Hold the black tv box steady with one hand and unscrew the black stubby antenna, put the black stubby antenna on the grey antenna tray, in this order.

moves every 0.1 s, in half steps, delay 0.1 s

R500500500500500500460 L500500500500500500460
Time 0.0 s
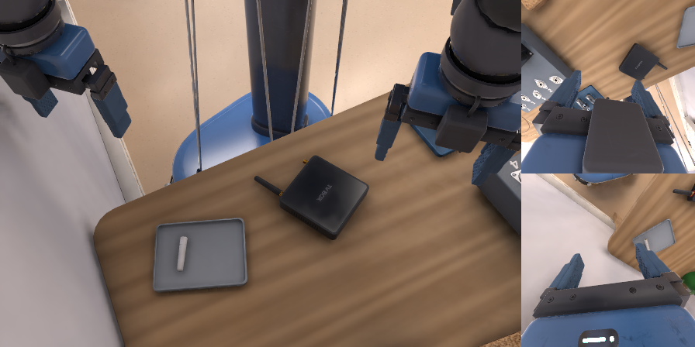C559 R448603330501600500595500468094e445564408 L549603313500600500405500532094e546567389

R504500501498504499460 L497500500500502500460
R512502501498510499460 L493502502499504502460
R524504499497520495460 L488506506496508505500
R538508497495532491464 L481510508497514508460
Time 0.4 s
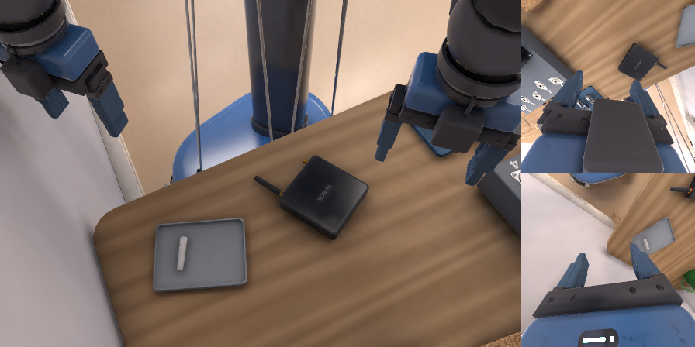C559 R449603330501600499593498462069e445564408 L548603313499600499406499534080e546567390

R551512497493542487500 L474512510495518509471
R564514497494552482500 L467516513493522512500
R568516497495558481500 L466520514491524511500
R568520497496558479500 L467522513491524511500
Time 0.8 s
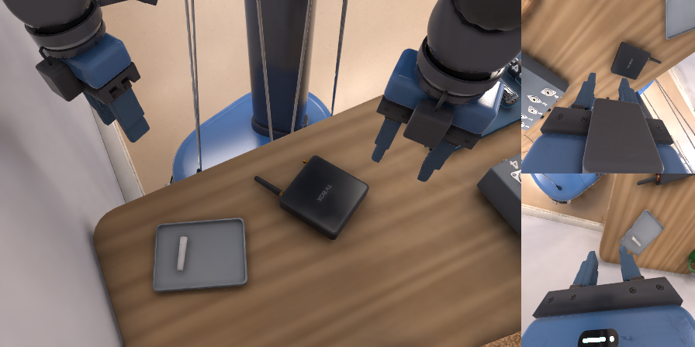C559 R462606329511599493573487433040e446565411 L541607315491600496412494548044e546567395

R568522495497558478500 L469522511490524513500
R568522495499558476500 L469524511490524513500
R566524496500558474500 L470526512489524511500
R566526496501556473500 L471528511489524511500
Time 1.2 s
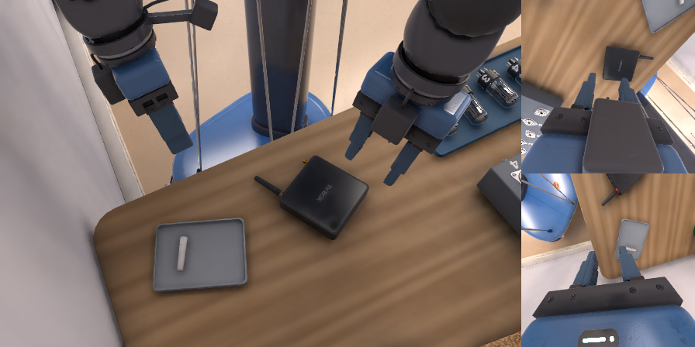C559 R477611329522596484534477409040e447566415 L534612318481598491424491564044e546567401

R565530498504556472500 L473528509487524510500
R564532497505556471500 L474530510487524510500
R561534497506554469500 L475530509487522510500
R559536496507552468500 L478532508487522510500
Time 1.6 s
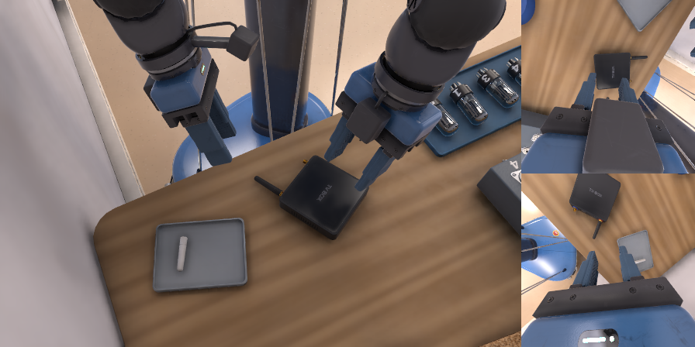C559 R491618328533591476488479403040e448566418 L528619320472595486437493578044e546566407

R552534495508548471500 L481530505487522507500
R545534497508544473500 L483528505488518506500
R537530498509536476500 L486522505489516507500
R527524498508528481500 L490516503491512505500
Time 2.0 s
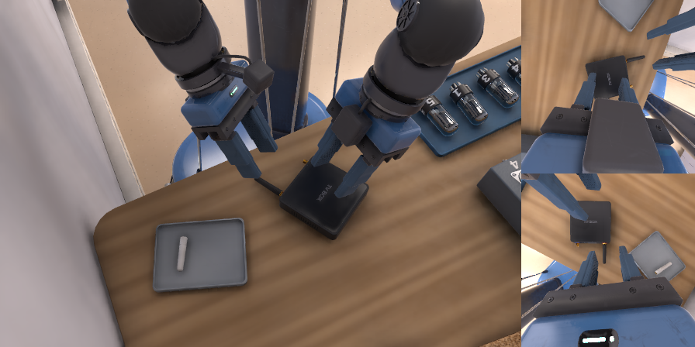C559 R502626327542585469452492413040e448566420 L524625321464592482450497587044e546566411

R518516499504518485500 L493512502493508502500
R513512500502510491500 L496508502496506502500
R506506499501506496500 L497504500
hold
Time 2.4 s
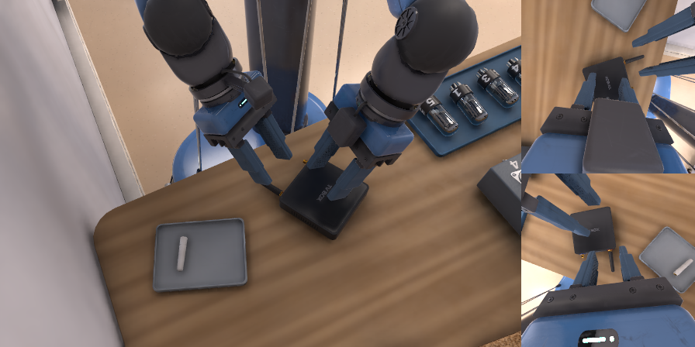C559 R506629327546582466441499419040e448566420 L523628321461590481456500590044e546566412

R499500502
hold
R500500500500500500477
R498504499505500497500 L499504502
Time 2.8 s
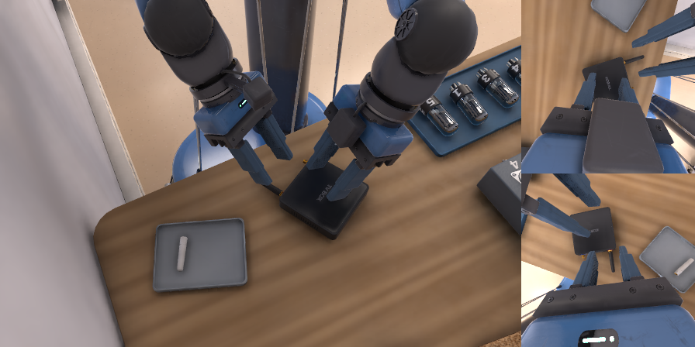C559 R506629327546582465440500420040e448566420 L523628321461590481456500590044e546566412

R497510498511500489500 L499510502
R495520496522500482500 L497520500
R492526494533500475500 L497528498
R489530494538500471500 L497532498
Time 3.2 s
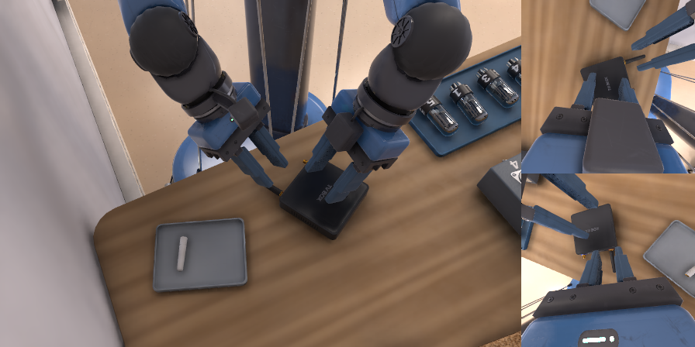C559 R505632326554580476441516421019e449566416 L522631322461590481456500590044e546566412

R488528493539500472500 L497532498
R491522495533500477500 L497524500
R494514498521500486500 L500516500
R497506500511500493500 L502508501
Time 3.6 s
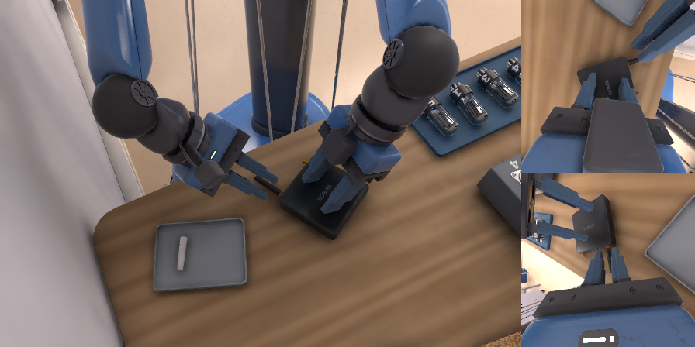C559 R503638325569572496447547429017e450562400 L522637321461590481456500590044e546566410

R497500500504500498500
hold
hold
hold
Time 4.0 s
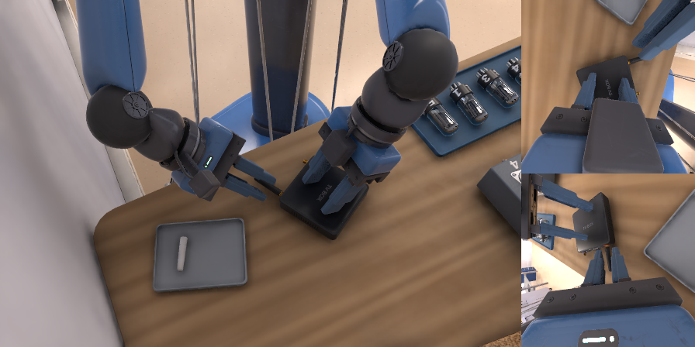C559 R502638325570571498448550431017e449560396 L522638321461590481456500590044e546566410

L498504499
L500510500
L500512500
L500514503
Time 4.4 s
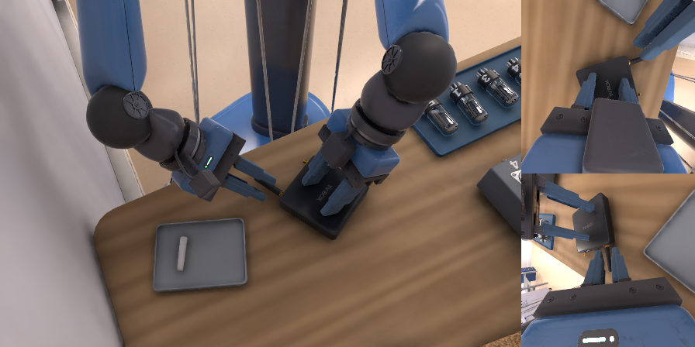C559 R502638325570571498448550431017e450560396 L522639321461590481456500590044e546566410

L500516500
hold
L500518503
hold
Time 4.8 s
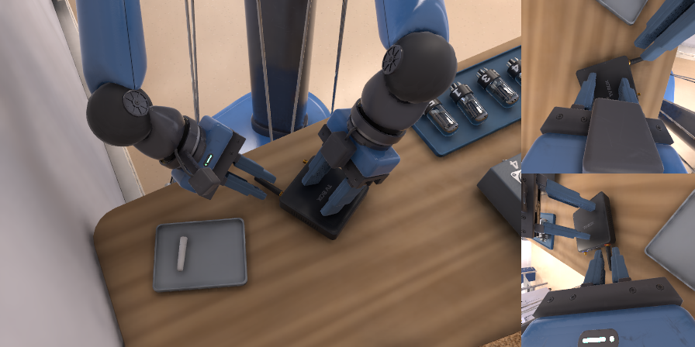C559 R502638325570571498448550431017e450560396 L522639321460590480456500590044e546566409

hold
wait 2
R507508501500500500497
R510514503
R509514505
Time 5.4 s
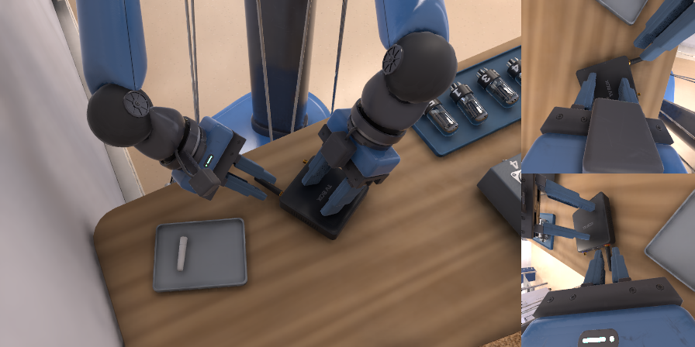C559 R503639325570571498448550431017e450560396 L522639321460590480456500590044e546566409

R505514504
R503510502
R503506500500500500486
hold
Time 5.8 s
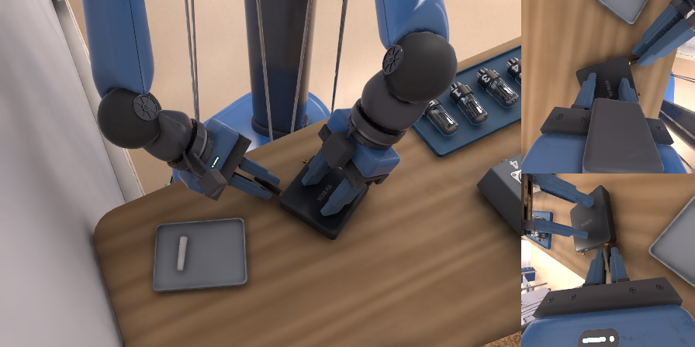C559 R504642327570571498448550431014e450560396 L522639321460590480456500590044e546566410

hold
R503502500503500500500 L499518502
hold
R503502500498500503500
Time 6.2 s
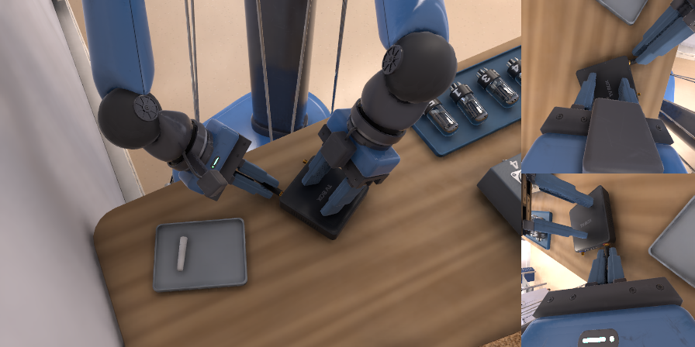C559 R504642327570571498448550431008e450560395 L522639321460590480456500590044e546566409

R503502500492500507500
R504502501487500510500
R504500501482500514500
R504500501479498514500
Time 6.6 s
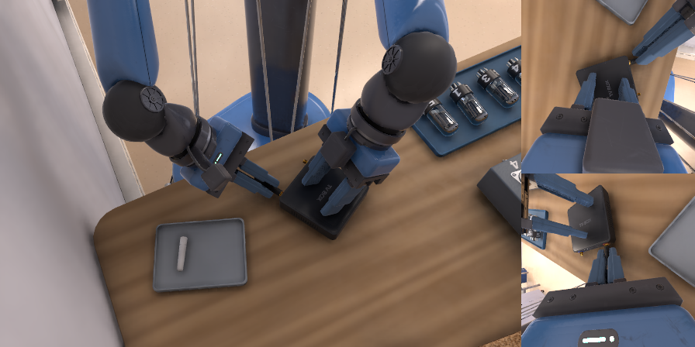C559 R504642327567574493445543428008e450561400 L522639321461590480456500590044e546566409

R504500501480498515500
R504500501480500515500
R504500501479500514500
R504500501479500514500
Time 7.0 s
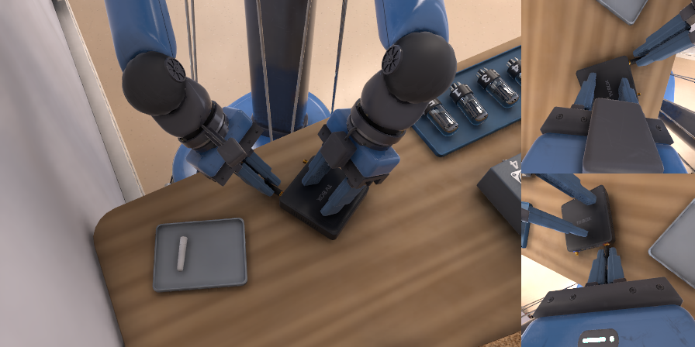C559 R504642327557580481441524423008e450564409 L522639321461590480456500590044e546566409

R504500501480500515500
R504500501480498515500
R504500501480498515500
R504500501480500515500
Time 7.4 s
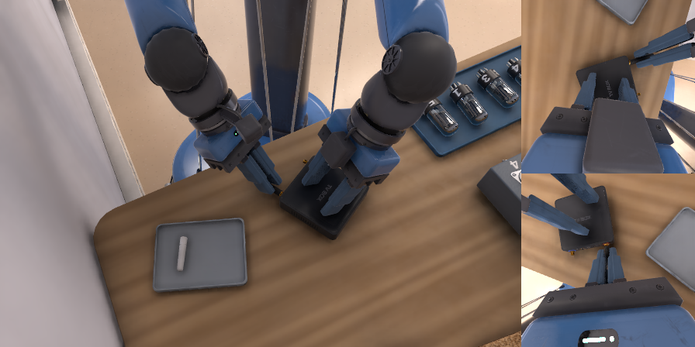C559 R504642327547582468439504421008e450566415 L522639321461590480456500590044e546566409

R503500500479500514500
R503500500479498514500
R503500500480498515500
R503500500479498517500
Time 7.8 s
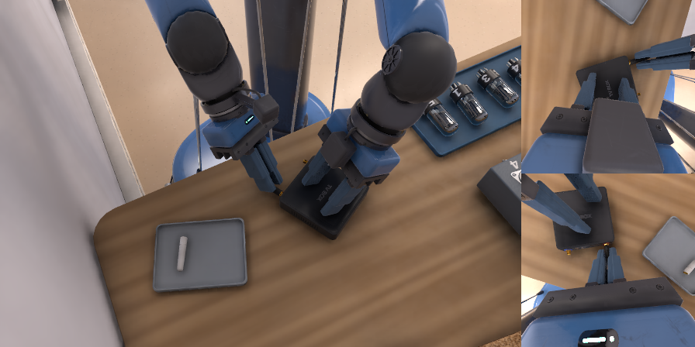C559 R504642327538581455440484422008e449566420 L522639321461590480456500590044e546566409

R503500500479498517500
R504500498479500514500
R504500498480500512500
R504498498484498510500
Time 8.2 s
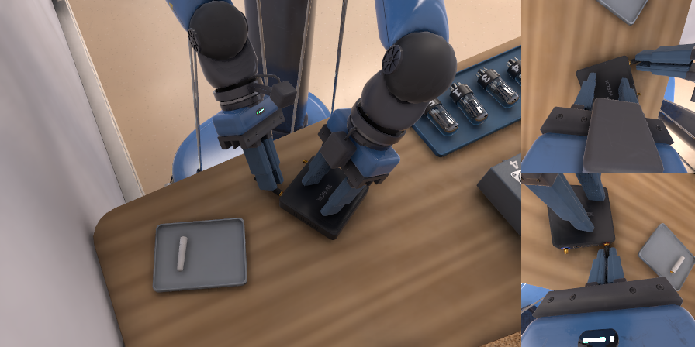C559 R505642328528577442443464426008e448567423 L522639321461590480456500590044e546566409

R504498498489498507510
R504498498495500503506
hold
hold
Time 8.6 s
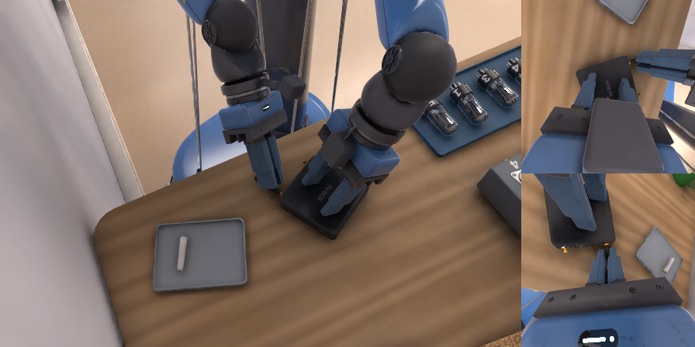C559 R505642328523573436446454429008e448567424 L522639321461590480456500590044e546566409

hold
hold
hold
R501500496509500495500
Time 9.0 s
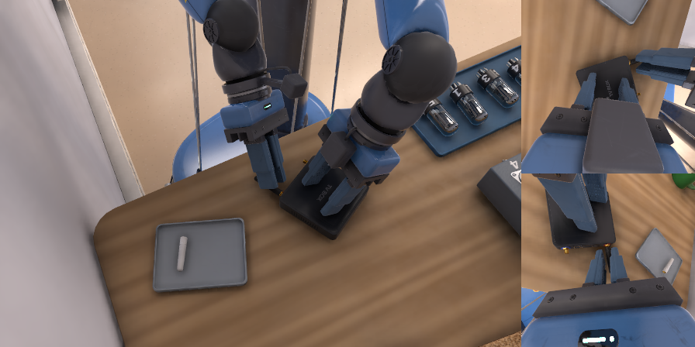C559 R505642328523573435446454429014e448567424 L522639321460590480456500590044e546566409

R502498494518500486500
R502498491530500478500
R499502494541500471500
R498504496550500463500
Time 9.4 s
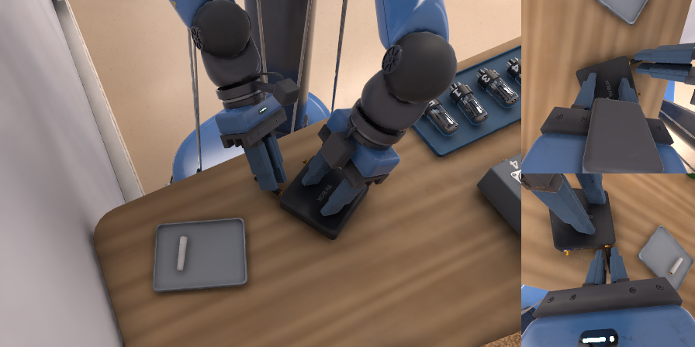C559 R505641327530578445442470424014e449567422 L522639321460590480456500590044e546566409

R498504496560500456500
R499502494564498451500
R501502496557498456500
R501502496551500461500
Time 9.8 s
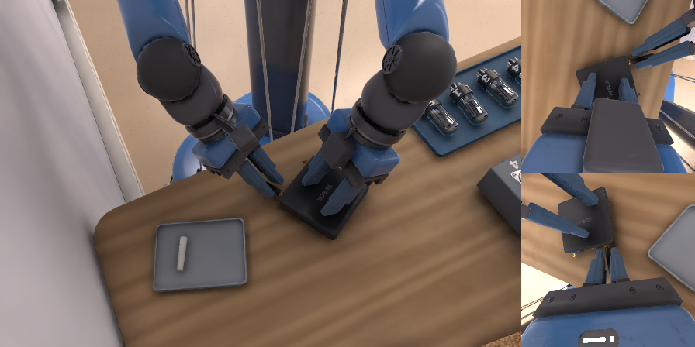C559 R505642327557580480441522422014e450564409 L522639321460590480456500590044e546566409

R501500496542500469500
R498500496529500479486
R498500499516500490500
hold
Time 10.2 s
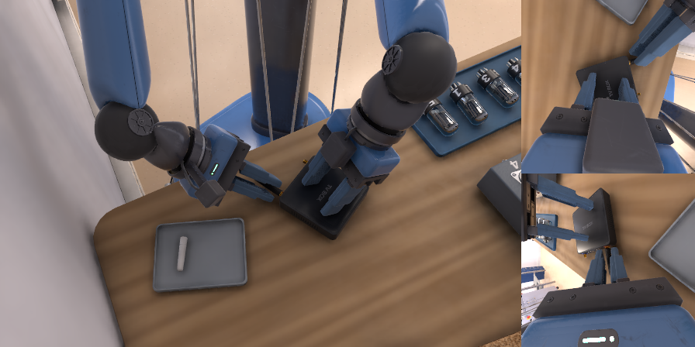C559 R505642326575567503451557434014e451556389 L522639321460590480456500590044e546566409

R500502497503500500500
hold
hold
hold
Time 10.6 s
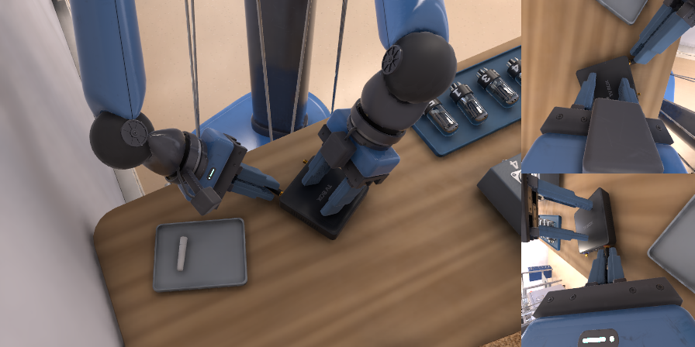C559 R505642326576565505452560436008e451555386 L522639321461590480456500590044e546566409

R503502500496500505500
R503502500487500510500
R503502500475500519500
R503502500462500529500
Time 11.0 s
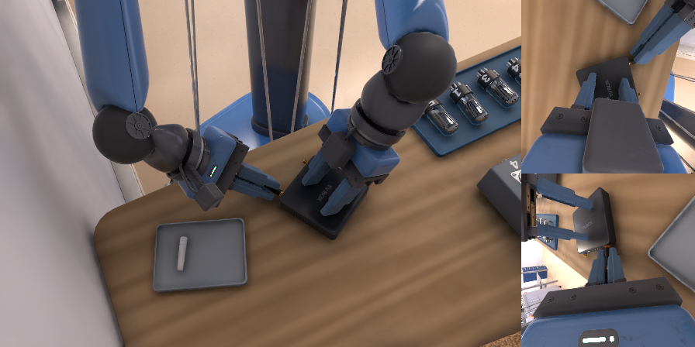C559 R505642326573568502450555433008e451557390 L522639321461590480456500590044e546566409

R504502501454500535500
R503502502444500542500
R503502502437500547500
R504502501441498543500
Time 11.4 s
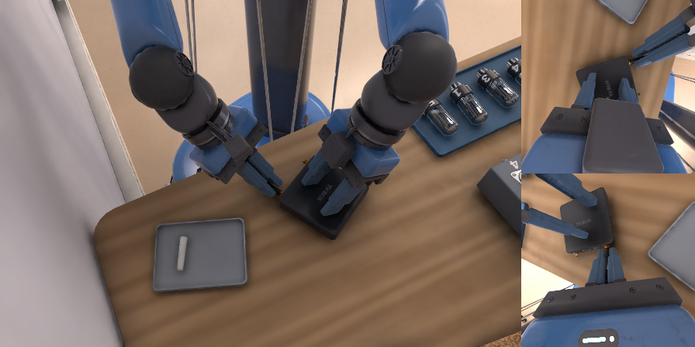C559 R505642327552582475440514421008e450565411 L522639321460590480456500590044e546566409

R503502500452498536500 L502518501
R503500500458498531500
R503500500467498523500
R504500498479498514500 L499520502
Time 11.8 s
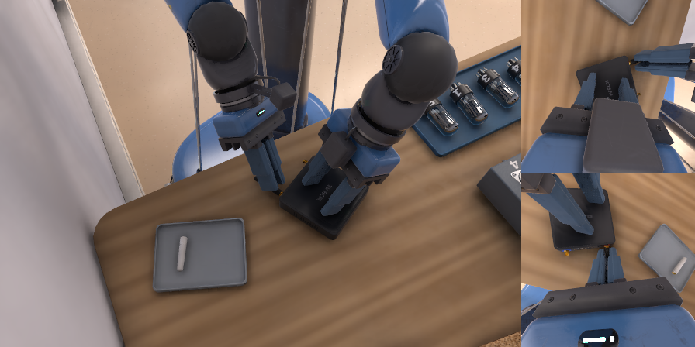C559 R505642327528577443443465425008e449567423 L522639321460590480456500590044e546566409

hold
R502498497499500502500
hold
hold
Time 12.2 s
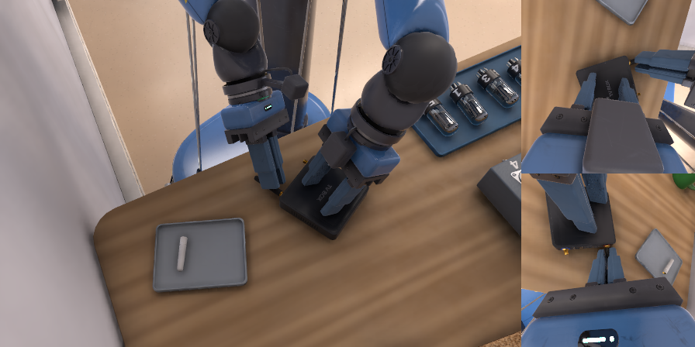C559 R505642327523573436446455429008e449567424 L522639321460590480456500590044e546566409

R502498497500500500510 L499518502
R502498497500500500506
hold
hold
R500504500502500497500
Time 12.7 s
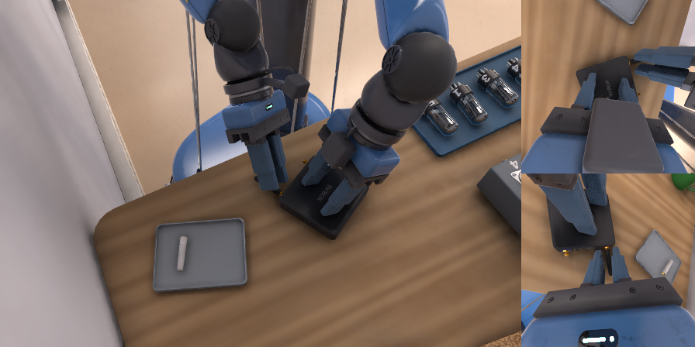C559 R506641327523573436446454429018e449567424 L522639321460590480456500590044e546566409

R498502499511500493500
R497502498521500486500
R498502496533500477500
R498502496542500469500
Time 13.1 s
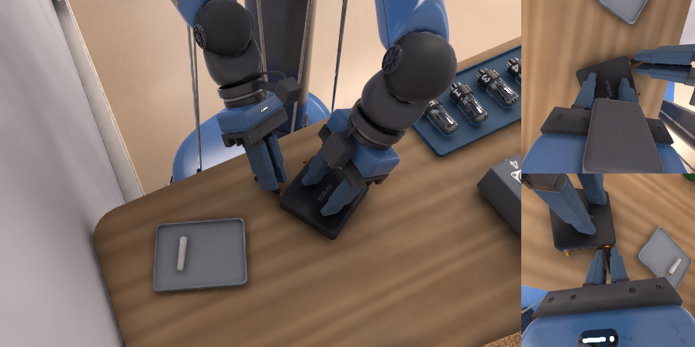C559 R505641327529578444443467425014e449567423 L522639321460590480456500590044e546566409

R499502494551500461500
R499504494561500454500
R499502494563500453500
R499502494556500458500
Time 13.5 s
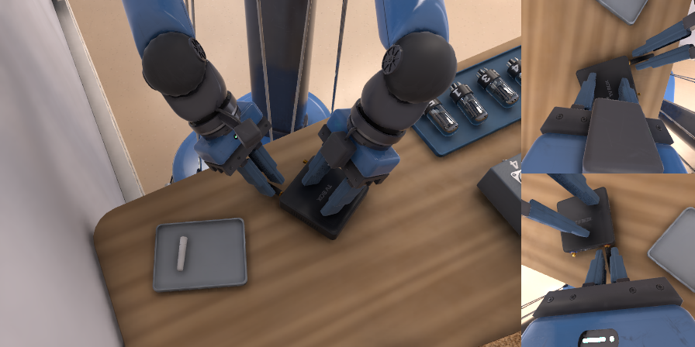C559 R505642327554581477441517422014e450565413 L522639321460590480456500590044e546566409

R501502496550500463500
R501500496538500471500
R498500496528500481486
R498502499516500490500
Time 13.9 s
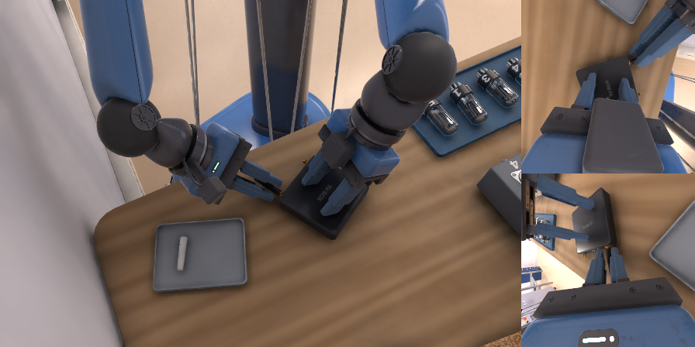C559 R505642326574568502450556434014e451558392 L522639321460590480456500590044e546566409

hold
hold
hold
hold
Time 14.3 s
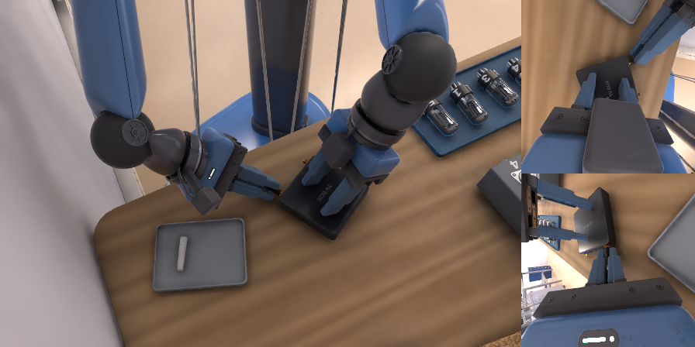C559 R505642326576565504452560436008e451555386 L522639321461590480456500590044e546566409

R501500498
R501500498493498505500
R501500498486500512500
R503500500473500522500
R503500500461500530500
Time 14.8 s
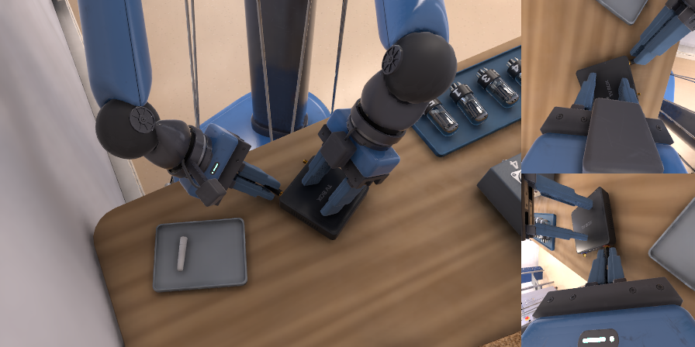C559 R505642326571571499448551432008e451558391 L522639321460590480456500590044e546566409

R502500501452500536500
R503500502442498541500
R503500502439498546500
R504500501444498542500 L502518501
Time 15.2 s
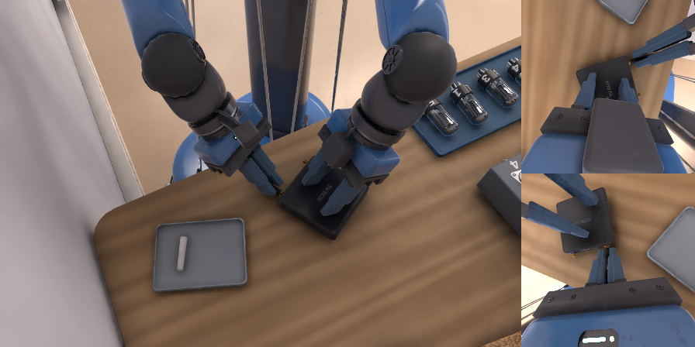C559 R505642327547582467439503421008e450565413 L522639321460590480456500590044e546566409

R503500500452498536500
R503498500459498529500
R503498500471498521500
R503498500482498514510
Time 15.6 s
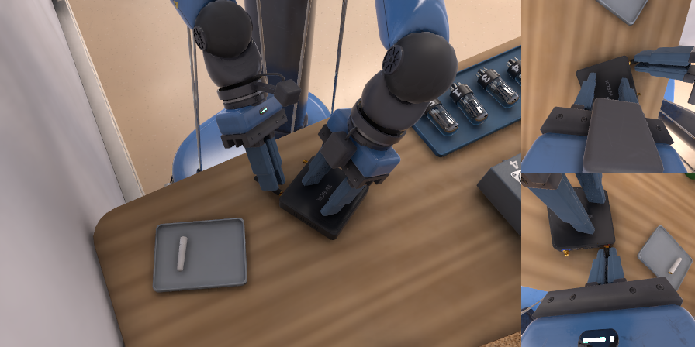C559 R505642327526575440444461427008e449567423 L522639321460590480456500590044e546566409

R504498498492498507505 L499518502
hold
hold
hold
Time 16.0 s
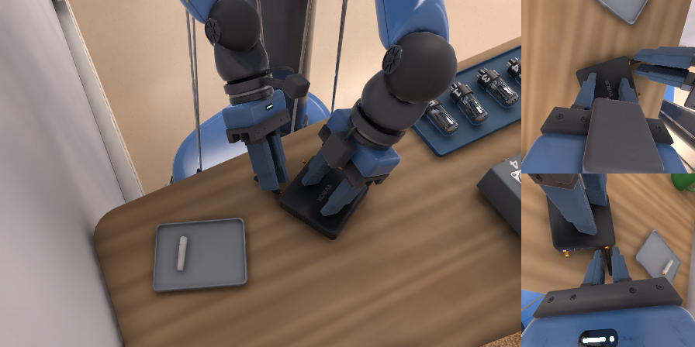C559 R506641327523573435446454429015e449567424 L522639321460590480456500590044e546566409

hold
R500502497505500497500
R500500497512500491500
R498500496522500484500
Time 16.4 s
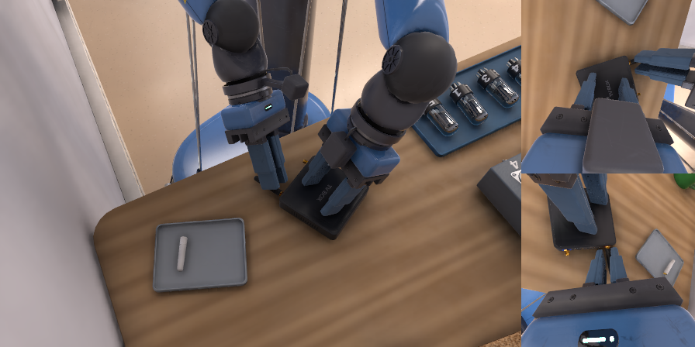C559 R506641327525574438446457428013e449567424 L522639321460590480456500590044e546566409

R498502496535500474500
R498502496543500468500
R498504496554500461500
R499504494564500454500
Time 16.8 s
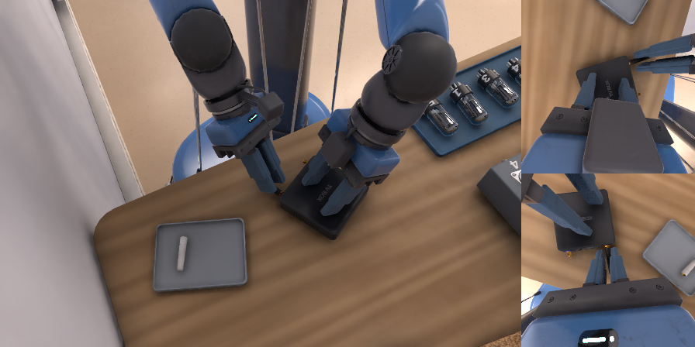C559 R505642327541582459440490421013e449566420 L522639321460590480456500590044e546566409

R501502493563500453500
R499502494555500459500
R500502497548500464500
R500500497537500473500
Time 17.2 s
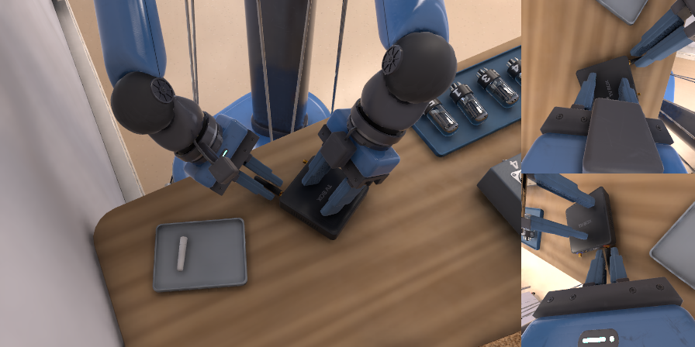C559 R505642326567574494446544428013e451562401 L522639321460590480456500590044e546566409

R500500497524500483487
R500500497512500491500
hold
hold
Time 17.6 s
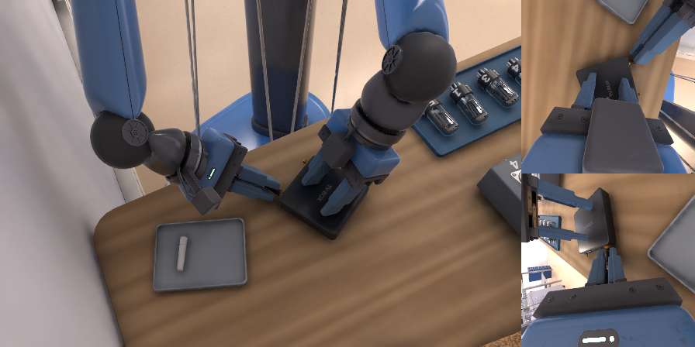C559 R505642326576565504452560436008e451555386 L522639321461590480456500590044e546566409

R500500500499500502500
R500500500492500507500
R502500501483500515500
R502502501472500523500
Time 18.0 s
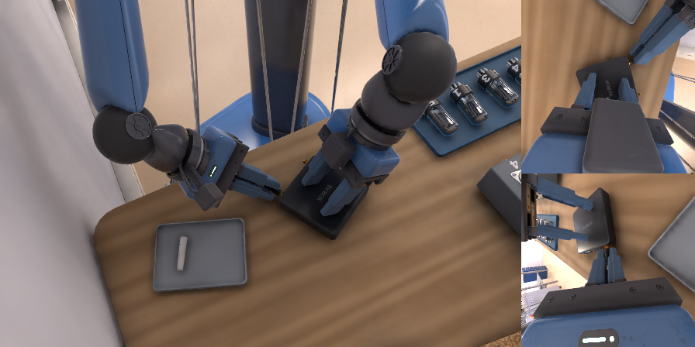C559 R505642326573568501450555434008e451556389 L522639321460590480456500590044e546566409

R502500501461498530500
R503502502450498537500
R503502502440500544500
R503500502437500547500 L502518501
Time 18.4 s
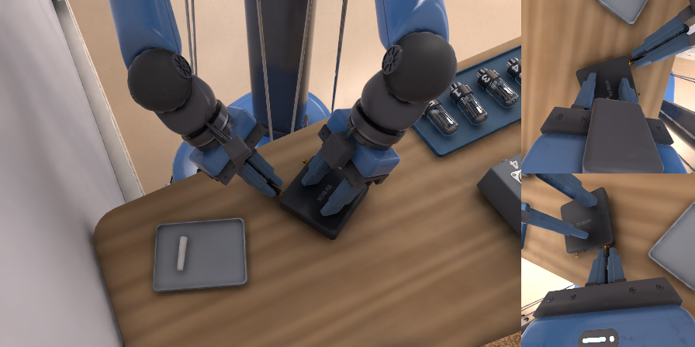C559 R505642326553581476440516421008e451564408 L522639321460590480456500590044e546566409

R502500501445498541500
R502500501453498534500
R503500500463498527500
R503498500474498520510
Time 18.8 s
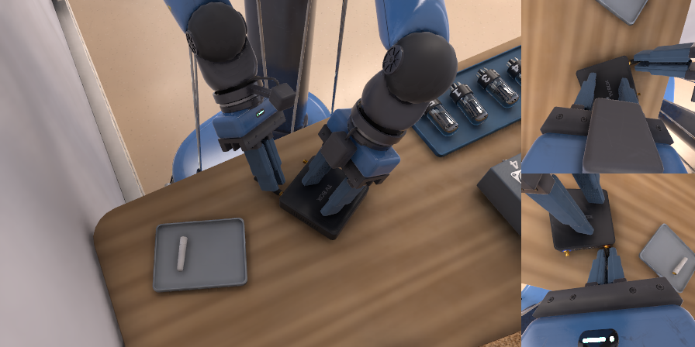C559 R505642327528577443443466425008e449567422 L522639321460590480456500590044e546566409

R503498500484498510505
L499518502
R501498498499500502500
R501500498
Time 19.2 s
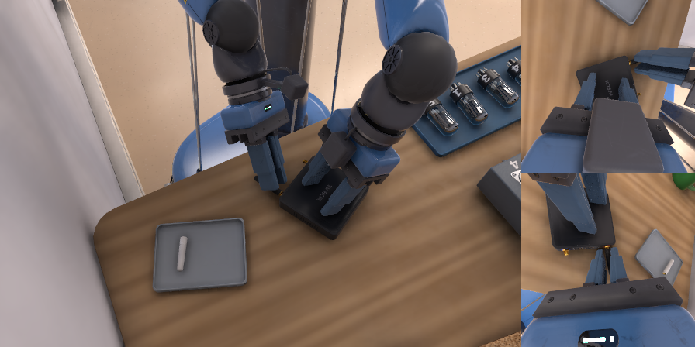C559 R506641327524573436446455429016e449567424 L522639321460590480456500590044e546566409

R501502498505500497500
R500500497513500490500
R498502496525500481500
R498502496539500472500
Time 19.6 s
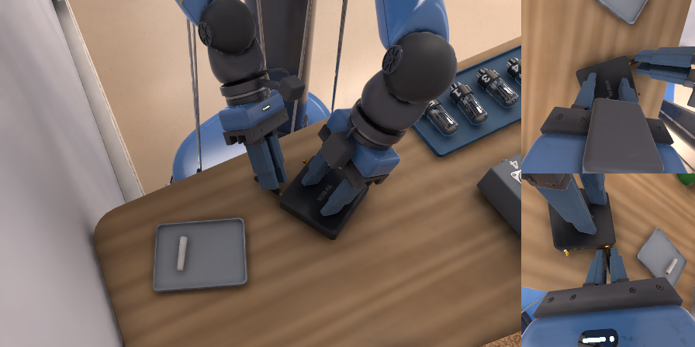C559 R505641327527576441444462426013e449567424 L522639321460590480456500590044e546566409

R498502496547500466500
R499504494555500459500
R499504494563500453500
R501500493561500454500
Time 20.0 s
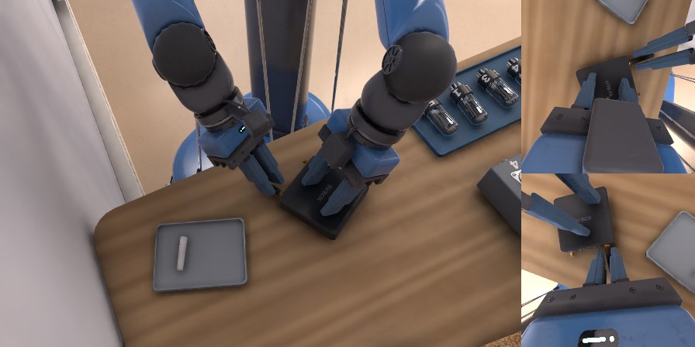C559 R505642327546582466439501420013e450566416 L522639321460590480456500590044e546566409

R501502496554500461500
R500502497544500466500
R500500497533500475500
R500500497522500484487 L500518503
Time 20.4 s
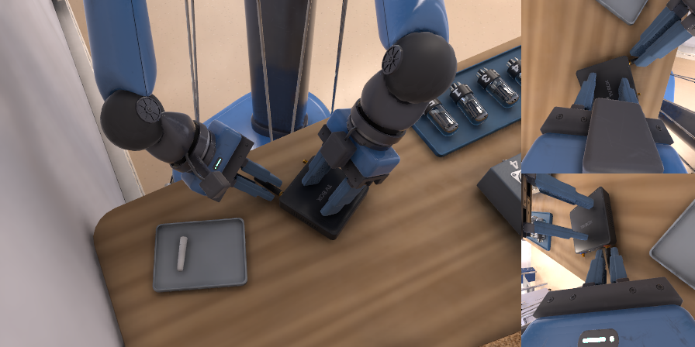C559 R505642326572569500449553432013e451559395 L522639321460590480456500590044e546566409

R500502497511500493500
hold
hold
hold
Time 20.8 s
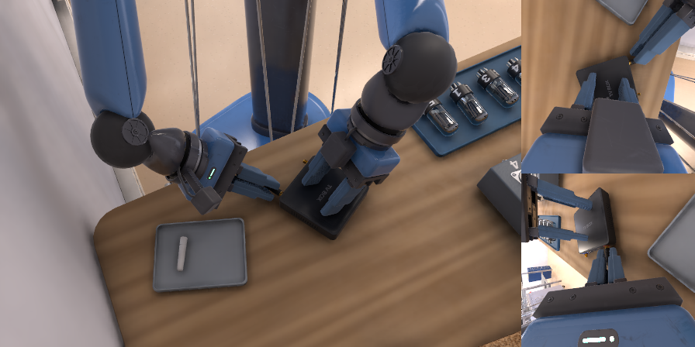C559 R505642326576565504452560436008e451555386 L522639321460590480456500590044e546566410

hold
R501500498499498502500
R501500498492498507500
R503500500480500515500
R502500501467500525500
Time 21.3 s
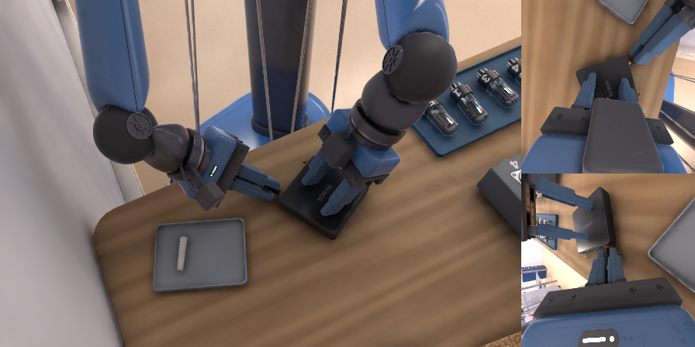C559 R505642326573569501450555433008e451556389 L522639321460590480456500590044e546566410

R502500501458500531500
R503502502449500539500
R503502502440500547500
R503500502439498546500
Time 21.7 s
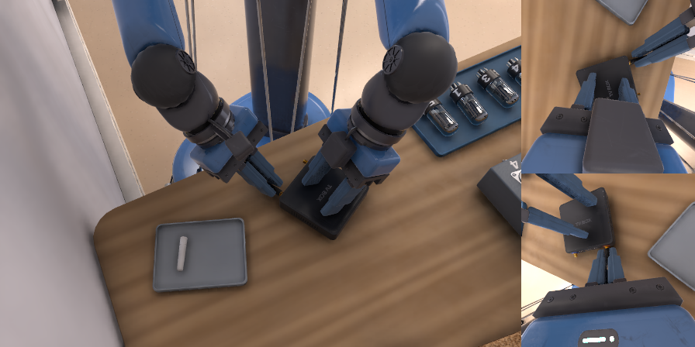C559 R505642327551582474439513421008e451564409 L522639321460590480456500590044e546566409

R503500500446498539500 L502520501
R503500500454498533500
R503498500465498526500
R503498500476498517500
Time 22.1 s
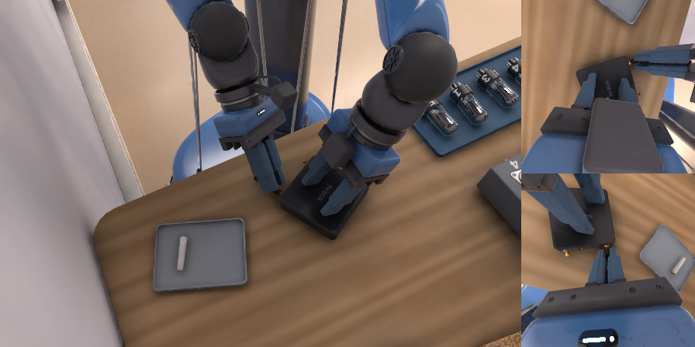C559 R505642327529578444442468425008e449567422 L522639321460589480456500590044e546566409

R504498498487498510500
hold
L499518502
hold
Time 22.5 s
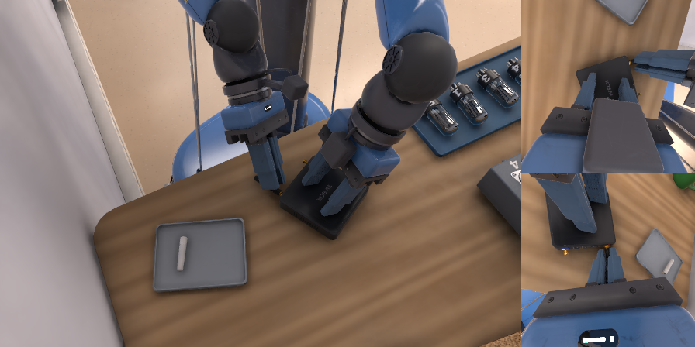C559 R505642327523573436446455429008e449567424 L522639321460590480456500590044e546566409

R501502498500500500500
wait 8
R500502497500500500510
R500502497500500500505
hold
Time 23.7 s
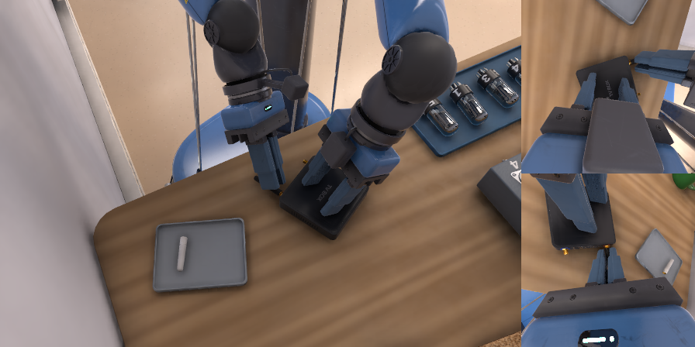C559 R505642327523573435446454429008e449567424 L522639321460590480456500590044e546566409

L500518503
hold
hold
R501500498505500497500
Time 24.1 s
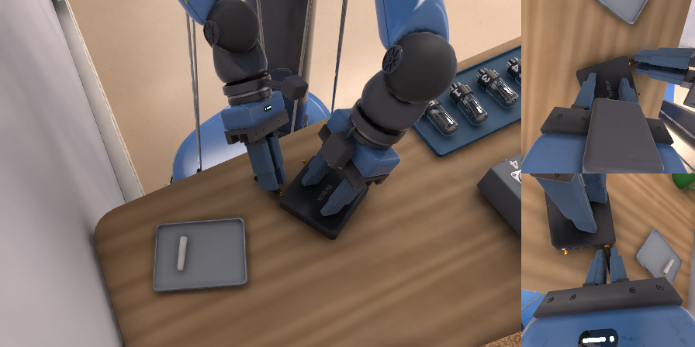C559 R505642327523573435446454429013e449567424 L522639321460590480456500590044e546566409

R502498497512500491500
R502498497522500484500
R500498497535500474500
R498500496543500468500
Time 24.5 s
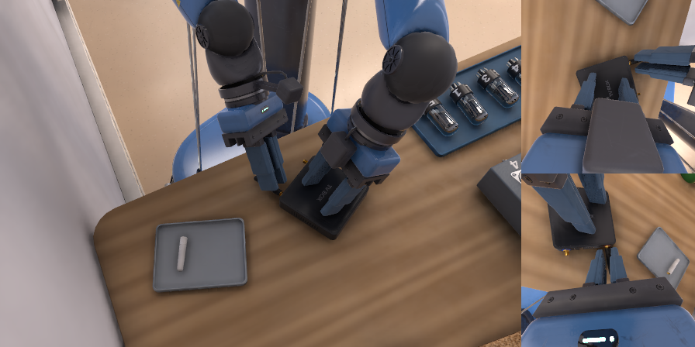C559 R505642327528577442444465425013e449567423 L522639321460590480456500590044e546566409

R499504494554500461500
R499504494563500453500
R501500496563500453500
R501502496555500459500
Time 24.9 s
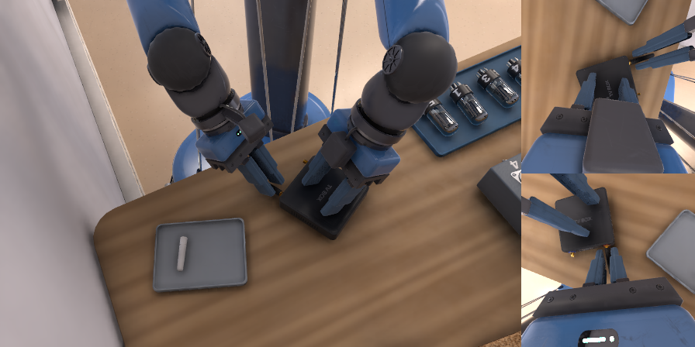C559 R505642327552581474440513421013e450565412 L522639321460590480456500590044e546566409

R501502496548500464500
R500500497537500473500
R500500497524500483487
R498502499512498491500
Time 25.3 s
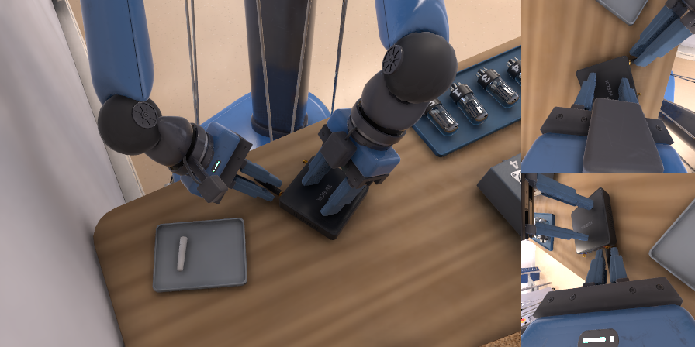C559 R505642326573568501450555433013e451558391 L522639321460590480456500590044e546566410

hold
R501502498502500501500
hold
hold
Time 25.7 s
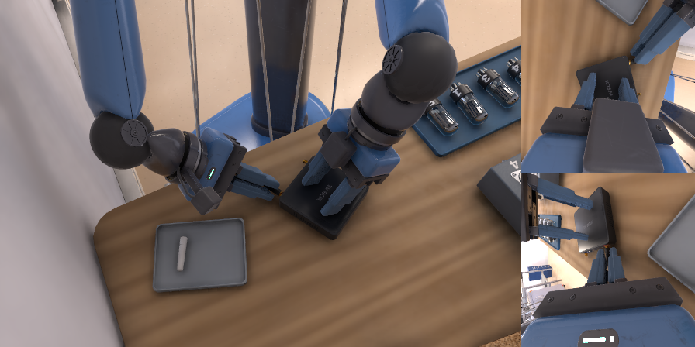C559 R504642326576565505452560436008e451555386 L522639321460590480456500590044e546566409

R501500498499500502500
R503500500492500507500
R503500500485500513500
R503500500470500522500
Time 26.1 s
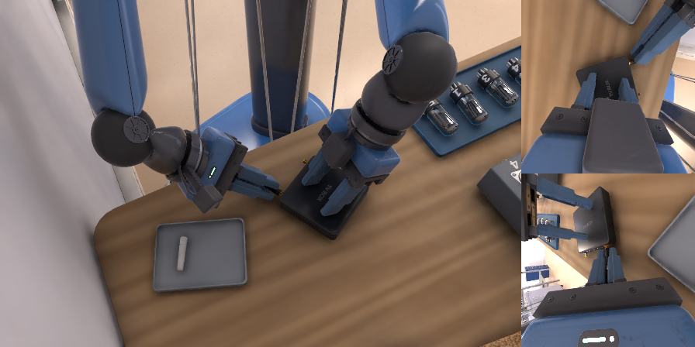C559 R504642326574567503451557434008e451556389 L522639321460590480456500590044e546566410

R503500500458500531500
R504500501450500537500
R504502501440500544500
R504500501437500547500 L500520503
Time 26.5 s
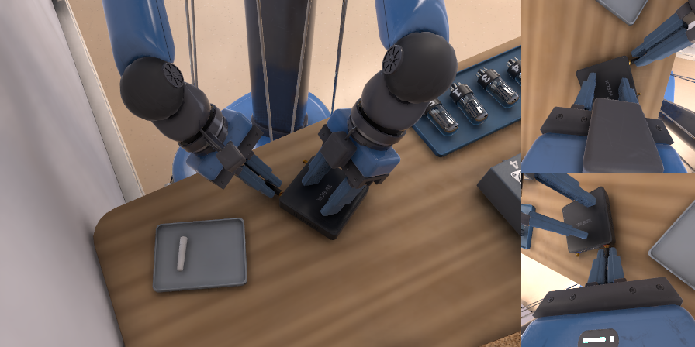C559 R505642327557580481441523423008e451564408 L522639321460590480456500590044e546566409

R504500501445498541500
R503500500453498534500
R504498498462498526500
R506498499472498519510
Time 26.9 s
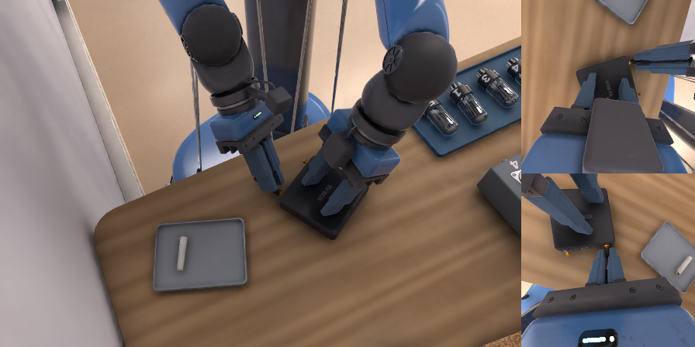C559 R505642327530579446442470424008e449567422 L522639321460590480456500590044e546566409

R504498498484498510506
R504498498495498503500
hold
hold
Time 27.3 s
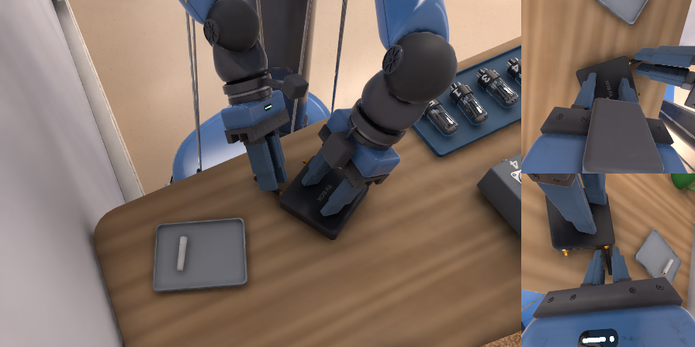C559 R505641327523573435446454429018e449567424 L522639321460590480456500590044e546566409

hold
hold
R501502496505500497500
R501500496513500490500
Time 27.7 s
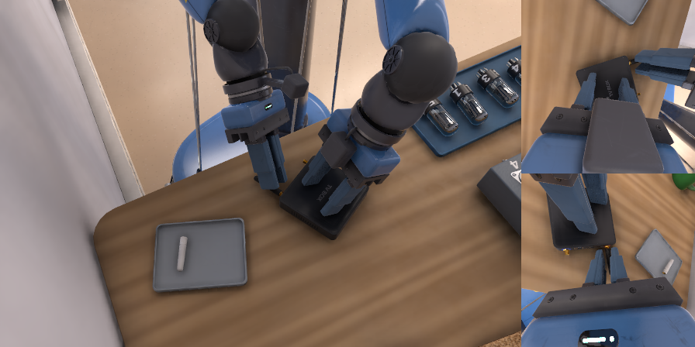C559 R505642327523573436446455429014e449567424 L522639321460590480456500590044e546566409

R498500496525500481500
R498502496538500474500
R499502494546500467500
R499504494555500459500
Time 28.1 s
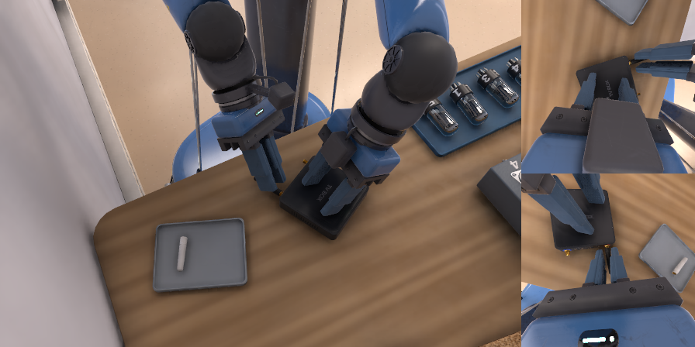C559 R505641327533580450441476423014e449566422 L522639321460590480456500590044e546566409

R500504497564500451500
R501502496561500454500
R501502496554500461500
R501502496546500467500
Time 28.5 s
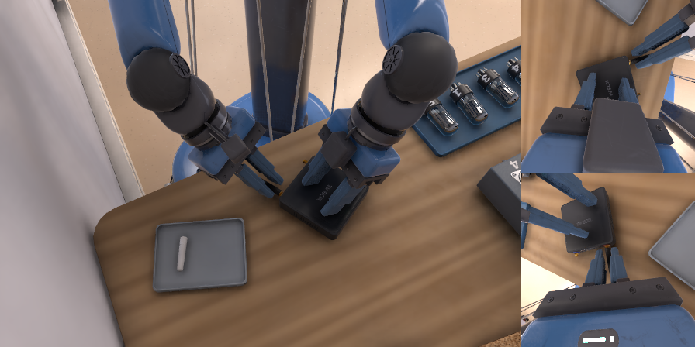C559 R505642327557580480441523423014e451563406 L522639321460590480456500590044e546566409

R501500496534500476500
R500500497521500483486
R498500499511500493500
L500518503
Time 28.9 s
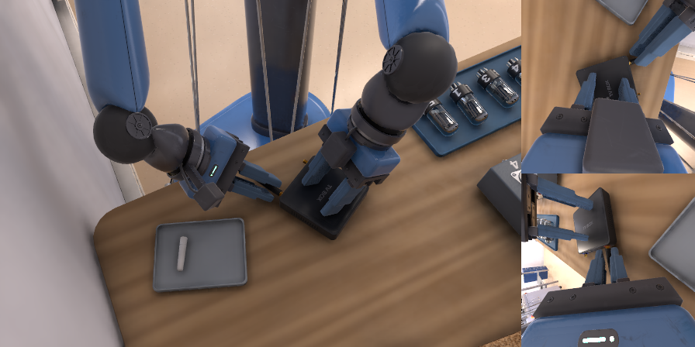C559 R505642326575566503451559436014e451556388 L522639321460590480456500590044e546566409

hold
hold
hold
R503502500499500502500
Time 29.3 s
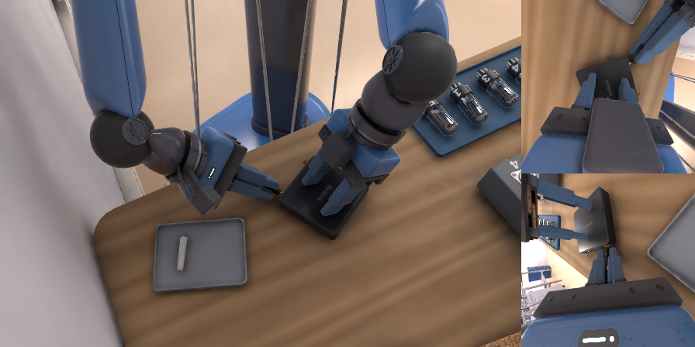C559 R504642326575566504451560436008e451555387 L522639321460590480456500590044e546566410

R503502500492500507500
R503502500480500515500
R503502500467500525500
R504500501457500532500
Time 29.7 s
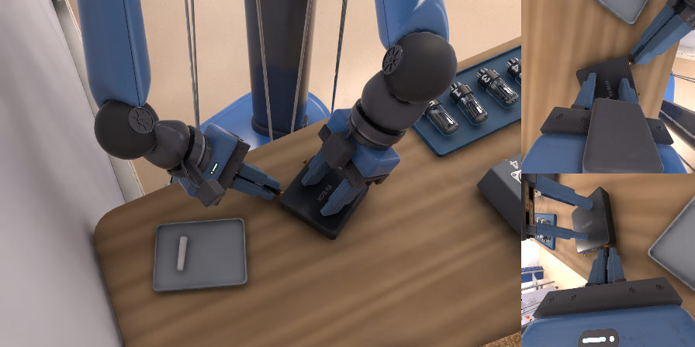C559 R505642326571570499448552432008e451559393 L522639321460590480456500590044e546566409

R504502501446500539500
R504502501439498546500 L500520503
R504502501440498544500
R504502501448500538500
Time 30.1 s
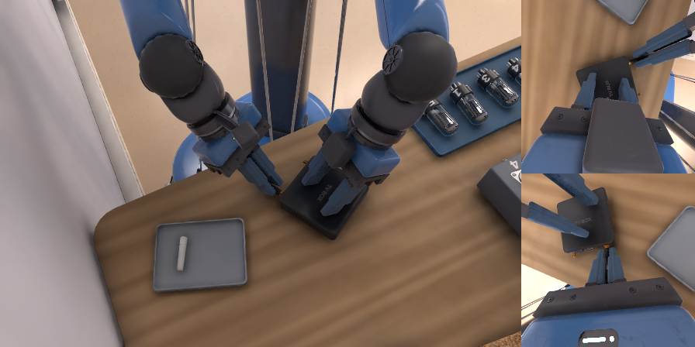C559 R505642327551582473440512421008e450565415 L522639321460590480456500590044e546566409

R504500498453500534500
R504500498465498526500
R504500498476498517510
R504498498487498510506
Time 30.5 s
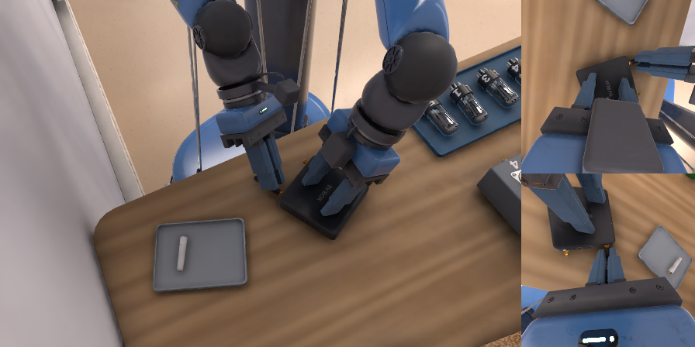C559 R505642327527577442443464426008e449567423 L522639321460590480456500590044e546566409

hold
hold
hold
R500504497507500495500
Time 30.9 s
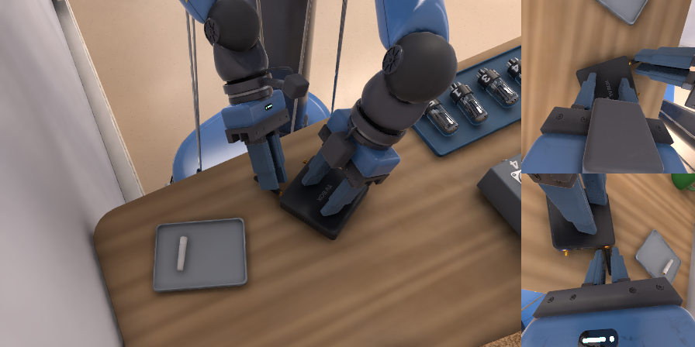C559 R506641327523573436446454429014e449567424 L522639321460590480456500590044e546566409

R500502497516500490500
R498500496529500479500
R498502496541500471500
R499504494547500466500
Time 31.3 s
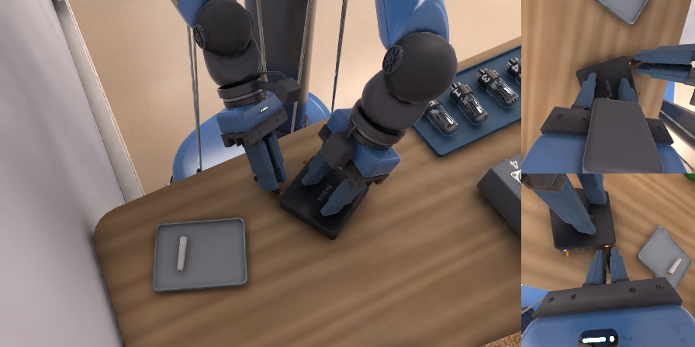C559 R505641327530578445443468425014e449567423 L522639321460590480456500590044e546566409

R501504496556500458500
R501504496564500451500
R499502494561500454500
R499500494554500461500
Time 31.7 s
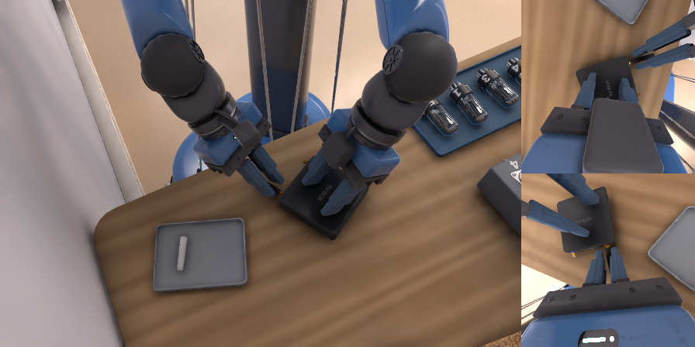C559 R505642327555580478441519422014e450564410 L522639321460590480456500590044e546566409

R501500496543500468500
R501500496530500478500
R500502497518500486486
R500502500
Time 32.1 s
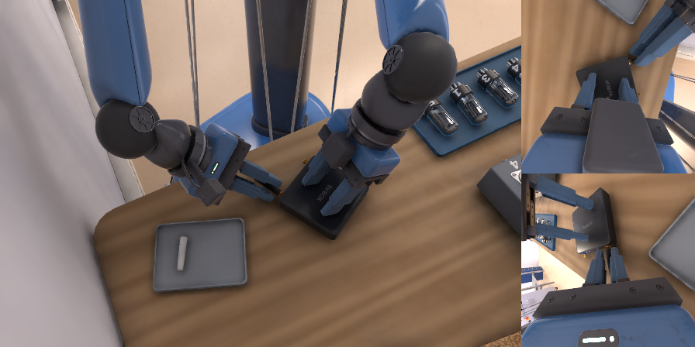C559 R505642326574567502450557434014e451557390 L522639321460590480456500590044e546566410

R501502498503500500500
R501502498
hold
R501500498
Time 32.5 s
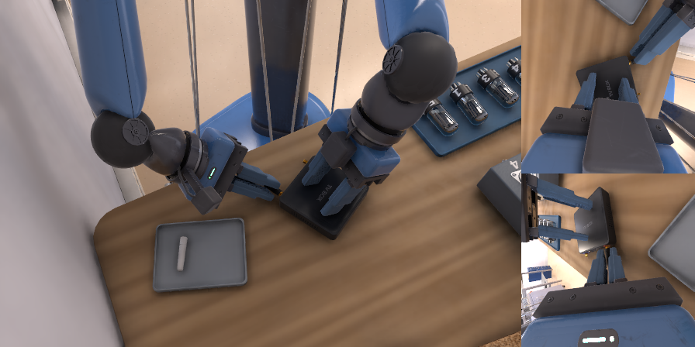C559 R505642326575566504452560436008e451555386 L522639321460590480456500590044e546566409

R501500498498500503500
R501500498488500509500
R501500498478500516500
R503500500466500527500
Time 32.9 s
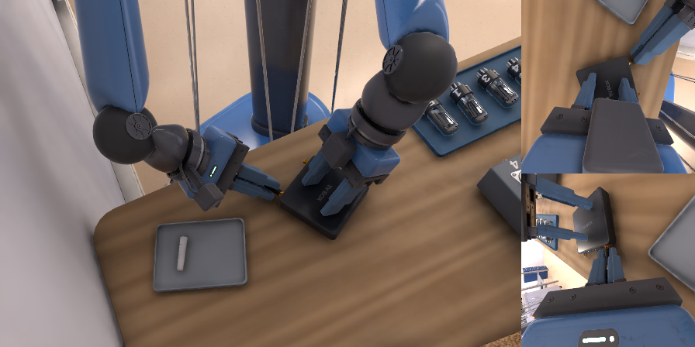C559 R505642326573568502450556434008e451557390 L522639321460590480456500590044e546566409

R503500500456500534500
R504500501448498541500
R503500502440498547500
R503500500440498544500
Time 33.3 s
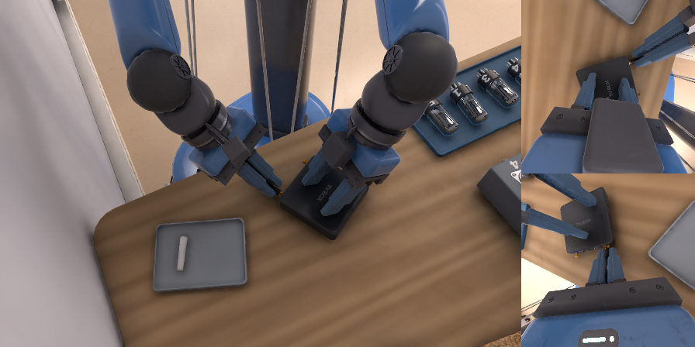C559 R505642327553581477440517422008e451565410 L522639321460590480456500590044e546566409

R503500500449498536500
R503500500457498532500
R503498500467498525500
R503498500478498516500
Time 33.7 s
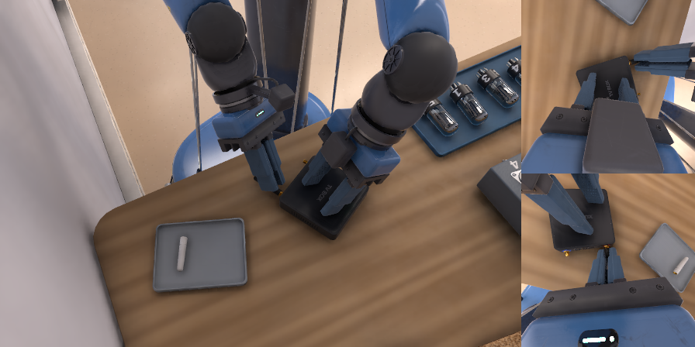C559 R505642327528577443442466425008e449567423 L522639321460589480456500590044e546566409

R504498498489498507500
hold
hold
R501500498500500500500 L499518502
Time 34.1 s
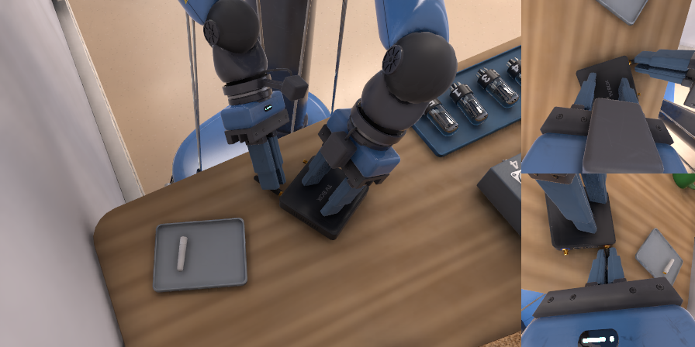C559 R505642327523573436446455429008e449567424 L522639321460590480456500590044e546566409

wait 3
R501500498500500500510
R501500498500500500505
hold
hold
R498504499503500500500
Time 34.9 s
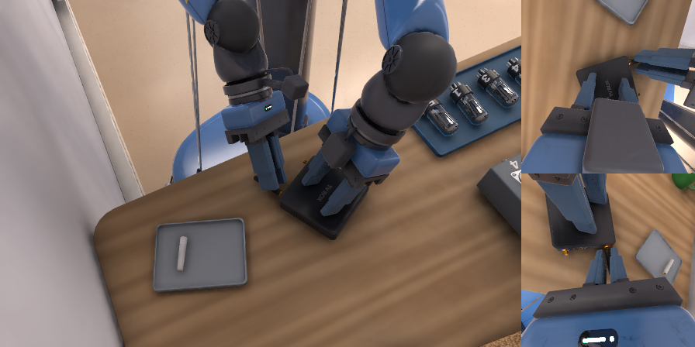C559 R506642327523573435446454429014e449567424 L522639321460590480456500590044e546566409

R500502497508500496500
R500498497516500490500 L500518503
R498500496526500480500
R498502496538500471500
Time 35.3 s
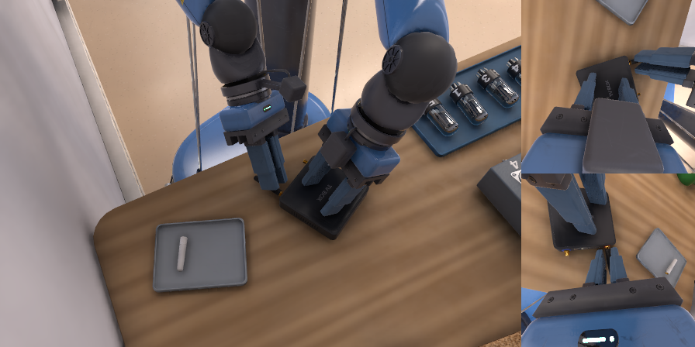C559 R505641327526576440444461427013e449567423 L522639321460590480456500590044e546566409

R498502496547500466500
R501504496559500457500
R501504496564500451500
R499500494559498454500
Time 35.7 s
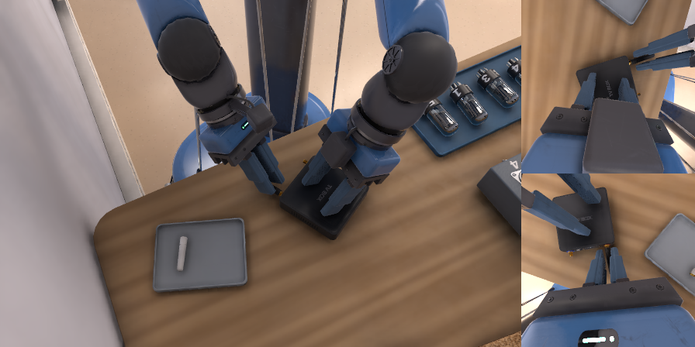C559 R505642327547582468439504421013e450566415 L522639321460590480456500590044e546566409

R499502494554498461500
R501502496543500468500
R500500497530500478500
R500500500520500488487
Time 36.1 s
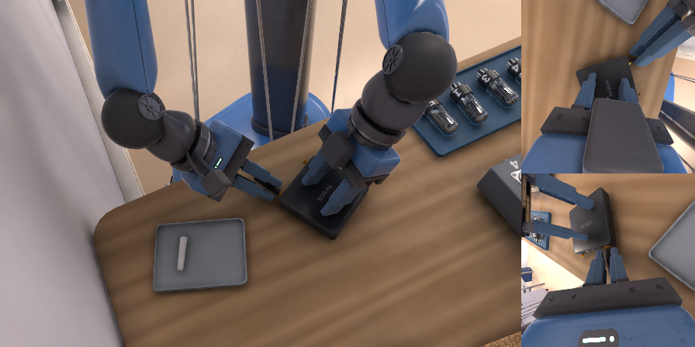C559 R505642326571570499449551431013e451559393 L522639321460590480456500590044e546566410

R501500498509500495500
hold
hold
hold
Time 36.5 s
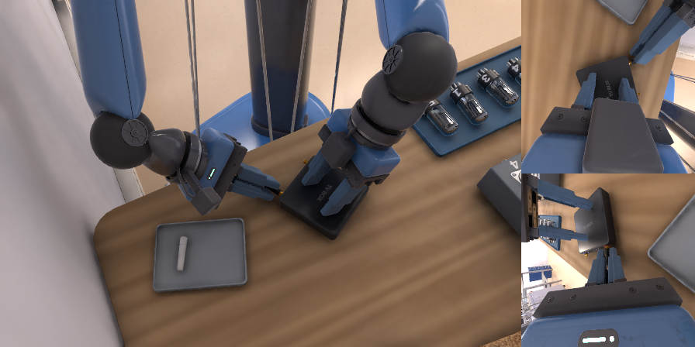C559 R505642326576565505452560436008e451555386 L522639321460590480456500590044e546566410

hold
R501500498498500503500
R501500498490500510500
R503502500478500518500
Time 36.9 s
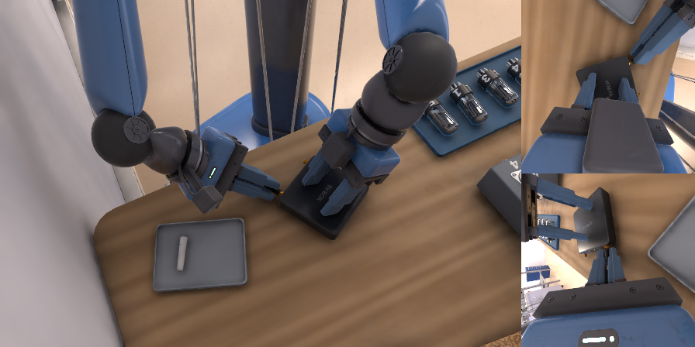C559 R505642326574567503451558435008e451556387 L522639321460590480456500590044e546566410

R503500500465500526500
R502500501455500531500
R503502502446500539500
R503502502439500549500
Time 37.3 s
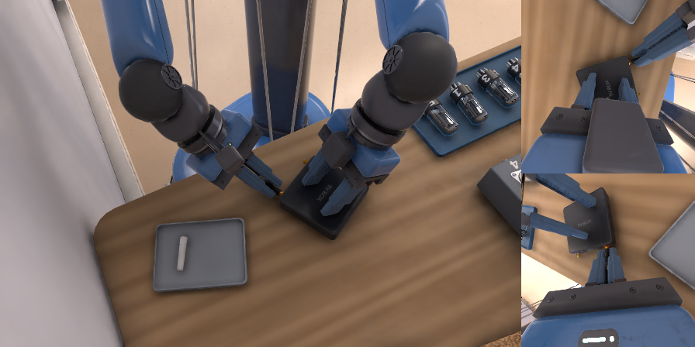C559 R505642326558580481441525423008e451563405 L522639321460590480456500590044e546566409

R503500500441498546500
R503500500449498536500 L500520503
R503500500455498531500
R503500500466498524500
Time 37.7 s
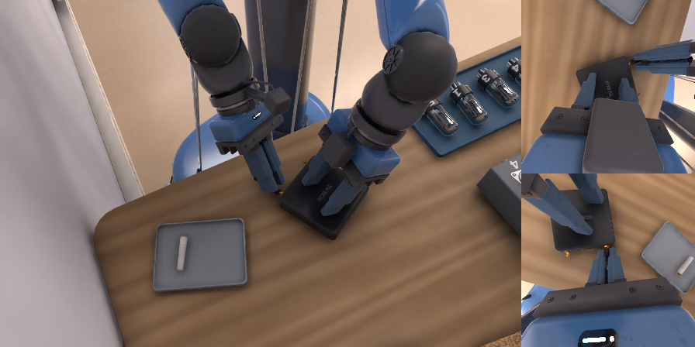C559 R505642327531579446442471424008e449566421 L522639321460589480456500590044e546566409

R504498498478498516510
R504498498488498509505
hold
hold
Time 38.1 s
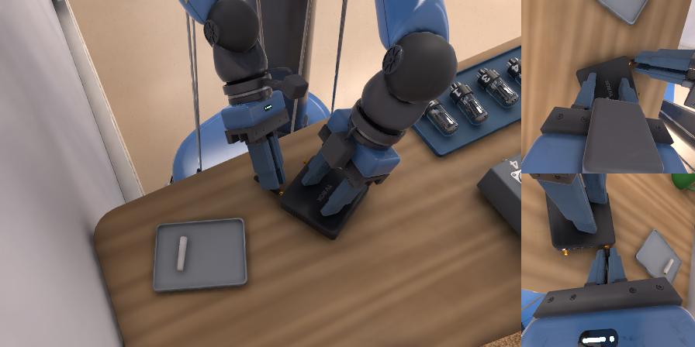C559 R506641327523572435446454429017e449567424 L522639321460590480456500590044e546566409

R500504500503500500500
hold
R500502497503500500500
R500500497509500495500
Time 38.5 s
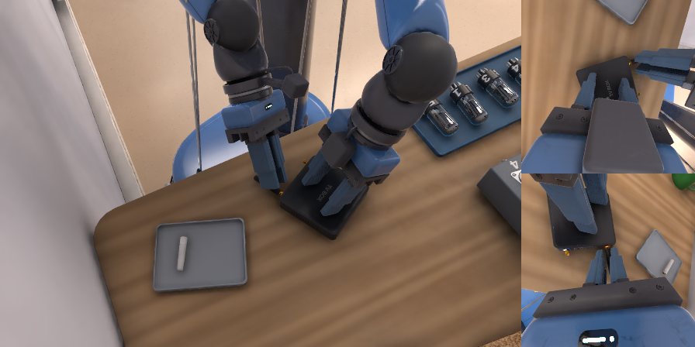C559 R506642327524573436446455429013e449567424 L522639321460590480456500590044e546566409

R500500497517500488500
R498502496530500478500
R498502493541500471500
R499502494548500464500
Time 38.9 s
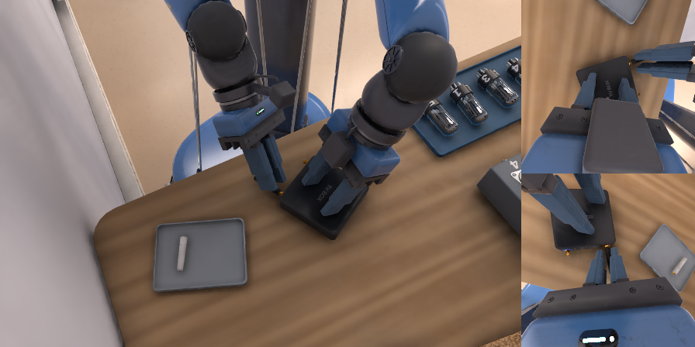C559 R505641327533579449442475423013e449567423 L522639321460590480456500590044e546566409

R501504496560500456500
R501504496565500452500
R501502493557500456500
R499502494551500461500
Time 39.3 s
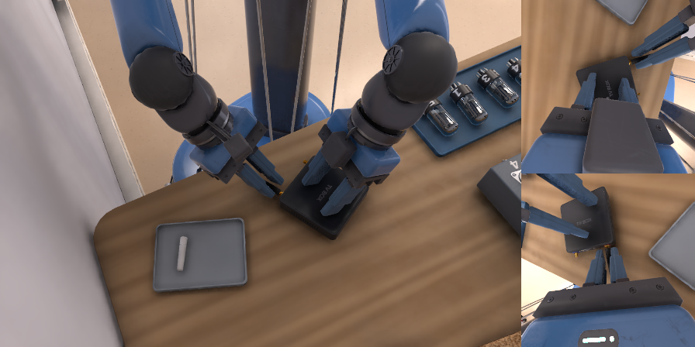C559 R505642327560579484442529424013e451564409 L522639321460590480456500590044e546566409

R500500497542500469500
R500500497529500479487
R500502497516500490500
hold
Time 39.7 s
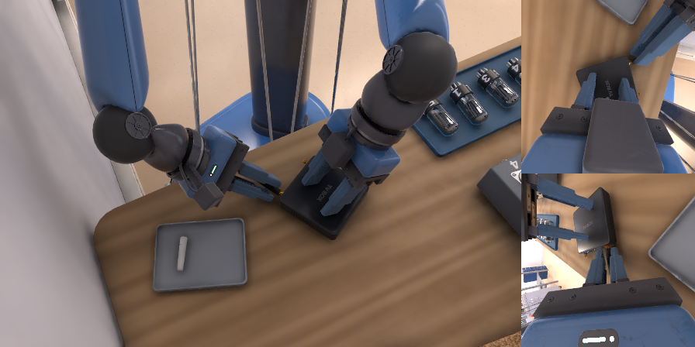C559 R505642326575566503451559435013e451557389 L522639321460590480456500590044e546566410

R501500498503500500500
hold
R501500498496500505500
R501500498487500510500 L499518502
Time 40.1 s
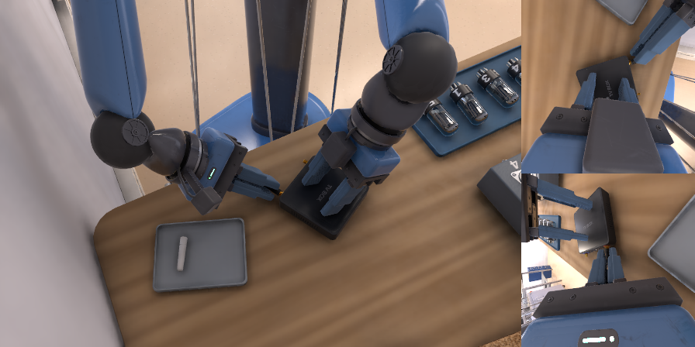C559 R505642326575566504451560436008e451555386 L522639321460590480456500590044e546566410

R503502500475500519500
R503500500463500527500
R502500501453500534500
R503502502444498542500 L500518503
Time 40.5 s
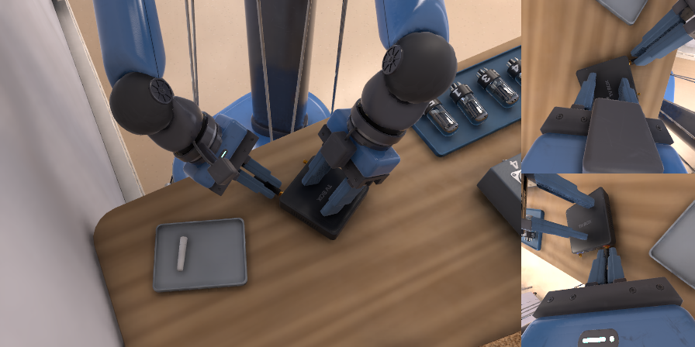C559 R505642326562577488443534426008e451562401 L522639321460590480456500590044e546566409

R503502502437498547500
R504500501441498543500
R503500500452498536500 L500520503
R503500500458498531500
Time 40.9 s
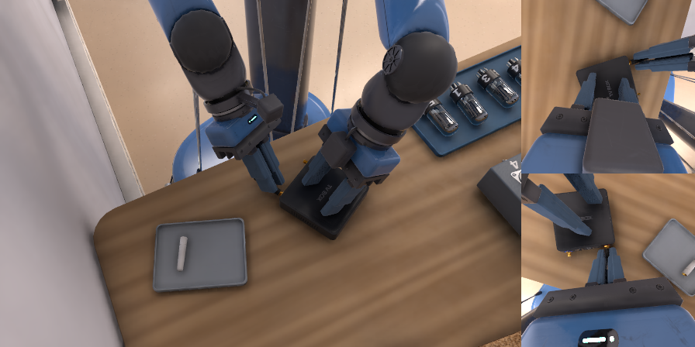C559 R505642327535580452441479422008e449566420 L522639321460590480456500590044e546566409

R503498500469498524500
R504498498480498515510
R504498498491500505506
hold
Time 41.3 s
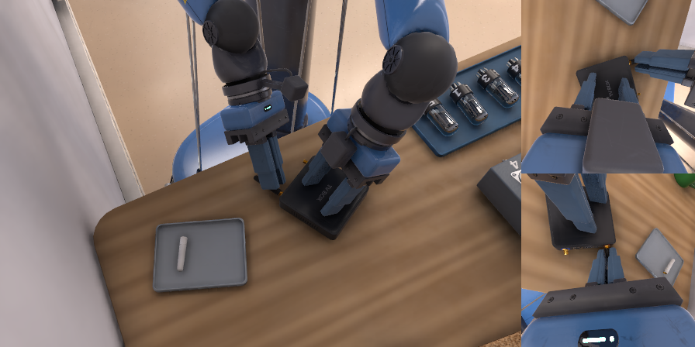C559 R505642327523573436446455429008e449567424 L522639321460590480456500590044e546566409

hold
R500502500504500498500 L499520502
R498502499511500493500
R498502496521500486500
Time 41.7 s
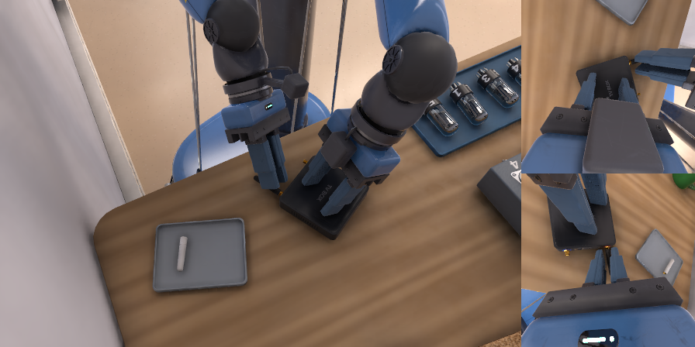C559 R506641328524574437445457428014e449567424 L522639321460590480456500590044e546566409

R497504495533500477500
R498502493542500469500
R499504494551500461500
R501504496561500454500 L500520503
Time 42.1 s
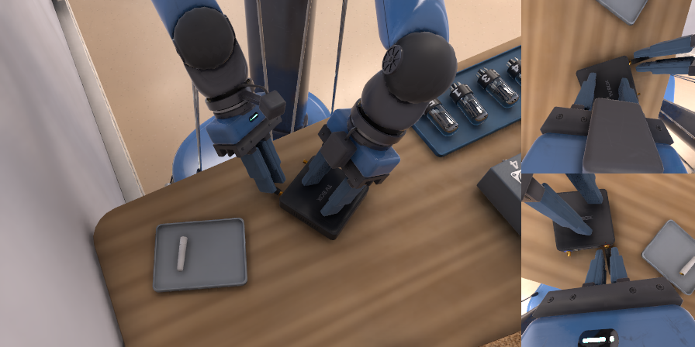C559 R505641327539582458440488421014e449566420 L522639321460590480456500590044e546566409

R501502496563498453500
R499500494556498458500
R499502494550500463500
R501502496539500472500
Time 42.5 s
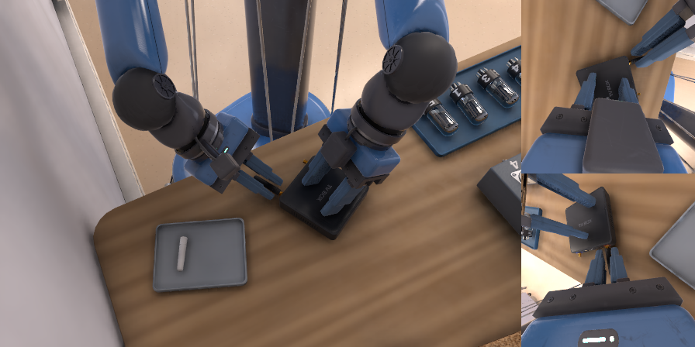C559 R505642326567574493445542427014e451562402 L522639321460590480456500590044e546566409

R500500497528500481486
R500500497515500491500
hold
hold
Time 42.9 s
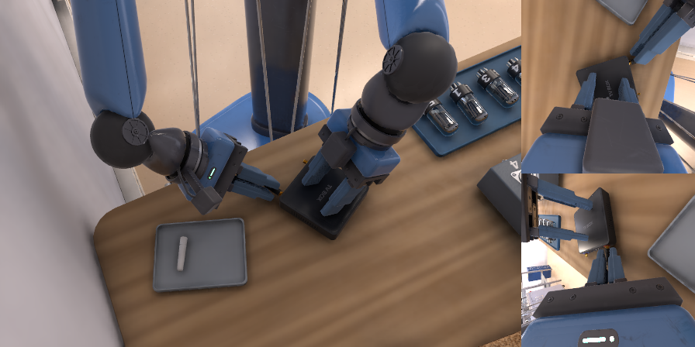C559 R505642326575566505452560436008e451555386 L522639321460590480456500590044e546566410

R503502500500500500500 L499518502
R503502500493500505500
R503502500486500512500
R502502501473500522500
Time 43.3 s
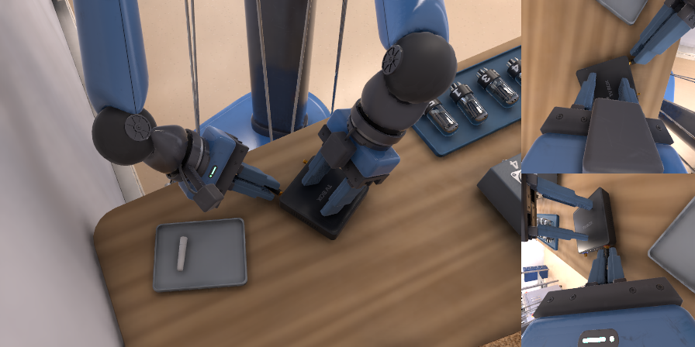C559 R505642326573568502450556434008e451556388 L522639321460590480456500590044e546566409

R503502502461500530500
R503502502452500536500 L500518503
R503502502444500542500
R503502502437500547500
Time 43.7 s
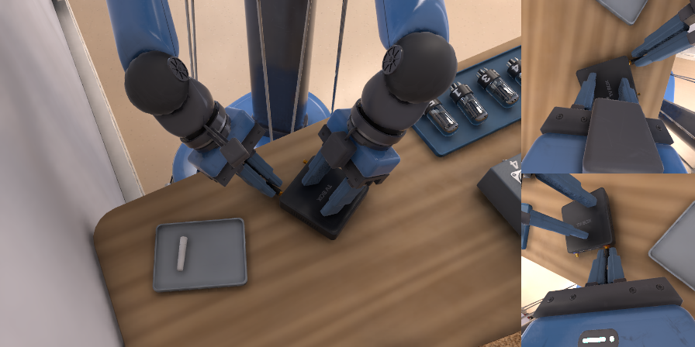C559 R505642326555581478440519422008e451564407 L522639321460590480456500590044e546566409

R503502502442498541500 L500520503
R503502500452498536500
R503500500461498530500
R503500500470498522500
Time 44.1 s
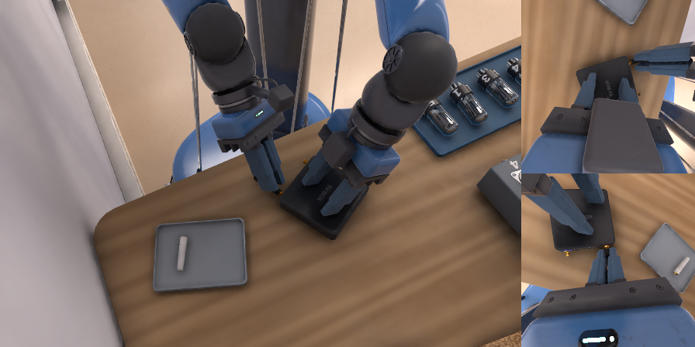C559 R505642327529578445443468425008e449566422 L522639321460590480456500590044e546566409

R504500498481498511500
R504498498492500504500
R502498497499500502500
hold
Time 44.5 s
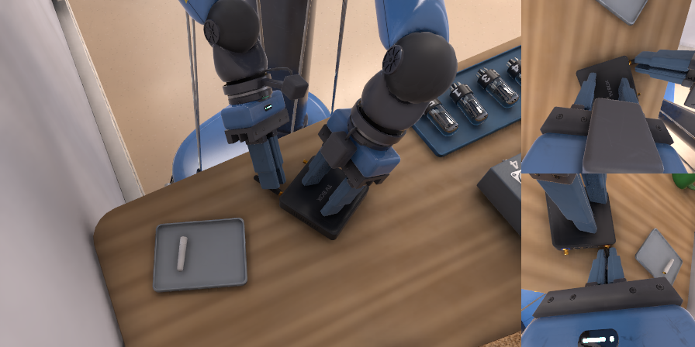C559 R505642327523573436446454429008e449567424 L522639321460590480456500590044e546566409

hold
R502498497500500500510 L499520502
R502498497500500500506
hold
hold
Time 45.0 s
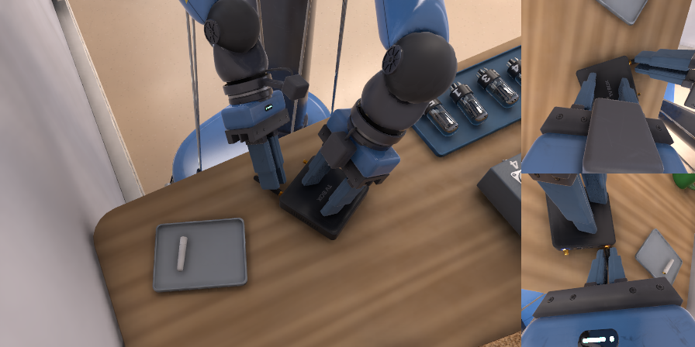C559 R506641327523573436446455429017e449567424 L522639321460590480456500590044e546566409

R498504499504500498500
R498502499512500491500 L500520503
R498502496524500483500
R498502496535500474500
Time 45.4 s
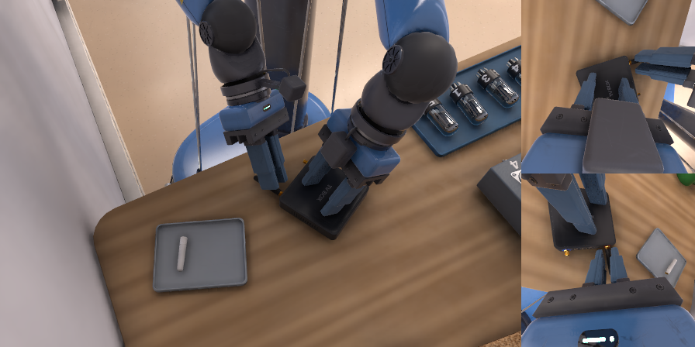C559 R505641327526576440444462426014e449567424 L522639321460590480456500590044e546566409

R498502496543500468500
R499504494554500461500
R499504494563500453500
R502502494563500453500
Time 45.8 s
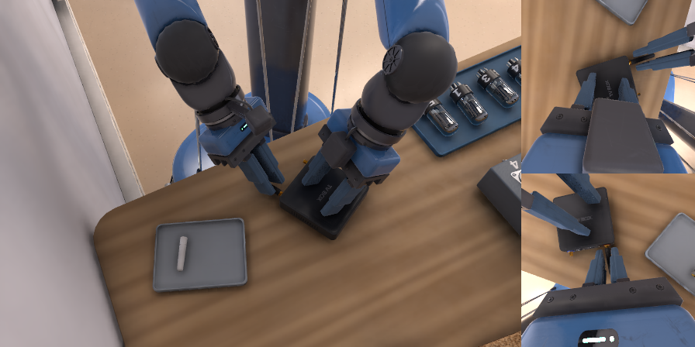C559 R505642327548582469440505421014e450566417 L522639321460590480456500590044e546566409

R501502496555500459500
R501502496547500466500
R500500497537500473500
R500500497524500483486
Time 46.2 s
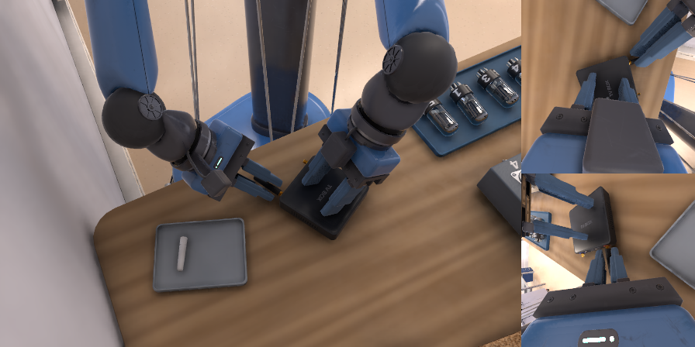C559 R505642326572570499448552432014e451560396 L522639321460590480456500590044e546566409

R500502497512500491500
hold
L500518503
hold
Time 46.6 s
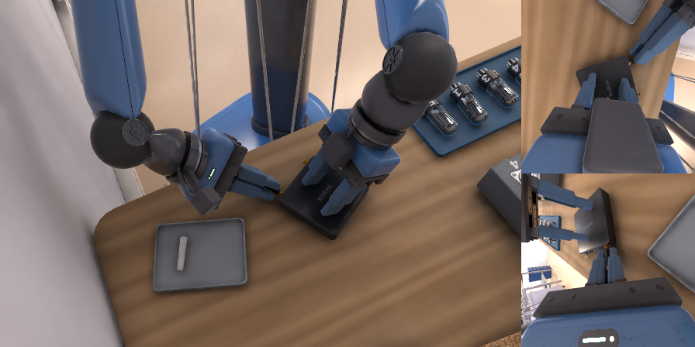C559 R505642326576565504452560436008e451555386 L522639321460590480456500590044e546566409

hold
hold
R500500500494500508500
R502500501483498515500
R502502501470498522500
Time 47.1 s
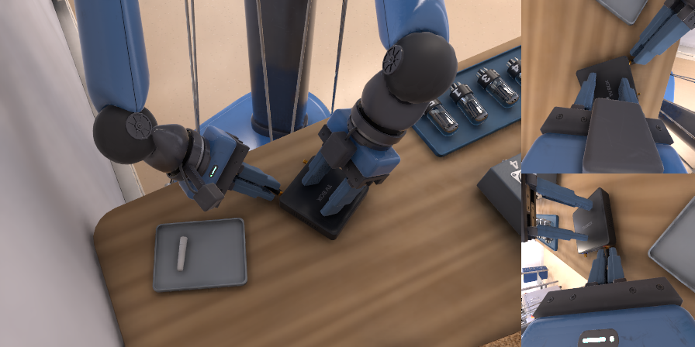C559 R505642326574567503450557435008e451557389 L522639321460590480456500590044e546566410

R502500501459500529500
R502500501450500537500
R503502502441500546500
R503500502437500547500
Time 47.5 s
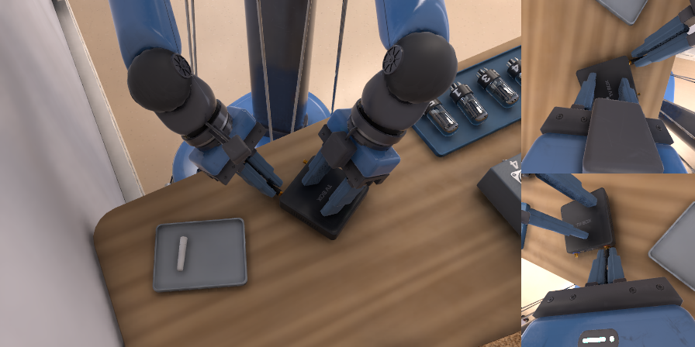C559 R505642326553581476440516422008e451564408 L522639321460590480456500590044e546566409

R502500501445498541500 L500520503
R502500501453498534500
R503500500463498527500
R503500500474498520510
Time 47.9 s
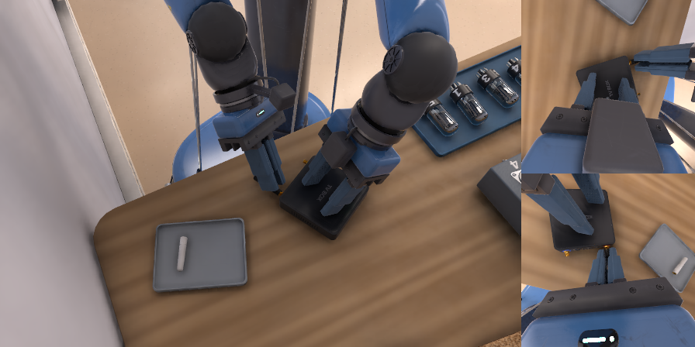C559 R505642327528577443443466426008e449567422 L522639321460589480456500590044e546566409

R503498500486498512505
R503498500493498505500
hold
R501500498
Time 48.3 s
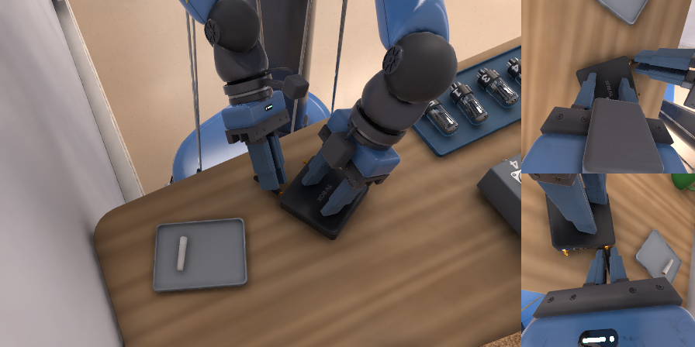C559 R506641327523573435446454429013e449567424 L522639321460590480456500590044e546566409

R500502497507500495500
R501502496516500490500
R498502496526500483500
R498502496537500473500
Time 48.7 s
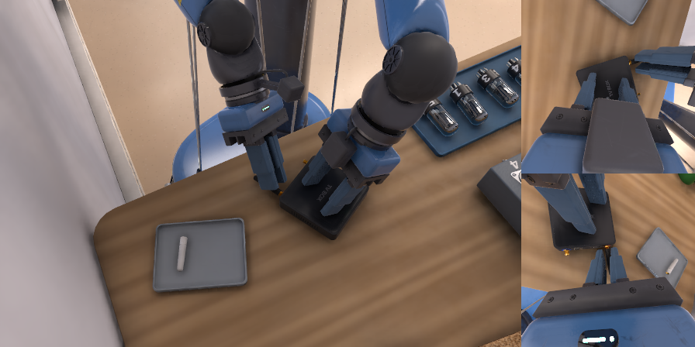C559 R505641327527576441444463426013e449567424 L522639321460590480456500590044e546566409

R498502496546500467500
R499504494555500459500
R501504496563500453500
R502502494561500454500
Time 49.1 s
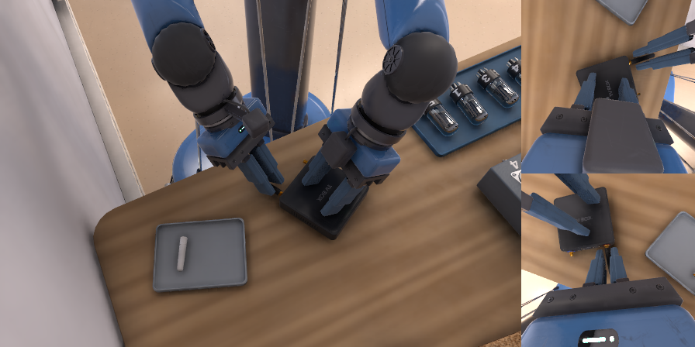C559 R505642327550582471440508421013e450566416 L522639321460590480456500590044e546566409

R502500494555500459500
R501502496546500465500
R500500497533500475500
R500500497521500486487
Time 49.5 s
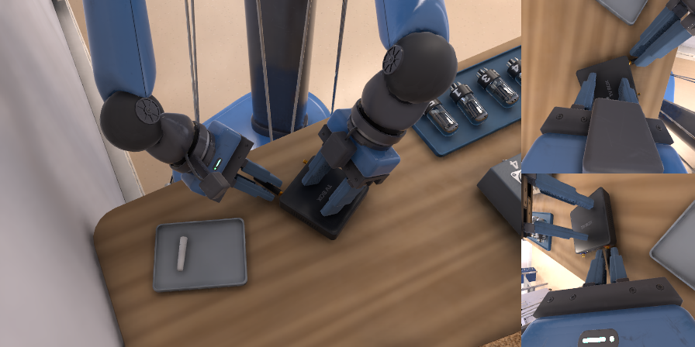C559 R505642326573569500449553432013e451559394 L522639321460590480456500590044e546566409

R500502497512498494500
L500518503
R501500498500500500500
R500500500
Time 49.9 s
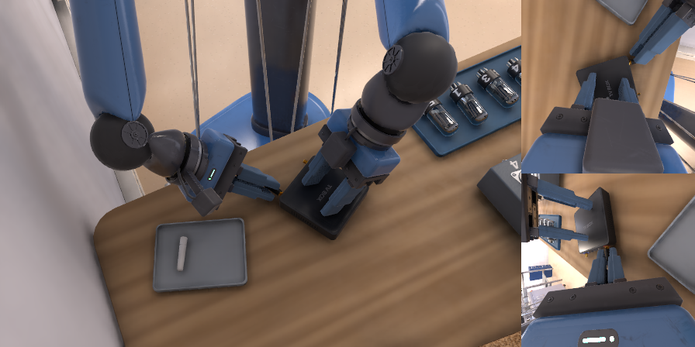C559 R505642326576565505452560436008e451554385 L522639321460590480456500590044e546566410

hold
R500500500499500502500
R501500498491500508500
R502500501482500516500
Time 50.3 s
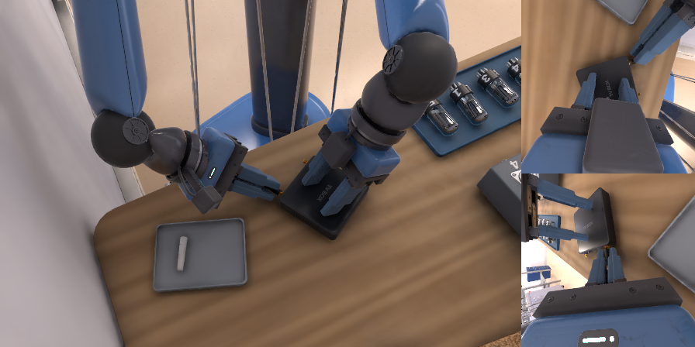C559 R505642326575566503451558435008e451555387 L522639321460590480456500590044e546566410

R502502501467500525500
R502500501458500531500
R503502502449500539500
R503502502440498547500
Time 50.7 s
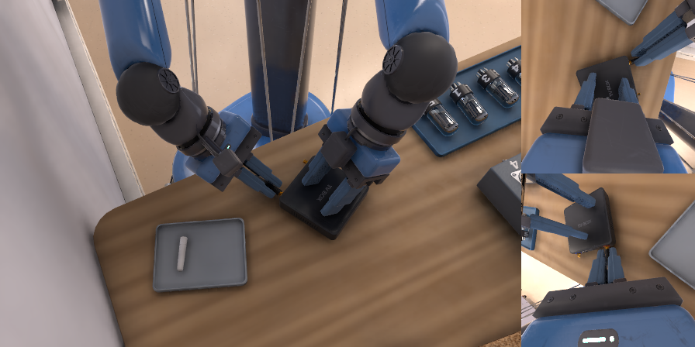C559 R505642326559579483441527424008e451563404 L522639321460590480456500590044e546566409

R503500502439498546500 L500520503
R502500501446498539500
R503500500454498533500
R503500500465498526500
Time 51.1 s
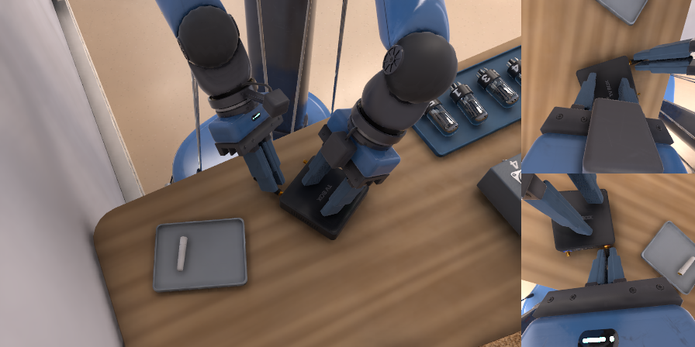C559 R505642327532579448441473423008e449566421 L522639321460589480456500590044e546566409

R503498500475498519510
R504498498487498510505
hold
hold
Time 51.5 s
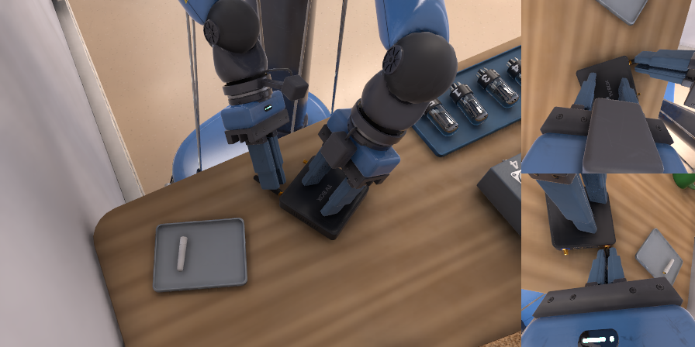C559 R505642327523573436446455429008e449567424 L522639321460590480456500590044e546566409

hold
R500504500500500500500
hold
R498502499508500496500
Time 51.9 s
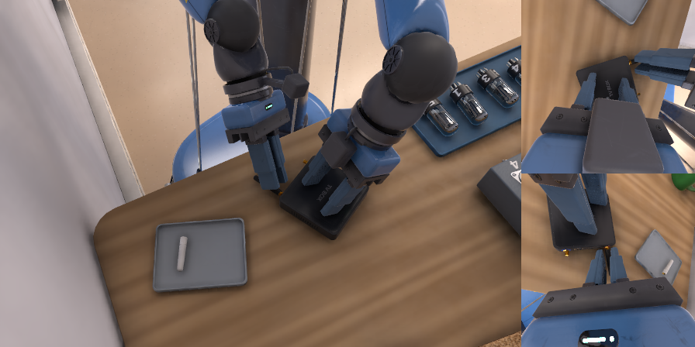C559 R506641327523573435446454429013e449567424 L522639321460590480456500590044e546566409

R500500497516500490500
R499502494529500479500
R498502496539500472500
R498502496547500466500
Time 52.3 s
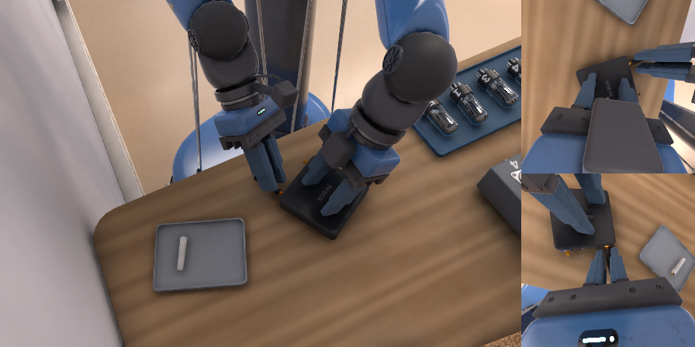C559 R505641327532579448442473423013e449567423 L522639321460590480456500590044e546566409

R499504494557500456500
R499504494564500451500
R502502494560500456500
R501502496552500462500
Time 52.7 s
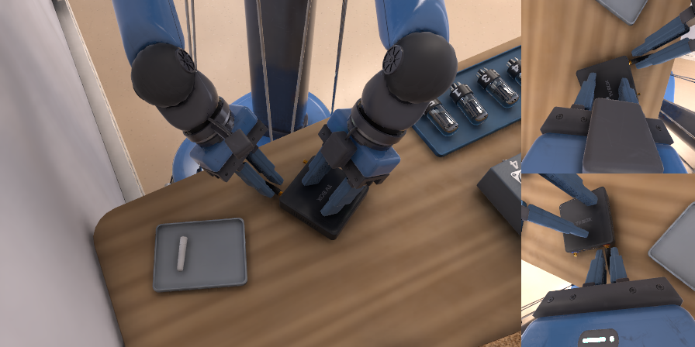C559 R505642327559579482442526423013e450564410 L522639321460590480456500590044e546566409

R500500497543500468500
R500500497531500476500
R500500497518500486487
R501500498509500495500
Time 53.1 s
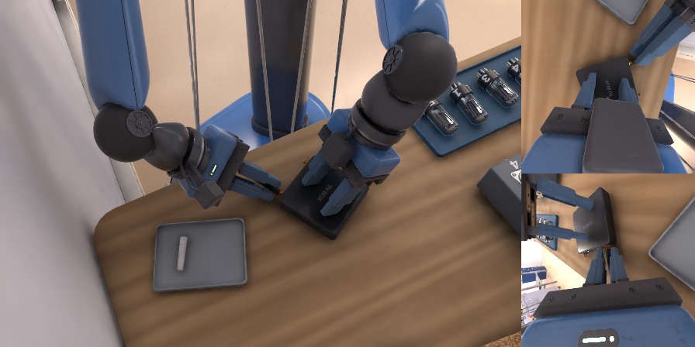C559 R505642326575566503451558435013e451557390 L522639321460590480456500590044e546566409

hold
hold
hold
R501500498
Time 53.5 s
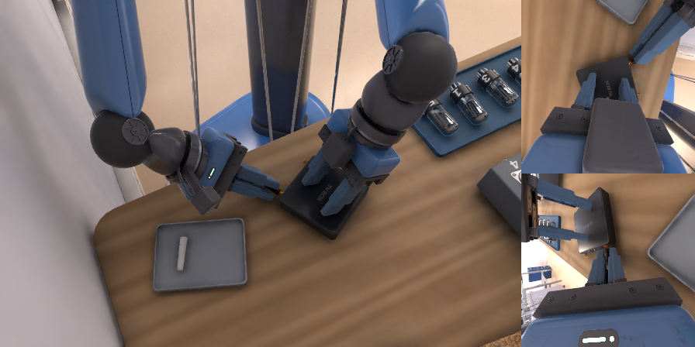C559 R505642326575565504452560436008e451555386 L522639321460590480456500590044e546566409

R501502498498498503500
R501500498488500509500
R503502500478500518500
R503502500466500527500
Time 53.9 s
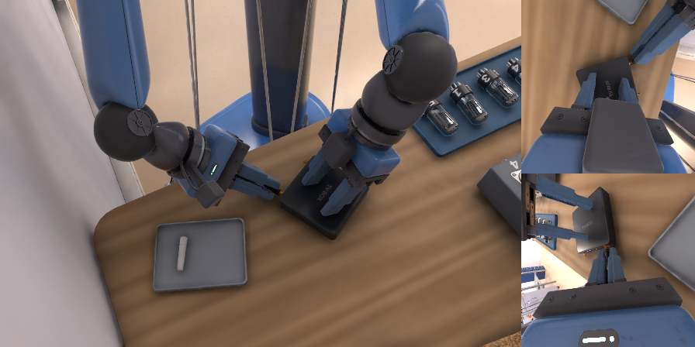C559 R505642326572569500449553433008e451557390 L522639321460590480456500590044e546566409

R503500500457500532500
R504502501446500539500
R504502501437498547500
R503500500440498544500
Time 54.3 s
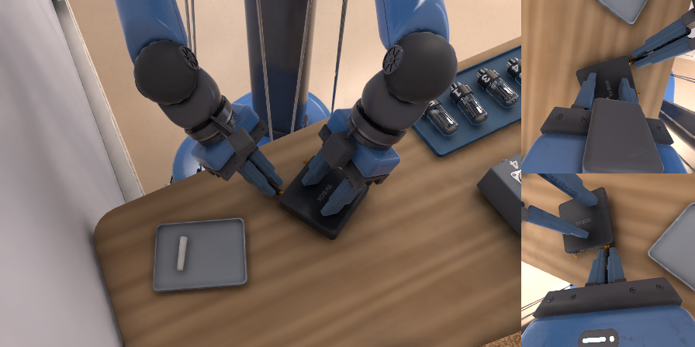C559 R505642327550582472439510421008e450564410 L522639321460590480456500590044e546566409

R503500500449498536500
R503500500457498532500
R504500498466498524500
R504498498476498517500
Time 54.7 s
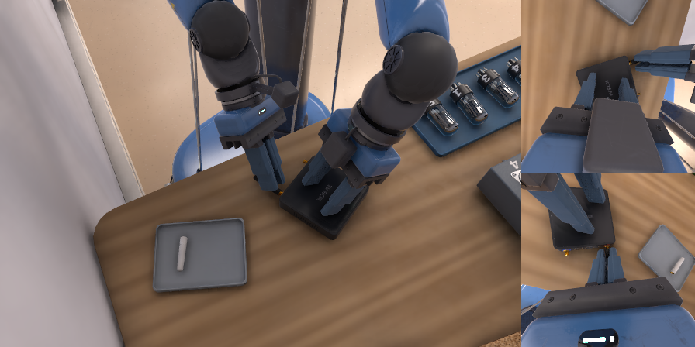C559 R505642327527576441444463426008e449567423 L522639321460590480456500590044e546566409

R504498498488498509500
hold
hold
R501502498500500500500 L499518502
hold
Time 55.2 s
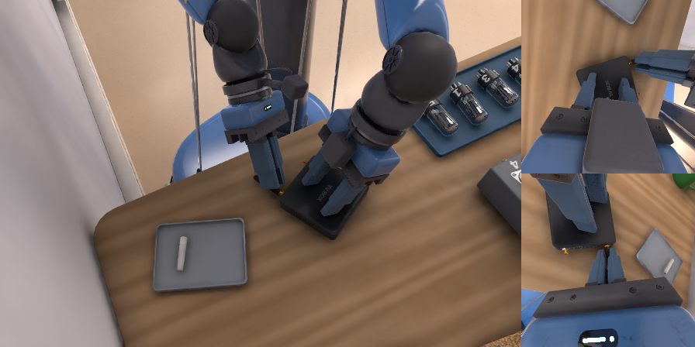C559 R505642327523573436446455429008e449567424 L522639321460590480456500590044e546566409

hold
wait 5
R500502497500500500510
R500502497500500500505
hold
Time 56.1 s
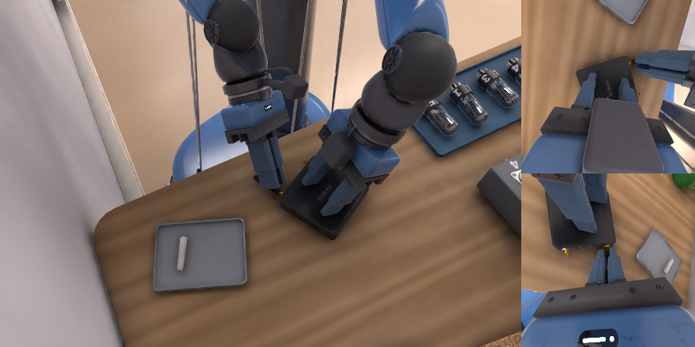C559 R505642327523573435446454429008e449567424 L522639321460590480456500590044e546566409

L500520503
hold
R501500498507500495500
R502498497516500490500
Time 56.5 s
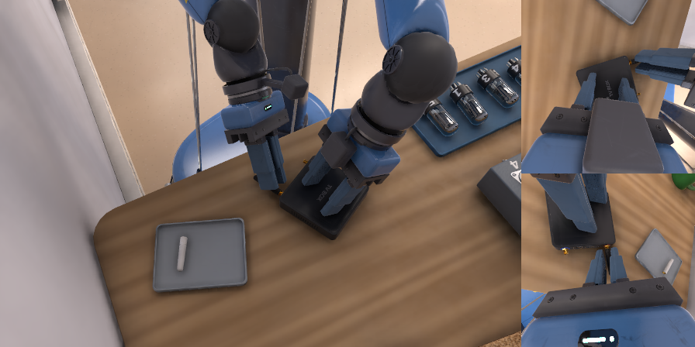C559 R505642327523573435446454429013e449567424 L522639321460590480456500590044e546566409

R501498496526500483500
R499500494537500473500
R498502496544500466500
R499504494555500459500
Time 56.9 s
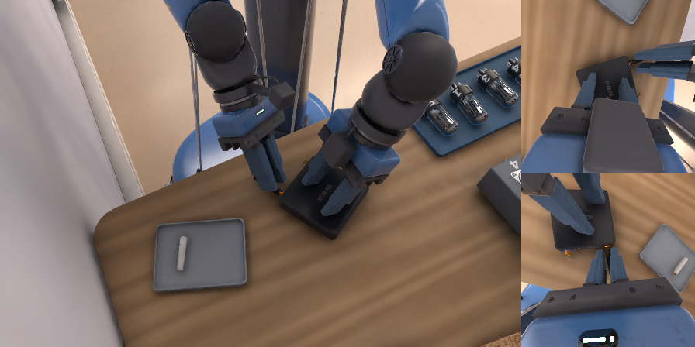C559 R505641327534580450441476423013e449566422 L522639321460590480456500590044e546566409

R499504494564500454500
R502502494561500454500
R501502496552500459500
R500502497544500466500
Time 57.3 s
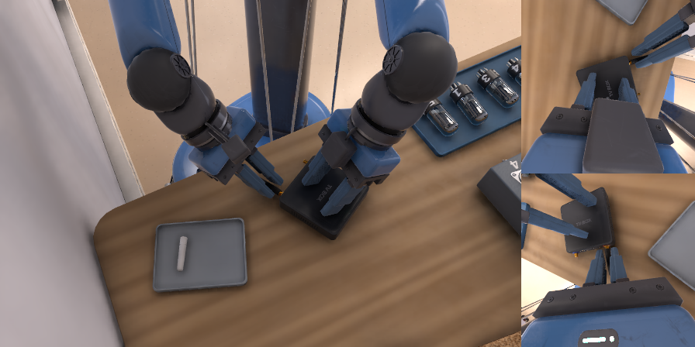C559 R505642326560578485442530424013e451563406 L522639321460590480456500590044e546566409

R500500497534498476500
R501500496522498484487
R500500497511500493500
hold
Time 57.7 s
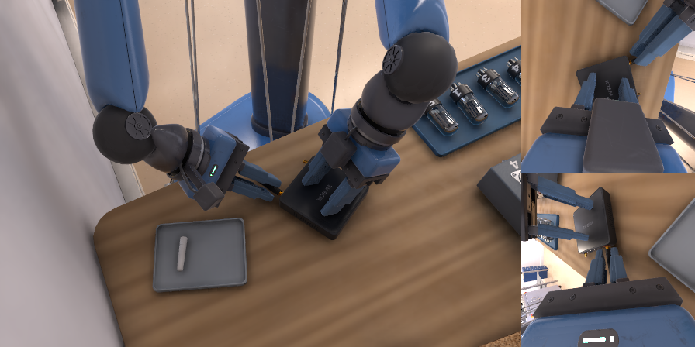C559 R505642326575566504452559435013e451556387 L522639321460590480456500590044e546566409

hold
hold
hold
R503502500499500502500
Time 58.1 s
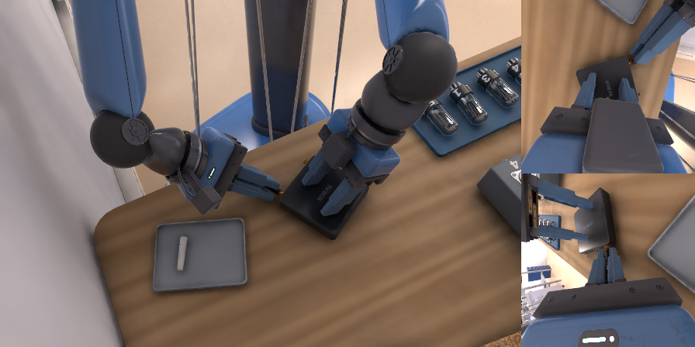C559 R505642326575565504452560436008e451555386 L522639321460590480456500590044e546566409

R503502500492500507500
R503502500482500516500
R502502501467500525500
R503502502457500532500
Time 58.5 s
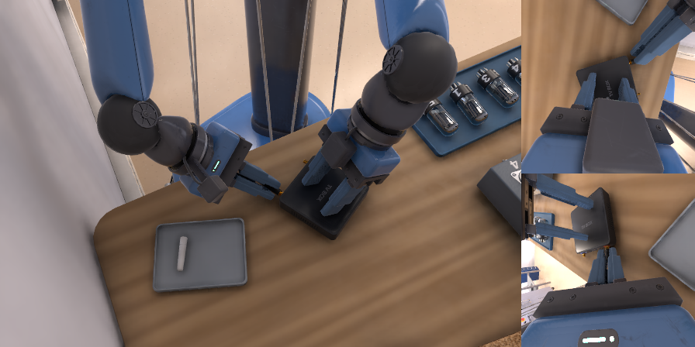C559 R505642326569572497447548430008e451559393 L522639321460590480456500590044e546566409

R503502502448500541500
R503502502440500547500
R503502502439498546500
R503502500446498539500
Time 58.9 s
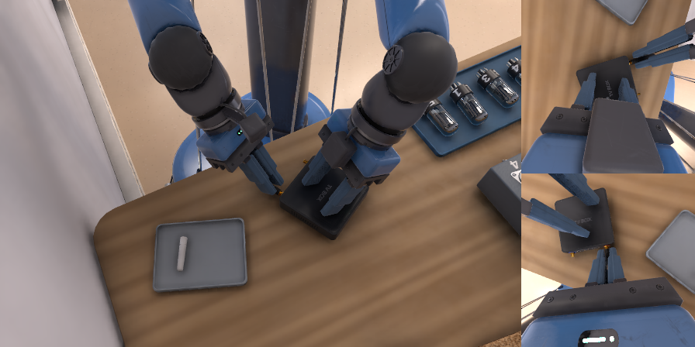C559 R505642327543582464439497421008e450565414 L522639321460589480456500590044e546566409

R503502500454498533500
R503500500465498526500
R504500498475498519510
R504500498487498510505
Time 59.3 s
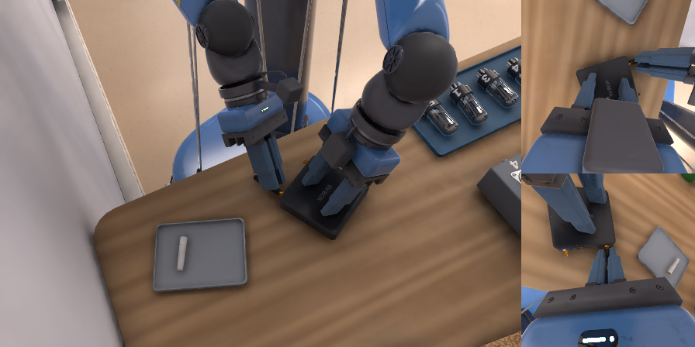C559 R505642327525575439445459427008e449567423 L522639321460590480456500590044e546566409

hold
R501500498500500500500
hold
hold
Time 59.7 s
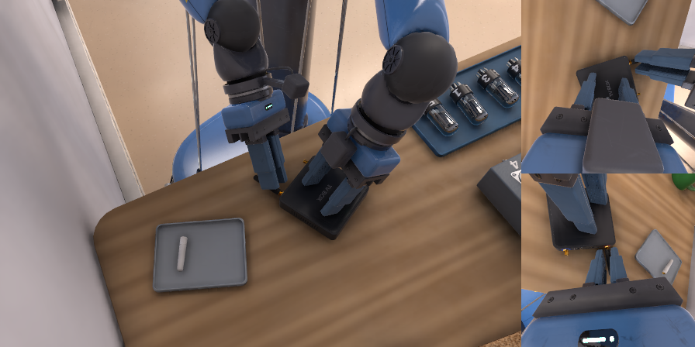C559 R505641327523573436446454429013e449567424 L522639321460590480456500590044e546566409

hold
R501502496507500495500
R501500496517500488500
R498500496529500479500
R498502496538500471500
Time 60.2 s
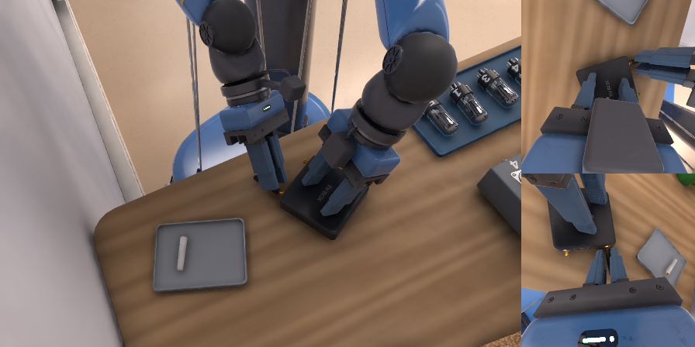C559 R506641327526575440444461427013e449567423 L522639321460590480456500590044e546566409

R498504496547500466500
R499504494558500459500
R499504494564500451500
R502502494560500453500
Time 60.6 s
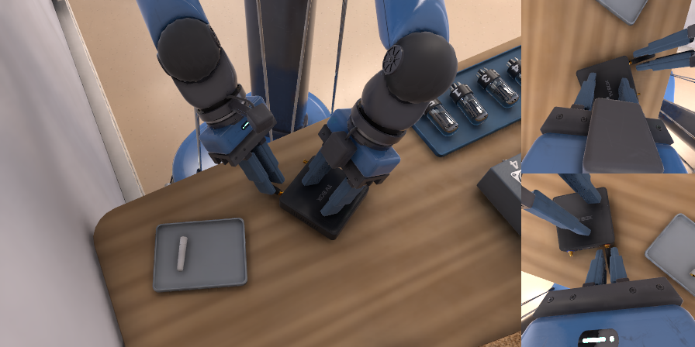C559 R505642327547582468439504420013e450566415 L522639321460590480456500590044e546566409

R501500496554500461500
R500500497542498469500
R500500497530500478500
R500502497520500488487
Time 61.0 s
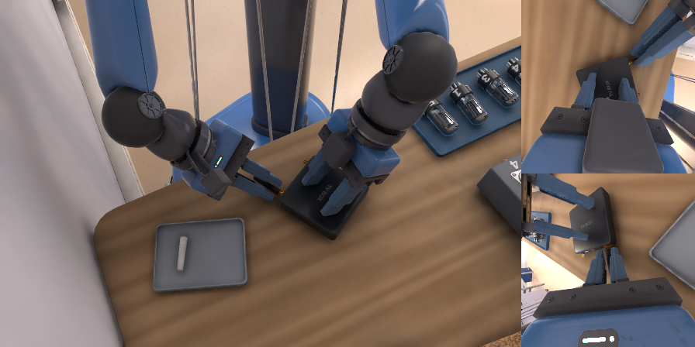C559 R505642326571570499449551431013e451559394 L522639321460590480456500590044e546566409

R500502497509500495500
hold
R501502498
hold
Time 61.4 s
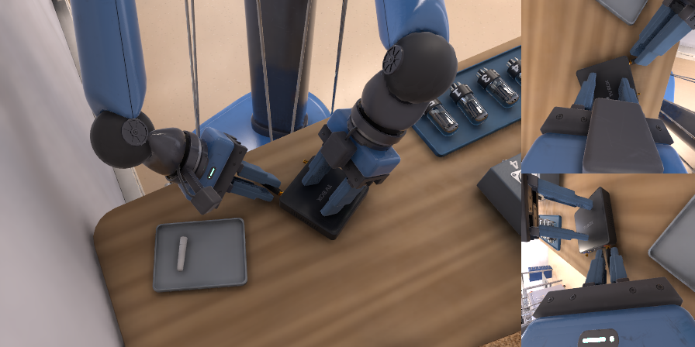C559 R505642326576565504452560436013e451555386 L522639321460590480456500590044e546566409

hold
R501500498498500503500
R501500498490500510500
R503502500479500517500
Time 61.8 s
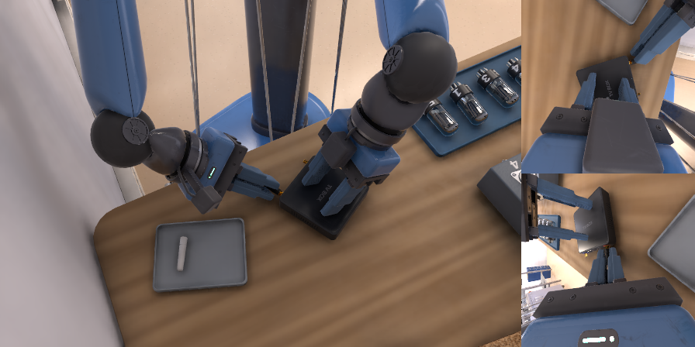C559 R505642326575566504451559436008e451556387 L522639321460590480456500590044e546566409

R503502500465500526500
R503500500456500534500
R504502501448500541500
R504502501439498546500
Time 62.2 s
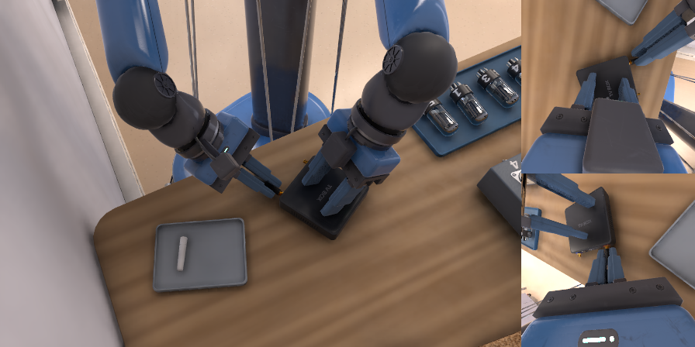C559 R505642326560578485442531424008e451563405 L522639321460590480456500590044e546566409

R504500501440498544500
R503500500448498538500
R503500500455498531500
R504500498466498524500
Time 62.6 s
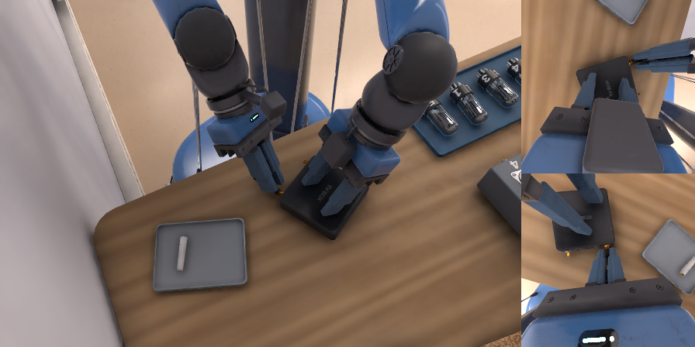C559 R505642327533580450441476423008e449566421 L522639321460590480456500590044e546566409

R504498498478498516510
R504498498489500507505
hold
hold
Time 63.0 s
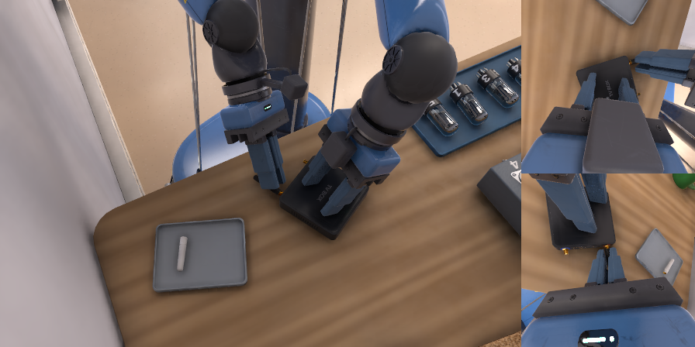C559 R505641327523573435446454429016e449567424 L522639321460590480456500590044e546566409

hold
hold
hold
R500502497509500495500
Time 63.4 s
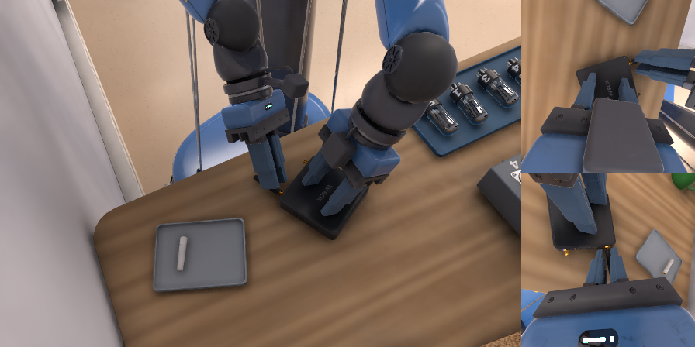C559 R506641327523573436446455429013e449567424 L522639321460590480456500590044e546566409

R500502497520500488500
R499500494530500478500
R499502494541500471500
R498504496548500464500
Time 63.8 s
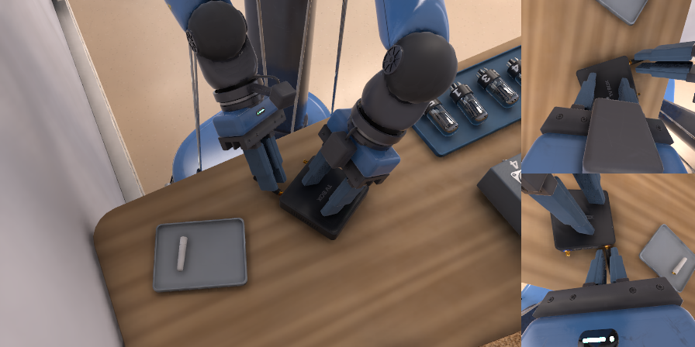C559 R505641327533579449441475423013e449567422 L522639321460590480456500590044e546566409

R499504494557500456500
R499502494564500451500
R501500493559498454500
R501502496551498461500
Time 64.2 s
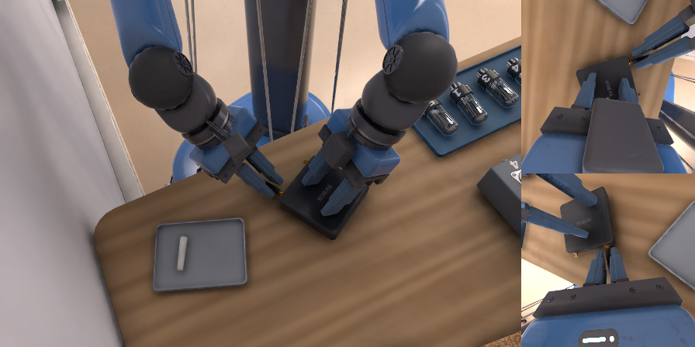C559 R505642326560578484442529424013e450564409 L522639321460590480456500590044e546566409

R500502497541500471500
R500500497530500481487
R500500497517500488500
hold
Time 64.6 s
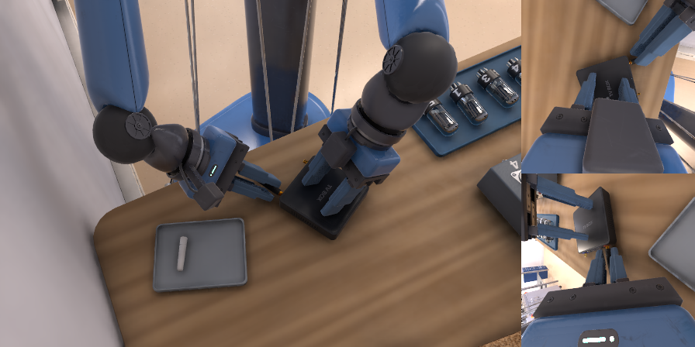C559 R505641326575566504451559435013e451556389 L522639321460590480456500590044e546566409

hold
hold
hold
hold
R503502500496500505500
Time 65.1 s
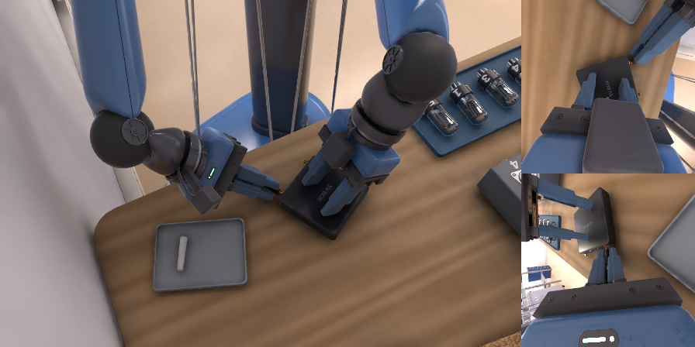C559 R505642326576565504452560436008e451555386 L522639321460590480456500590044e546566409

R503502500489500511500
R503502500475500519500
R503502500463500527500
R504500501454500535500
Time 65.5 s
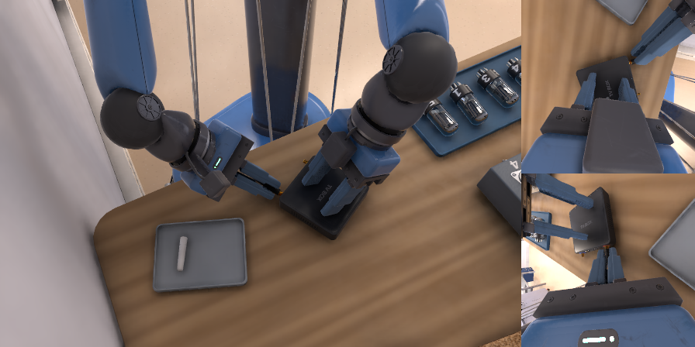C559 R505642326568574494446544429008e451560395 L522639321460590480456500590044e546566409

R504502501444498542500
R504502501437498547500
R504500501441498543500
R503500500449498536500
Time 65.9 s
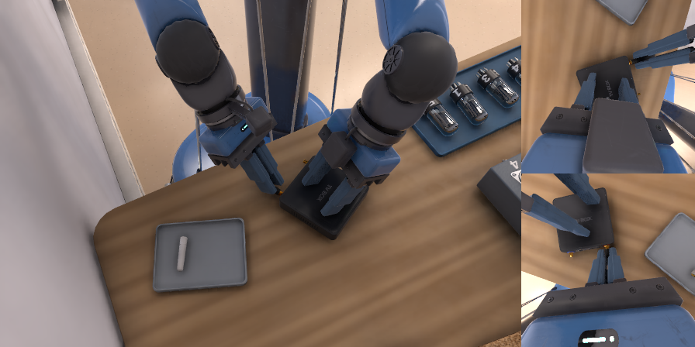C559 R505642327540582460439491421008e450566416 L522639321460590480456500590044e546566409

R503500500459498529500
R504500498470498522500
R504500498480498515500
R504498498489498507500
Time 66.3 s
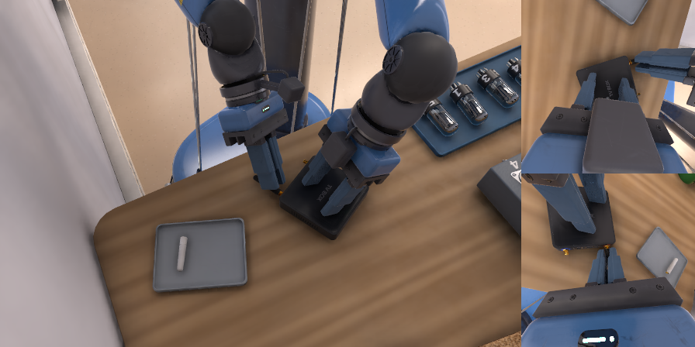C559 R505642327524574438445457428008e449567424 L522639321460590480456500590044e546566409

hold
hold
R501500498500500500500
L499520502
hold
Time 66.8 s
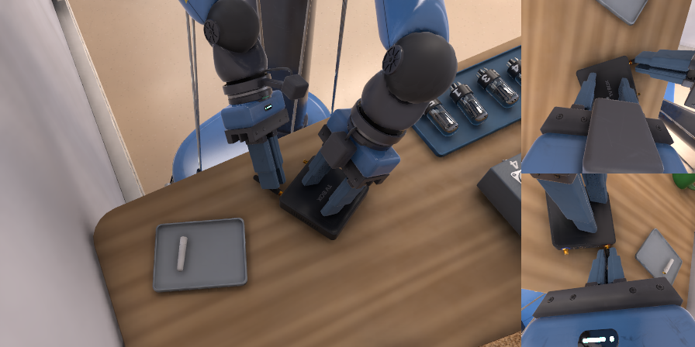C559 R505642327523573436446454429008e449567424 L522639321460590480456500590044e546566409

hold
hold
R501500498500500500510
R501500498500500500505
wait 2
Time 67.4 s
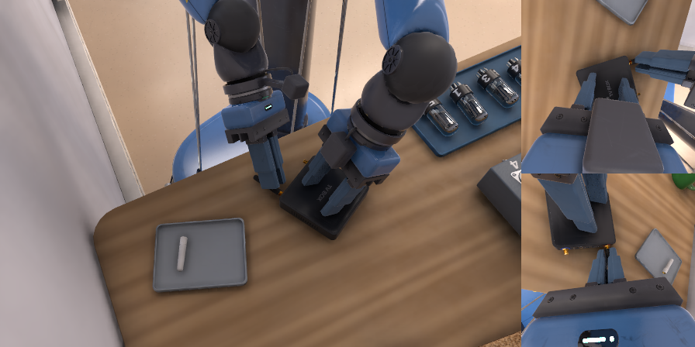C559 R505642327523573435446454429015e449567424 L522639321460590480456500590044e546566409

hold
R500504497 L500520503
R500502497505500497500
R501500496513500490500
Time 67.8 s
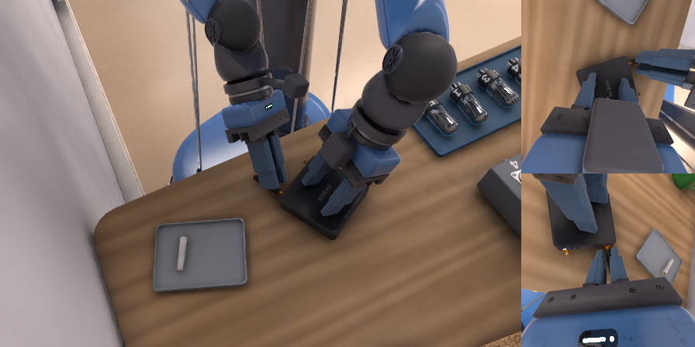C559 R505642328523573435446454429013e449567424 L522639321460590480456500590044e546566409

R499500494525500481500
R499500494537500473500
R498502496545500469500
R499504494554500461500
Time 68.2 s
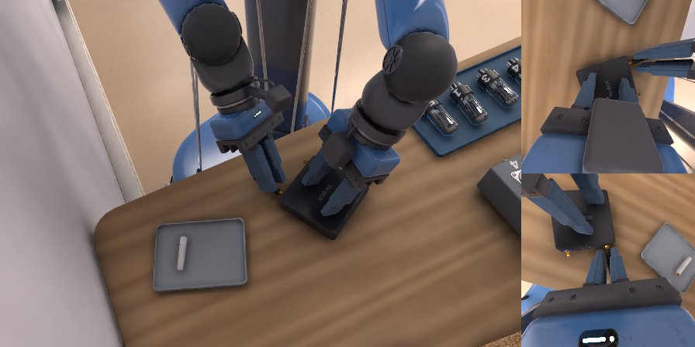C559 R505641327536580452441480422013e449566422 L522639321460590480456500590044e546566409

R499504494563500453500
R499502494563500453500
R501500496555500459500
R501502496547498466500
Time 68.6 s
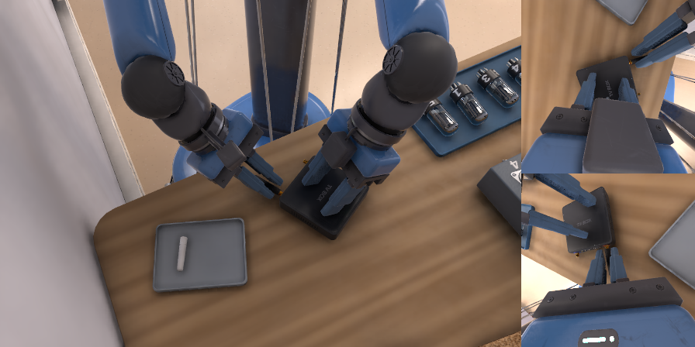C559 R505642326563577488443535425013e451563406 L522639321460590480456500590044e546566409

R500502497535498474500
R500500497522500484487
R501502498511500493500
R501500498504500498500
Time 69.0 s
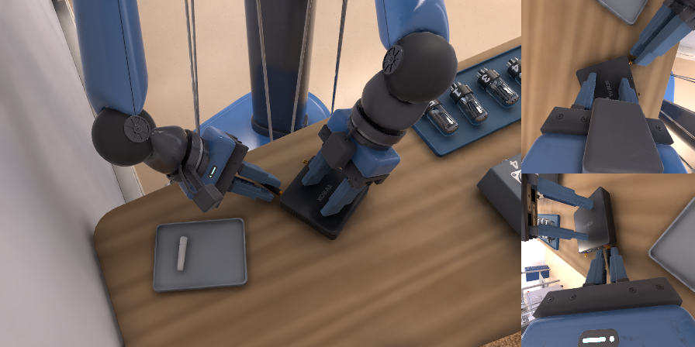C559 R505642326575566504452559436013e451556387 L522639321460590480456500590044e546566410

hold
R501500498
hold
R501500498499500502500
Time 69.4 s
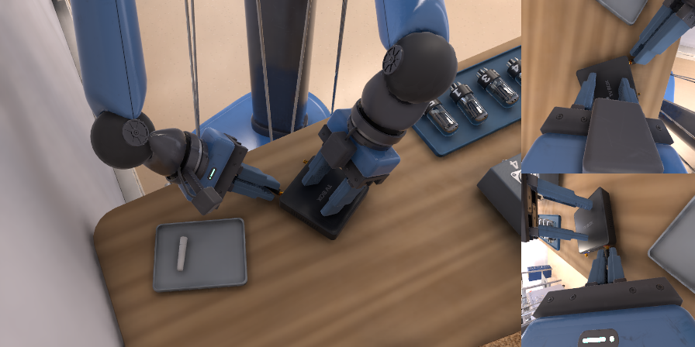C559 R505642326575565505452560436008e451555386 L522639321460590480456500590044e546566409

R501500498492500507500
R501500498482500514500
R502500501469500524500
R502500501460500532500
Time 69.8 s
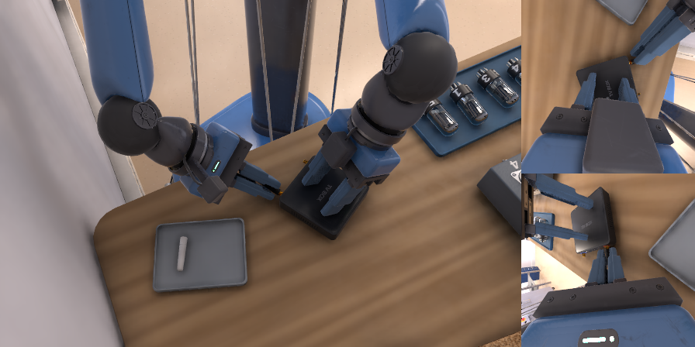C559 R505642326570572497447549430008e451558393 L522639321460590480456500590044e546566409

R502502501450500537500
R503502502440498544500
R503500502439498546500
R503500500446498539500
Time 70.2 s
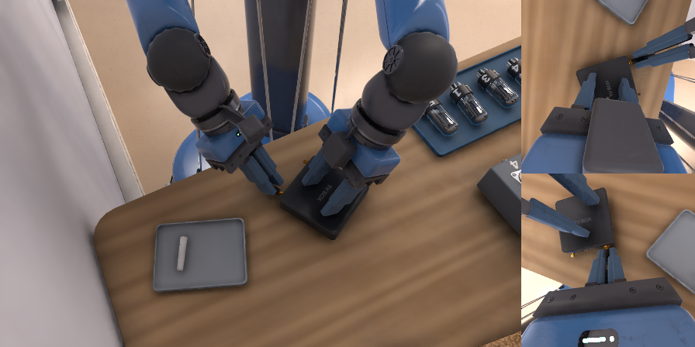C559 R505642327544582464439498421008e450565414 L522639321460590480456500590044e546566409

R503500500454498535500
R503500500463498527500
R503498500475498519510
R504498498487500510505
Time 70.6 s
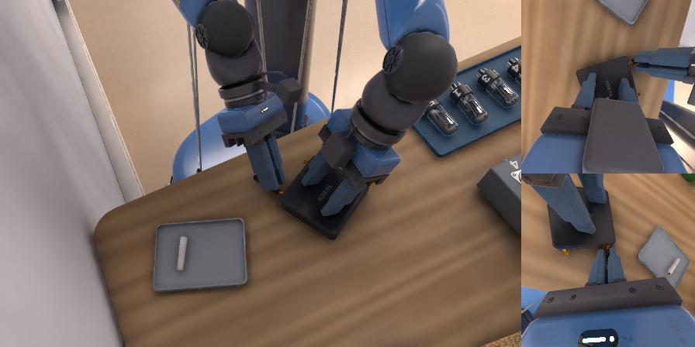C559 R505642327525575439445459427008e449567423 L522639321460590480456500590044e546566409

R504498498495500503500
hold
hold
R500504497507500495500
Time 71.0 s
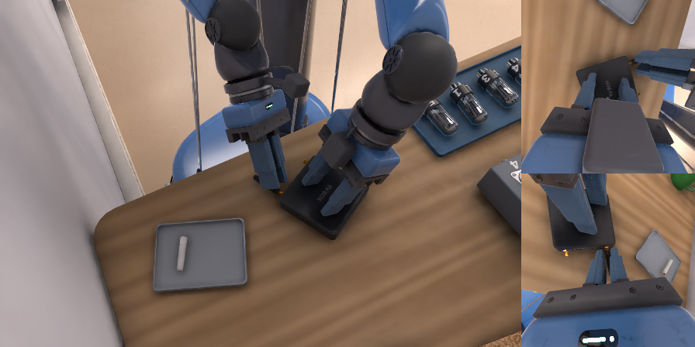C559 R506641327523573435446454429013e449567424 L522639321460590480456500590044e546566409

R498502496516500490500
R498502496528500481500
R498502496539500472500
R498502496547500466500
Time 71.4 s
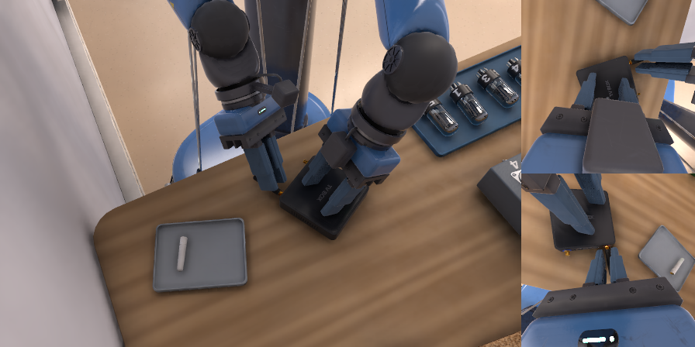C559 R505642327531579447442472424013e449567423 L522639321460590480456500590044e546566409

R499504494556500458500
R501506496563500453500
R502502494560500456500
R499500494554498461500
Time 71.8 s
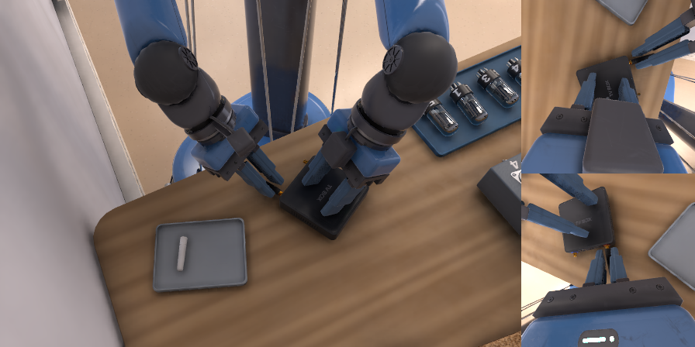C559 R505642327554581477440517422013e450565411 L522639321460590480456500590044e546566409

R498500496544500466500
R500500497533500475500
R501502498521500486487
R501502498509500495500
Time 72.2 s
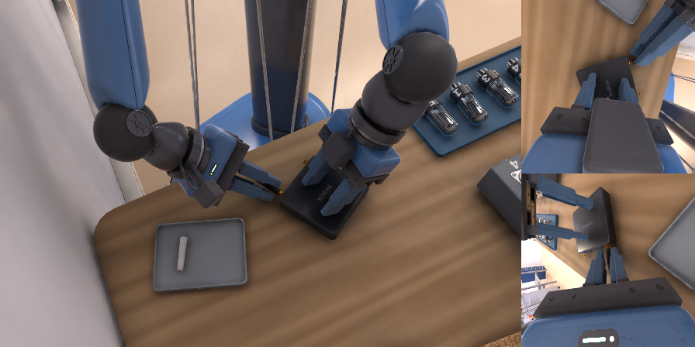C559 R505642326575566503451558435013e451557390 L522639321460590480456500590044e546566409

hold
R500502497
hold
hold
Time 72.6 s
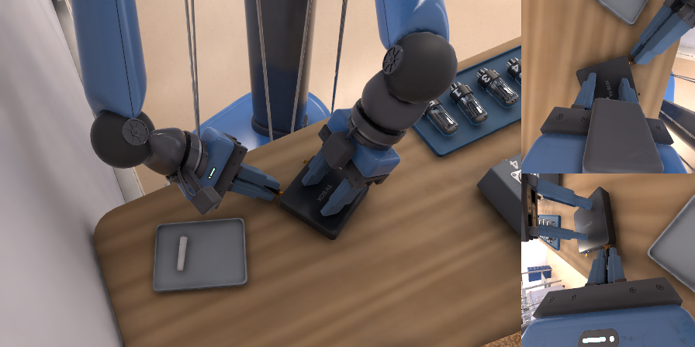C559 R505642326575565504452560436008e451555386 L522639321460590480456500590044e546566409

R501500498498500503500
R501500498491500508500
R503500500480500515500
R503500500467500525500
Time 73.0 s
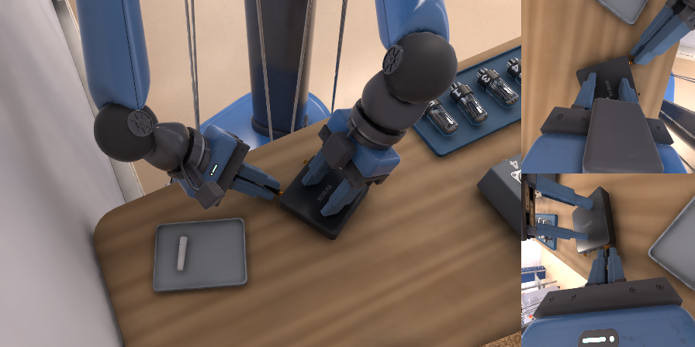C559 R505642326572569501449554433008e451557390 L522639321460590480456500590044e546566409

R503500500457500532500
R503500500446498539500
R504500501439498546500
R504500501440500544500
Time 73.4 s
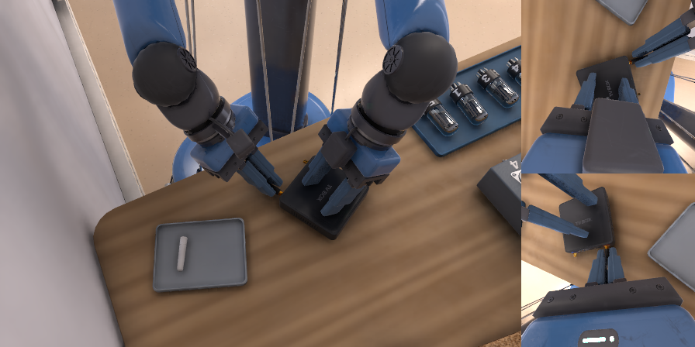C559 R505642327551582473440511421008e450564410 L522639321460590480456500590044e546566409

R503500500448498538500
R503500500456498534500
R504498498465498526500
R504498498476498517510
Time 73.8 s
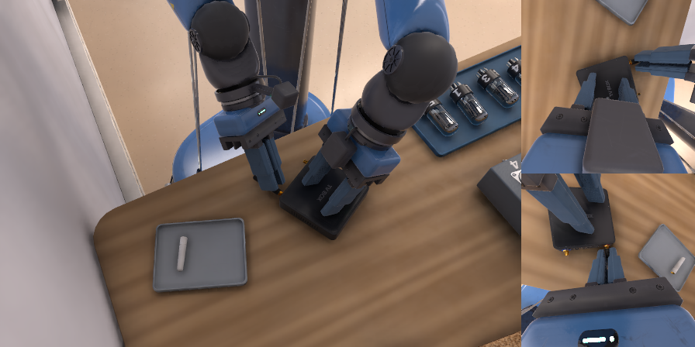C559 R505642327527577442443463426008e449567423 L522639321460590480456500590044e546566409

R504498498488498509505
hold
hold
hold
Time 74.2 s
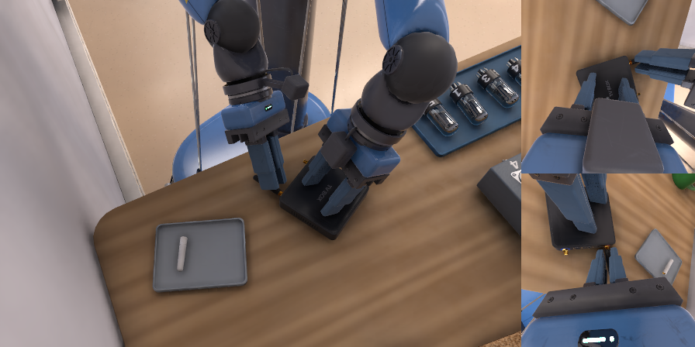C559 R506641327523573436446454429018e449567424 L522639321460590480456500590044e546566409

hold
R500502497501500498500
R500502497508500493500
R500502497517500488500
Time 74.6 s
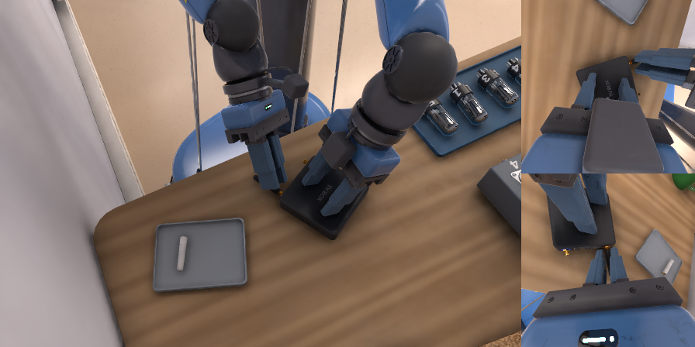C559 R506641327524573436446456428013e449567424 L522639321460590480456500590044e546566409

R498502496529500479500
R498502496539500472500
R499502494548500464500
R499504494559500457500
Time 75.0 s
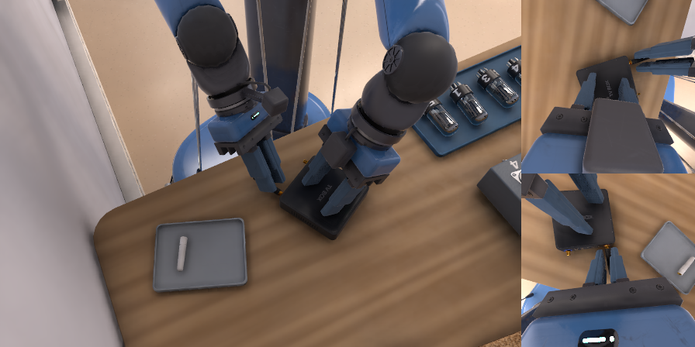C559 R505642327538581455440484421013e449566421 L522639321460590480456500590044e546566409

R499504494565500452500
R501500496559500454500
R501500496551500461500
R500502497542500469500
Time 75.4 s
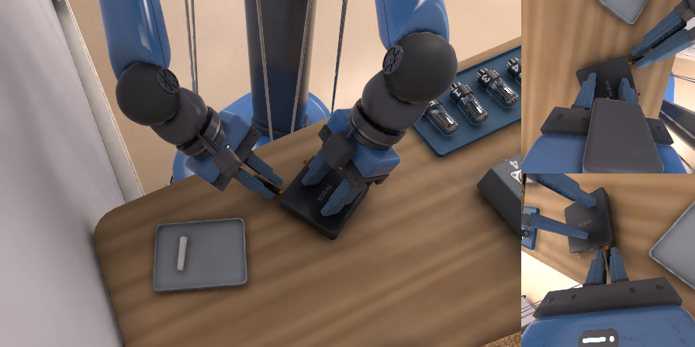C559 R505642327565575490444539426013e451563404 L522639321460590480456500590044e546566409

R501500496530500478500
R500502497520500488487
hold
hold
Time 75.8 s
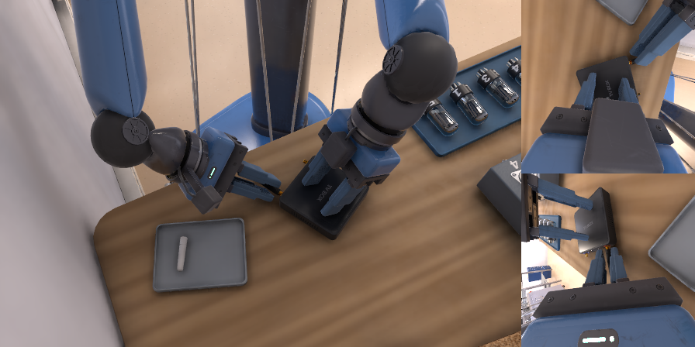C559 R505642326576565505452560437013e451555386 L522639321460590480456500590044e546566409

hold
hold
hold
R503502500495500503500
R503500500488500509500
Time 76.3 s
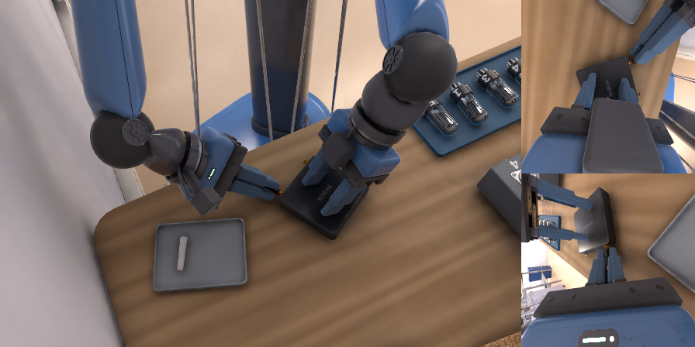C559 R505642326575565504452560436008e451555386 L522639321460590480456500590044e546566409

R503502500478500518500
R503502500465498528500
R503500502456500534500
R503502502445500541500
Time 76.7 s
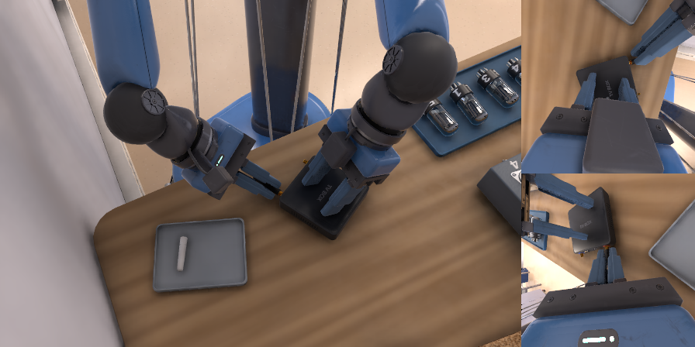C559 R505642326565575492445541427008e451561400 L522639321460590480456500590044e546566409

R503502502437498547500
R503500502440498544500
R503500500449498536500
R503500500458498531500
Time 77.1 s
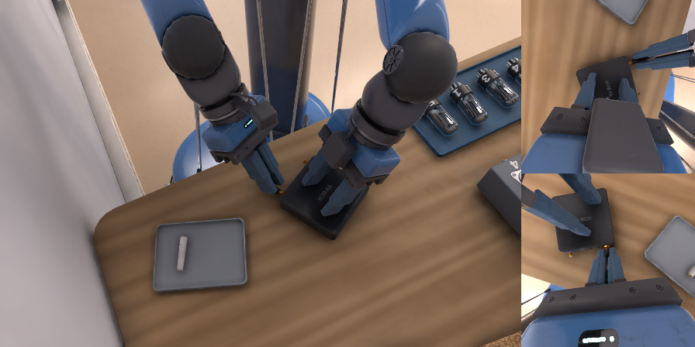C559 R505642327538581456440486421008e449566419 L522639321460589480456500590044e546566409

R503500500469498524500
R504500498478498516500
R504498498
hold
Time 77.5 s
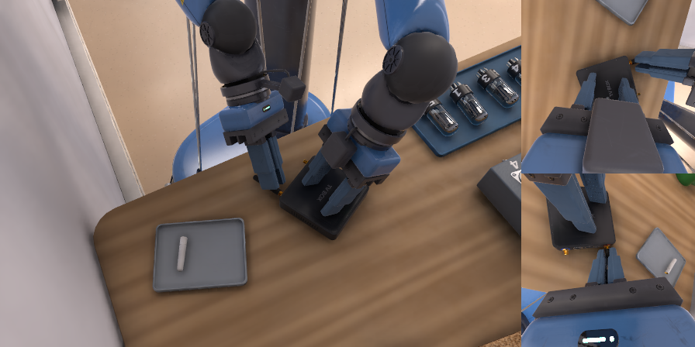C559 R505642327524573436446456429008e449567424 L522639321460590480456500590044e546566409

R502498497500500500500
L499518502
hold
R501500498
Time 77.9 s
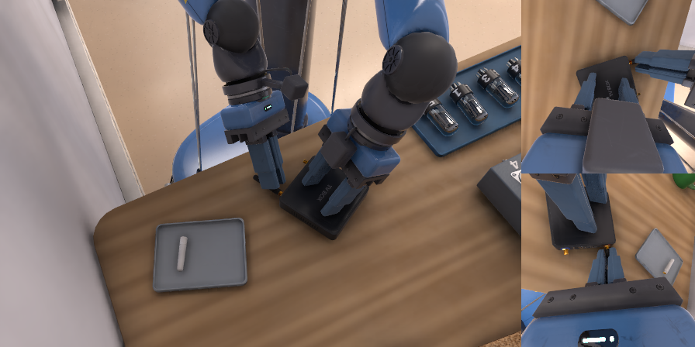C559 R505642327523573436446455429008e449567424 L522639321460590480456500590044e546566409

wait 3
R501500498500500500510
R501500498500500500505
hold
hold
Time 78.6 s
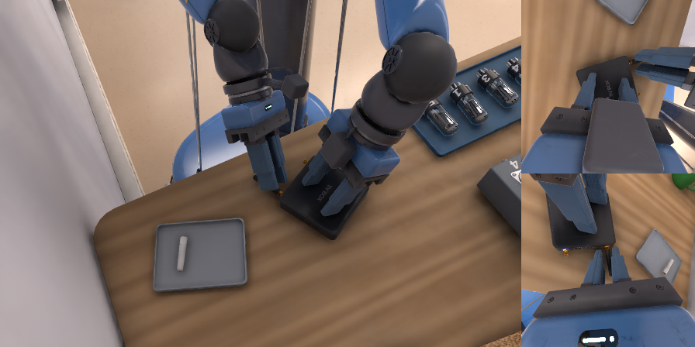C559 R506642327523573435446454429016e449567424 L522639321460590480456500590044e546566409

R500504497503500500500
R500502497509500495500 L500520503
R501498496517500488500
R498500496529500479500
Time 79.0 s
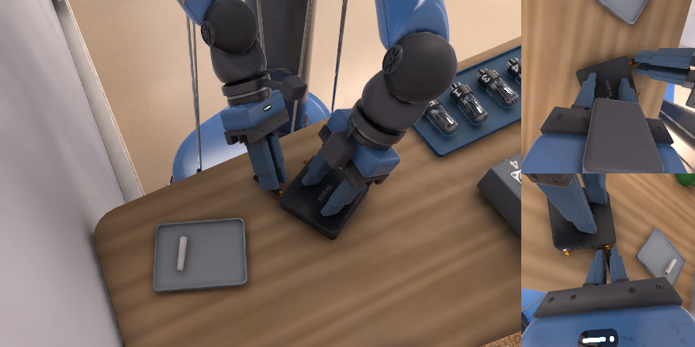C559 R505642327525575439445459427013e449567424 L522639321460590480456500590044e546566409

R498502496538500471500
R499502494548500464500
R499504494559500457500
R499504494563500453500
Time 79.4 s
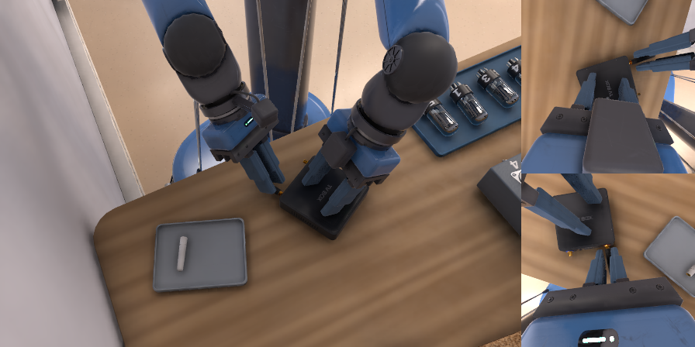C559 R505642327544582464439498420013e449566419 L522639321460590480456500590044e546566409

R501502496559500454500
R501500496552500459500
R501500496542498469500
R499500494530498478500
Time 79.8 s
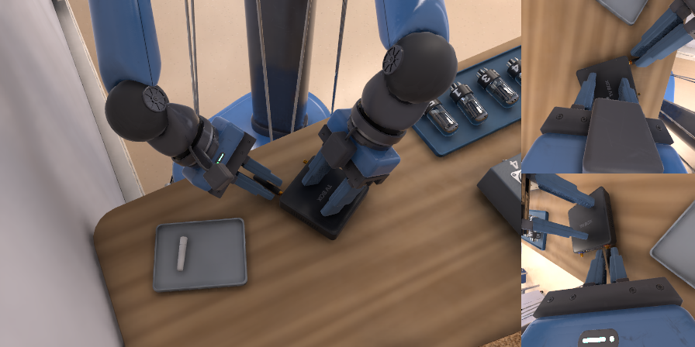C559 R505642326570571497447549430013e451561398 L522639321460590480456500590044e546566409

R500500497519500489487
R500502500508500496500
hold
L500518503
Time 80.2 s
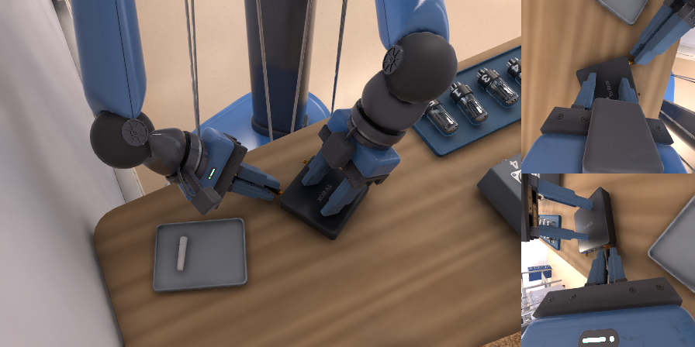C559 R505642326576565505452560436009e451555386 L522639321460590480456500590044e546566409

hold
hold
R501502498496500505500
R501500498490500510500
R503502500478500518500
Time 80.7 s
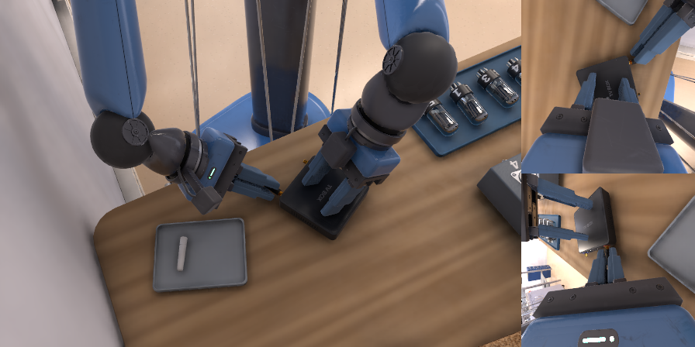C559 R505642326575566504451559435008e451556387 L522639321460590480456500590044e546566409

R503502500463500527500
R503500500453500534500
R503502502445500541500 L500520503
R503502502439500546500
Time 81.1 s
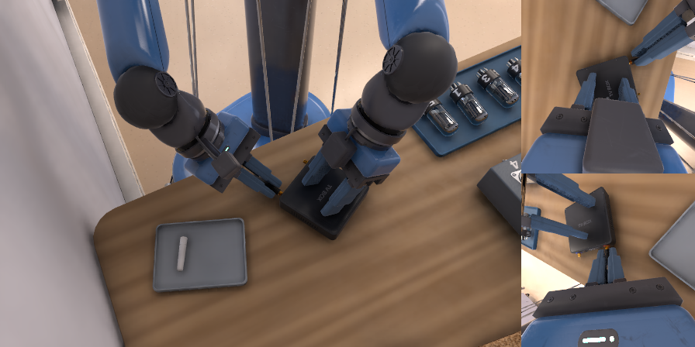C559 R505642326560579485442529424008e451563405 L522639321460590480456500590044e546566409

R503500500441500543500
R503500500450498537500
R503500500457498532500
R504500498466498524500
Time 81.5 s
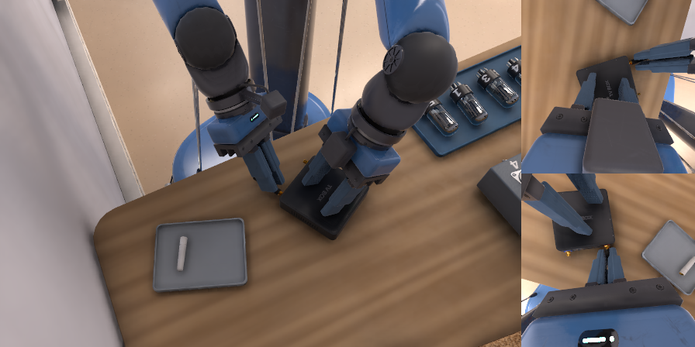C559 R505642327533580450441476423008e449566421 L522639321460589480456500590044e546566409

R504500498478498516510
R504498498489500507505
hold
hold
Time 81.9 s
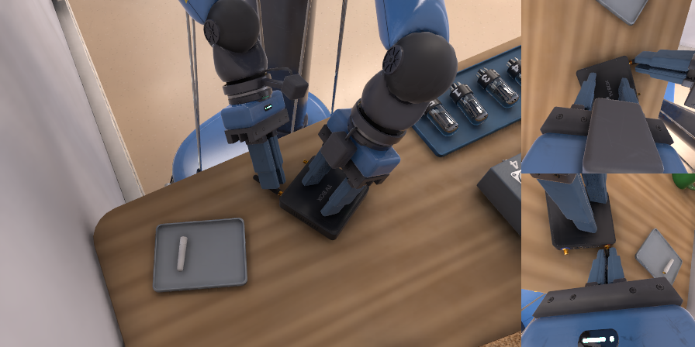C559 R505642327523573435446454429008e449567424 L522639321460590480456500590044e546566409

hold
R500504500
R500504497504500498500
R500502497511500493500
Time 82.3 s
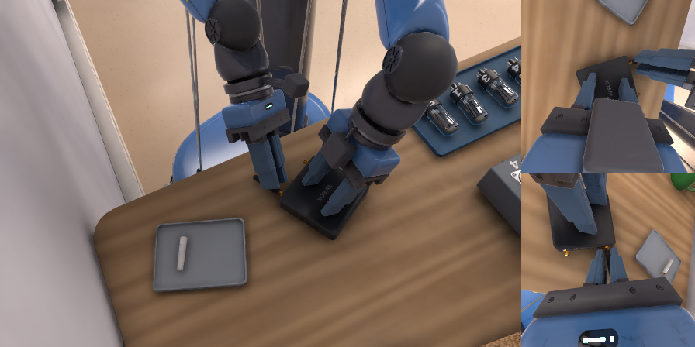C559 R506641327523573435446454429013e449567424 L522639321460590480456500590044e546566409

R498500496518500486500
R498502496533500477500
R498502496542500469500
R499502494550500463500
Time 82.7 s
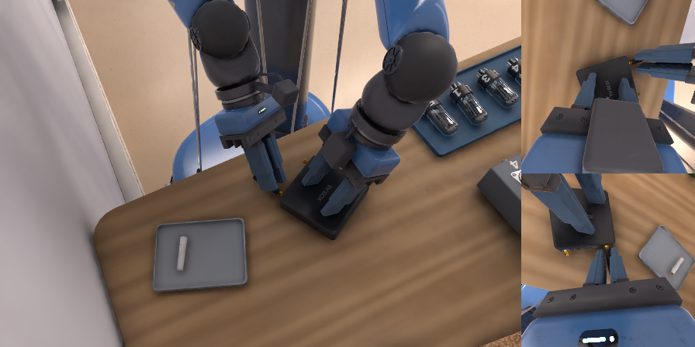C559 R505641327531579446442471424013e449567422 L522639321460590480456500590044e546566409

R499504494560500456500
R499502494563498453500
R501502496557498456500
R501502496552500462500
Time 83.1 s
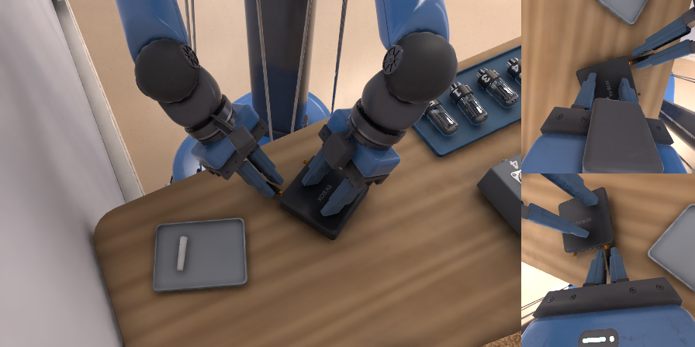C559 R505642327557580480441523422013e450564408 L522639321460590480456500590044e546566409

R501502496541500471500
R500500497528500481487
R500500497516500490500
hold
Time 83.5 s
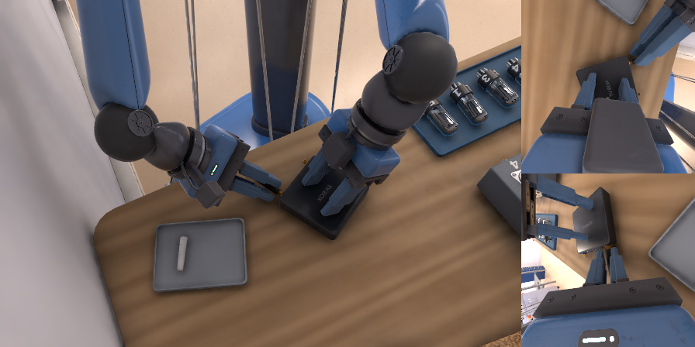C559 R505642326575567503451558435013e451556388 L522639321460590480456500590044e546566409

hold
hold
hold
hold
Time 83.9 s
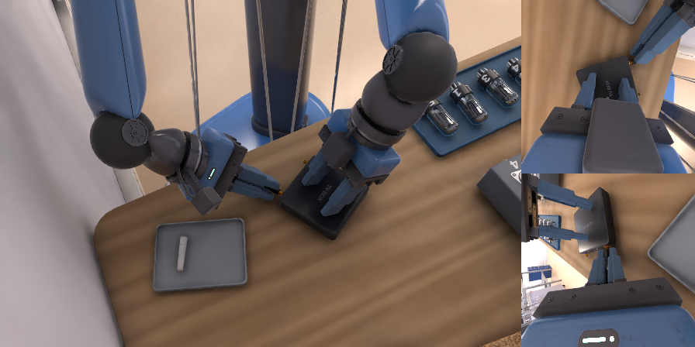C559 R505642326575565505452560436008e451555386 L522639321460590480456500590044e546566409

R503502500495500503500
R503502500486500512500
R503502500474500520500
R502502501462500529500
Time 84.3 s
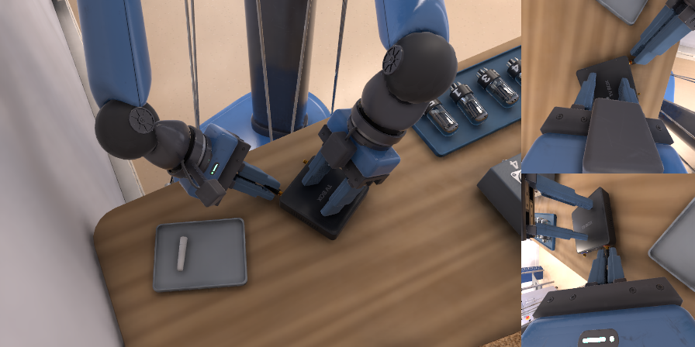C559 R505642326571570499448552432008e451558391 L522639321460590480456500590044e546566409

R503502502453500534500
R503502502444500542500
R503502502437500547500
R504502501443498544500
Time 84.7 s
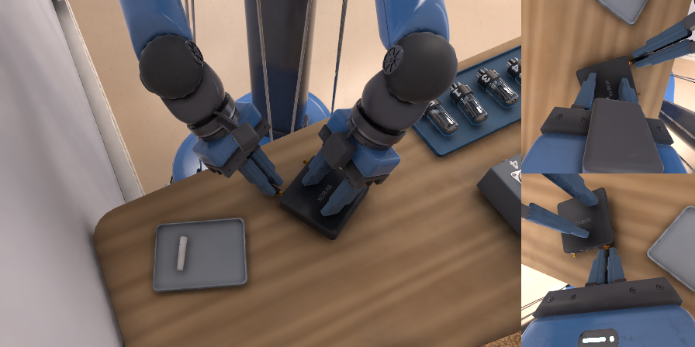C559 R505642327551582474439513421008e450565412 L522639321460590480456500590044e546566409

R503502500450498537500
R503500500459498529500
R503500500470498522500
R504500498482498514500
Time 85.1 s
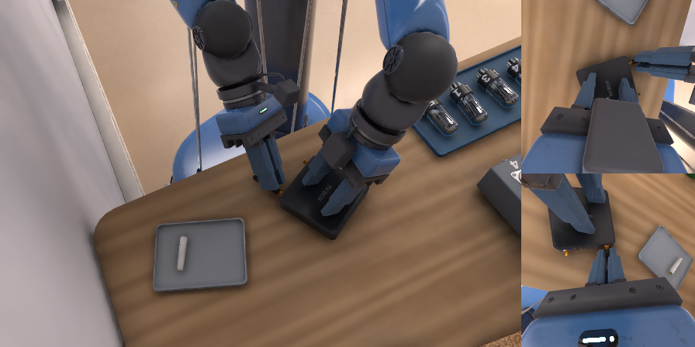C559 R505642327526576440444461427008e449567423 L522639321460589480456500590044e546566409

R504498498491498505500
hold
R502498497
hold
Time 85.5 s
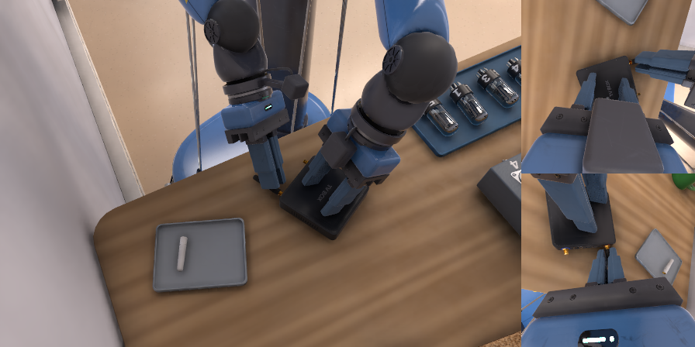C559 R505642327523573435446454429008e449567424 L522639321460590480456500590044e546566409

R501502498500500500500
hold
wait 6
R501502498500500500510
R501502498500500500505
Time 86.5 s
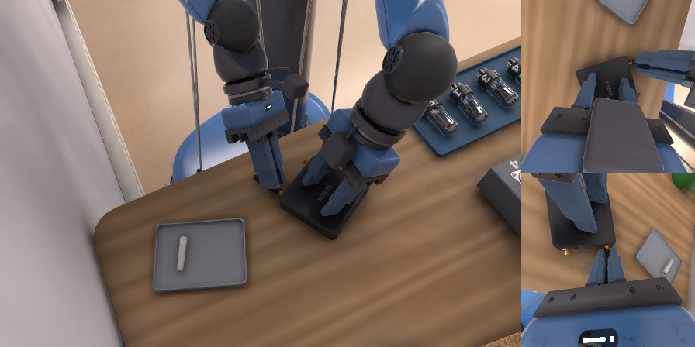C559 R505642327523573435446454429008e449567424 L522639321460590480456500590044e546566409

hold
hold
hold
hold
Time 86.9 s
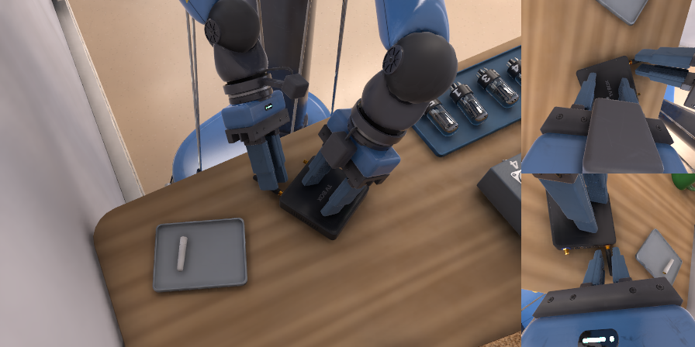C559 R505642328523573435446454429018e449567424 L522639321460590480456500590044e546566409

R501500496503500500500
R501500496509500495500
R501498496517500488500
R498500496529500479500
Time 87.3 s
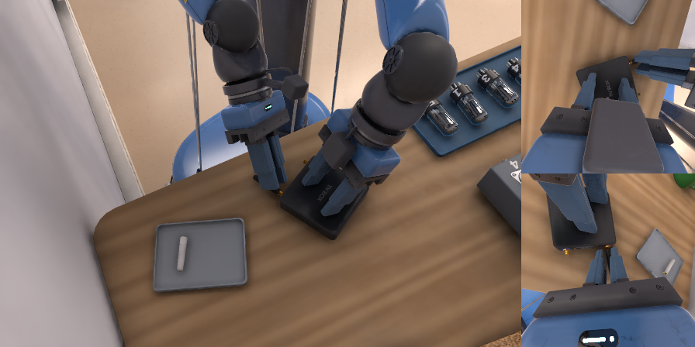C559 R506642327524574437446457428013e449567424 L522639321460590480456500590044e546566409

R499500494539500470500
R499502494548500464500
R499504494559500457500
R501504496564500451500
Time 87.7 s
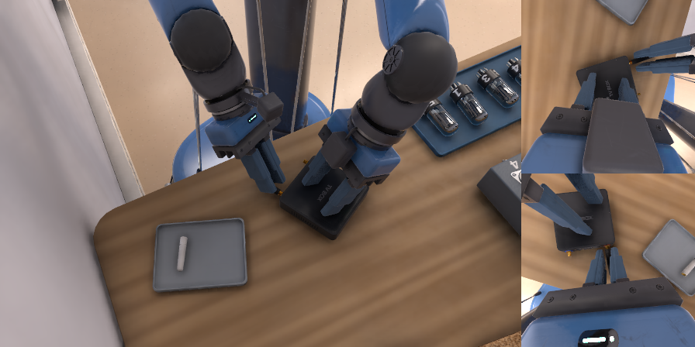C559 R505642327541582459440490421013e449566419 L522639321460590480456500590044e546566409

R501502496561500454500
R499502494554500461500
R501500496538500471500
R500500497524500483487
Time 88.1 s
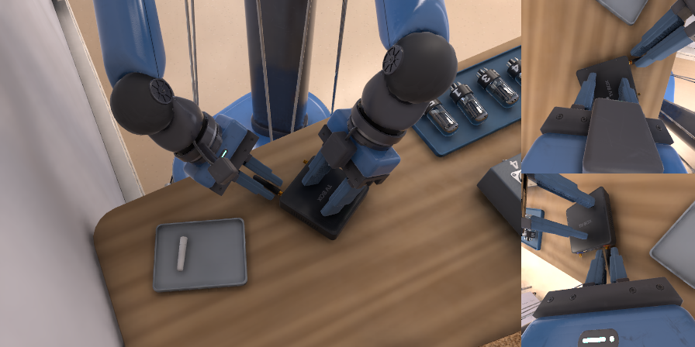C559 R505642326565575491444540427013e451561398 L522639321460590480456500590044e546566409

R500502500512498491500
R501500498504500498500
R501502498
hold
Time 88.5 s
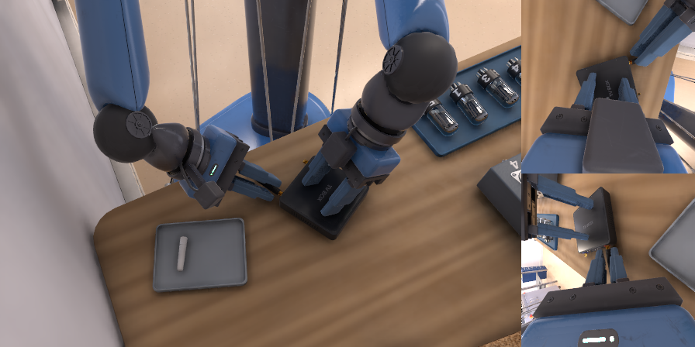C559 R505642326574567502450557434013e451557390 L522639321460590480456500590044e546566409

hold
hold
R503502500496498505500
R502502501490500510500
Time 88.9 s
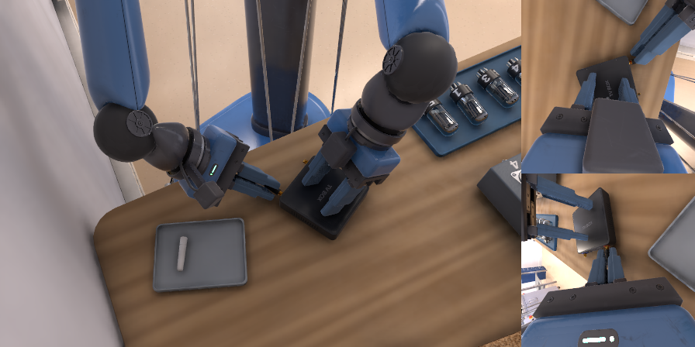C559 R505642326573568502450556434008e451557390 L522639321460590480456500590044e546566409

R502502501476500517500
R502502501465500526500
R503502502453500537500
R500502503445500544500
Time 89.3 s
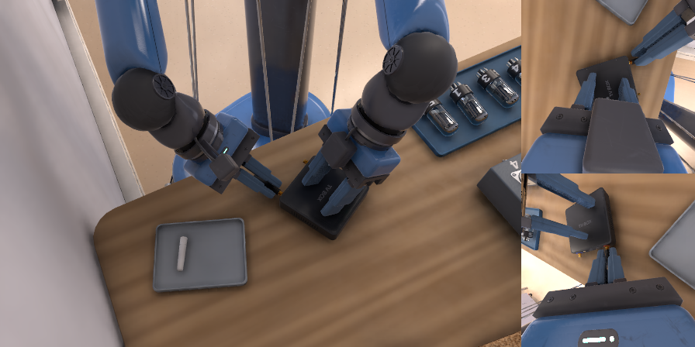C559 R505642326561578486442532425008e451562402 L522639321460590480456500590044e546566409

R500502503443498544500
R499502504444498542500
R498502503450498537500
R498500503458498531500
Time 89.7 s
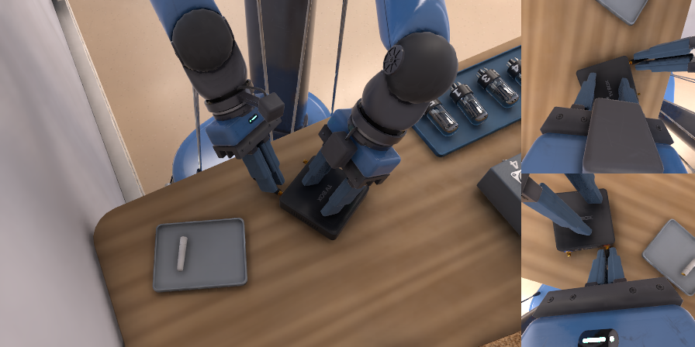C559 R505642327534580451441478423008e449566420 L522639321460589480456500590044e546566409

R498500503473500522500
R498500503483500515500
hold
R496500502498500503500
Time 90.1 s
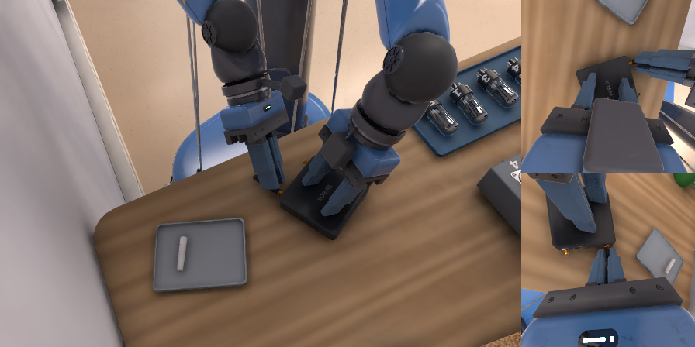C559 R505642327524573436446455429008e449567424 L522639321460590480456500590044e546566409

hold
L500518503
R496500502502500501500
R498500499507500498500
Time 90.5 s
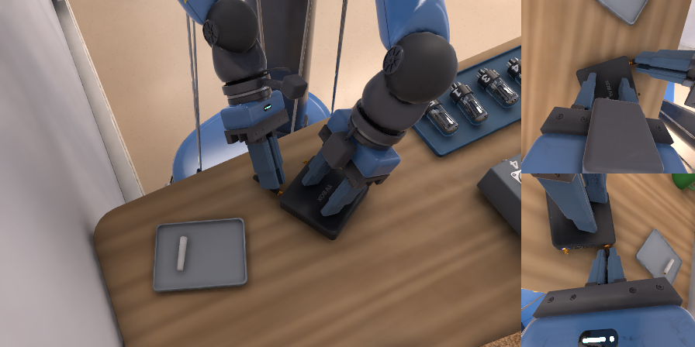C559 R505642327524573436446454429008e449567424 L522639321460590480456500590044e546566409

R501500496512500491510
R502498497508500493505
hold
R502500497 L499520502
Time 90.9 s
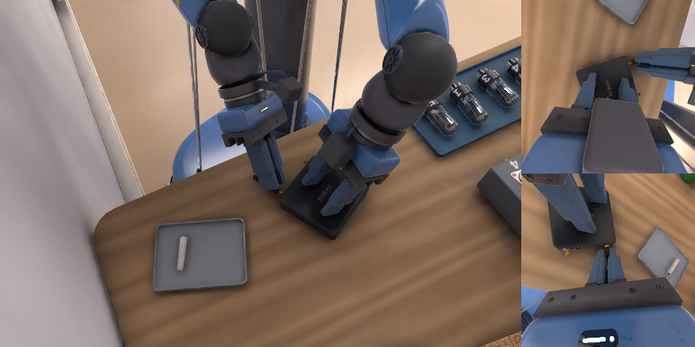C559 R505642327527575440445461427008e449567424 L522639321460590480456500590044e546566409

hold
hold
R500500497503500500500
R500500497509502495500
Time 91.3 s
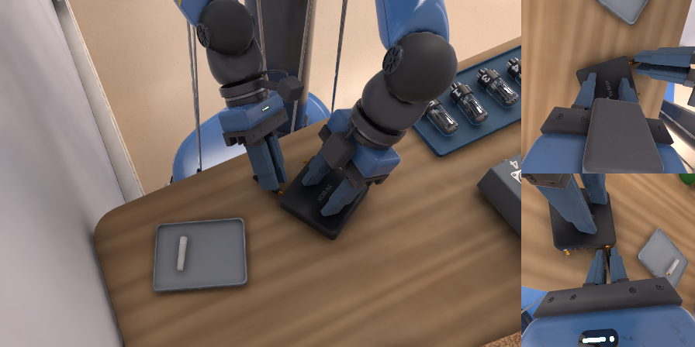C559 R506642327527575440445460427013e449567424 L522639321460590480456500590044e546566409

R498500496516502490500 L500520503
R498502496529500479500
R499502494543500468500
R499504494556500458500
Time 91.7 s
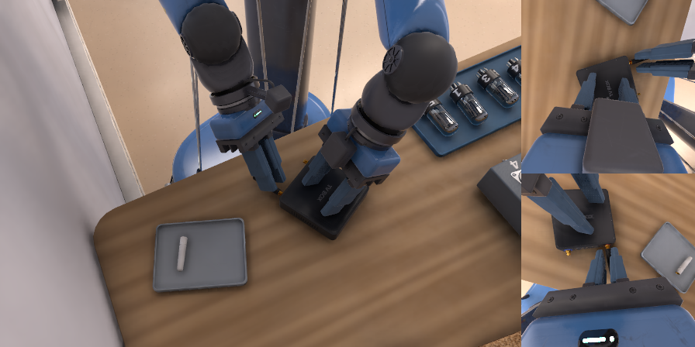C559 R505642327536581453441481422013e449566422 L522639321460590480456500590044e546566409

R499504494565500452500
R501502493563500453500
R501502493556498458500
R500500497543500468500
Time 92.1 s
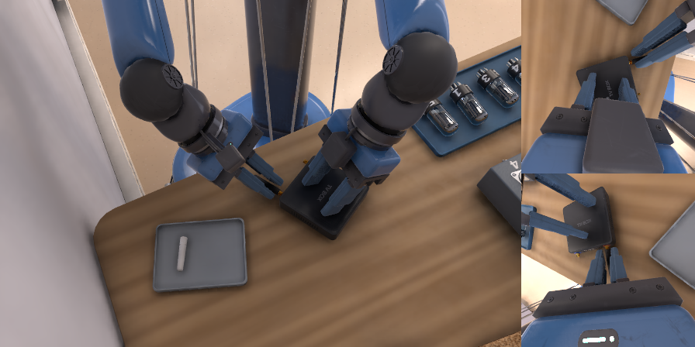C559 R505642326564576489444537426013e451563405 L522639321460590480456500590044e546566409

R500498497526500480487
R500502500515500491500
hold
hold
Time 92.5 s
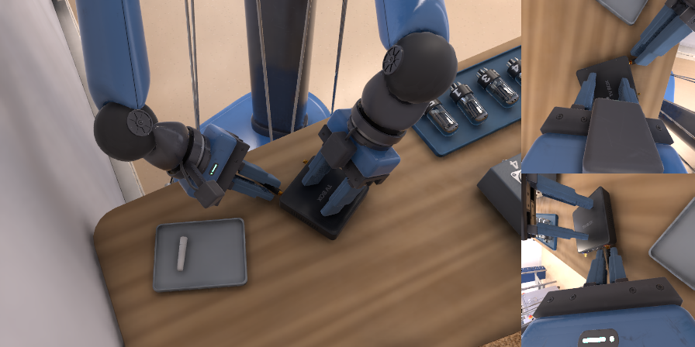C559 R505642326574568502450556434009e451557390 L522639321460590480456500590044e546566409

hold
R503502500498500503500
R503500500492500507500
R503500500480500515500
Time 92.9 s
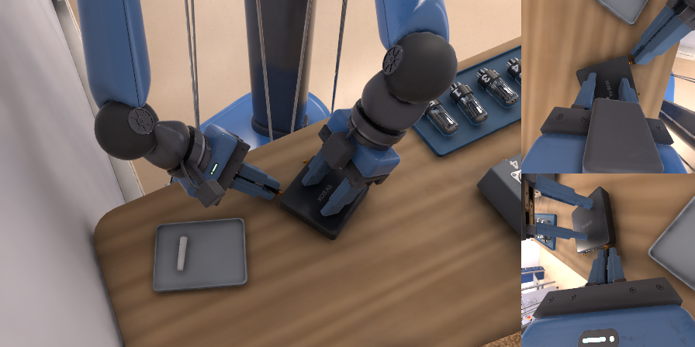C559 R505642326572569501449554433008e451557391 L522639321460590480456500590044e546566409

R503500500469498524500 L500518503
R503502500457500532500
R502502501446500539500
R500502503441500543500 L500520503
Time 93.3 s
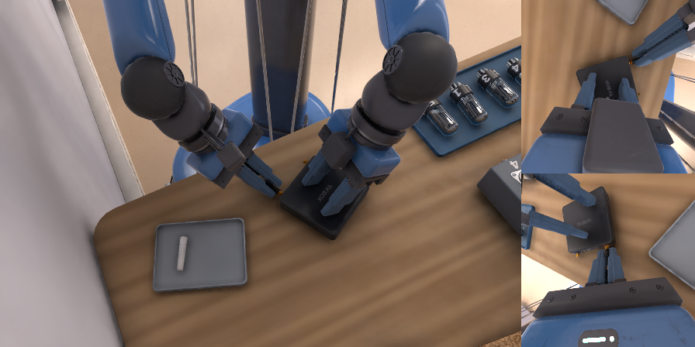C559 R505642327556580480441523423008e451563406 L522639321460590480456500590044e546566409

R500502503443500544500
R500500503449498539500
R500498500454498533500
R501498498465500526500
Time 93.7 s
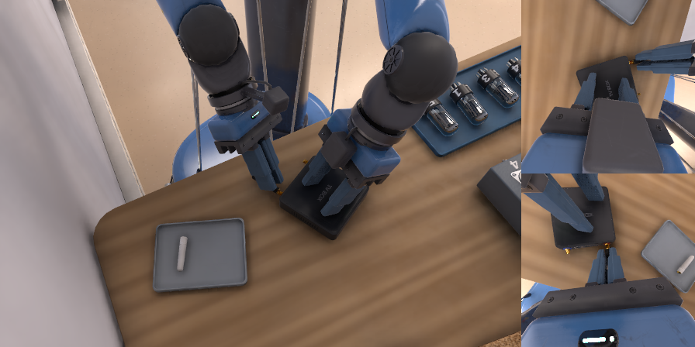C559 R505642328531579447442472423008e449566422 L522639321460590480456500590044e546566409

R503500500478500516500
R501500498488500509500
hold
hold
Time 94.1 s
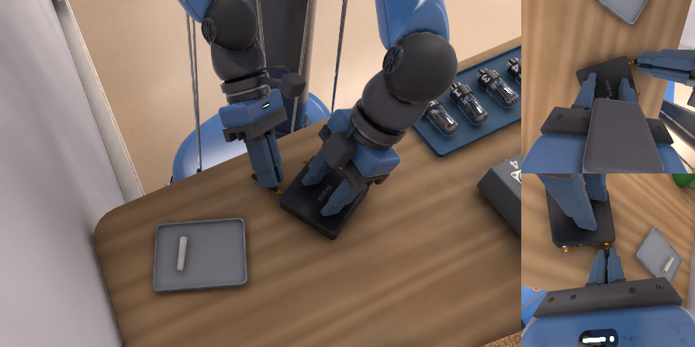C559 R505642328523573436446454429008e448567425 L522639321460590480456500590044e546566409

hold
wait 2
R502502494
hold
hold
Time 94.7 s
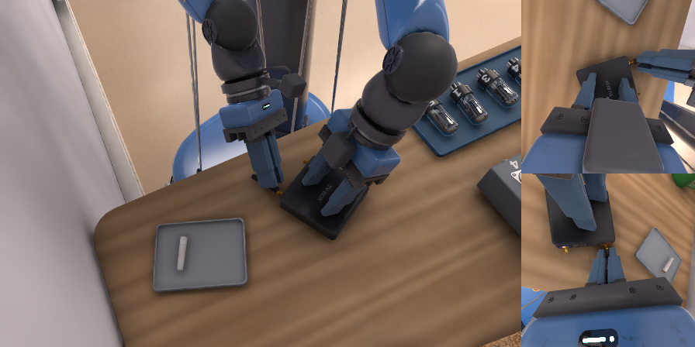C559 R505642328523573436446454429008e448567425 L522639321460590480456500590044e546566409

L500518503
R497500500 L502502501
R493498502501500498500 L503482500501500498526
R485482503504502495500 L507456498
R478462503507504491500 L515440497
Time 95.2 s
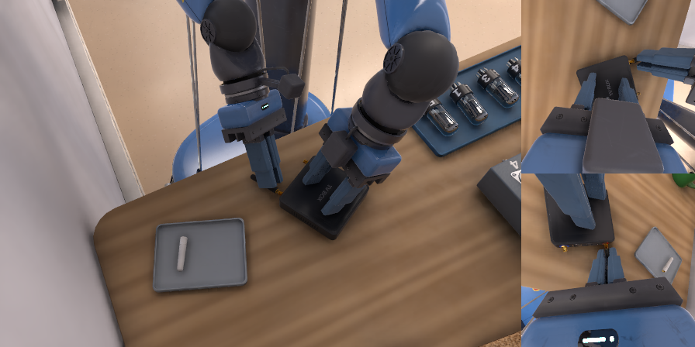C559 R504642328523573436446455429008e448567425 L522637321461590481456500590044e546566410

R471448485514506485500 L522436494
R465444457519508482500 L527440491
R461456436520510480500 L534448486
R460474425519510482500 L536458483
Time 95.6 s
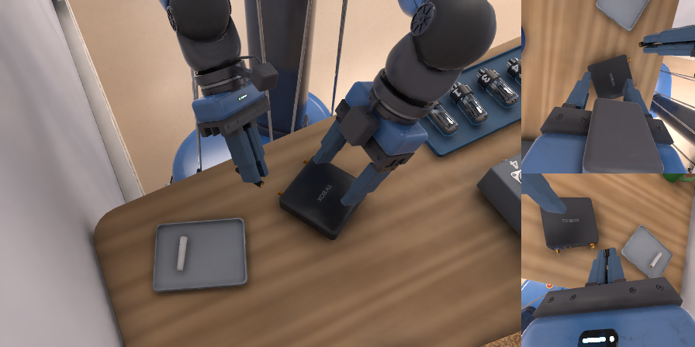C559 R498631324529576442439468428008e446567427 L527624320461590480456500590068e545566411

R459494420521510483500 L531470486503500500500
R459510422521510483500 L521482493
R465526437518510486500 L510492497
R473534456516508490500
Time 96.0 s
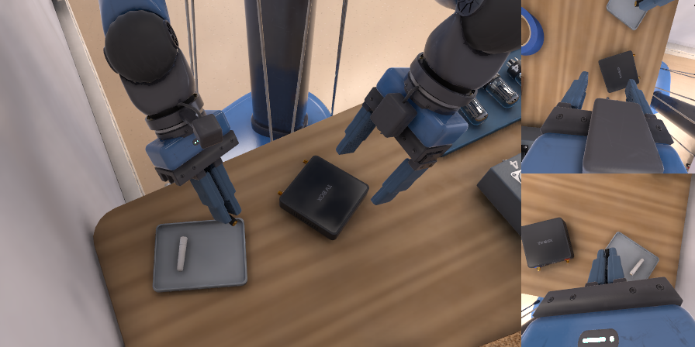C559 R489629307536580452430489429008e449565411 L533617317461590481456499590070e544566407

R484532478511506493500 L499500502
R495524491507504495500
R498512499
hold
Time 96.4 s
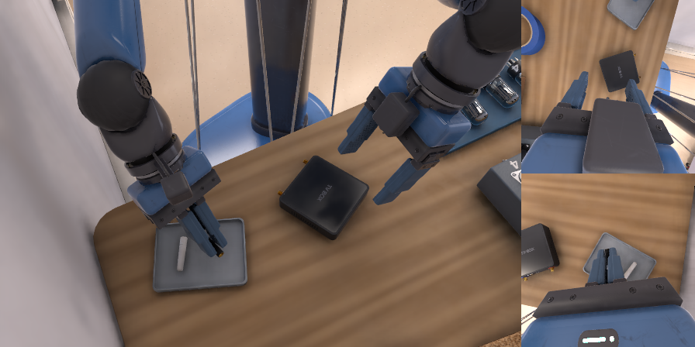C559 R485636300539582458427500432008e449561400 L533616317461590481456499590070e544566407

hold
hold
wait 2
R500500503
hold
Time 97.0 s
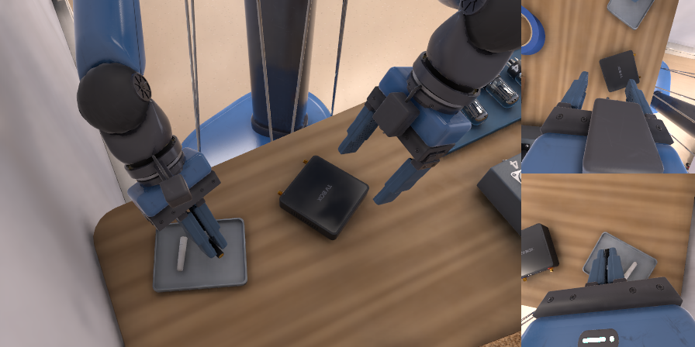C559 R485636300539582458427500432008e449561400 L533616317461590481456499590070e544566407

hold
hold
R498510499
R498520499500498500500
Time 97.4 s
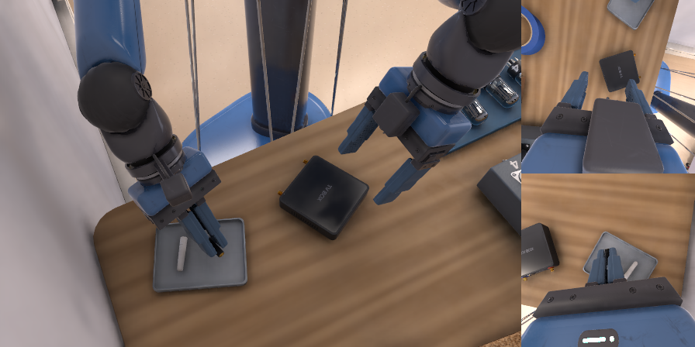C559 R485636301539582458427500432008e449562400 L534616317461590481456499590070e544566407

R498524499
R500522500
R500516500
R499510502500498500500
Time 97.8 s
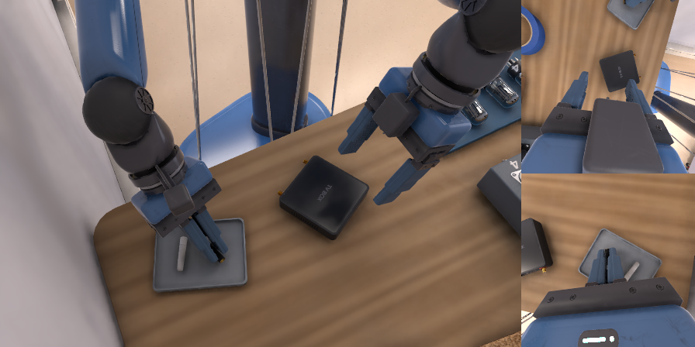C559 R485641300539582458427500431008e450560397 L533616317461590481456499590070e544566407

R499504502
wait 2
R502500501500500500510
R502500501500500500508
R500500500
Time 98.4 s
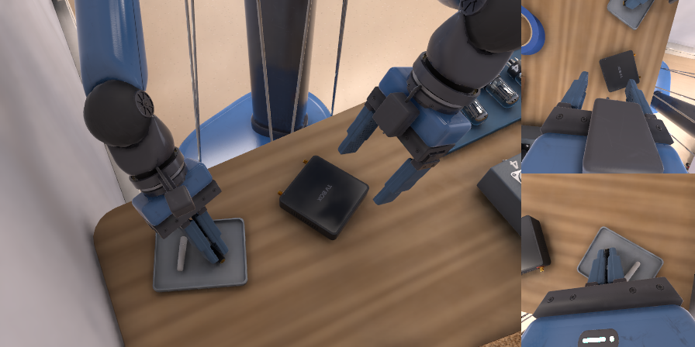C559 R485642301540582458428500431008e450560397 L533616317461590481456499590070e544566407

hold
hold
hold
R500494500
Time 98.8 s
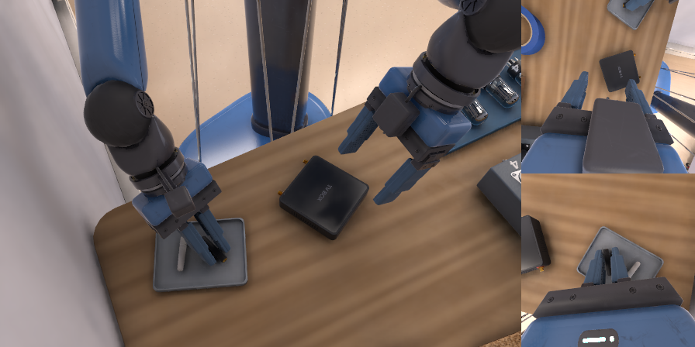C559 R485642301540582458428500431016e450560396 L534616317461590481456499590070e544566407

R500484500
R496466505500500500540
R491444511500500500540
R484430518500500500540
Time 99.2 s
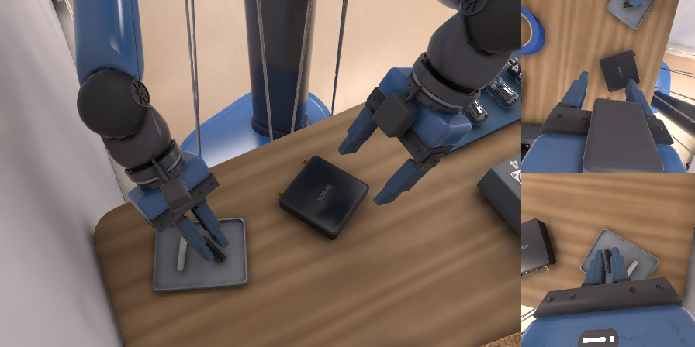C559 R485638301540582458428500431016e449561399 L534616317461590481456499590070e544566407

R475426526500500500540
R472436529500500500530
R477454523
R486474515
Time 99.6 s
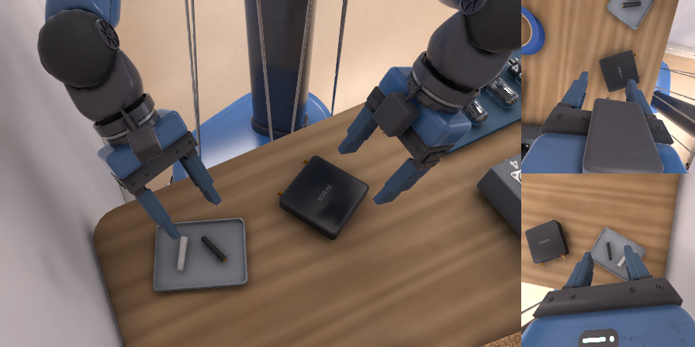C559 R479622307540582458428500431056e447564409 L533616317461590481456499590070e544566407

R493490505
hold
hold
hold
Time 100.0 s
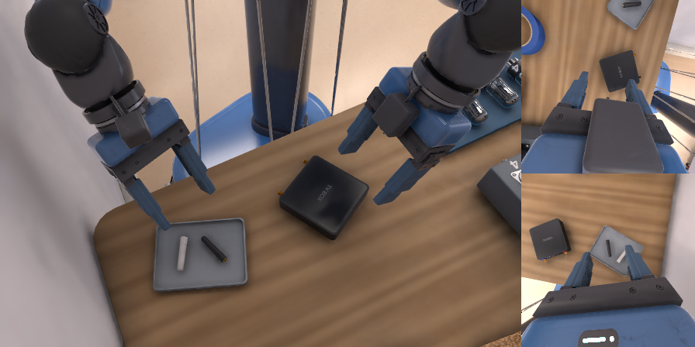C559 R478620308540582458428500431060e446565412 L534616317461590481456499590070e544566407

hold
hold
hold
hold
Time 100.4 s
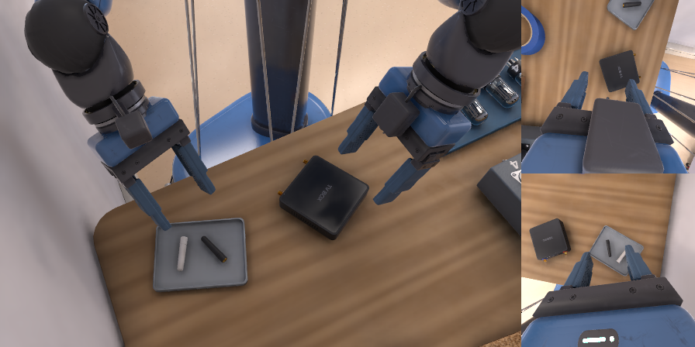C559 R478620308540582458428500431060e446565411 L533616317461590481456499590070e544566407

hold
hold
hold
hold
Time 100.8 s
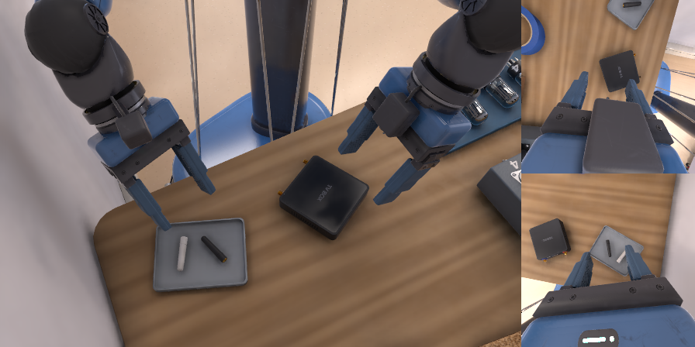C559 R478620308540582458428500431060e446565411 L534616317461590481456499590070e544566407

done
